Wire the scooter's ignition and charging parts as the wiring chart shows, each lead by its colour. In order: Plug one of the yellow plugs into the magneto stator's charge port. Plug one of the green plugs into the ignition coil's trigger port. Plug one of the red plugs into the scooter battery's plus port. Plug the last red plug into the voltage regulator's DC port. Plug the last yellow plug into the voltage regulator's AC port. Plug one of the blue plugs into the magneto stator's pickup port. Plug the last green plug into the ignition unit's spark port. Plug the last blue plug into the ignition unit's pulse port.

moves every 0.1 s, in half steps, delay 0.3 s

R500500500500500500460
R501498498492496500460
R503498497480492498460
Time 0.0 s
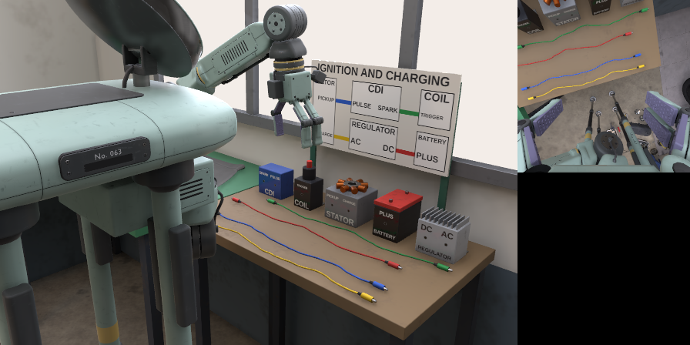C520 R520572501510600498547494412120e449561541

R508492494457484496460
R512482493435474494460
R518468497417464493460
R520456502408460495460
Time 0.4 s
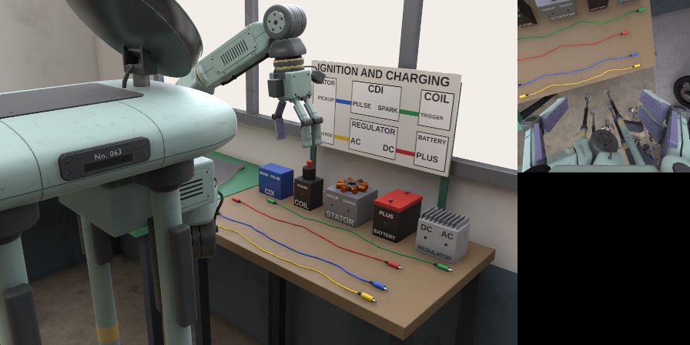C520 R520571500511598485552481416100e448564542

R524444511405460498460
R526438518404460500500
R529430529402458500500
R532426536404458500500
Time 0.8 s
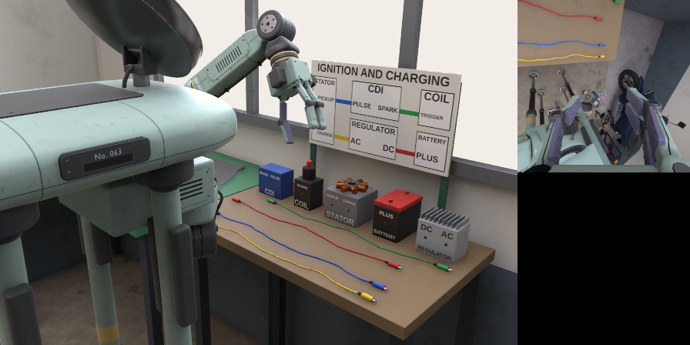C520 R524563500525572435568439459064e442579548

R535422545404458502500
R539422553404458502500
R540426559409456499500
R538430565411456498500
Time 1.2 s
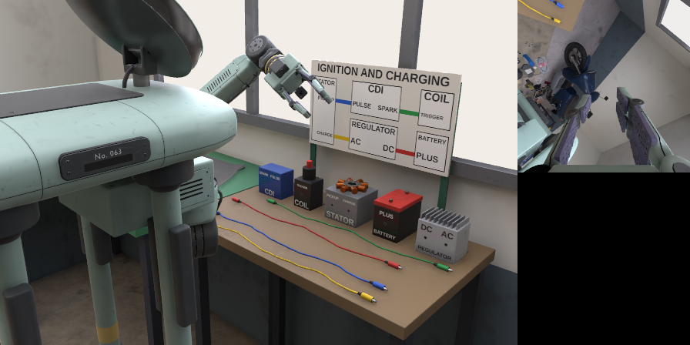C520 R531548507548518414571435527042e434597550

R534440570416454497500
R531450573424454497500
R523462579428452497500
R516474583430452497500
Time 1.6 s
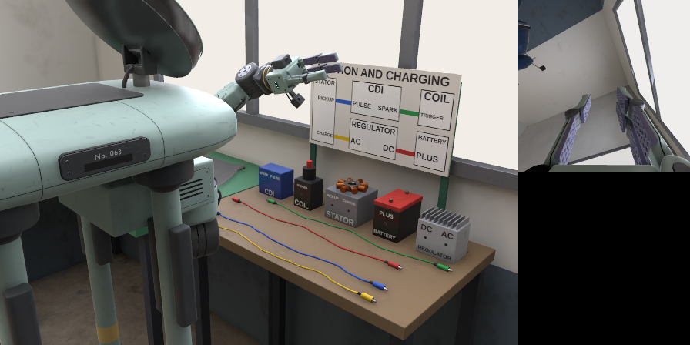C520 R539534521572469437555469578042e425609547

R505490585434450500500
R497502586435450503500
R483518591434448504500
R471536596432446506500
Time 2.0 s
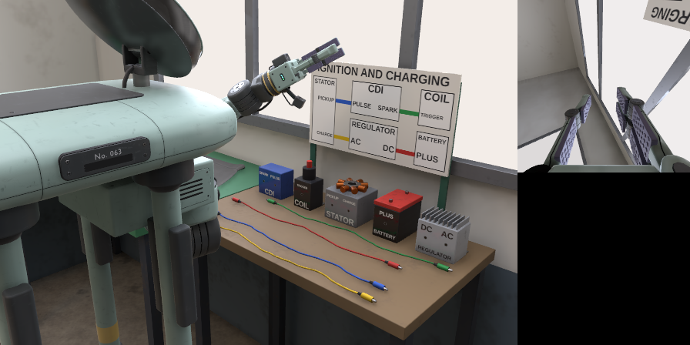C520 R542528538584448486525514596042e416611542

R456556591431446510500e446420448
R445574586430446512500e447402437
R435590577431446516500
R430600564433450518500
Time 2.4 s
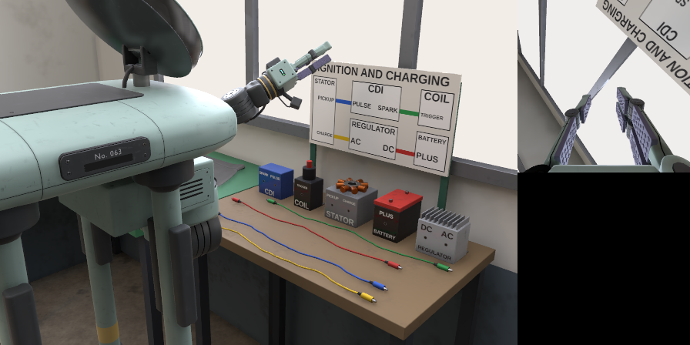C520 R537534558581458540490558581042e406600535

R423612551433452523500e472408430
R423614537439456526500e477416433
R418618525440460529500e486430440
R419616515442466529500e494476478
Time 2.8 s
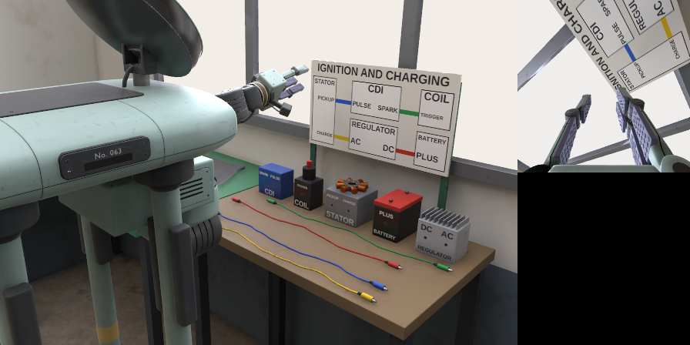C520 R522554572562496578460584536042e398583521

R417618506442472529500
R416620497439476531500
R413616490440478529500e491488481
R413614484441482527500e493492481
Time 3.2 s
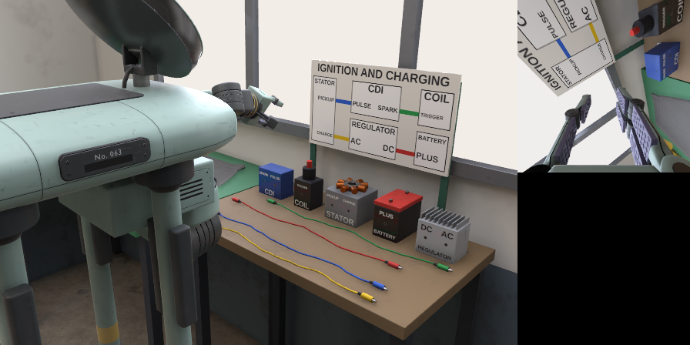C520 R505579576538540583440580489042e395576514

R412614480439486526500
R412610473439490524500
R414608467438492522500e488520497
R417606462437494518500e488522497
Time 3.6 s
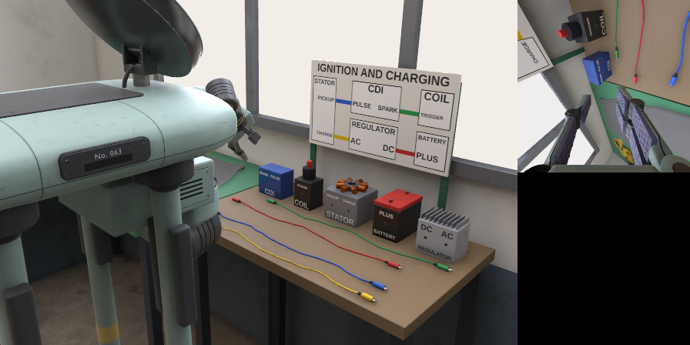C520 R487603573517577562431554452042e392576510

R424596460440496514500e490526499
R437582459445498510500e494520500
R453562466457500507500e497506497
R469540477472500505500
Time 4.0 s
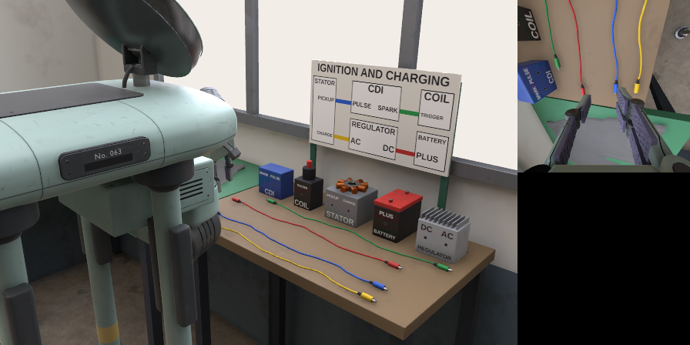C520 R470624566504597524429519433042e389582509

R483520487484500504500
R493508494
hold
hold
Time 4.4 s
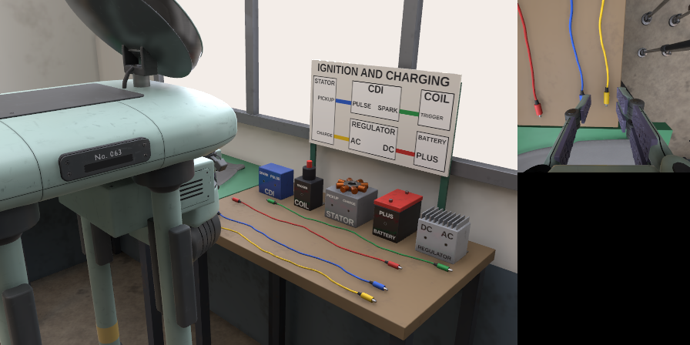C520 R462634561500600501428501430042e389583509

R500502500500500500488
R499510502
R498518501
R498524501
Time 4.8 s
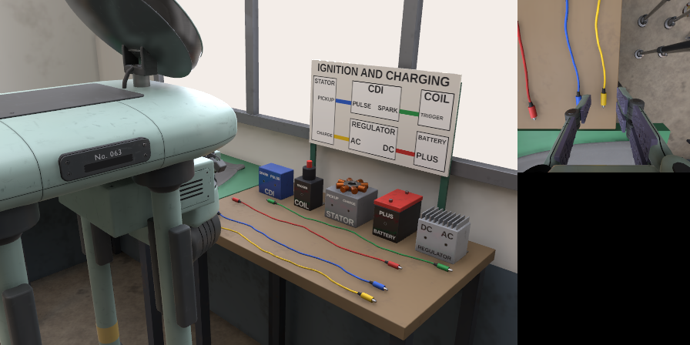C520 R462634560500600500428500430041e389583509

R498528501
R499528502
R500528500
R500522500
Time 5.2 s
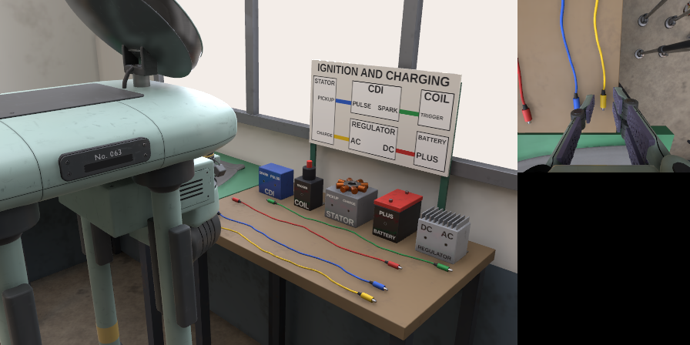C520 R462639561500600500428500430030e388586509

R500514500
R500508500
hold
hold
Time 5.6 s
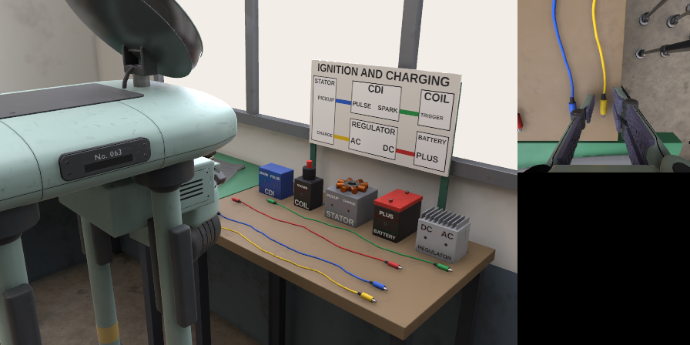C520 R462643561500600500428500430030e388588510

R500500500500502500490
R500500500500502500490
R500500500500500500471
hold
hold
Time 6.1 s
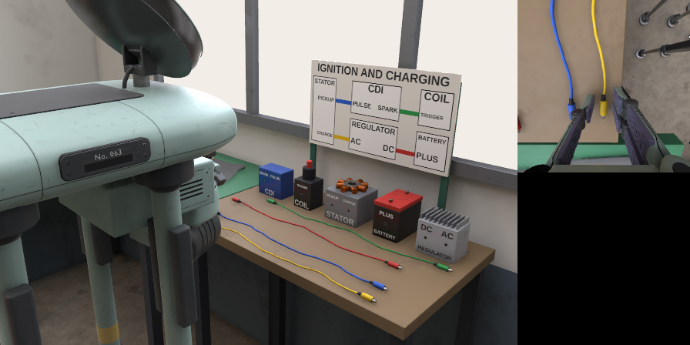C520 R462643561500600500428500431026e387589510

hold
hold
hold
R502498501
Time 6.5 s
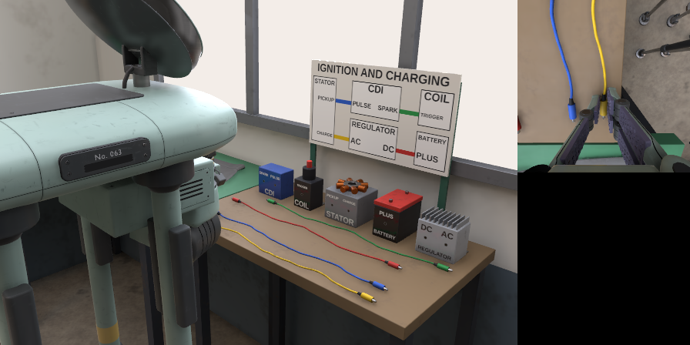C520 R462643561500600500428500431011e387589510

R506484502501500498500e502488499
R512464503503502497500e501482496
R526438503517510492500e501480490
R542420506530518488500e495482482
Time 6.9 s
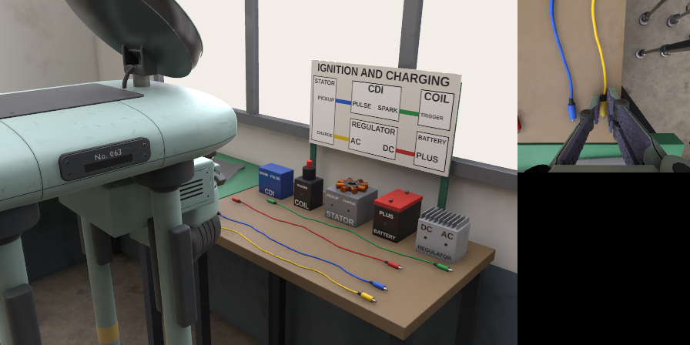C520 R462643561500600500428500431010e388588510

R555412503546528484500
R566408500558536479500
R574414496564542479500
R581420494567546477500e479544480
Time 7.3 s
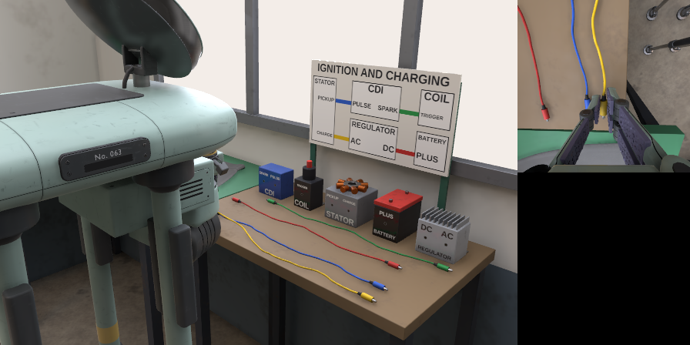C520 R468630562507599515423515438010e387584507

R591430488560546477500e486550498
R597440481552546479500e498548516
R603454475537546487500e517526542
R608466470522546496500e535498562
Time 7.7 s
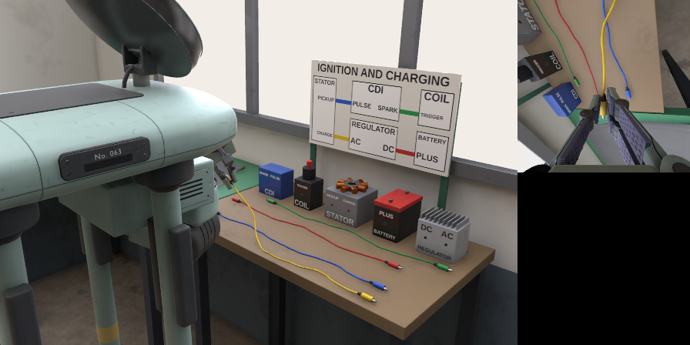C520 R484612561531581550414546478010e383591503

R614480463513546504500e553478577
R610500462506546510500e567472581
R611518460496546522500e585456590
R608530462488546536500e611434593
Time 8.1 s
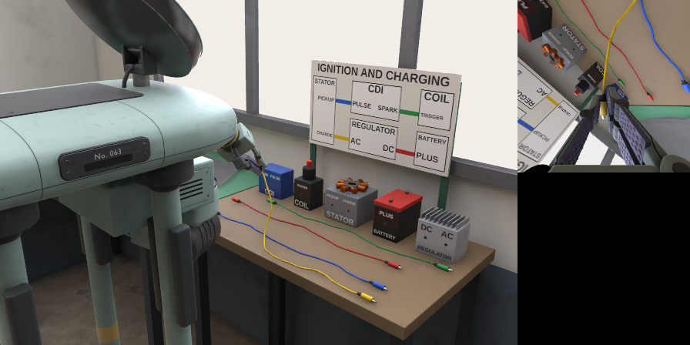C520 R505603555553566554417553517010e390592515

R604546463484546551500
R597558467481546561500
R590568475478544564500
R583574484480542563500
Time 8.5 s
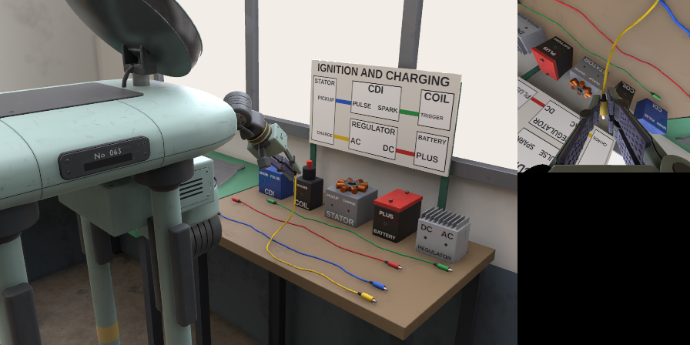C520 R528607547553578532418538542010e412579534

R570578495482536555500e674520555
R555574503485528546500e646542541
R537562508490516528500
R521540508497508512500
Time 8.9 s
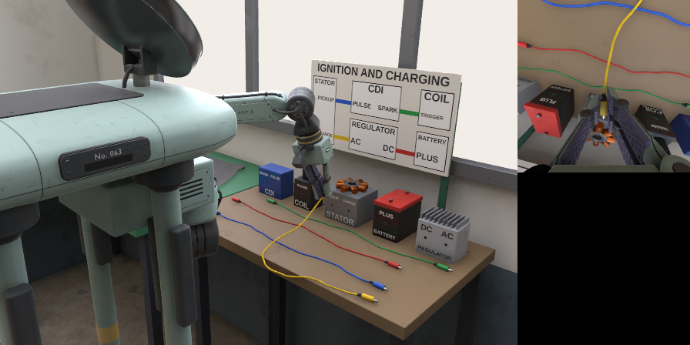C520 R546622543518598507424509564010e450574547

R507520506501502502500
hold
hold
hold
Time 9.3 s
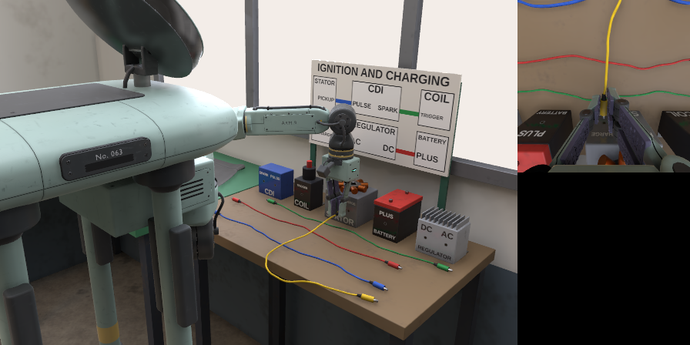C520 R553633544500600500431500572010e463580551

R505498505498498499500
R511500511498496499500
R513502514
R513500512
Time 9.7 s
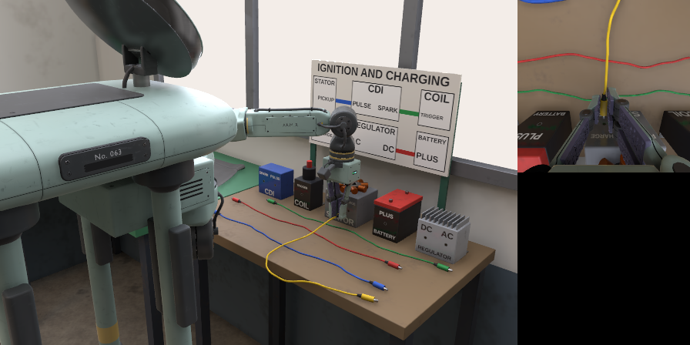C520 R553633544500600501430500572010e463580551

R513498512
R513500512
R515500514
R515500514
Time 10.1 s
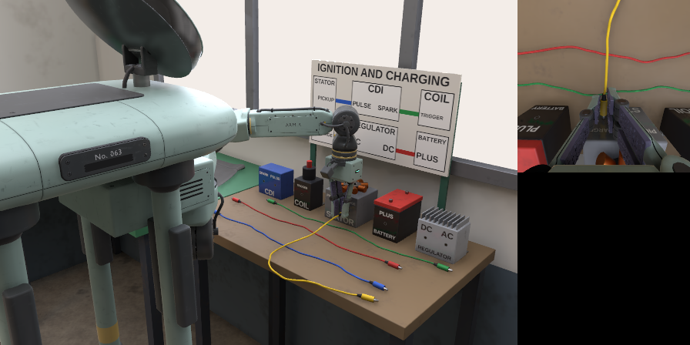C520 R556633547500600499429500571010e466581551

hold
R507498506503498497500
R502498501
R499498498e490490497
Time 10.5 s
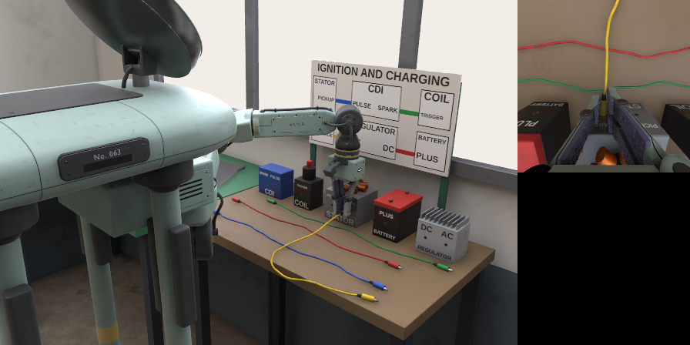C520 R557634548499600499429500571011e468582551

R497498497
R497498497
hold
hold
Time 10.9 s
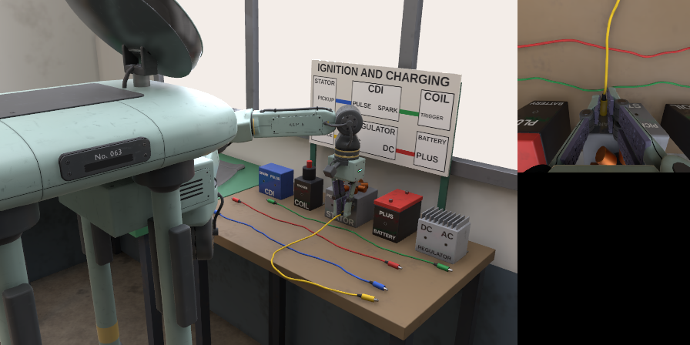C520 R557634548501600500429500570010e467580551

R499498498500500500517
R499496498
R497490495
R493482488
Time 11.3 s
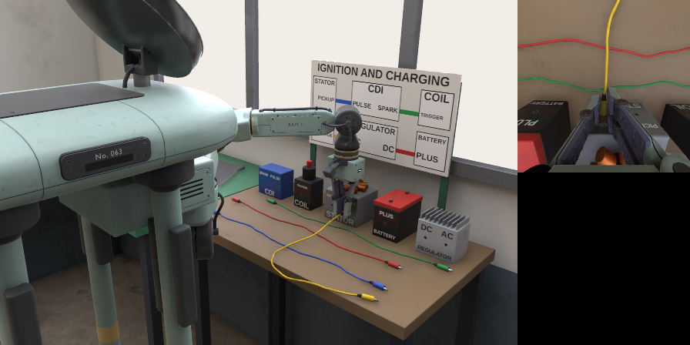C520 R557634548501600500429501570011e466580551

R492470471501504498500
R492460456503506490500
R500464442509516476500
R511474432515528461500e440502498
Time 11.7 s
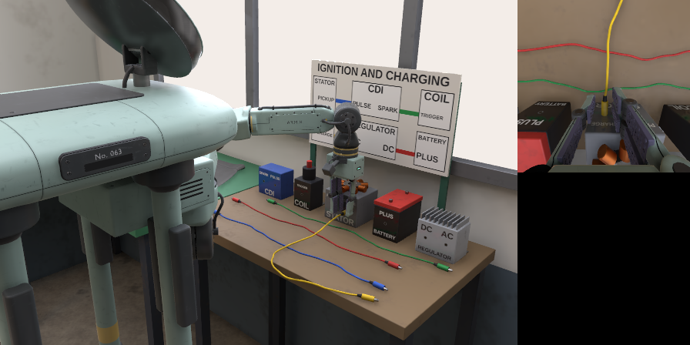C520 R556630545502600500429501571028e465579550

R521486431520538450500e435522503
R529494433524546444500e436542507
R536502437524550442500e443564511
R544506440525550447500e461568512
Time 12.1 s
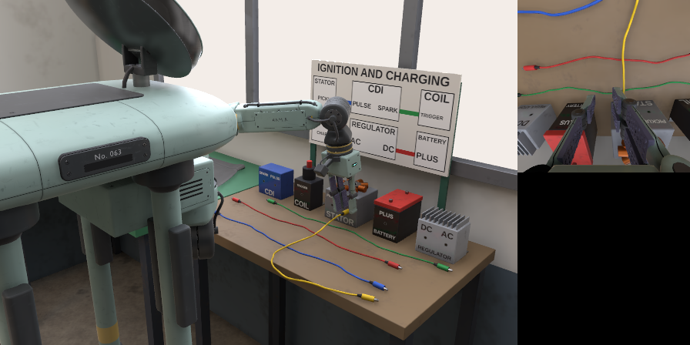C520 R558624532527596508444509583028e455579550

R550508439525550457500e490560512
R554508442525548472500e515540513
R557510445525546486500
R560510450524546496500
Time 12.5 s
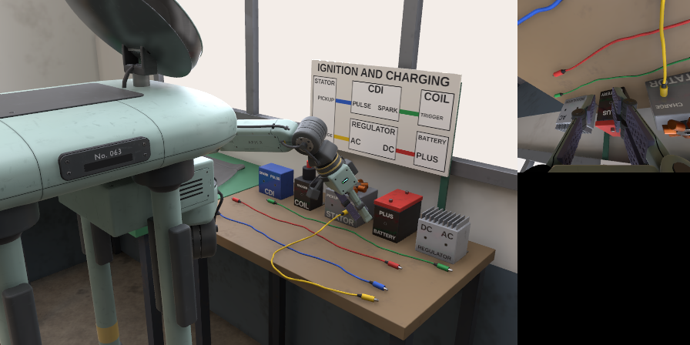C520 R566625519562578508479506598028e447591552

R561510453522544510500
R562510457522544525500
R566512458524546540500
R570514459525548553500
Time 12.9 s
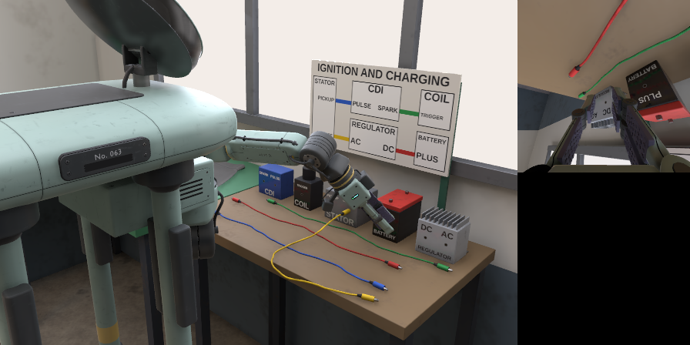C520 R578627509566575500512490599028e460592554

R571518460523550560500
R568522463519548559500e672470426
R561530469514542554500
R550532477512532545500
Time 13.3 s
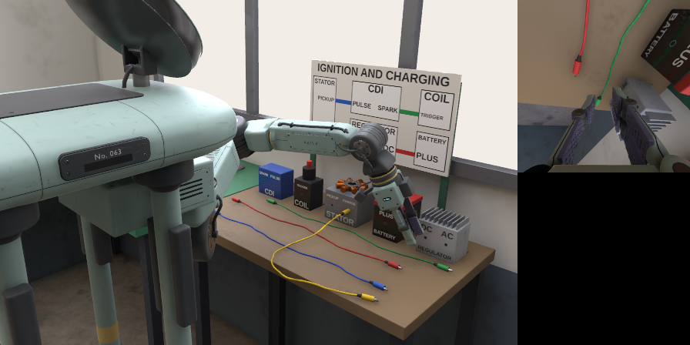C520 R592630500535594496549485586028e492583547

R533530484508518529500
R521522491504508514500
R509512498501502502500
R502504501
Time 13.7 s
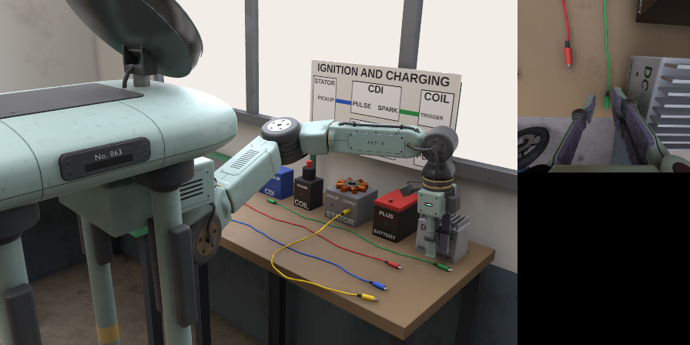C520 R602636495501600499571499571028e519583531

hold
hold
R499514502
R499530502
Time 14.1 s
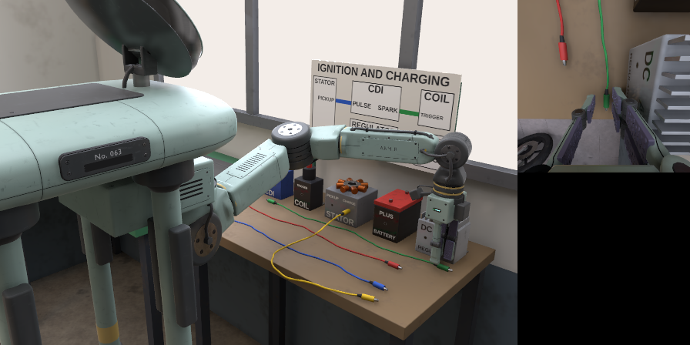C520 R603638494500600500571500570028e521584530

R499532502e501512504
R501522502e499504502
R500510500
hold
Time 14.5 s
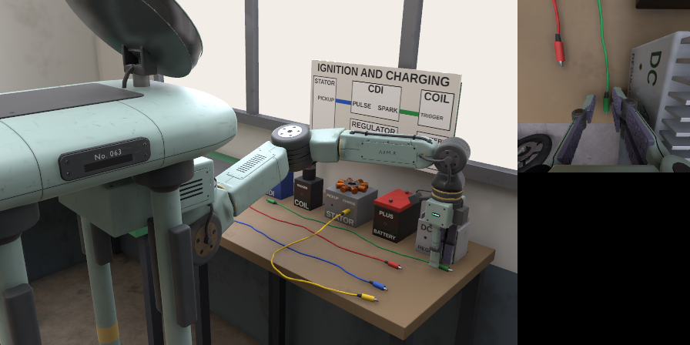C520 R603642495500600500571500570028e521586531

R500500500
hold
R500500500500500500490
R500500500500500500472
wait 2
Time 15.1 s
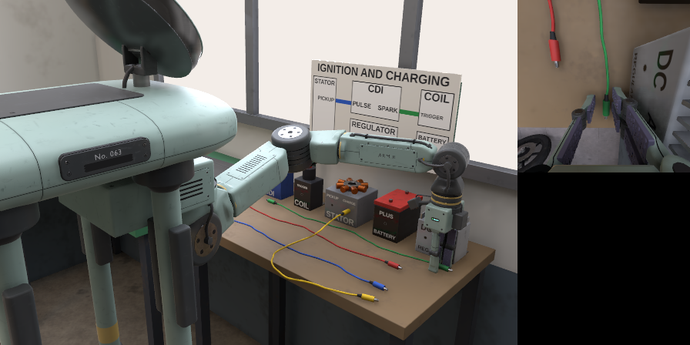C520 R603643495500600500571500570028e520586531

hold
hold
hold
hold
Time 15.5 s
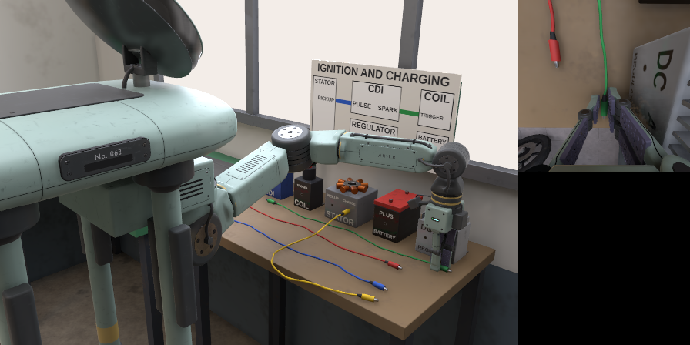C520 R603643495500600500571500570011e520586531

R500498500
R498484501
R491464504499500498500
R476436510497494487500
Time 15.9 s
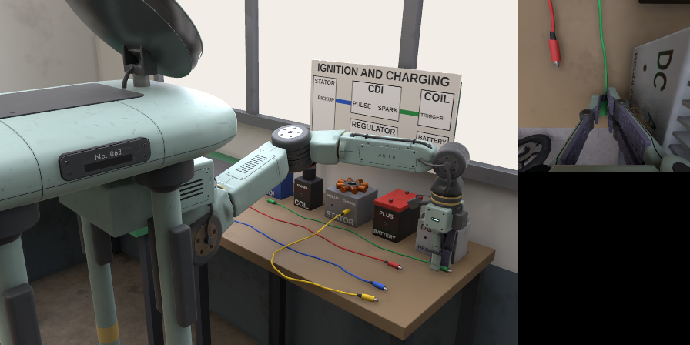C520 R603643495500600500571500570011e520586531

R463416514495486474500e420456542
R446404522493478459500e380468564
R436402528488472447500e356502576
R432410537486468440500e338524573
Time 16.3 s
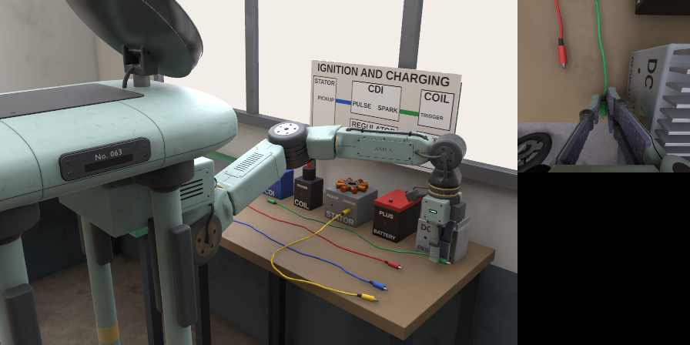C520 R600634496507600499569496572011e512581536

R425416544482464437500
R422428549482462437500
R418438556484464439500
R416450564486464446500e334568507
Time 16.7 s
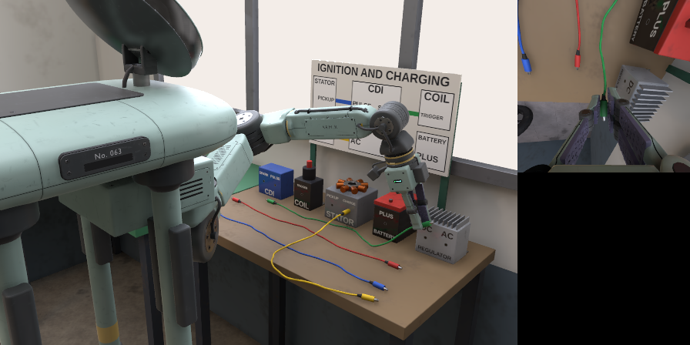C520 R587615503545589497548479585012e479583550

R414460569489464457500e351562491
R412472575491464473500e373550479
R413482580489464487500e394536472
R414494584489462495500e405524467
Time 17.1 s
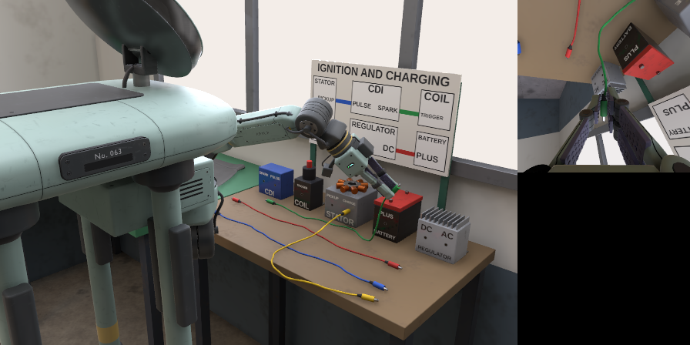C520 R570603514577564505514476596011e445595553

R414504586489462501500e419518465
R419518583486462513500e436498468
R420526586480462526500e456476473
R424536585475462539500e478452481
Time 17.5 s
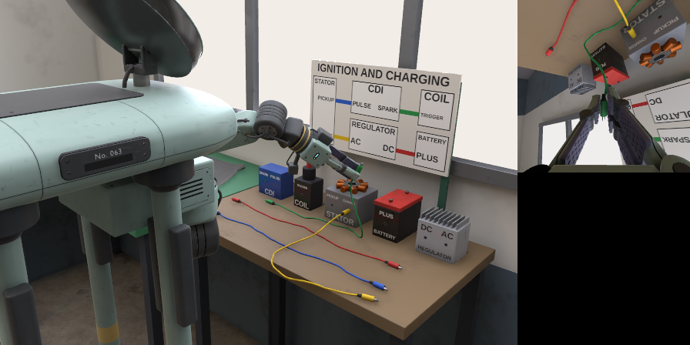C520 R552599531580557522486483597011e424602546

R431544582468462547500e502440492
R438552580461460551500e524438503
R442560579458460553500e536430504
R451570580456462552500e551438510
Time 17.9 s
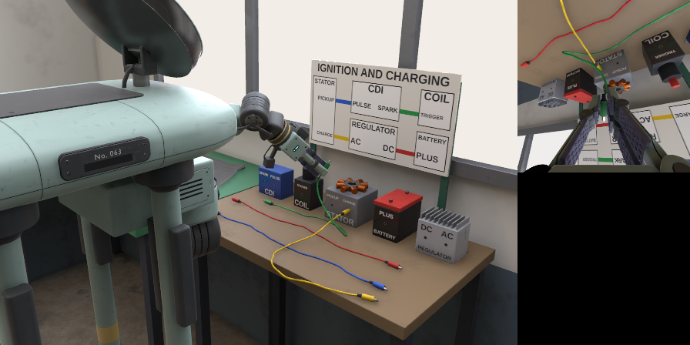C520 R536605548560574531463492592011e418595542

R465574573459466549500e565460520
R480578565465472542500e573488529
R494574552474480532500e569506530
R503560534486488521500e548514522
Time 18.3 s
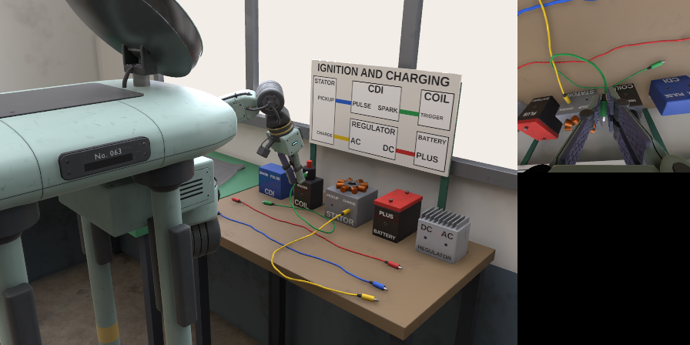C520 R524618564522596515440501580011e427585544

R507544521493494510500e530510512
R506522508e511506505
hold
hold
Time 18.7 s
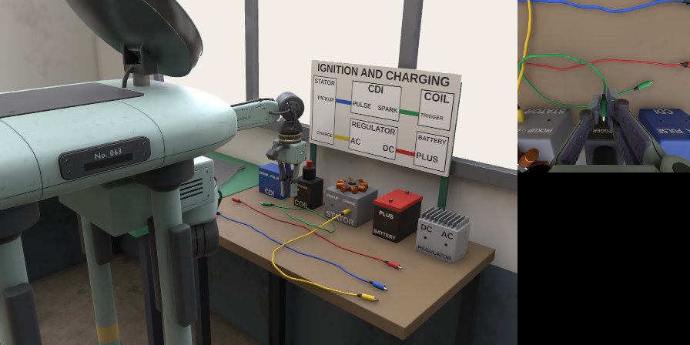C520 R523632574501600500430500571011e438587549

hold
R503504503499500502500
R507508506498498501500
R507508506
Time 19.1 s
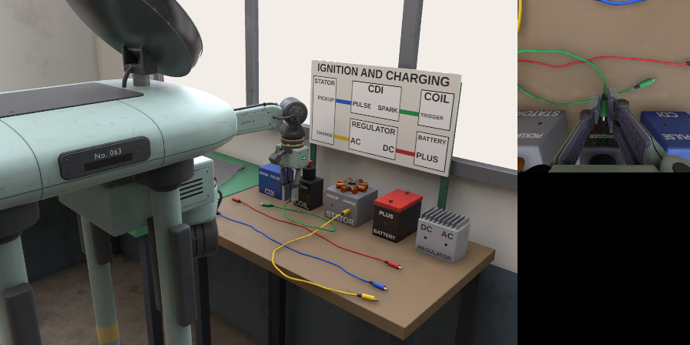C520 R524634574500600500430500571011e438587549

R507504506
R510500509
R512498510
R508492508
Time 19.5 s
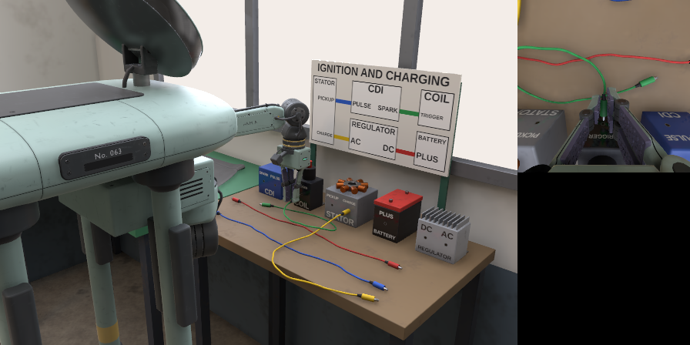C520 R525635575500600499429501570011e440588550

R505486505
R508488508
R513492512
R515498514
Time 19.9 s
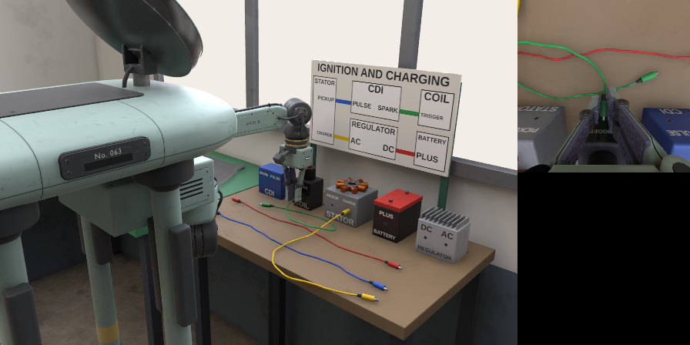C520 R526634577499600498429501571011e442587550

R515498514
R515500514
R510500509
R503500503
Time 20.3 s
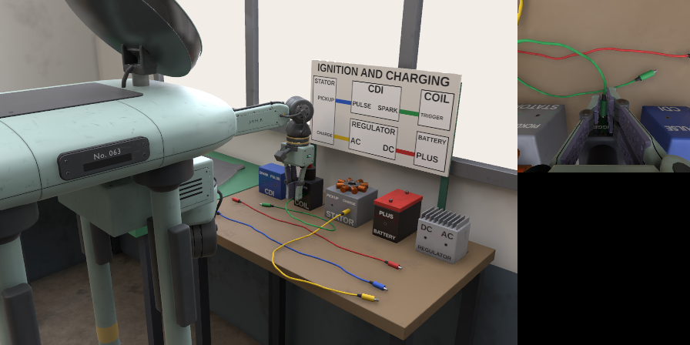C520 R527633578498600497429500571011e444587551

R499500498
hold
hold
R500500500500500500519
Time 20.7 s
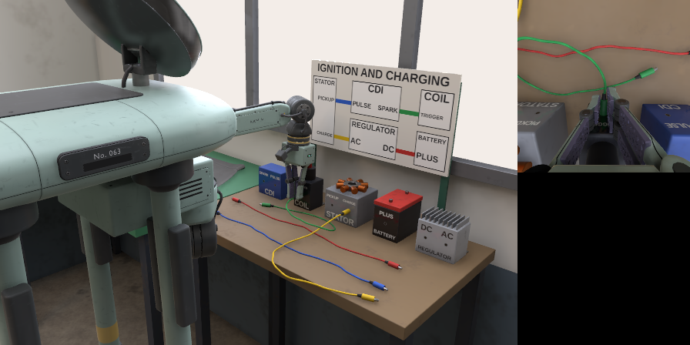C520 R527633578499600498429500571011e444587551

R500498500
R497492497
R488482492
R470472488503496497500e464484486
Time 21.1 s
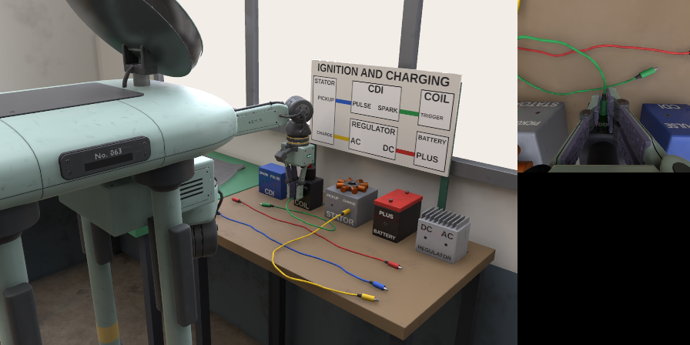C520 R527633578499600499429500571014e443587551

R454466485507488491500e437478474
R439470489516470482500
R431482501523452471500
R429492515525436463500
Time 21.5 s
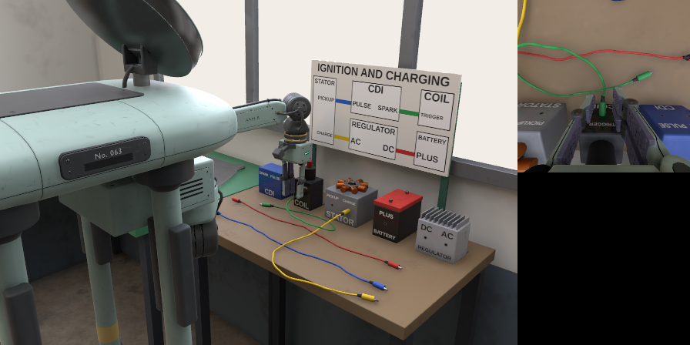C520 R523629576501600501428500569030e436584548

R432498527521430462500
R437504532511428468500e416522445
R437506539501426473500e440510454
R439510541488428482500e468500472
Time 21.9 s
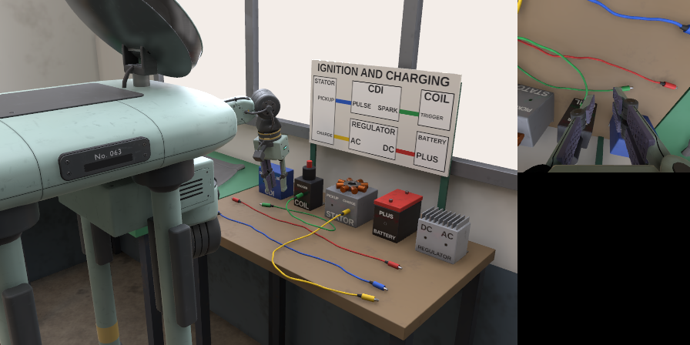C520 R510626577518596520409509540030e412588537

R441514540478428490500e491492489
R443520540466428501500
R446528539460428510500
R458536532458434515500
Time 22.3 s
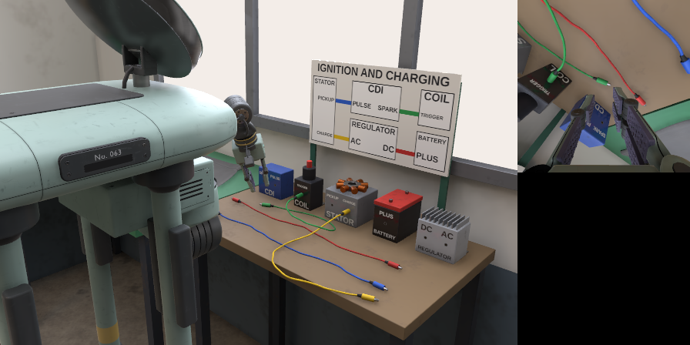C520 R497627585521593529404525490030e404589530

R468540524462444516500
R479536515474464511500e535496524
R488526507488482507500
R493512502
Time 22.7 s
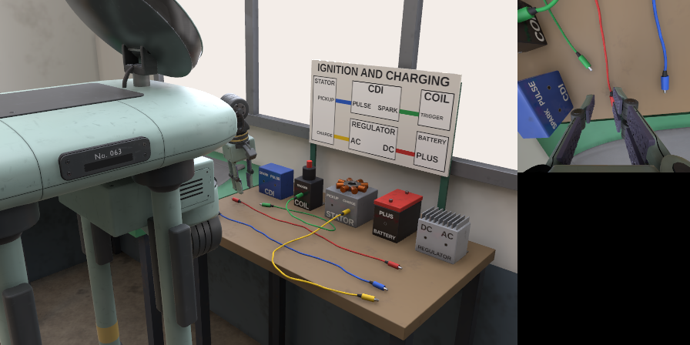C520 R487634592505600508421509440030e412587536

hold
hold
R500500500
R500502500
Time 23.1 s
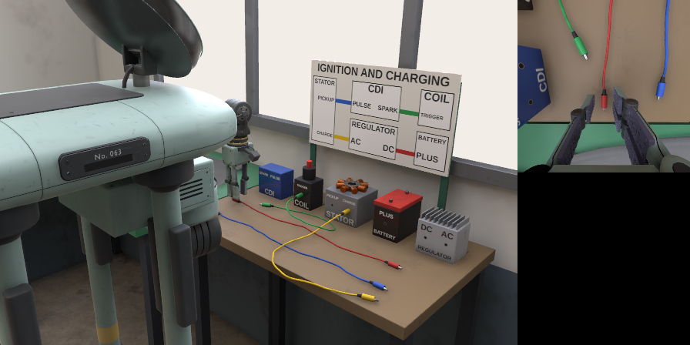C520 R484638594500600500429500430030e414586538

R498514499
R499526498500502500500
R499528498
R501522498
R500512500
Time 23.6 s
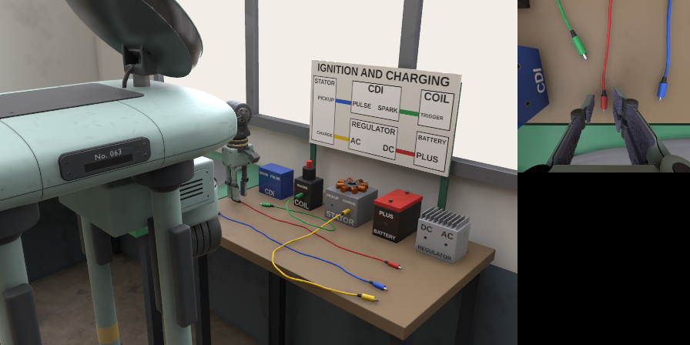C520 R484641594500600500428500430030e414588538

hold
hold
hold
hold
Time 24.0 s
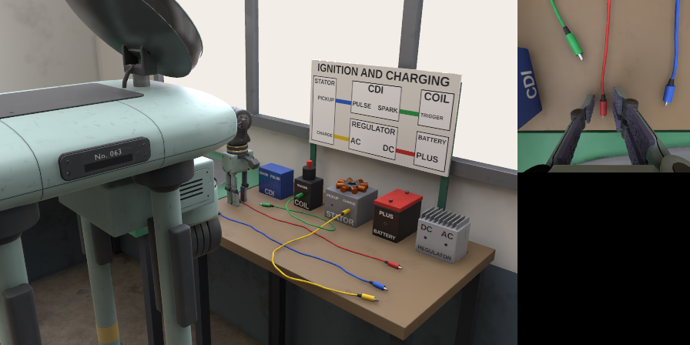C520 R484643593500600500428500431030e413589538

R500502500501500498490
R500502500501500498490
R500502500500500500471
hold
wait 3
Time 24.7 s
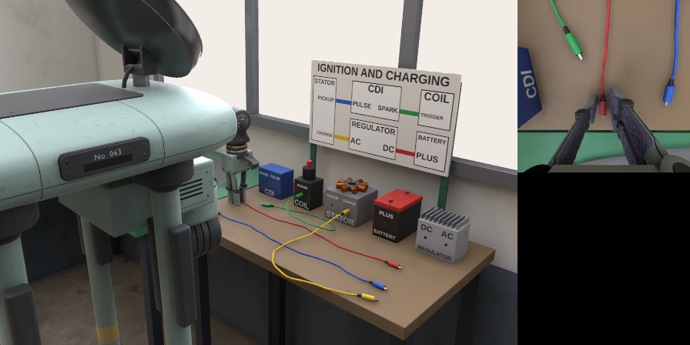C520 R484644593500600500428500431012e413590538

hold
R502490499
R505472497502500499500
R513446491510504494500e495472488
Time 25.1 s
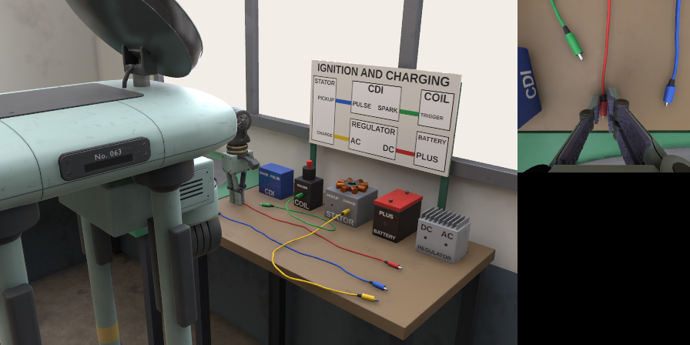C520 R484644593500600500428500431010e413590538

R522418479520512489500e478464473
R534398466535520481500e460468458
R544394454549528474500e443482445
R552400446558534471500e436502440
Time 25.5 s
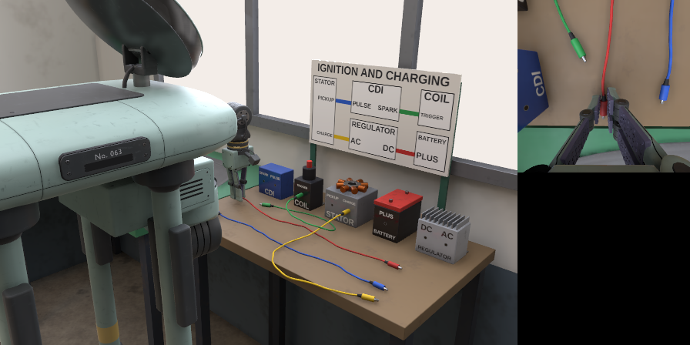C520 R486636592503600505427505432010e411585535

R561406438563540468500e437522443
R571416433563542468500e443538453
R577430426559542469500e455552469
R582446421549542472500e479554492
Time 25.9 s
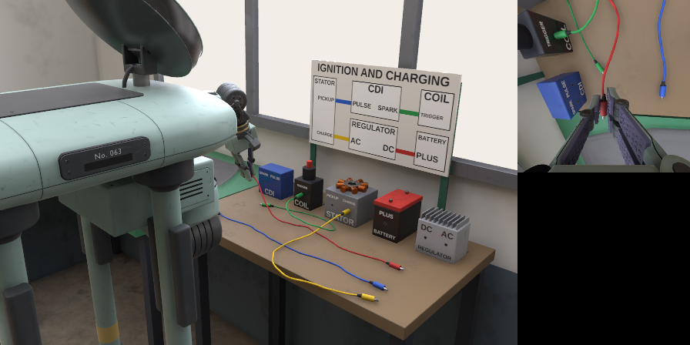C520 R495615582524590537419539457010e399584524

R589460419535542479500e499540512
R597472415524542488500e520516531
R597488415513542497500e536498543
R595502414507542506500e554484552
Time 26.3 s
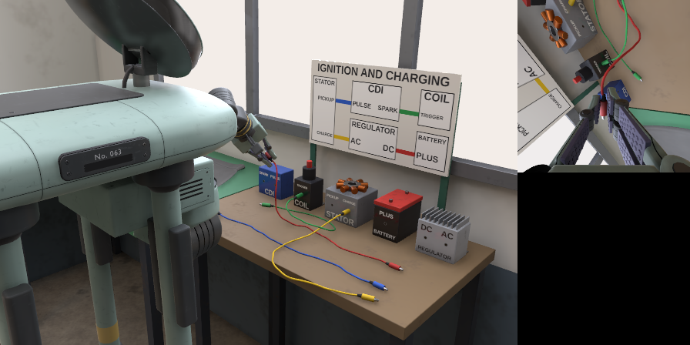C520 R511601567554563555423564502010e394592521

R594514416501540513500e571470559
R595526421495540526500e592450563
R596538423491542541500e625430566
R593548426486542556500e657420563
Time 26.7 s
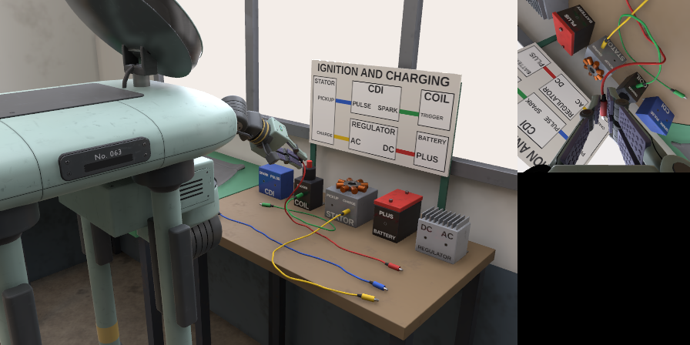C520 R531599549569559543428563529010e405589531

R592556430486542565500e682422553
R590566438487542569500
R587576448491540570500
R579582462492534564500e705508516
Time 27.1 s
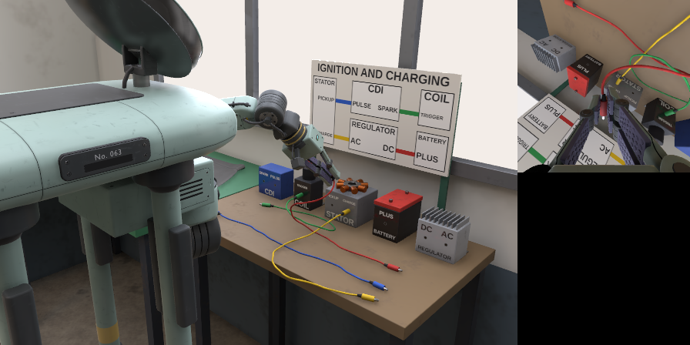C520 R550608533555581519423542547010e435574543

R569582478494528552500e682560516
R552574492496520538500e634578513
R533558501498510520500
R515534504500504506500
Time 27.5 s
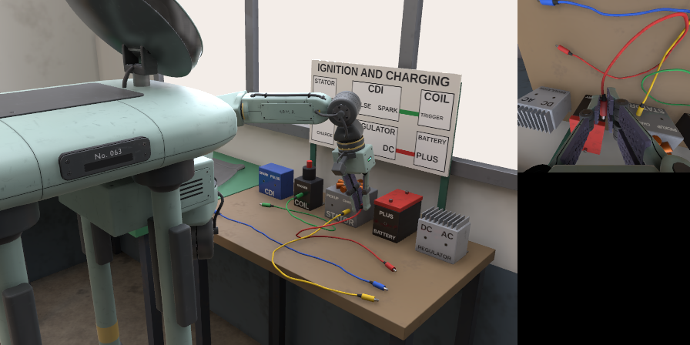C520 R567623524514599502426509566010e477575548

hold
hold
hold
hold
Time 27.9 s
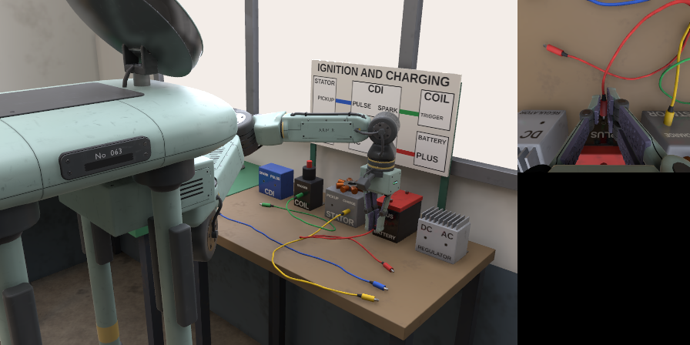C520 R573634524500600500430500572010e487582548

hold
R505500505500498500500
R509502511500496500500
R513502514
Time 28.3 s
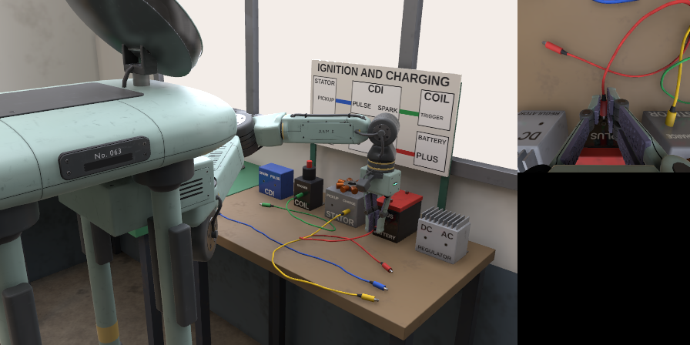C520 R573634524500600500430500572010e487582548

R513502512501498498500
R513500512
R513500514
R515500514
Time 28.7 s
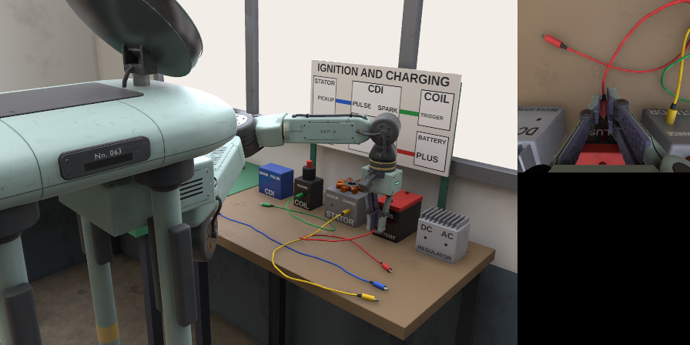C520 R575634526500600500429500570010e488583548

R515500514
R515500514
hold
R507500506
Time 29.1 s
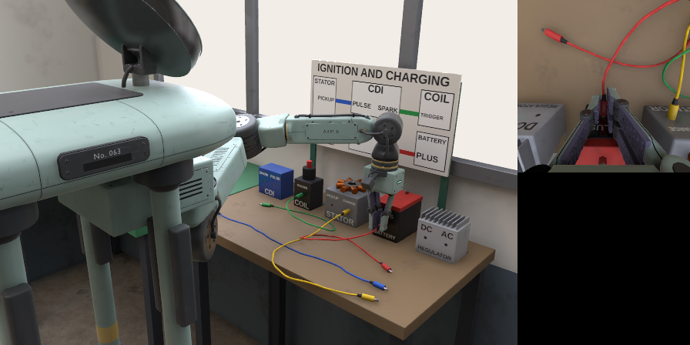C520 R576634527499600499429500570010e490583548

R500500500
hold
hold
hold
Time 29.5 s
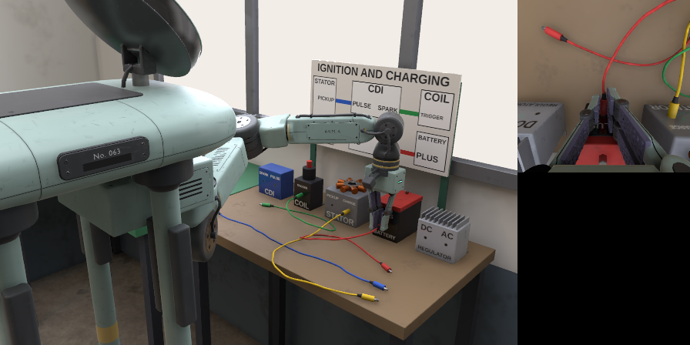C520 R577634527500600499429500570010e489583548

R503500503503500497500
R507500506
R508500508503500497500
R511500511
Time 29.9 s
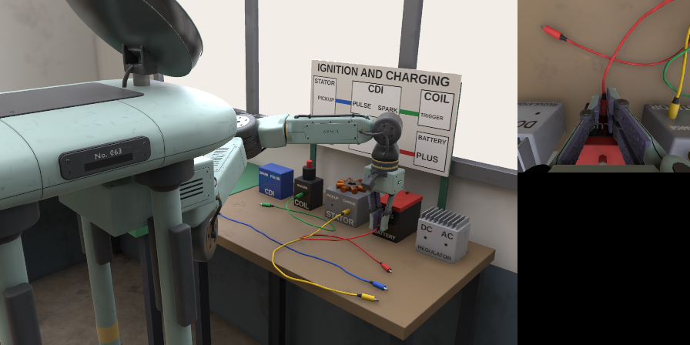C520 R577634527501600500429500570010e489583548

hold
hold
hold
R503500503e492488498
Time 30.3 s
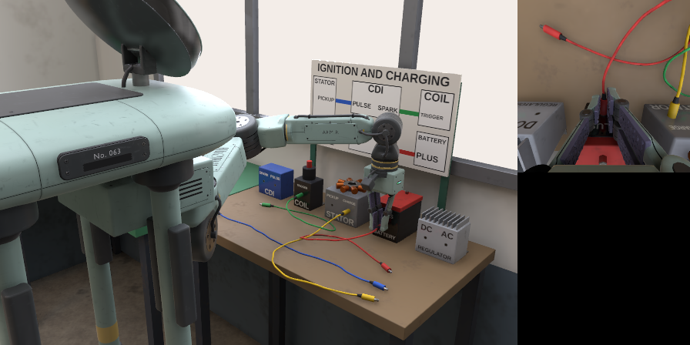C520 R577634527501600500429500570010e489583548

R497500497e487490501
R489500489e485494502
R482500483
R476508481499510502500
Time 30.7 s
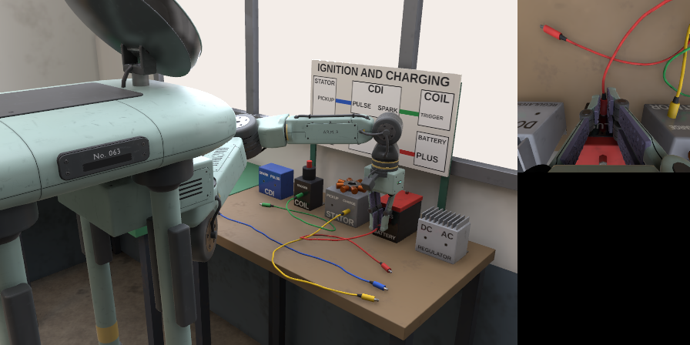C520 R577634527502600501429500570010e488582548

R484518489499518504500
R493530496496522505500
R499534498496520505500
R500532500498512501500
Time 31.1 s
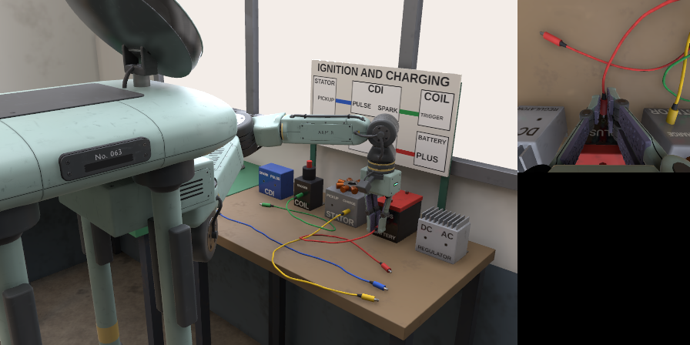C520 R574635525503600502432500573010e486583549

R500526500500504500500
R498516499
R500508500
hold
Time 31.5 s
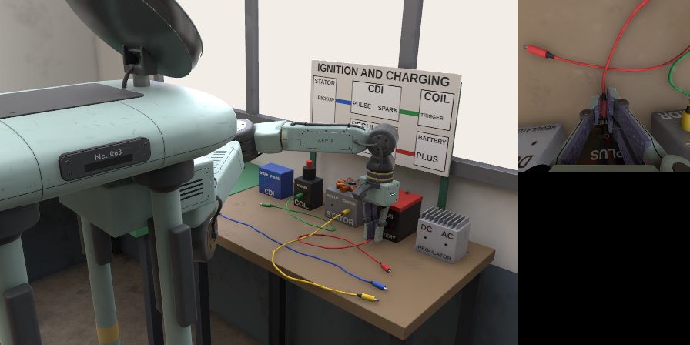C520 R573642524500600500440500580010e487588550

hold
hold
R500500500500500500510
hold
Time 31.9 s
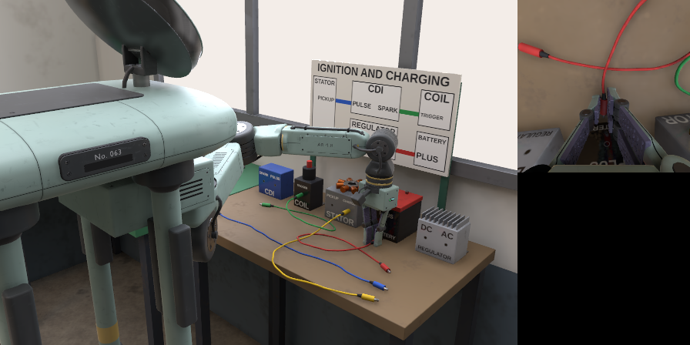C520 R573643524500600500440500580010e487588550

hold
hold
hold
R497500497
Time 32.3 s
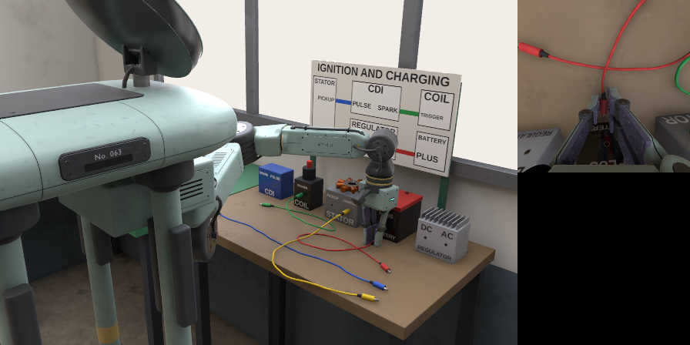C520 R573643524500600500440500580019e487588550

R495500496
R488500492e489492501
R484500489
R488500490
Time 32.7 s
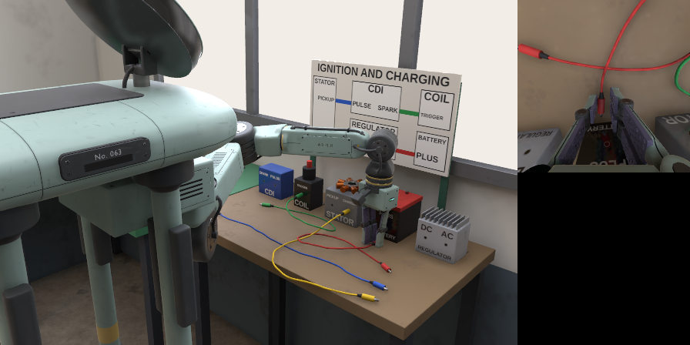C520 R573643524500600500440500580021e486588550

hold
hold
R499500498498504499500
R500500494498508499500
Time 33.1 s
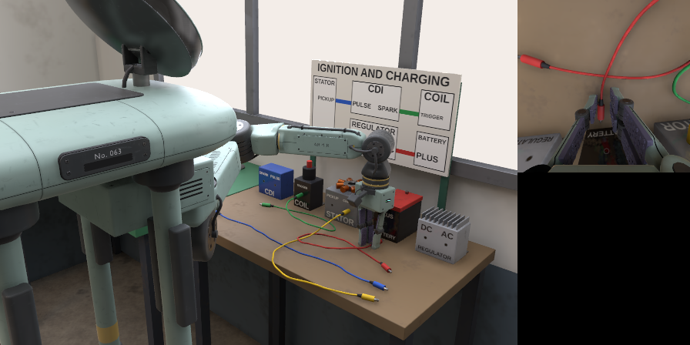C520 R570643522500600500440500580021e485587550

hold
hold
hold
R500500500500500500480
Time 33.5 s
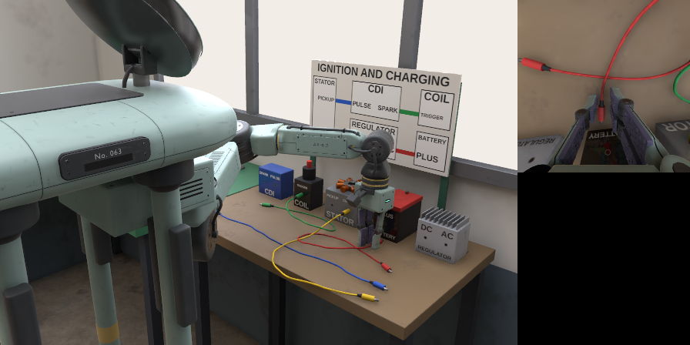C520 R570643522500600499443501582021e485588550

hold
hold
hold
hold
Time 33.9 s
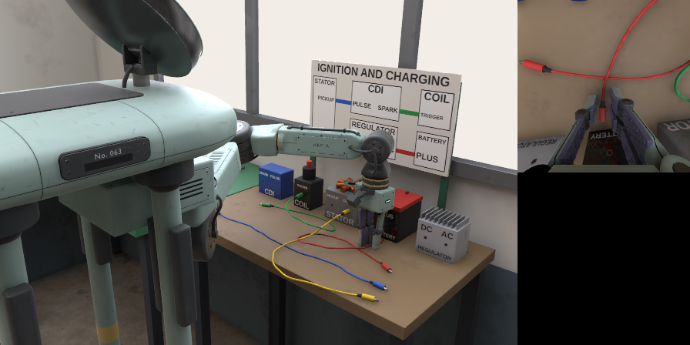C520 R570643522500600499443501582018e485588550

hold
hold
hold
hold
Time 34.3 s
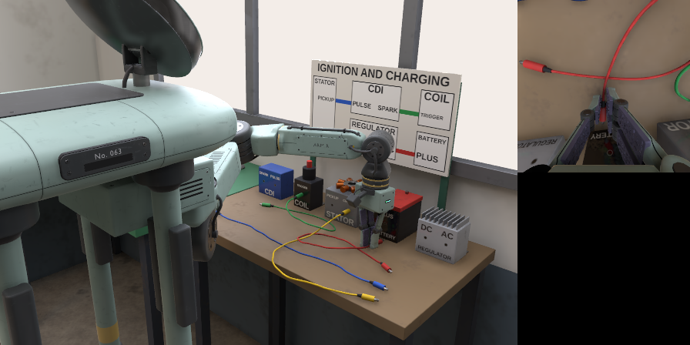C520 R570643521500600499443501582008e485588550

R500496500
R500490500
R500478500500492500500
R500468500500482500500
R501464502502476501500
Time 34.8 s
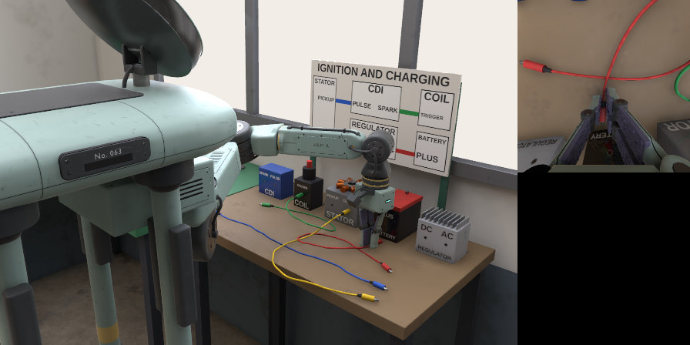C520 R570643521500600499443501582008e485587550

R503466505502476501500
R505474504500484500500
R504484501e502486494
R502492501
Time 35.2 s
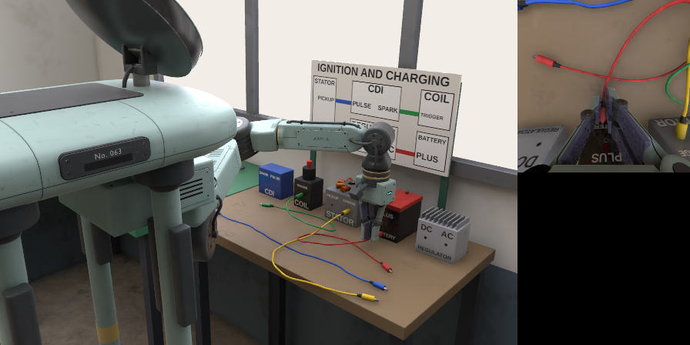C520 R571637522500600500433500575008e485583549

hold
hold
hold
R505502505502496501500
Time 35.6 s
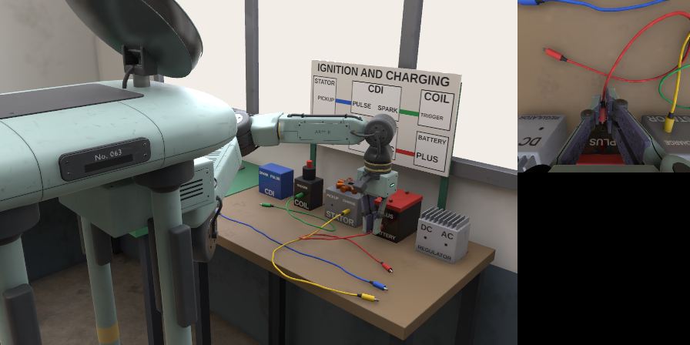C520 R571634522500600500430500571008e485582549

R510502509502492499500
R511502511
R511500511
R513500512
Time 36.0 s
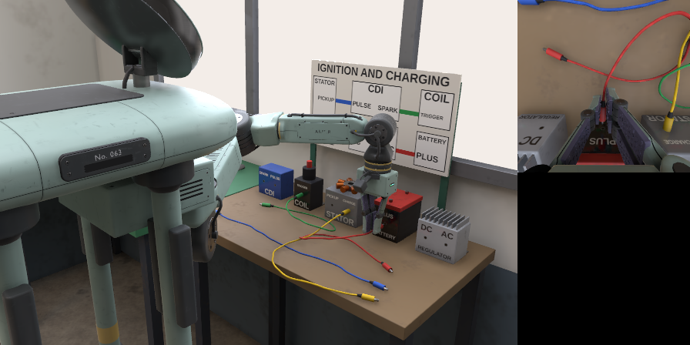C520 R572634523500600501429500570008e486581548

R515500513
R517500515
R518500517
R516502517
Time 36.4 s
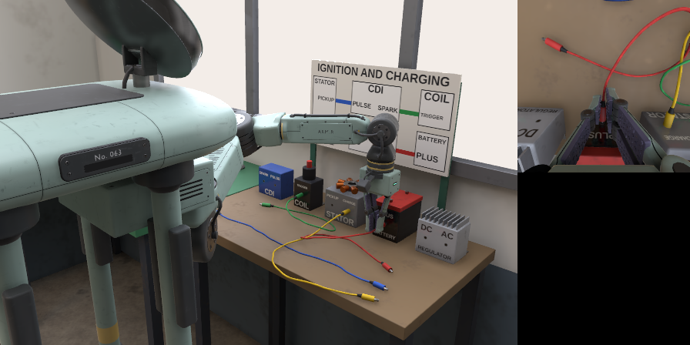C520 R574634525500600500427500569008e487582548

hold
hold
R503502505
R498502499
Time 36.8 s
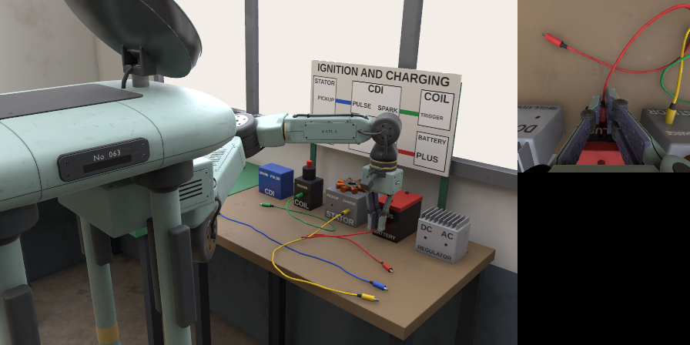C520 R575634526499600500428500569008e488583548

R497500497
hold
hold
R500500500500500500522
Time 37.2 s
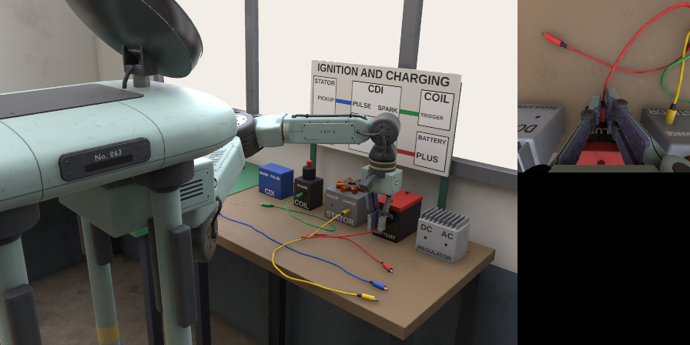C520 R575634526501600501427500569008e487583548

hold
R499496498
R495490495
R487480486e490482497
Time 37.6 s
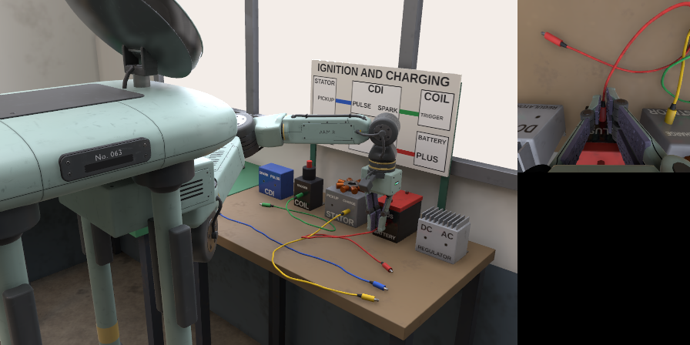C520 R575634526501600501427500569014e487583548

R483476479500502500500
R478476473501514496500
R478480469502530492500
R478484467503550488500
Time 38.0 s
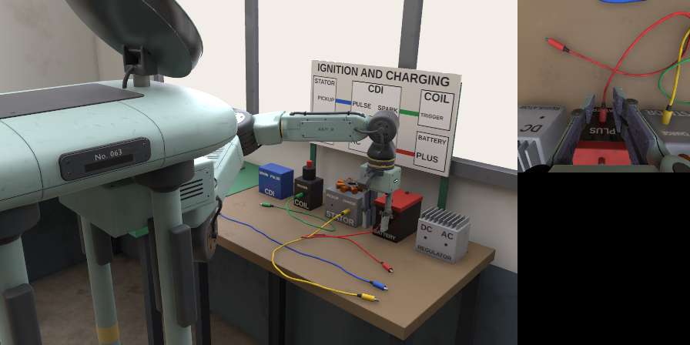C520 R573630523502600501428500569030e486580548

R482490468504566485500e470518512
R492496471507578483500e474522511
R498500470510582486500e487526511
R504504470511584491500e502530509
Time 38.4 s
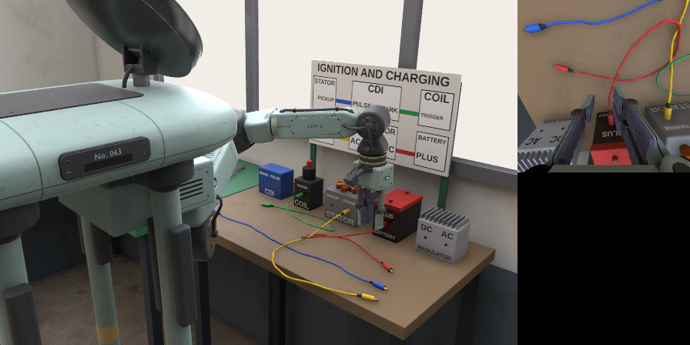C520 R569627517510599502454503589030e480581550

R507504469512584495500e511524505
R507506469513584497500e520522502
R507508469512582501500e527518499
R509512469512584508500e538518496
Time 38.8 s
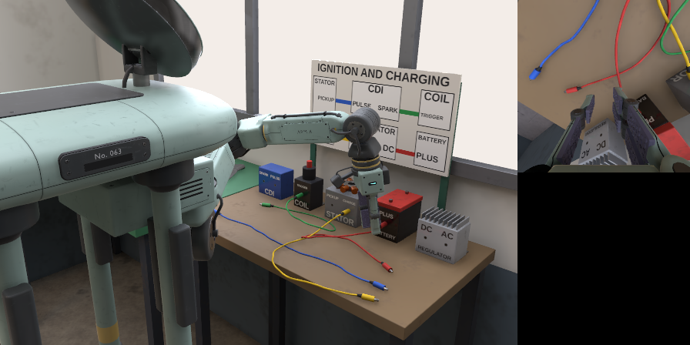C520 R569627510519598501511497599030e479587551

R510516472513582514500e548510491
R511522474510582517500e556512487
R511528476508578517500e554514486
R510532480506568516500e549518487
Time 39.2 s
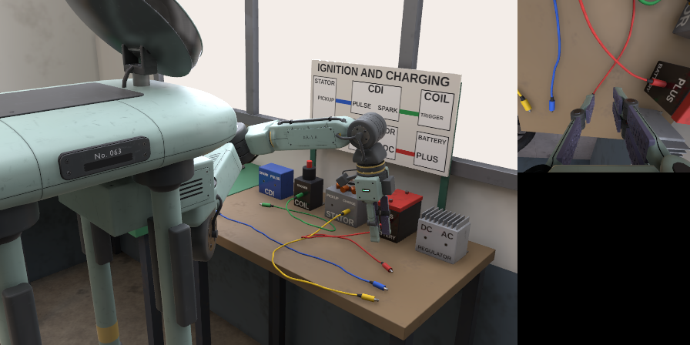C520 R570630504514599499565491576030e487590550

R508530486504550514500e539512488
R505526491502530509500
R502516494501512504500
R501508498
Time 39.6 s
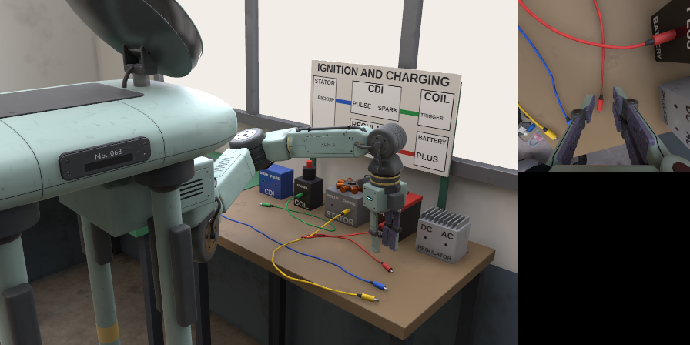C520 R572636500502600500593498537030e497593548

R500502500500500500500
hold
hold
R500514500
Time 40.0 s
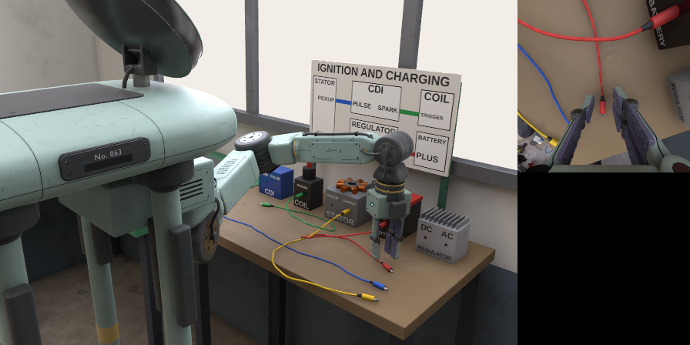C520 R573638499500600500595500532030e498594547

R498526499
R498530499
R500520500
R500512500
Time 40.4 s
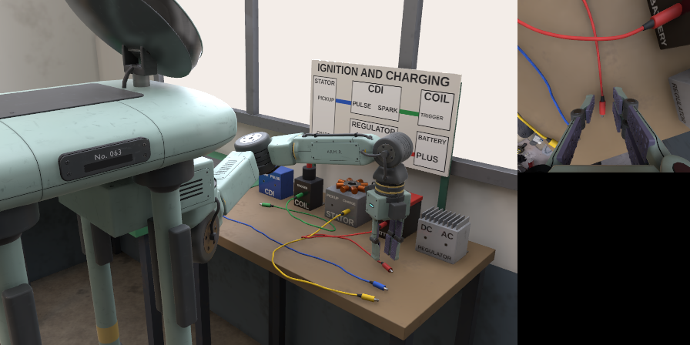C520 R573641499500600500595500532030e498595548

hold
R500500500
hold
R500500500500502500470
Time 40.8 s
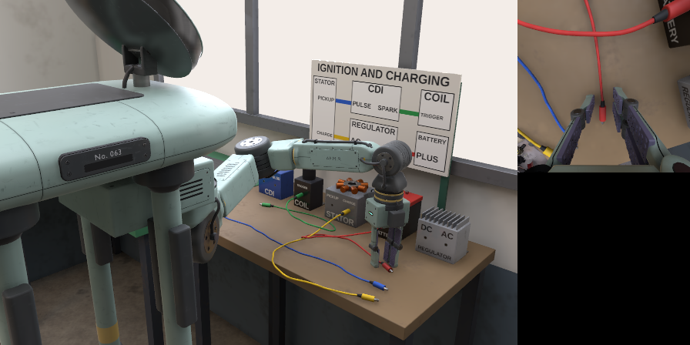C520 R573643499500600500595500532030e498597548

hold
hold
hold
hold
hold
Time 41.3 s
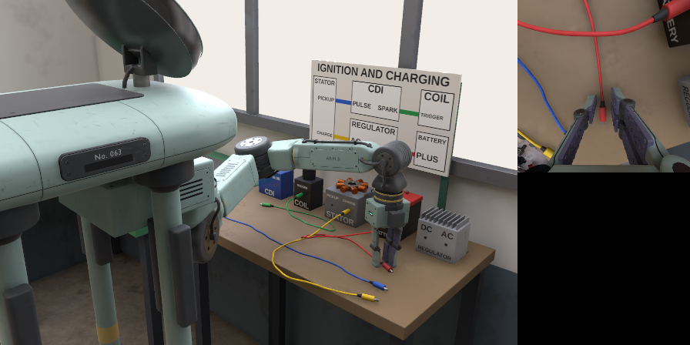C520 R573643499500600500595500531016e498597548

hold
hold
R500498500
R500494500
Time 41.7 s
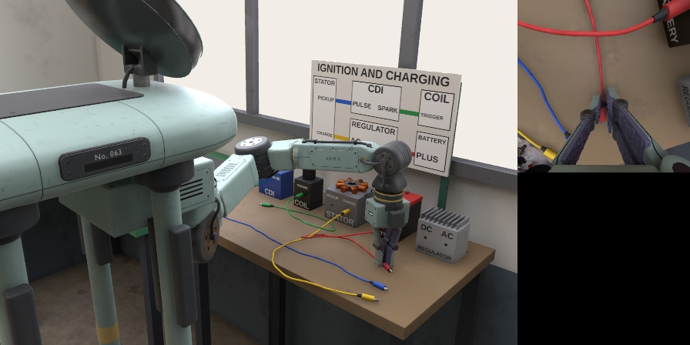C520 R573643499500600500595500531008e498597548

R502490501500498500500
R501482502500496500500
R503474503500490500500
R503468503500472500500e499472496
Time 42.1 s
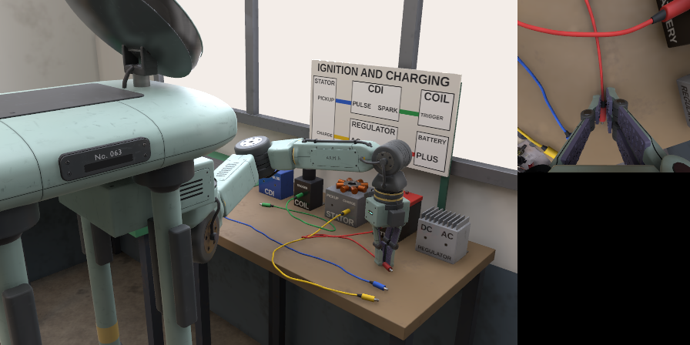C520 R573642499500600500595500532008e498597548

R503468503500452500500e497468495
R505468504500436500500e497468495
R506470502500426500500e500472494
R510472501500422500500e500466492
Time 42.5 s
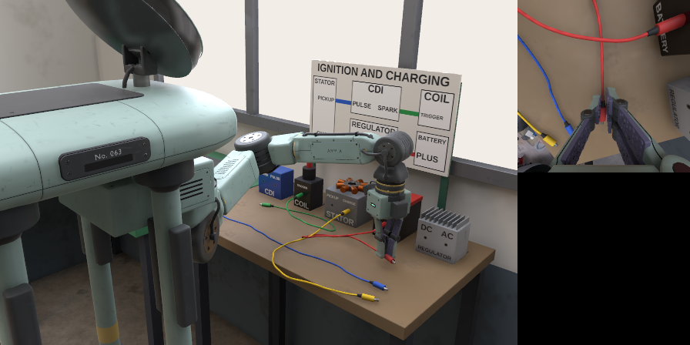C520 R573637500500600500587500549008e498592547

R513476499501420498500e503466488
R519478499501418498500e506466487
R522484496500418500500e513470485
R528492495500418500500e515472483
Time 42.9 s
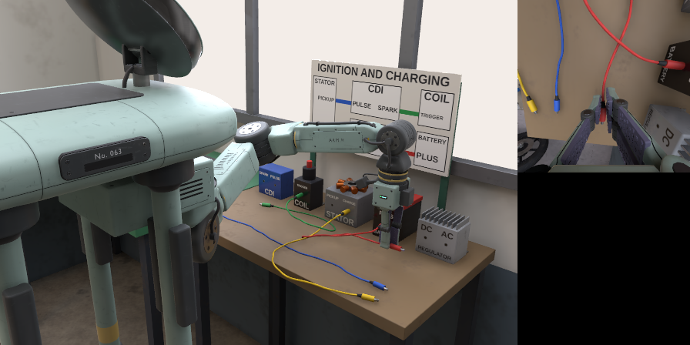C520 R575631500501600500549499587008e498585545

R530500498501418498500e517478484
R534506499499418498500e519484485
R533510501499420498500e519486485
R532514503501422498500e519488485
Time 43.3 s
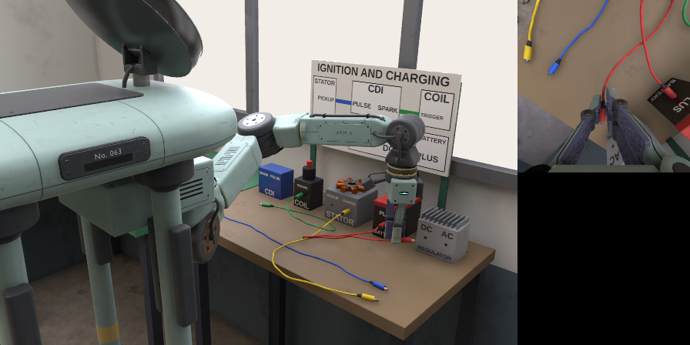C520 R580629500501600501493499600008e501580542

R531516507501430498500e518492486
R526516509501446498500e515496490
R521514512501466498500e514502494
R516510511500484500500e507504498
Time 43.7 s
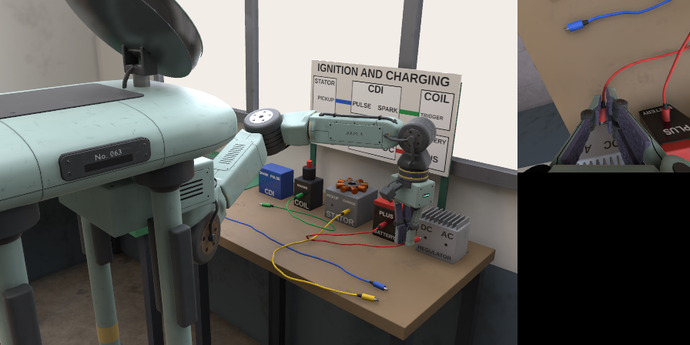C520 R587631500501600501442500582008e505577539

R510508507
hold
R501502502501500498500
hold
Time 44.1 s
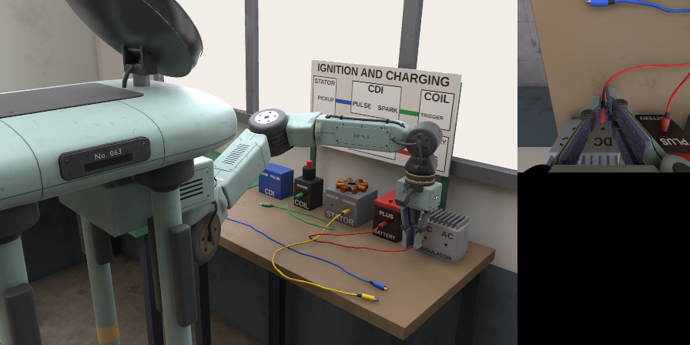C520 R591634502501600501430500571008e507578538

hold
R503498503498494501500
R509500507498488501500
R511500511
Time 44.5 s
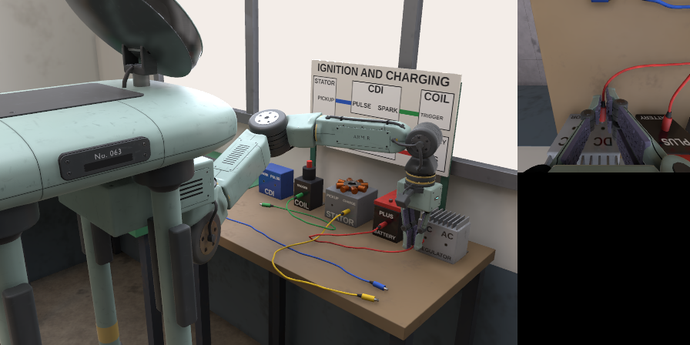C520 R591634503502600501430500571008e507578538

R513500512
R513500514
R513500514
R517500515
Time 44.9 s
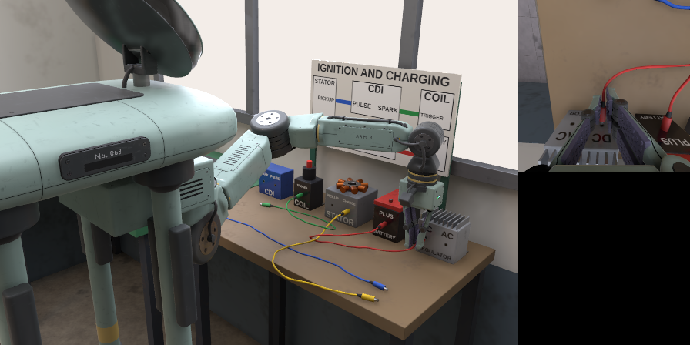C520 R593634504501600500426501568008e508579537

R518500517
R517500515
hold
R503502503
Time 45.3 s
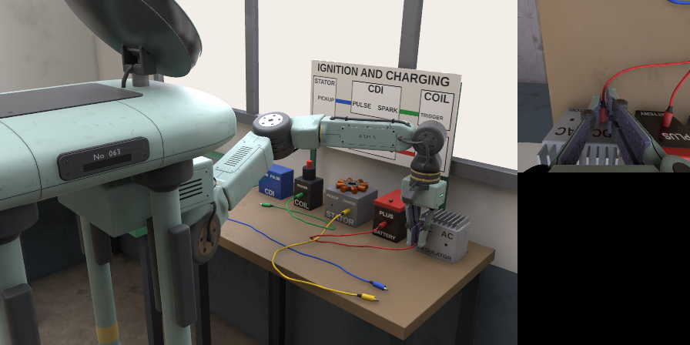C520 R594634506500600499426500568008e510580537

R498502499
R497500497
Re496492499
hold
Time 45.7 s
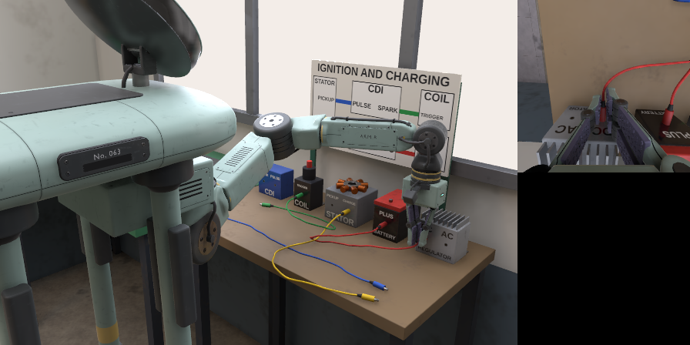C520 R594634506501600500426501568008e509580537

hold
R498500499500500500522
R498498499
R495490495
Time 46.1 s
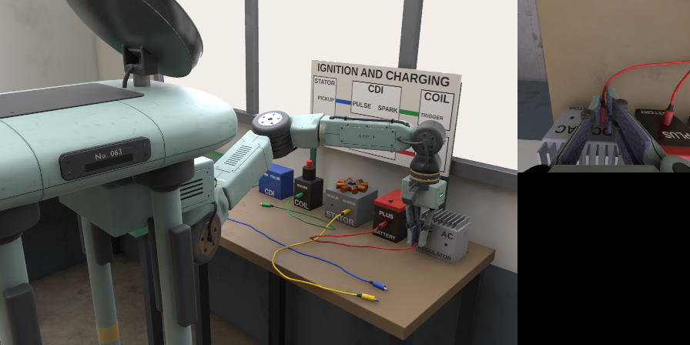C520 R594634506501600500426501568008e509579537

R487480486
R473470472500504494500e480502513
R457464461500512485500e457508527
R443470453499528466500
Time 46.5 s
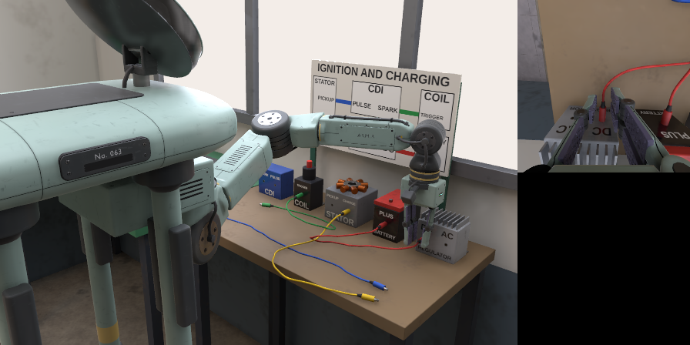C520 R593632504501600500426501568030e508578537

R434480446501542452500
R429492441505552443500
R432502439509558446500
R432510439511560461500e416546533
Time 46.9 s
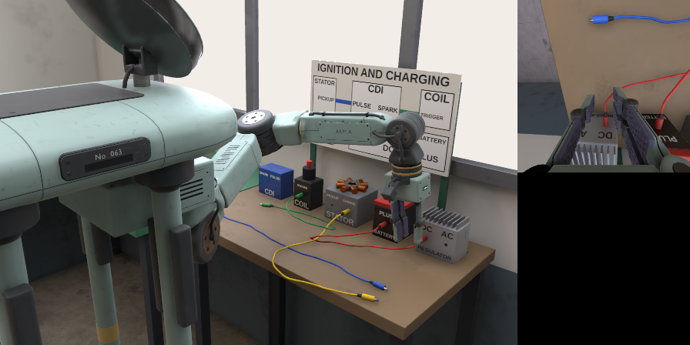C520 R582626495523597499441515579030e494580545

R435514442514558479500e450528515
R440516442519556497500
R440518442524558511500
R445520445525558530500
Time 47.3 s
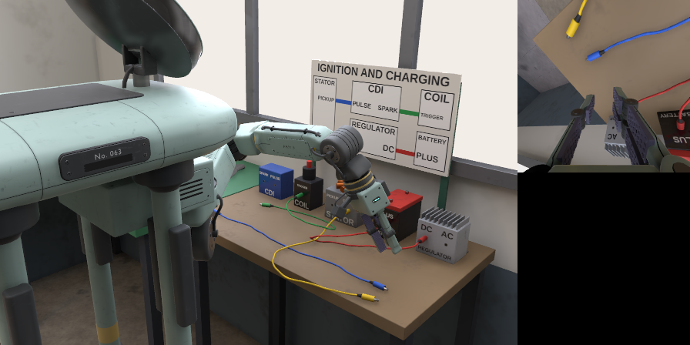C520 R568627483548587492482519597030e477588552

R450524449526558547500
R460530456526554555500
R470532465523546550500
R480530476515530535500e575482461
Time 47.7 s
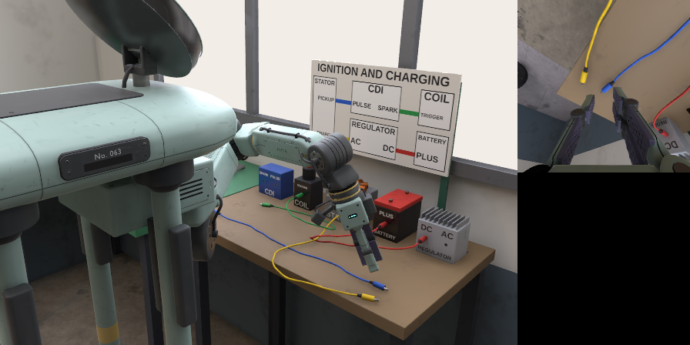C520 R556631472528596491522502597030e486585549

R487524486509516519500
R495514495
hold
R500500500
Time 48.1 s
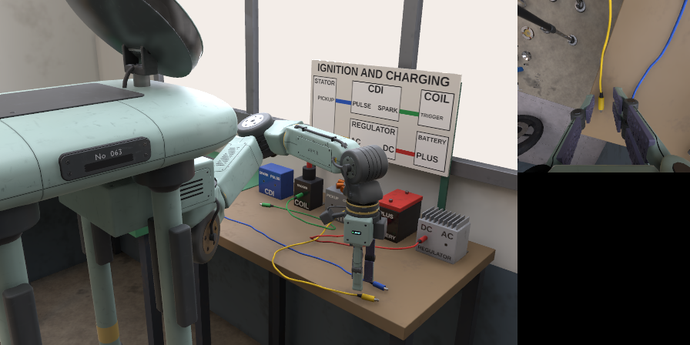C520 R552637466501600500544500590030e502581542

hold
R500502500499500502500
R500514500
R500526500498500501500
R500526500
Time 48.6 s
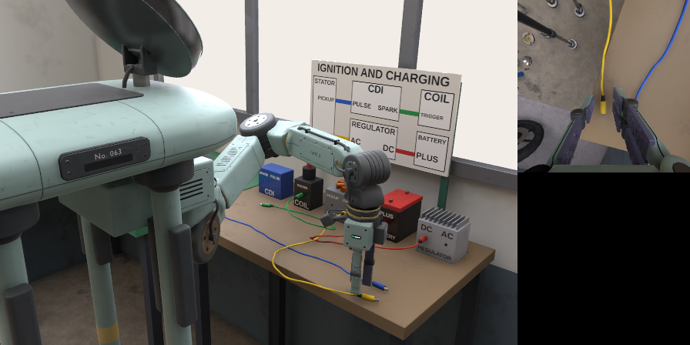C520 R552638466500600500544500590030e502581542

R502520501
R500512500
hold
hold
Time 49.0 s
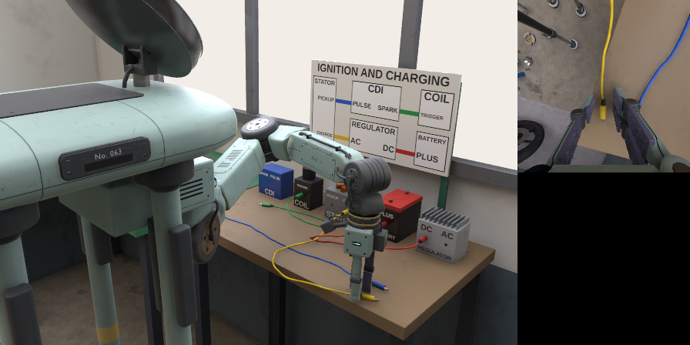C520 R552643466500600499544501590030e503584543

R499500502500500500470
hold
R500500500
hold
hold
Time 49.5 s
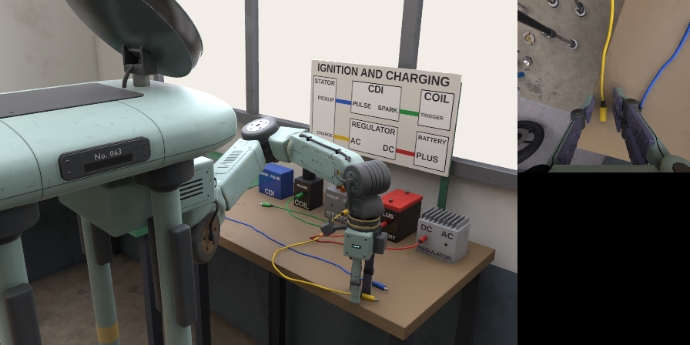C520 R552643466500600499544501590027e503584543

hold
hold
hold
R502498501
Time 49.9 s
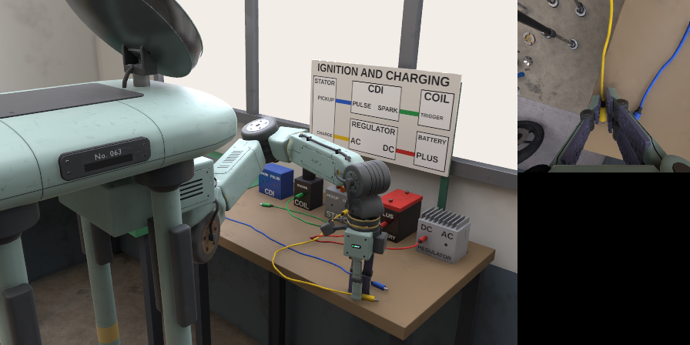C520 R552643466500600499544501590009e503584543

R505488504
R510474509499496496500
R523464521495484482500
R538460534486470467500e432498529
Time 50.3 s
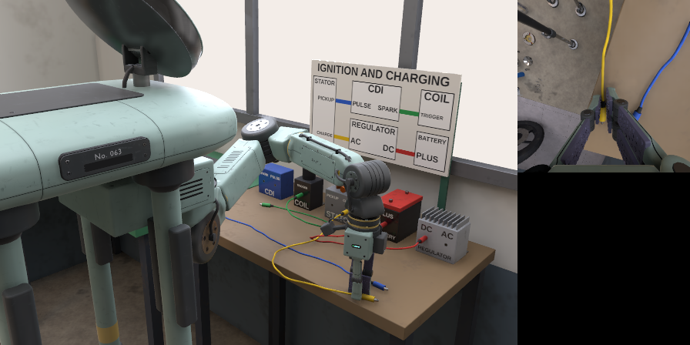C520 R552643466500600499544501590008e503584543

R553462542480454453500
R562466544475444449500
R571470543474440459500
R577470544474440476500
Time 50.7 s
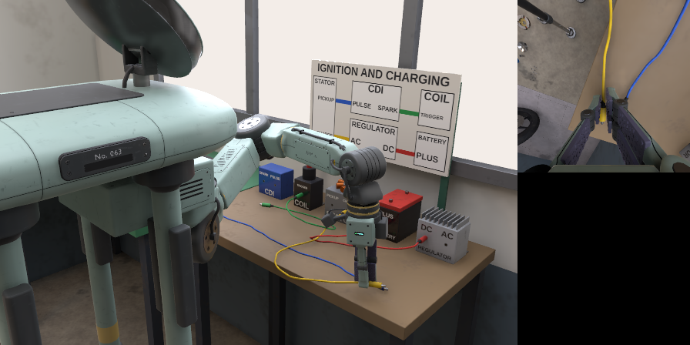C520 R558636471516599494531501595008e491584547

R582476542476440495500e516494494
R588482541480438511500e550474479
R593494539487438532500e591458457
R591504538493438548500
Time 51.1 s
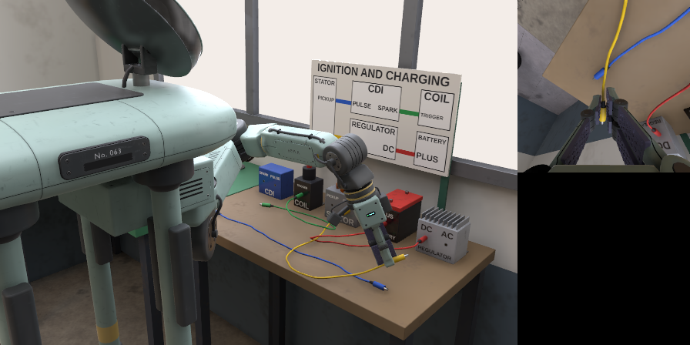C520 R572629480542590490491515598008e485587550

R580516535499446554500
R568526532503454549500
R547528524505470533500
R527522516504486516500
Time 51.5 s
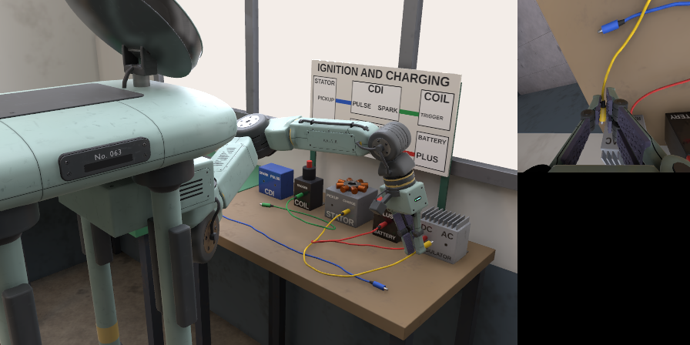C520 R591629488521598496446515583008e507580539

R510510509
hold
R500502500
hold
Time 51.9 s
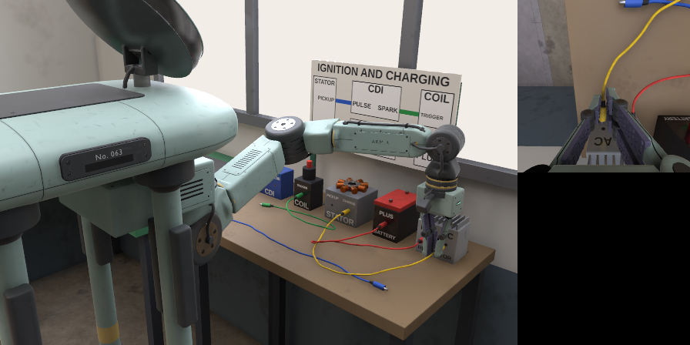C520 R600633493501600501430500571008e518581532

R500500500500498500500
R503500503500494500500
R509500507500488500500
R512502510e504494495
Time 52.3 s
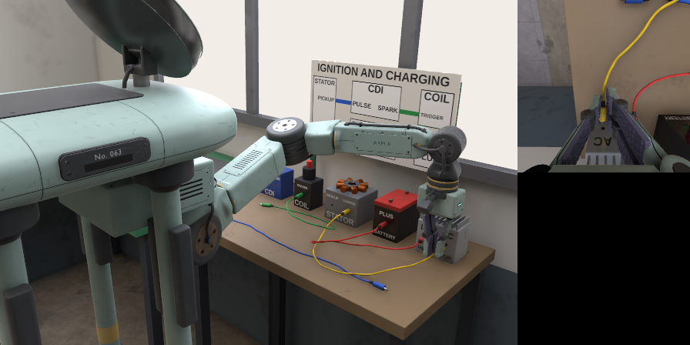C520 R600634493501600501430500571008e518581532

R513502512
R513500512
R513500512
R516500517
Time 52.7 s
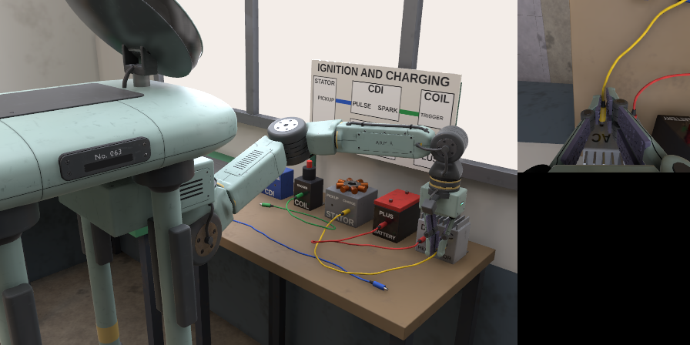C520 R602634495501600501426500567008e519581531

R518500517
R516500517
hold
R503500503
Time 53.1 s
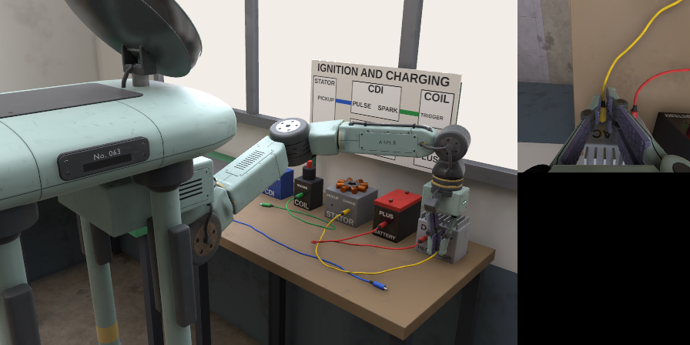C520 R603634496499600500426500567008e520582530

R497500497
hold
R497500497
hold
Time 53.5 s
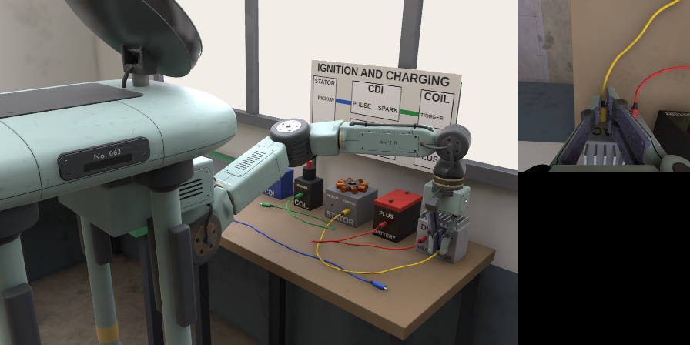C520 R604634496501600501426500567008e520582530

hold
R498500499500500500522
R498498499
R495492496
R490484491
R477474479500502500500
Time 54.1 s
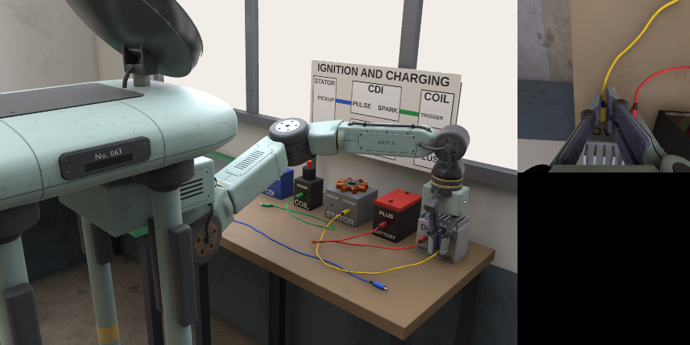C520 R603634496502600501426501567008e519582531

R466470474499508496500e476478510
R454472471497522487500e450482530
R445476474498538477500e429492547
R438486476500554469500e413508557
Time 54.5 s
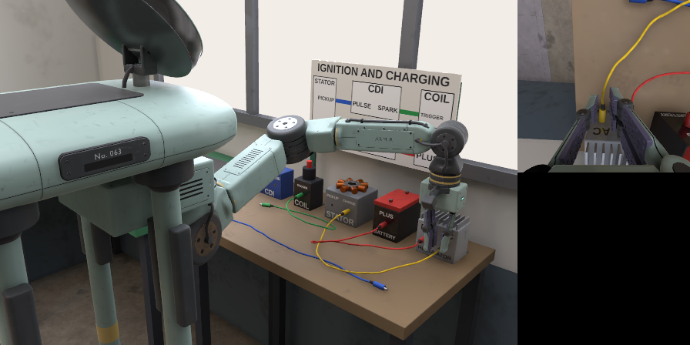C520 R599630493503600501427501569027e517579532

R435494480503564466500e407522559
R435502482509568469500e413530552
R436506484511568474500e424534543
R438510483515568483500e444532530
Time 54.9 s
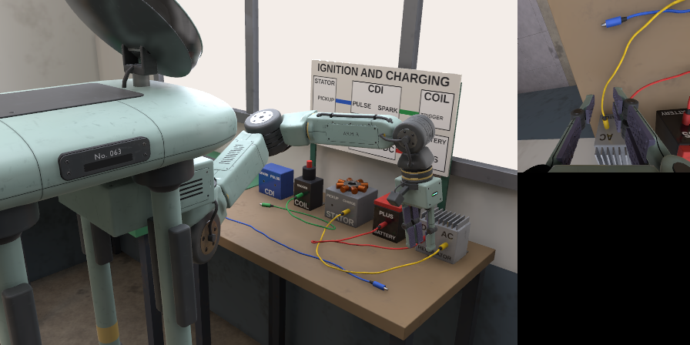C520 R587626488523597497457513590030e500579542

R440512483519568493500e464526519
R445512480523568506500e490512507
R449514482522568517500e511502497
R455520481522570527500e532496488
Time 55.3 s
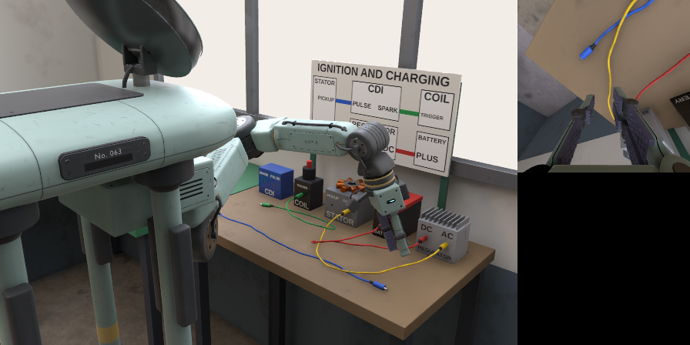C520 R574628484534594493506505600030e488585549

R461526483520568533500
R471530486517558534500
R479532488512548530500
R486528492507530521500
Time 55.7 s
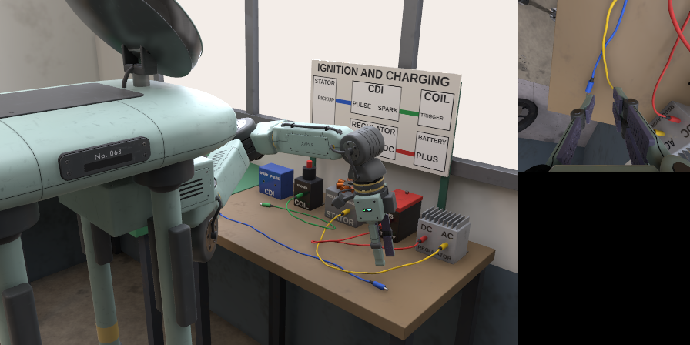C520 R565632481516599495552496585030e492586547

R493520496504514509500
R496510499
hold
hold
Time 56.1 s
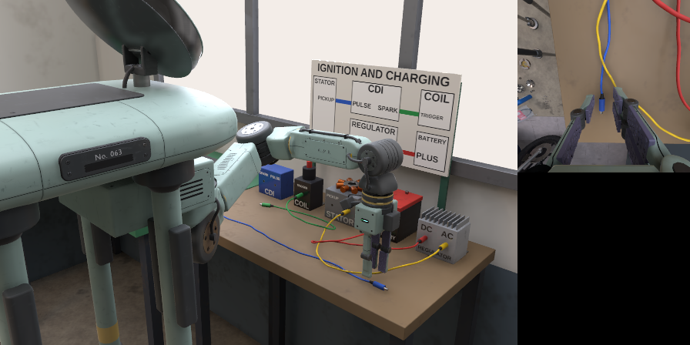C520 R561637479500600500571500570030e500587545

R498508499498498499496
R499516498
R499524498e499506502
R500526500
R500518500
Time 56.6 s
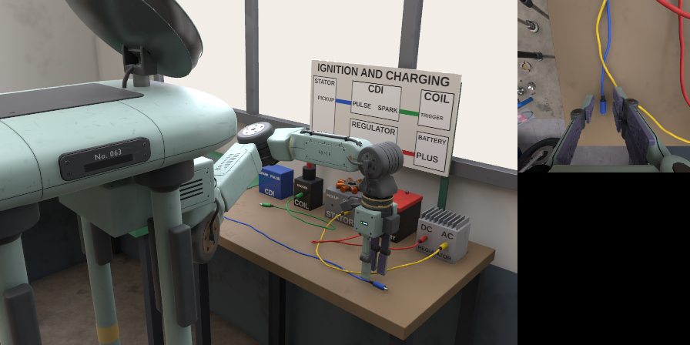C520 R561639479500600499571500570028e500589545

R500512500
hold
hold
R500506500500500500474
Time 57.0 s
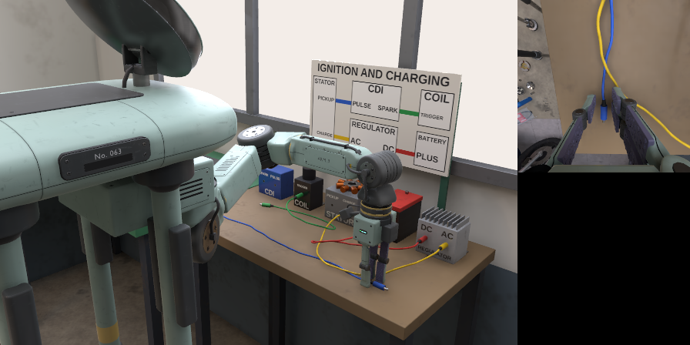C520 R561643479500600499571500570026e500589545

hold
hold
R498506499498500501500
hold
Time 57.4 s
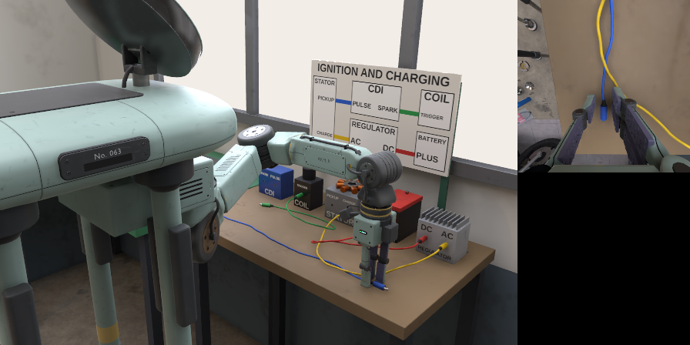C520 R561643479501600500571499570024e500589545

hold
hold
hold
R496502499
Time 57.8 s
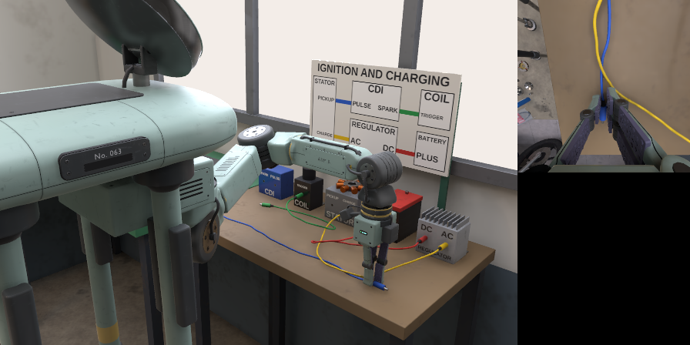C520 R561643479501600500571499570009e500589545

R498488501
R498468508497496497500
R499440525495488482500
R497420539493478467500e413484528
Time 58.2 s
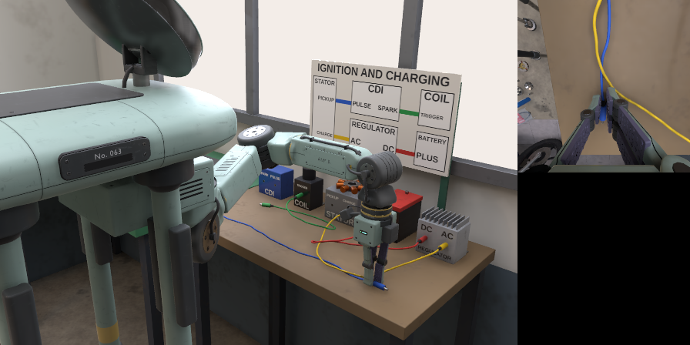C520 R561643479500600500571500570009e500589545

R494412552488466453500e376494536
R490414559483458443500
R484420570480452436500
R480426578480450436500
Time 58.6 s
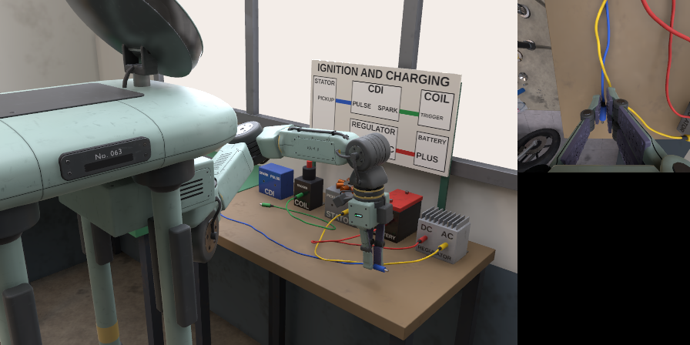C520 R561630485517599497562492578009e484587550

R474438586484450448500
R468452591484450462500e378548491
R460466599485450479500
R455480602486450492500
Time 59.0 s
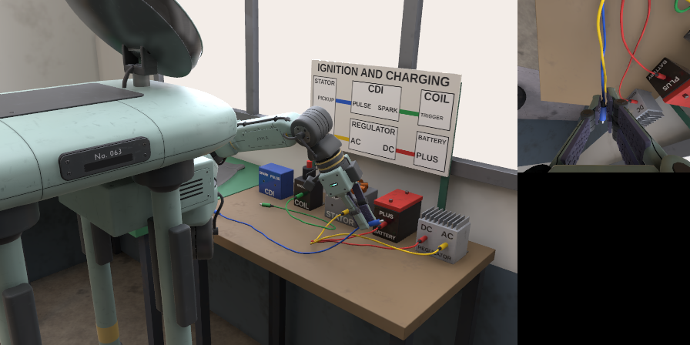C520 R557614499558581497527484595009e453598554

R455500602486450506500
R454518599483450518500e457482484
R457534594476450535500e482458491
R460546591468448547500e511444497
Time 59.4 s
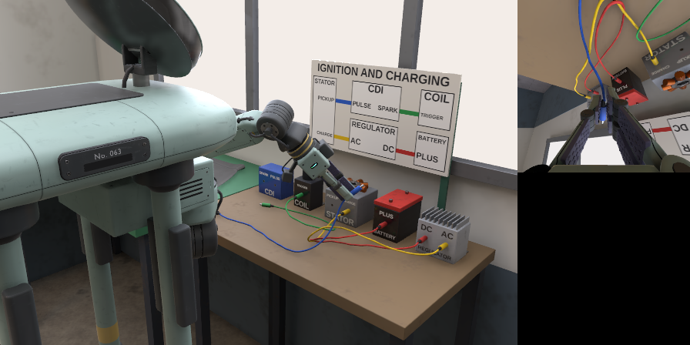C520 R549608520567573512490493599009e435603551

R472560584466450555500
R483570574465452557500
R497574562471458552500
R509572548475466545500e572468510
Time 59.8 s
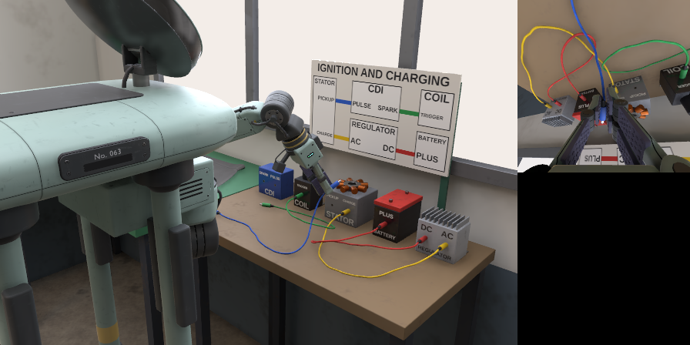C520 R540615539541590516456504589009e436594550

R514558531486480527500e549464501
R512538518494490513500e527478499
R506520508e508496500
hold
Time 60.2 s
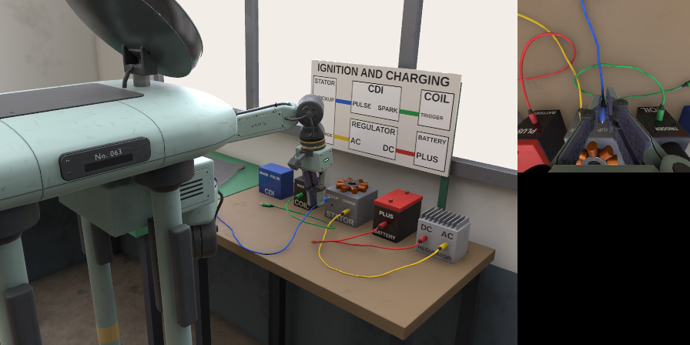C520 R540630551505600502432502573009e450588552

hold
hold
hold
R508500502500496500500
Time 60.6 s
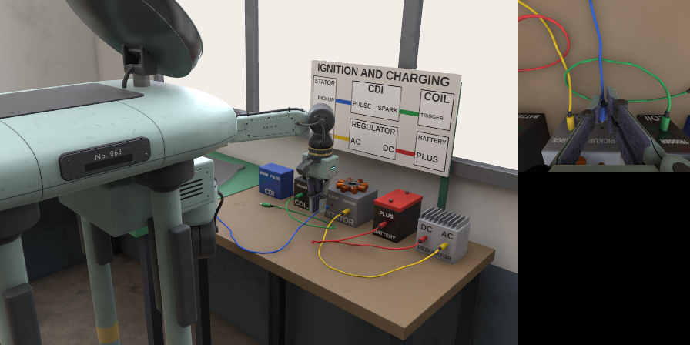C520 R541633553502600501430500571009e451587552

R513500506500492500500
R516502511
R513500512
R513500512
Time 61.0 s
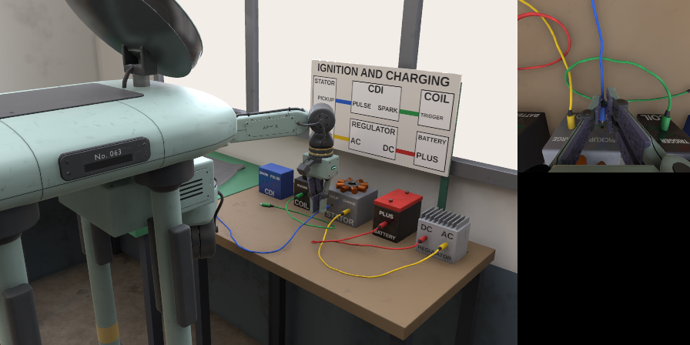C520 R542633553502600501428500569009e452587552

R513500514
R517500515
R517500515
R513500512
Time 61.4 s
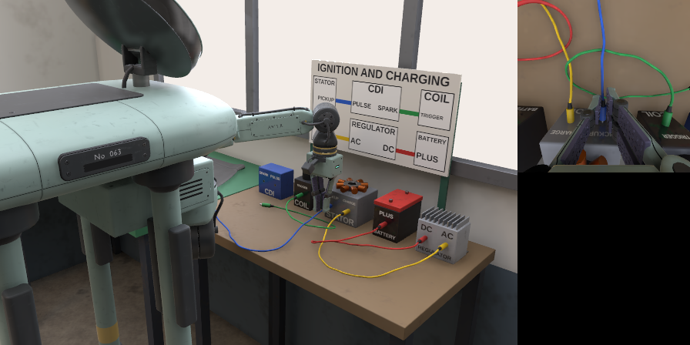C520 R544633555501600500427500569009e455587553

hold
R505502504
R499502498
R497502495
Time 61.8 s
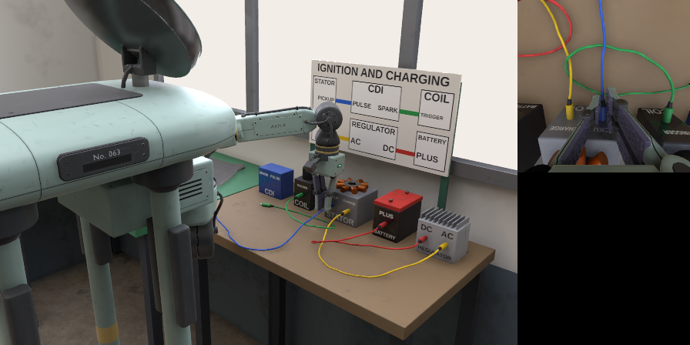C520 R545633556500600500427500569009e457587553

hold
hold
R501500498500500500521
R501498498
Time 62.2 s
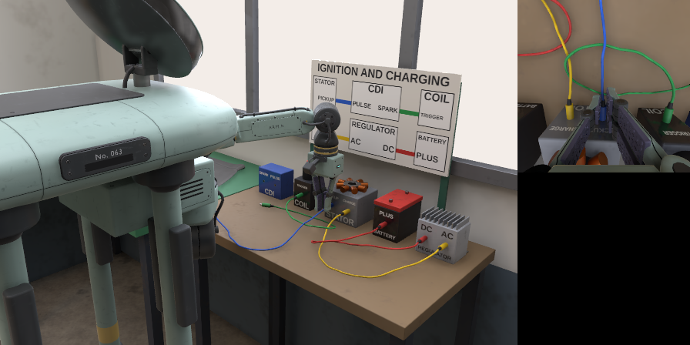C520 R545634556502600502427500568009e455588553

R497492497e499490498
R491486493e491486495
R476476489500498500500
R464470486501494496500
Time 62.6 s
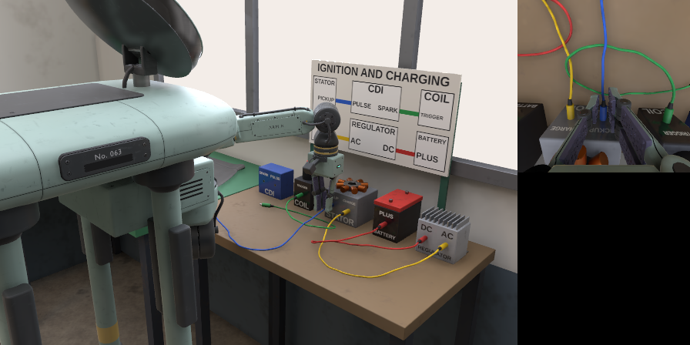C520 R545633556502600502427500568023e455587552

R453472489504480487500
R447482496508464479500
R446490506511446470500e392504470
R449496513510434463500e386510462
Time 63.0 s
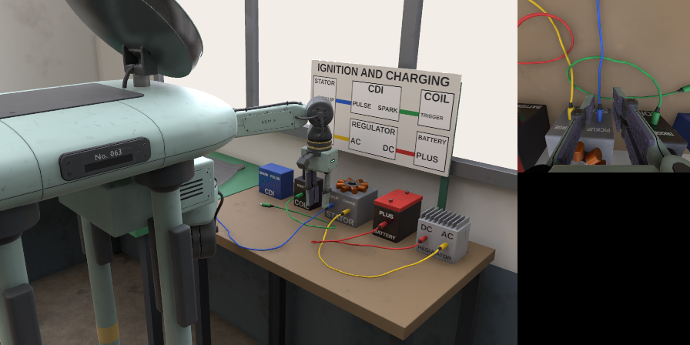C520 R538628553506600503423502564030e446585551

R455500521506428462500e397518461
R456502529502426463500e409522460
R463502535496428470500e436516468
R466502540489430478500e459506476
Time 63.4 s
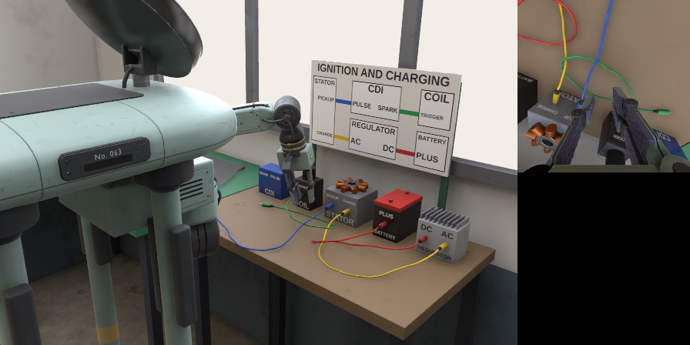C520 R528626556525595517406520526030e424587544

R466504547483428485500e477498485
R469506550478430490500e490490491
R473508553472428496500
R474512555467428505500
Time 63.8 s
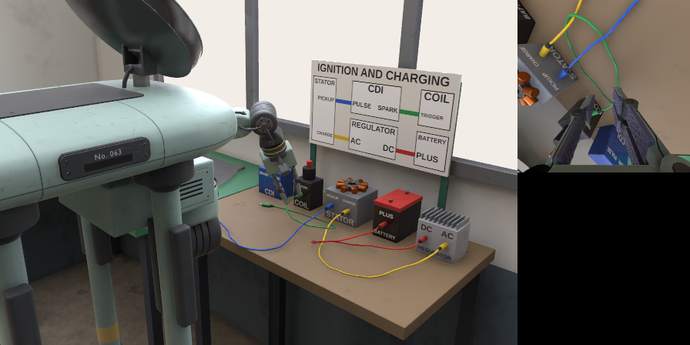C520 R520627564530592526410536476030e414589538

R476520556463428514500
R477530554462430518500
R479536544467440520500e555488526
R482538534474450518500e546494521
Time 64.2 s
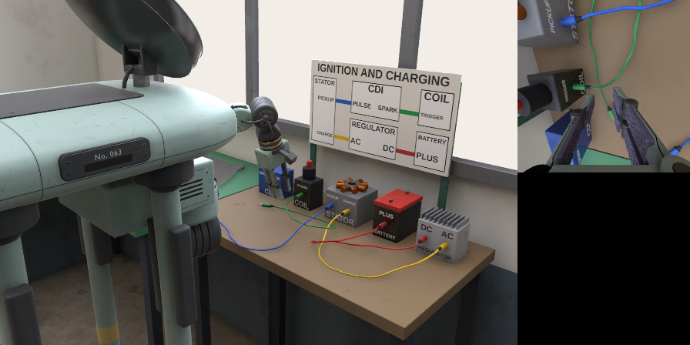C520 R515630575516597516435523427030e420585541

R488530520486470513500e528498512
R491522510494486507500
R495510503
hold
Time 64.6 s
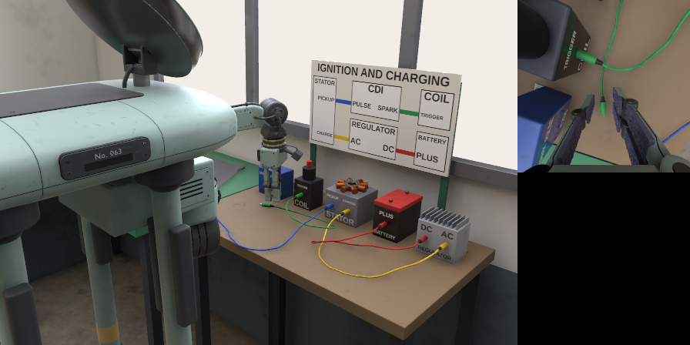C520 R511637582501600500463500407030e429584545

hold
R502512501
R500526500502502501500
R500530500
R501522498
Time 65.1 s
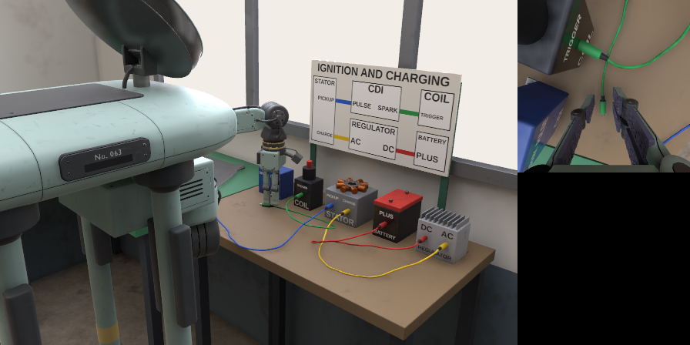C520 R511638583500600500465500406030e429585545

R500510500
R500504500
hold
hold
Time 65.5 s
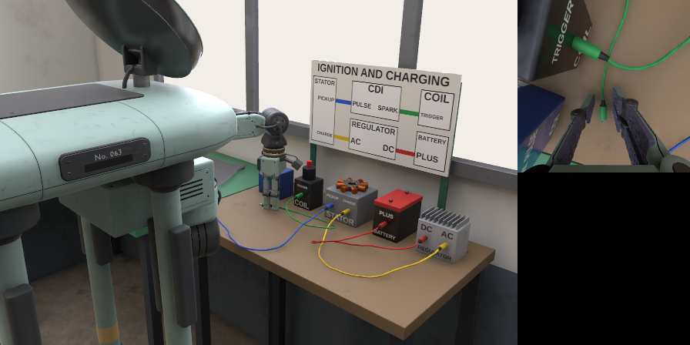C520 R511643583500600500464500407030e429587546

R500500500500500500470
hold
hold
hold
hold
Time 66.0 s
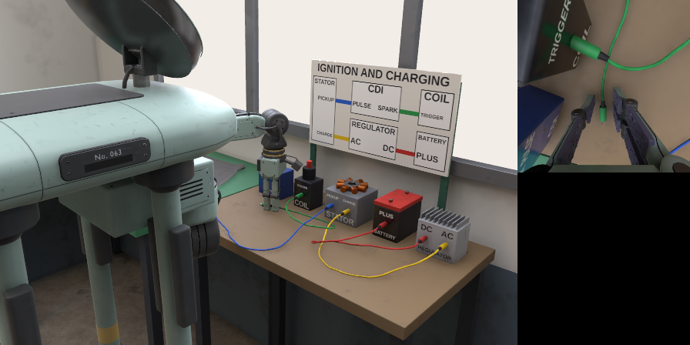C520 R511643583500600500464500407024e428587546

hold
hold
hold
R500498500
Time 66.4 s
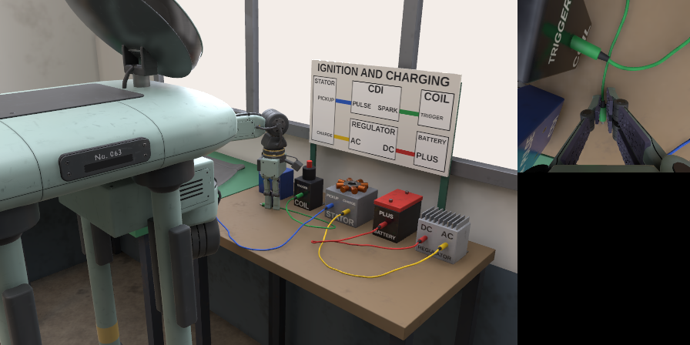C520 R511643583500600500464500407009e429587546

R500492500
R498482499500504500500
R496472501500510500500
R492466500500526500500
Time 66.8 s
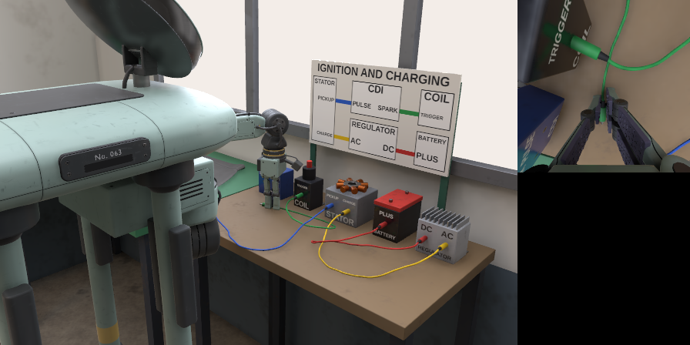C520 R511643583500600500464500407008e429587546

R484462498500550500500e488490492
R475464499500568500500e482494491
R468464502500582500500e478500490
R463470506500588500500e477512492
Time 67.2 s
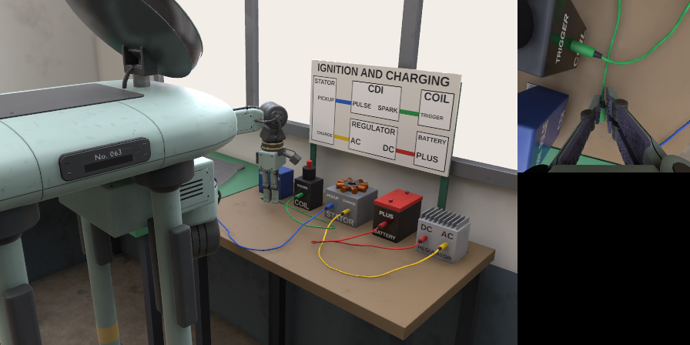C520 R509636583500600501447501415008e427586545

R457478513500588500500e476514491
R455484521500588500500e477514492
R455490527502590501500e477502487
R461498535502590501500e486492490
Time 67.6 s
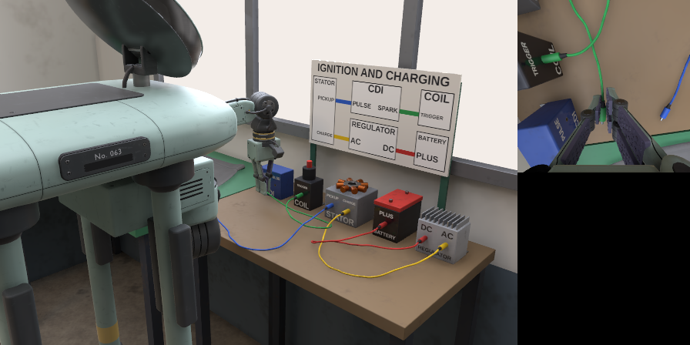C520 R502630584501600501409501460008e422587543

R466504540502588501500e493498496
R475510545502588501500e501514504
R486516544504584501500e507522510
R499520541504574501500e517522515
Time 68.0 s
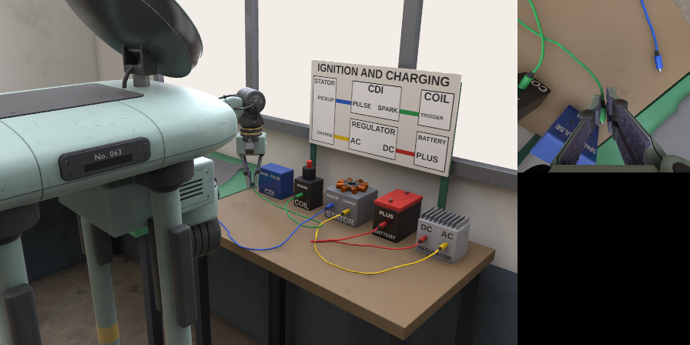C520 R493629591502600501402501522008e419587541

R507518535502556501500e519514514
R509514526502534501500e521510514
R508510517502514501500
R506506508
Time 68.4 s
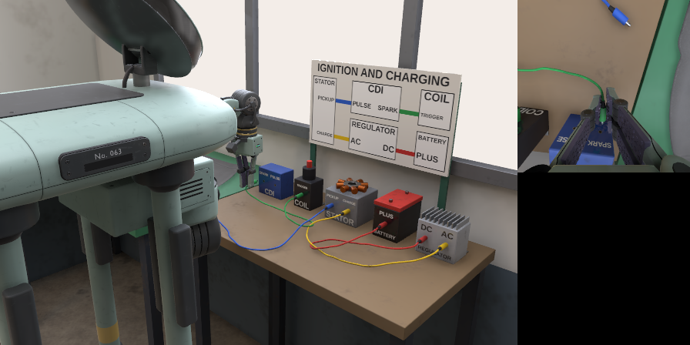C520 R492633599502600501426501567008e422591544

hold
hold
hold
R505498505500496500500
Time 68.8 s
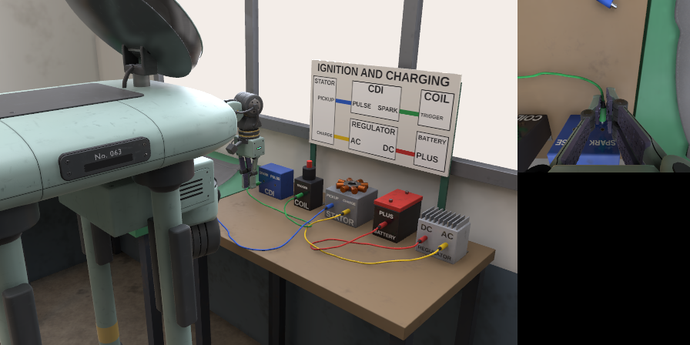C520 R493634601502600501430500571008e424592545

R512498510500494500500
R515498513500494500500
R513500512
R513500512
R513500514
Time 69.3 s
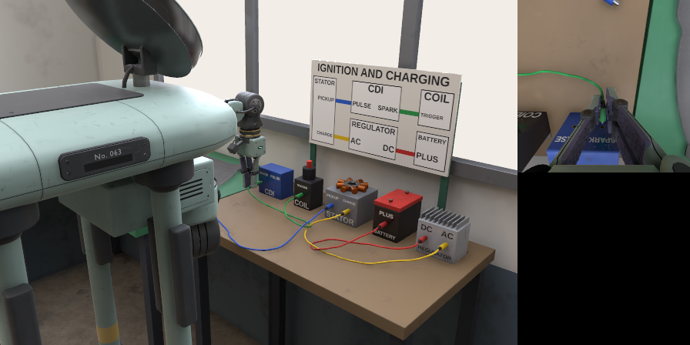C520 R495634602502600501428500569008e426592546

R517500515
R517500515
R513500512
R512500510
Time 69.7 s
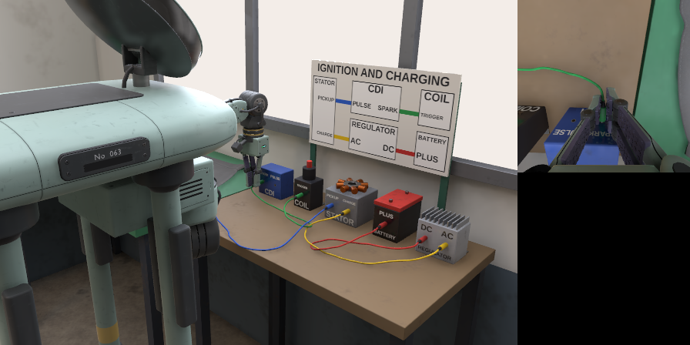C520 R497634605501600500427500569008e430592547

R505500504
R499500498
R499500498
R499500498
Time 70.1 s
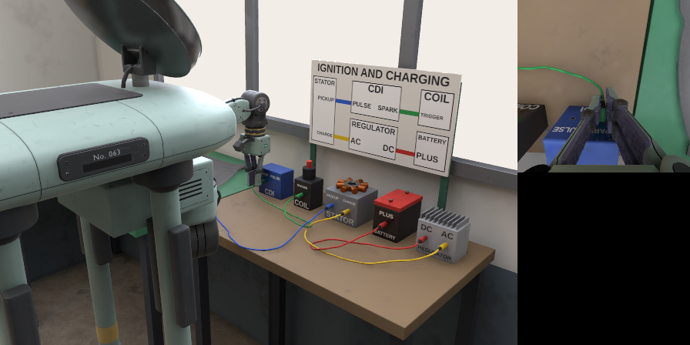C520 R497634605500600500427500569008e430592548

hold
hold
R501500498500502500522
R501498498
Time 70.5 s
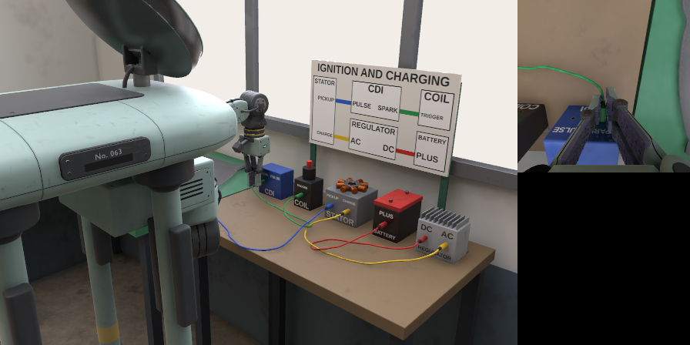C520 R497634605502600502427500569008e429593547

R495490495e493488494
R485478486501498498500
R468468466505490495500
R452466449513480489500
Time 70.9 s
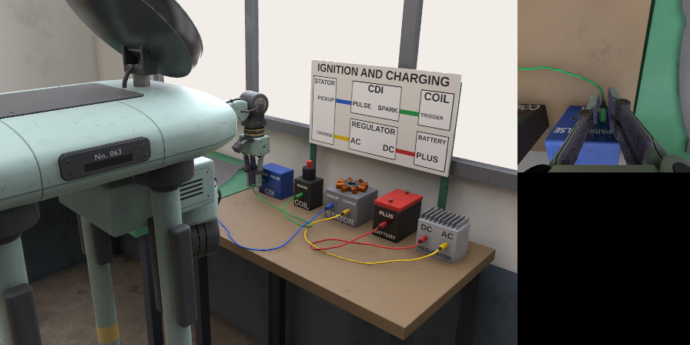C520 R497633604502600502428500569022e428592547

R442476434524462480500e380504425
R438488424530444473500e365514402
R438500418524434474500e381520398
R439510421510434478500e409520408
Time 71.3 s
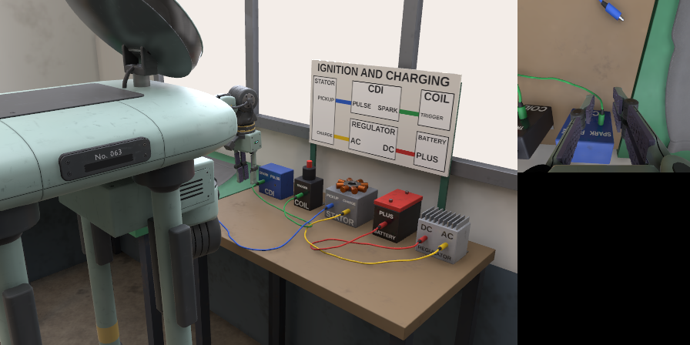C520 R489627595508599512419499558030e412591537

R440520425492432485500e439508429
R446524433474432495500e470490458
R457536446459434505500e498476491
R468542460454440510500
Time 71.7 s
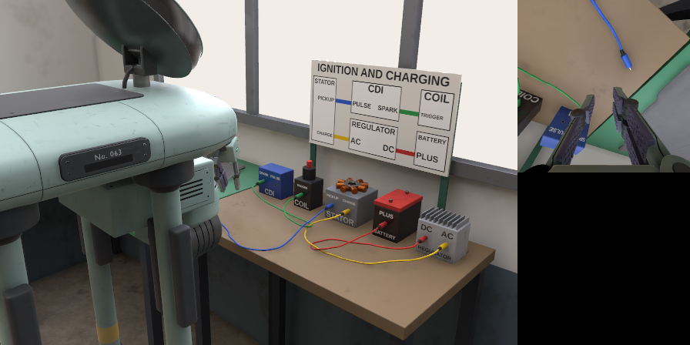C520 R476628579513595528402509515030e392594519

R479538478464458511500
R489528487479478509500
R495516495491492504500
hold
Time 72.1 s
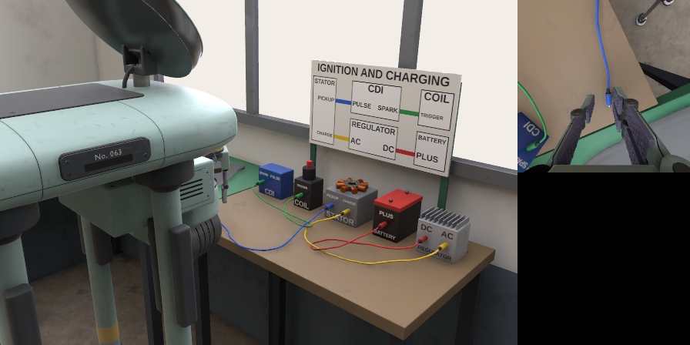C520 R469636570502600505404503473030e393590519

R500500500498500499500
hold
hold
R499514502
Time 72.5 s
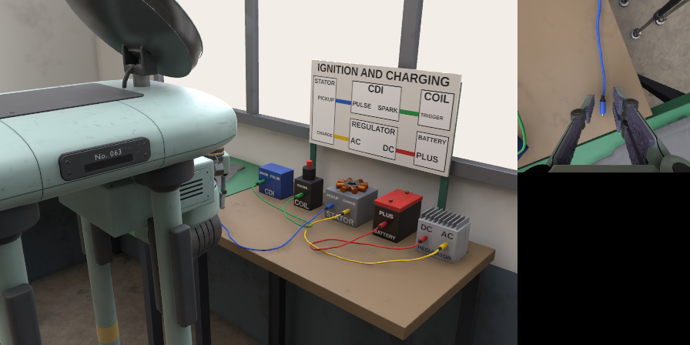C520 R468638569500600500405500470030e394591520

R499528502
R500532500
R500522500
R500512500
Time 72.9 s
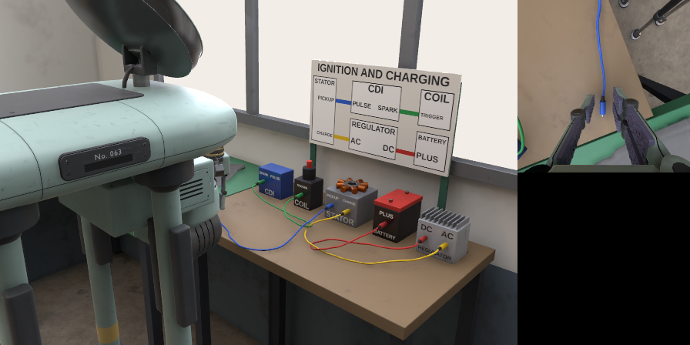C520 R468641570500600500405500470030e394592520

hold
hold
R500502500500500500490
R500502500500500500490
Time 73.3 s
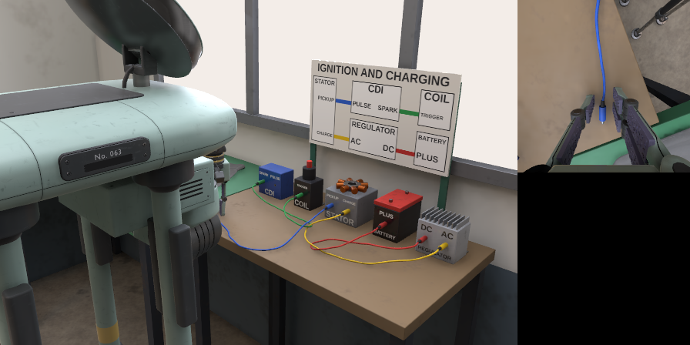C520 R468643570500600500405500470030e393594520

R500502500500500500490
R500502500500500500474
hold
hold
hold
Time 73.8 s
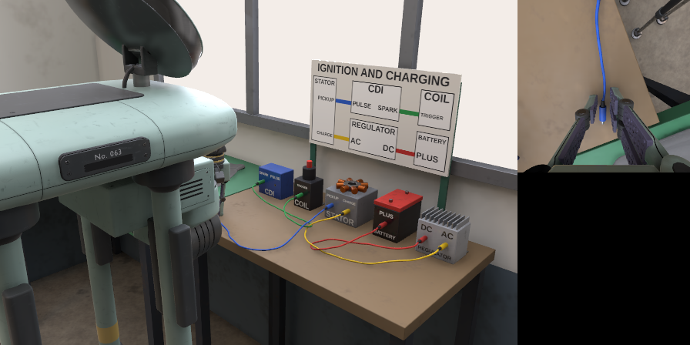C520 R468644570500600500405500470017e393594520

hold
hold
hold
R502492501
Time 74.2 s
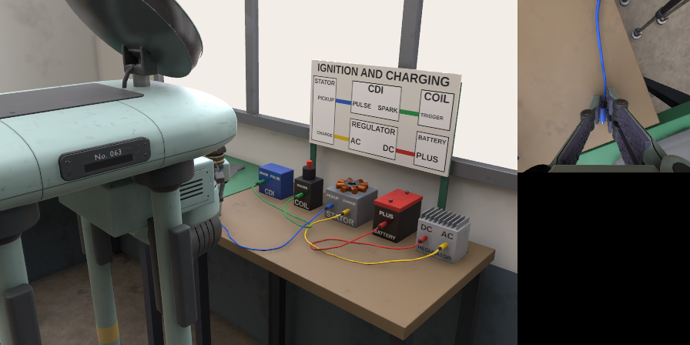C520 R468644570500600500405500470008e393594520

R505480504501502498500
R514466510509512496500e502484499
R528456520523526492500
R541452530534544491500
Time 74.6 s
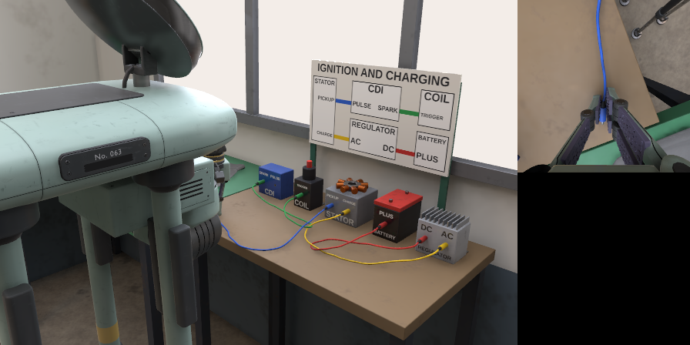C520 R469642570500600500405500470008e394593520

R552456537538558490500
R561464540533564493500e512514518
R569470542523566500500e530500535
R575480542507568510500
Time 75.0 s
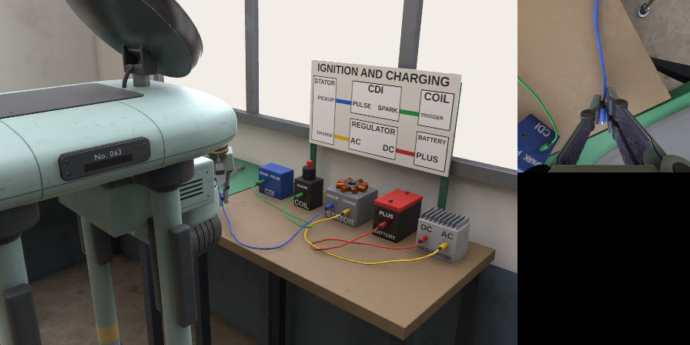C520 R476633575509598519400509499008e394593521

R580494541492568521500
R574510541480564526500
R562520544474558526500
R546524538478544521500
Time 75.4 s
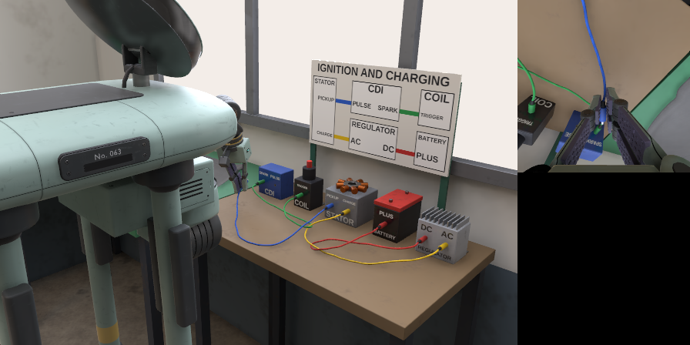C520 R491629584513597519411503545008e405592532

R532522528488526513500e565496535
R517516515
hold
R499502502500500500500
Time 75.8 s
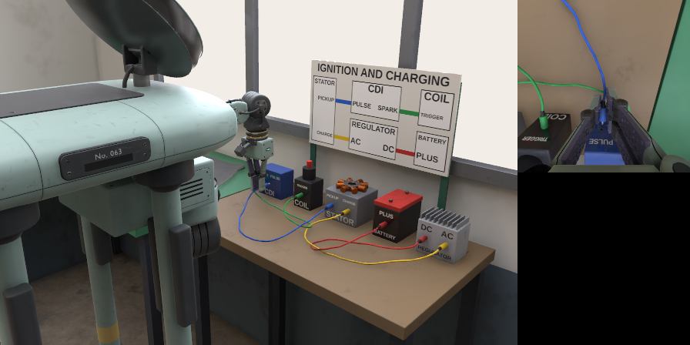C520 R502633592502600501430501571008e425591545

hold
hold
R505500504500496500500
R510500509498494499500
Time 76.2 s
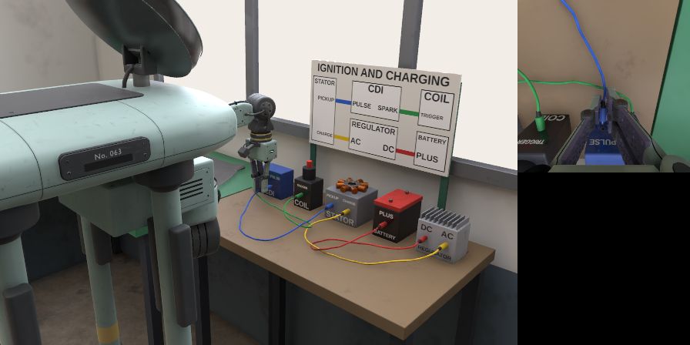C520 R502634592501600501430500572008e426591546

R513500512498494499500
R513500512
R513500512
R513500512
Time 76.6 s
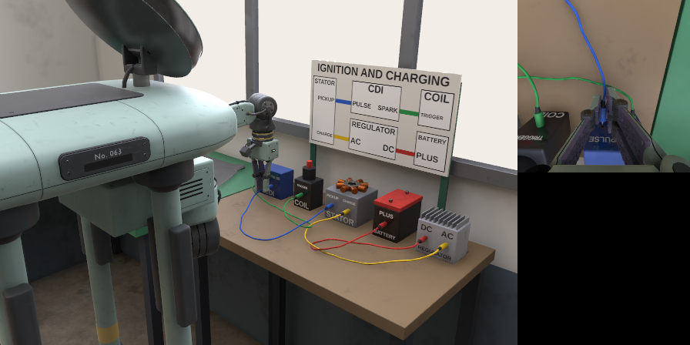C520 R504634594501600500428501569008e428591547

R515500514
R516500517
hold
R509500511
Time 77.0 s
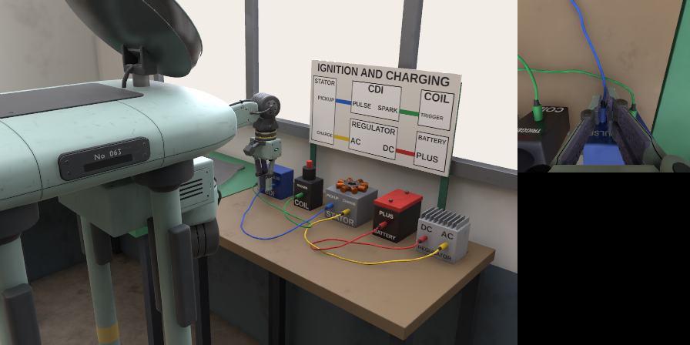C520 R506634596501600500428501569008e432591548

R503500503
R497500497
R497500497
hold
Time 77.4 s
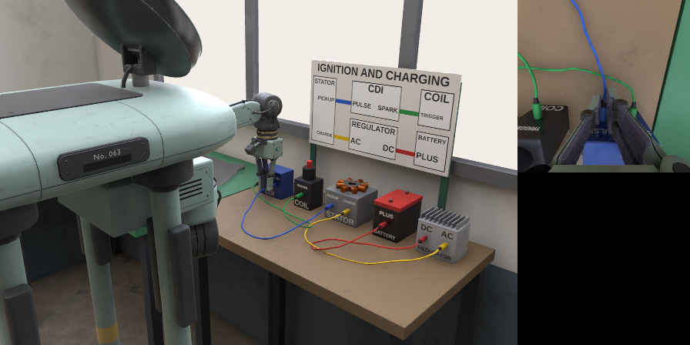C520 R506634596500600499428501569008e432591548

hold
R500500500500500500534
R500498500e501492498
R495490495
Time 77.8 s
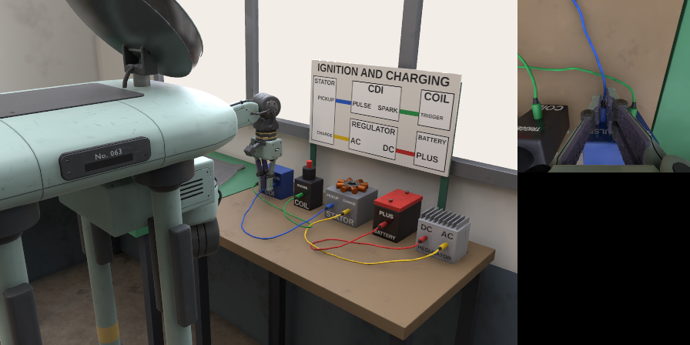C520 R506634596502600501428501569008e431592548

R489478487
R481462472504500499500
R474448459511502497500
R473442447526502491500e428472455
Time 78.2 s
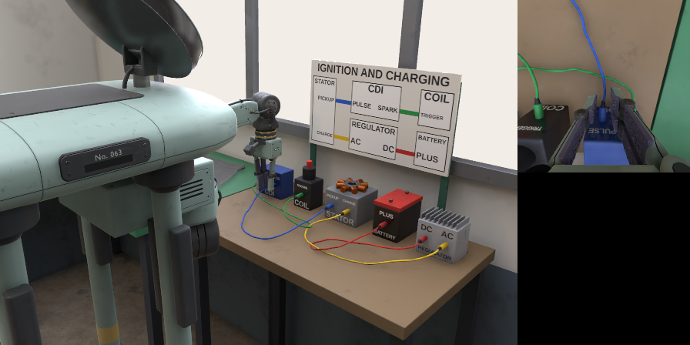C520 R505632595502600501428501569031e430590547

R475442441537502487500
R477440435546502486500
R481440434548502484500
R483442433549502482500
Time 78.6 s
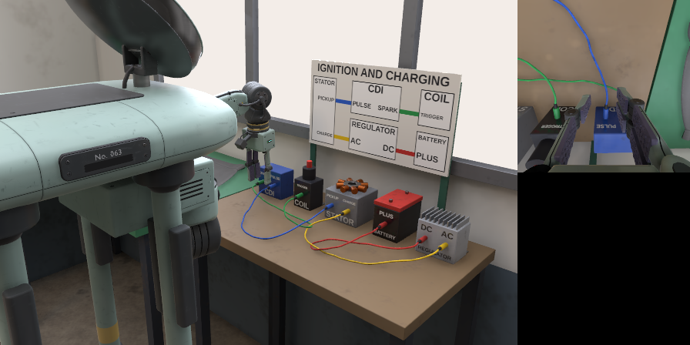C520 R500621585507598517428493569042e416585538

R487446436549500482500
R489450443548500484500e441500438
R493456452546502486500
R495468465537502487500
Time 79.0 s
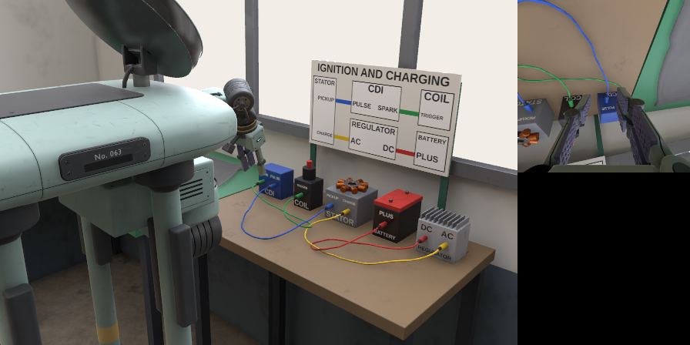C520 R496609571518585550427477564042e400584525

R498482477527502491500
R499492489514500496500
hold
R500500500500500500500
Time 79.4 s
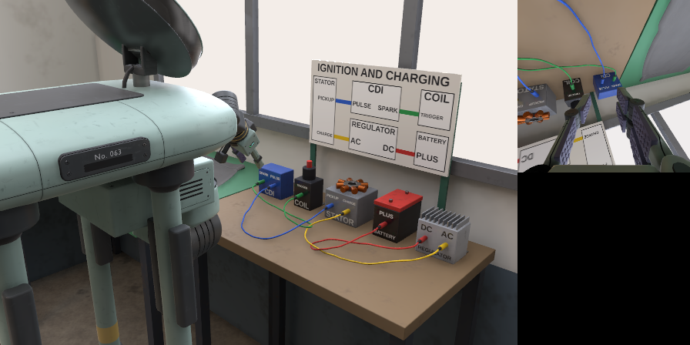C520 R495602563525566571425467557042e393586516

hold
hold
hold
hold
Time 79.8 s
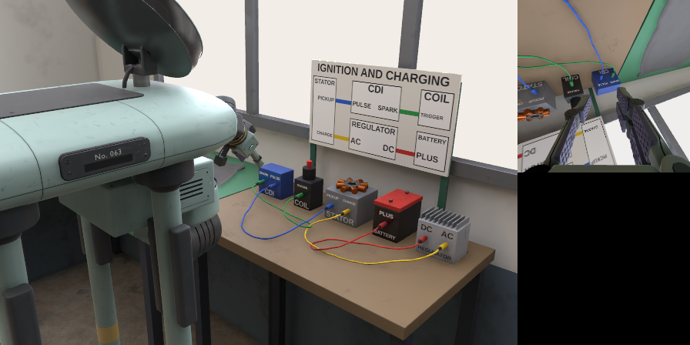C520 R495602563526564572425466557042e392586516

hold
hold
hold
hold
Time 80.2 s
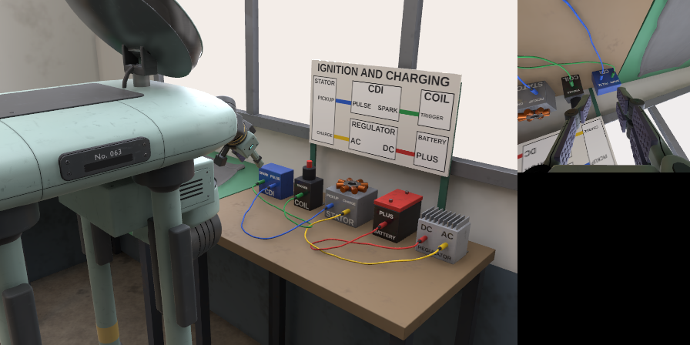C520 R495602563526564572425466557042e392586516

hold
hold
hold
hold
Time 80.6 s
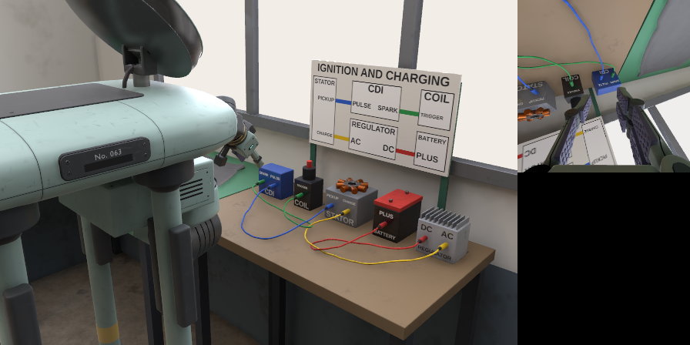C520 R495602563526564572425466557042e392586516

done
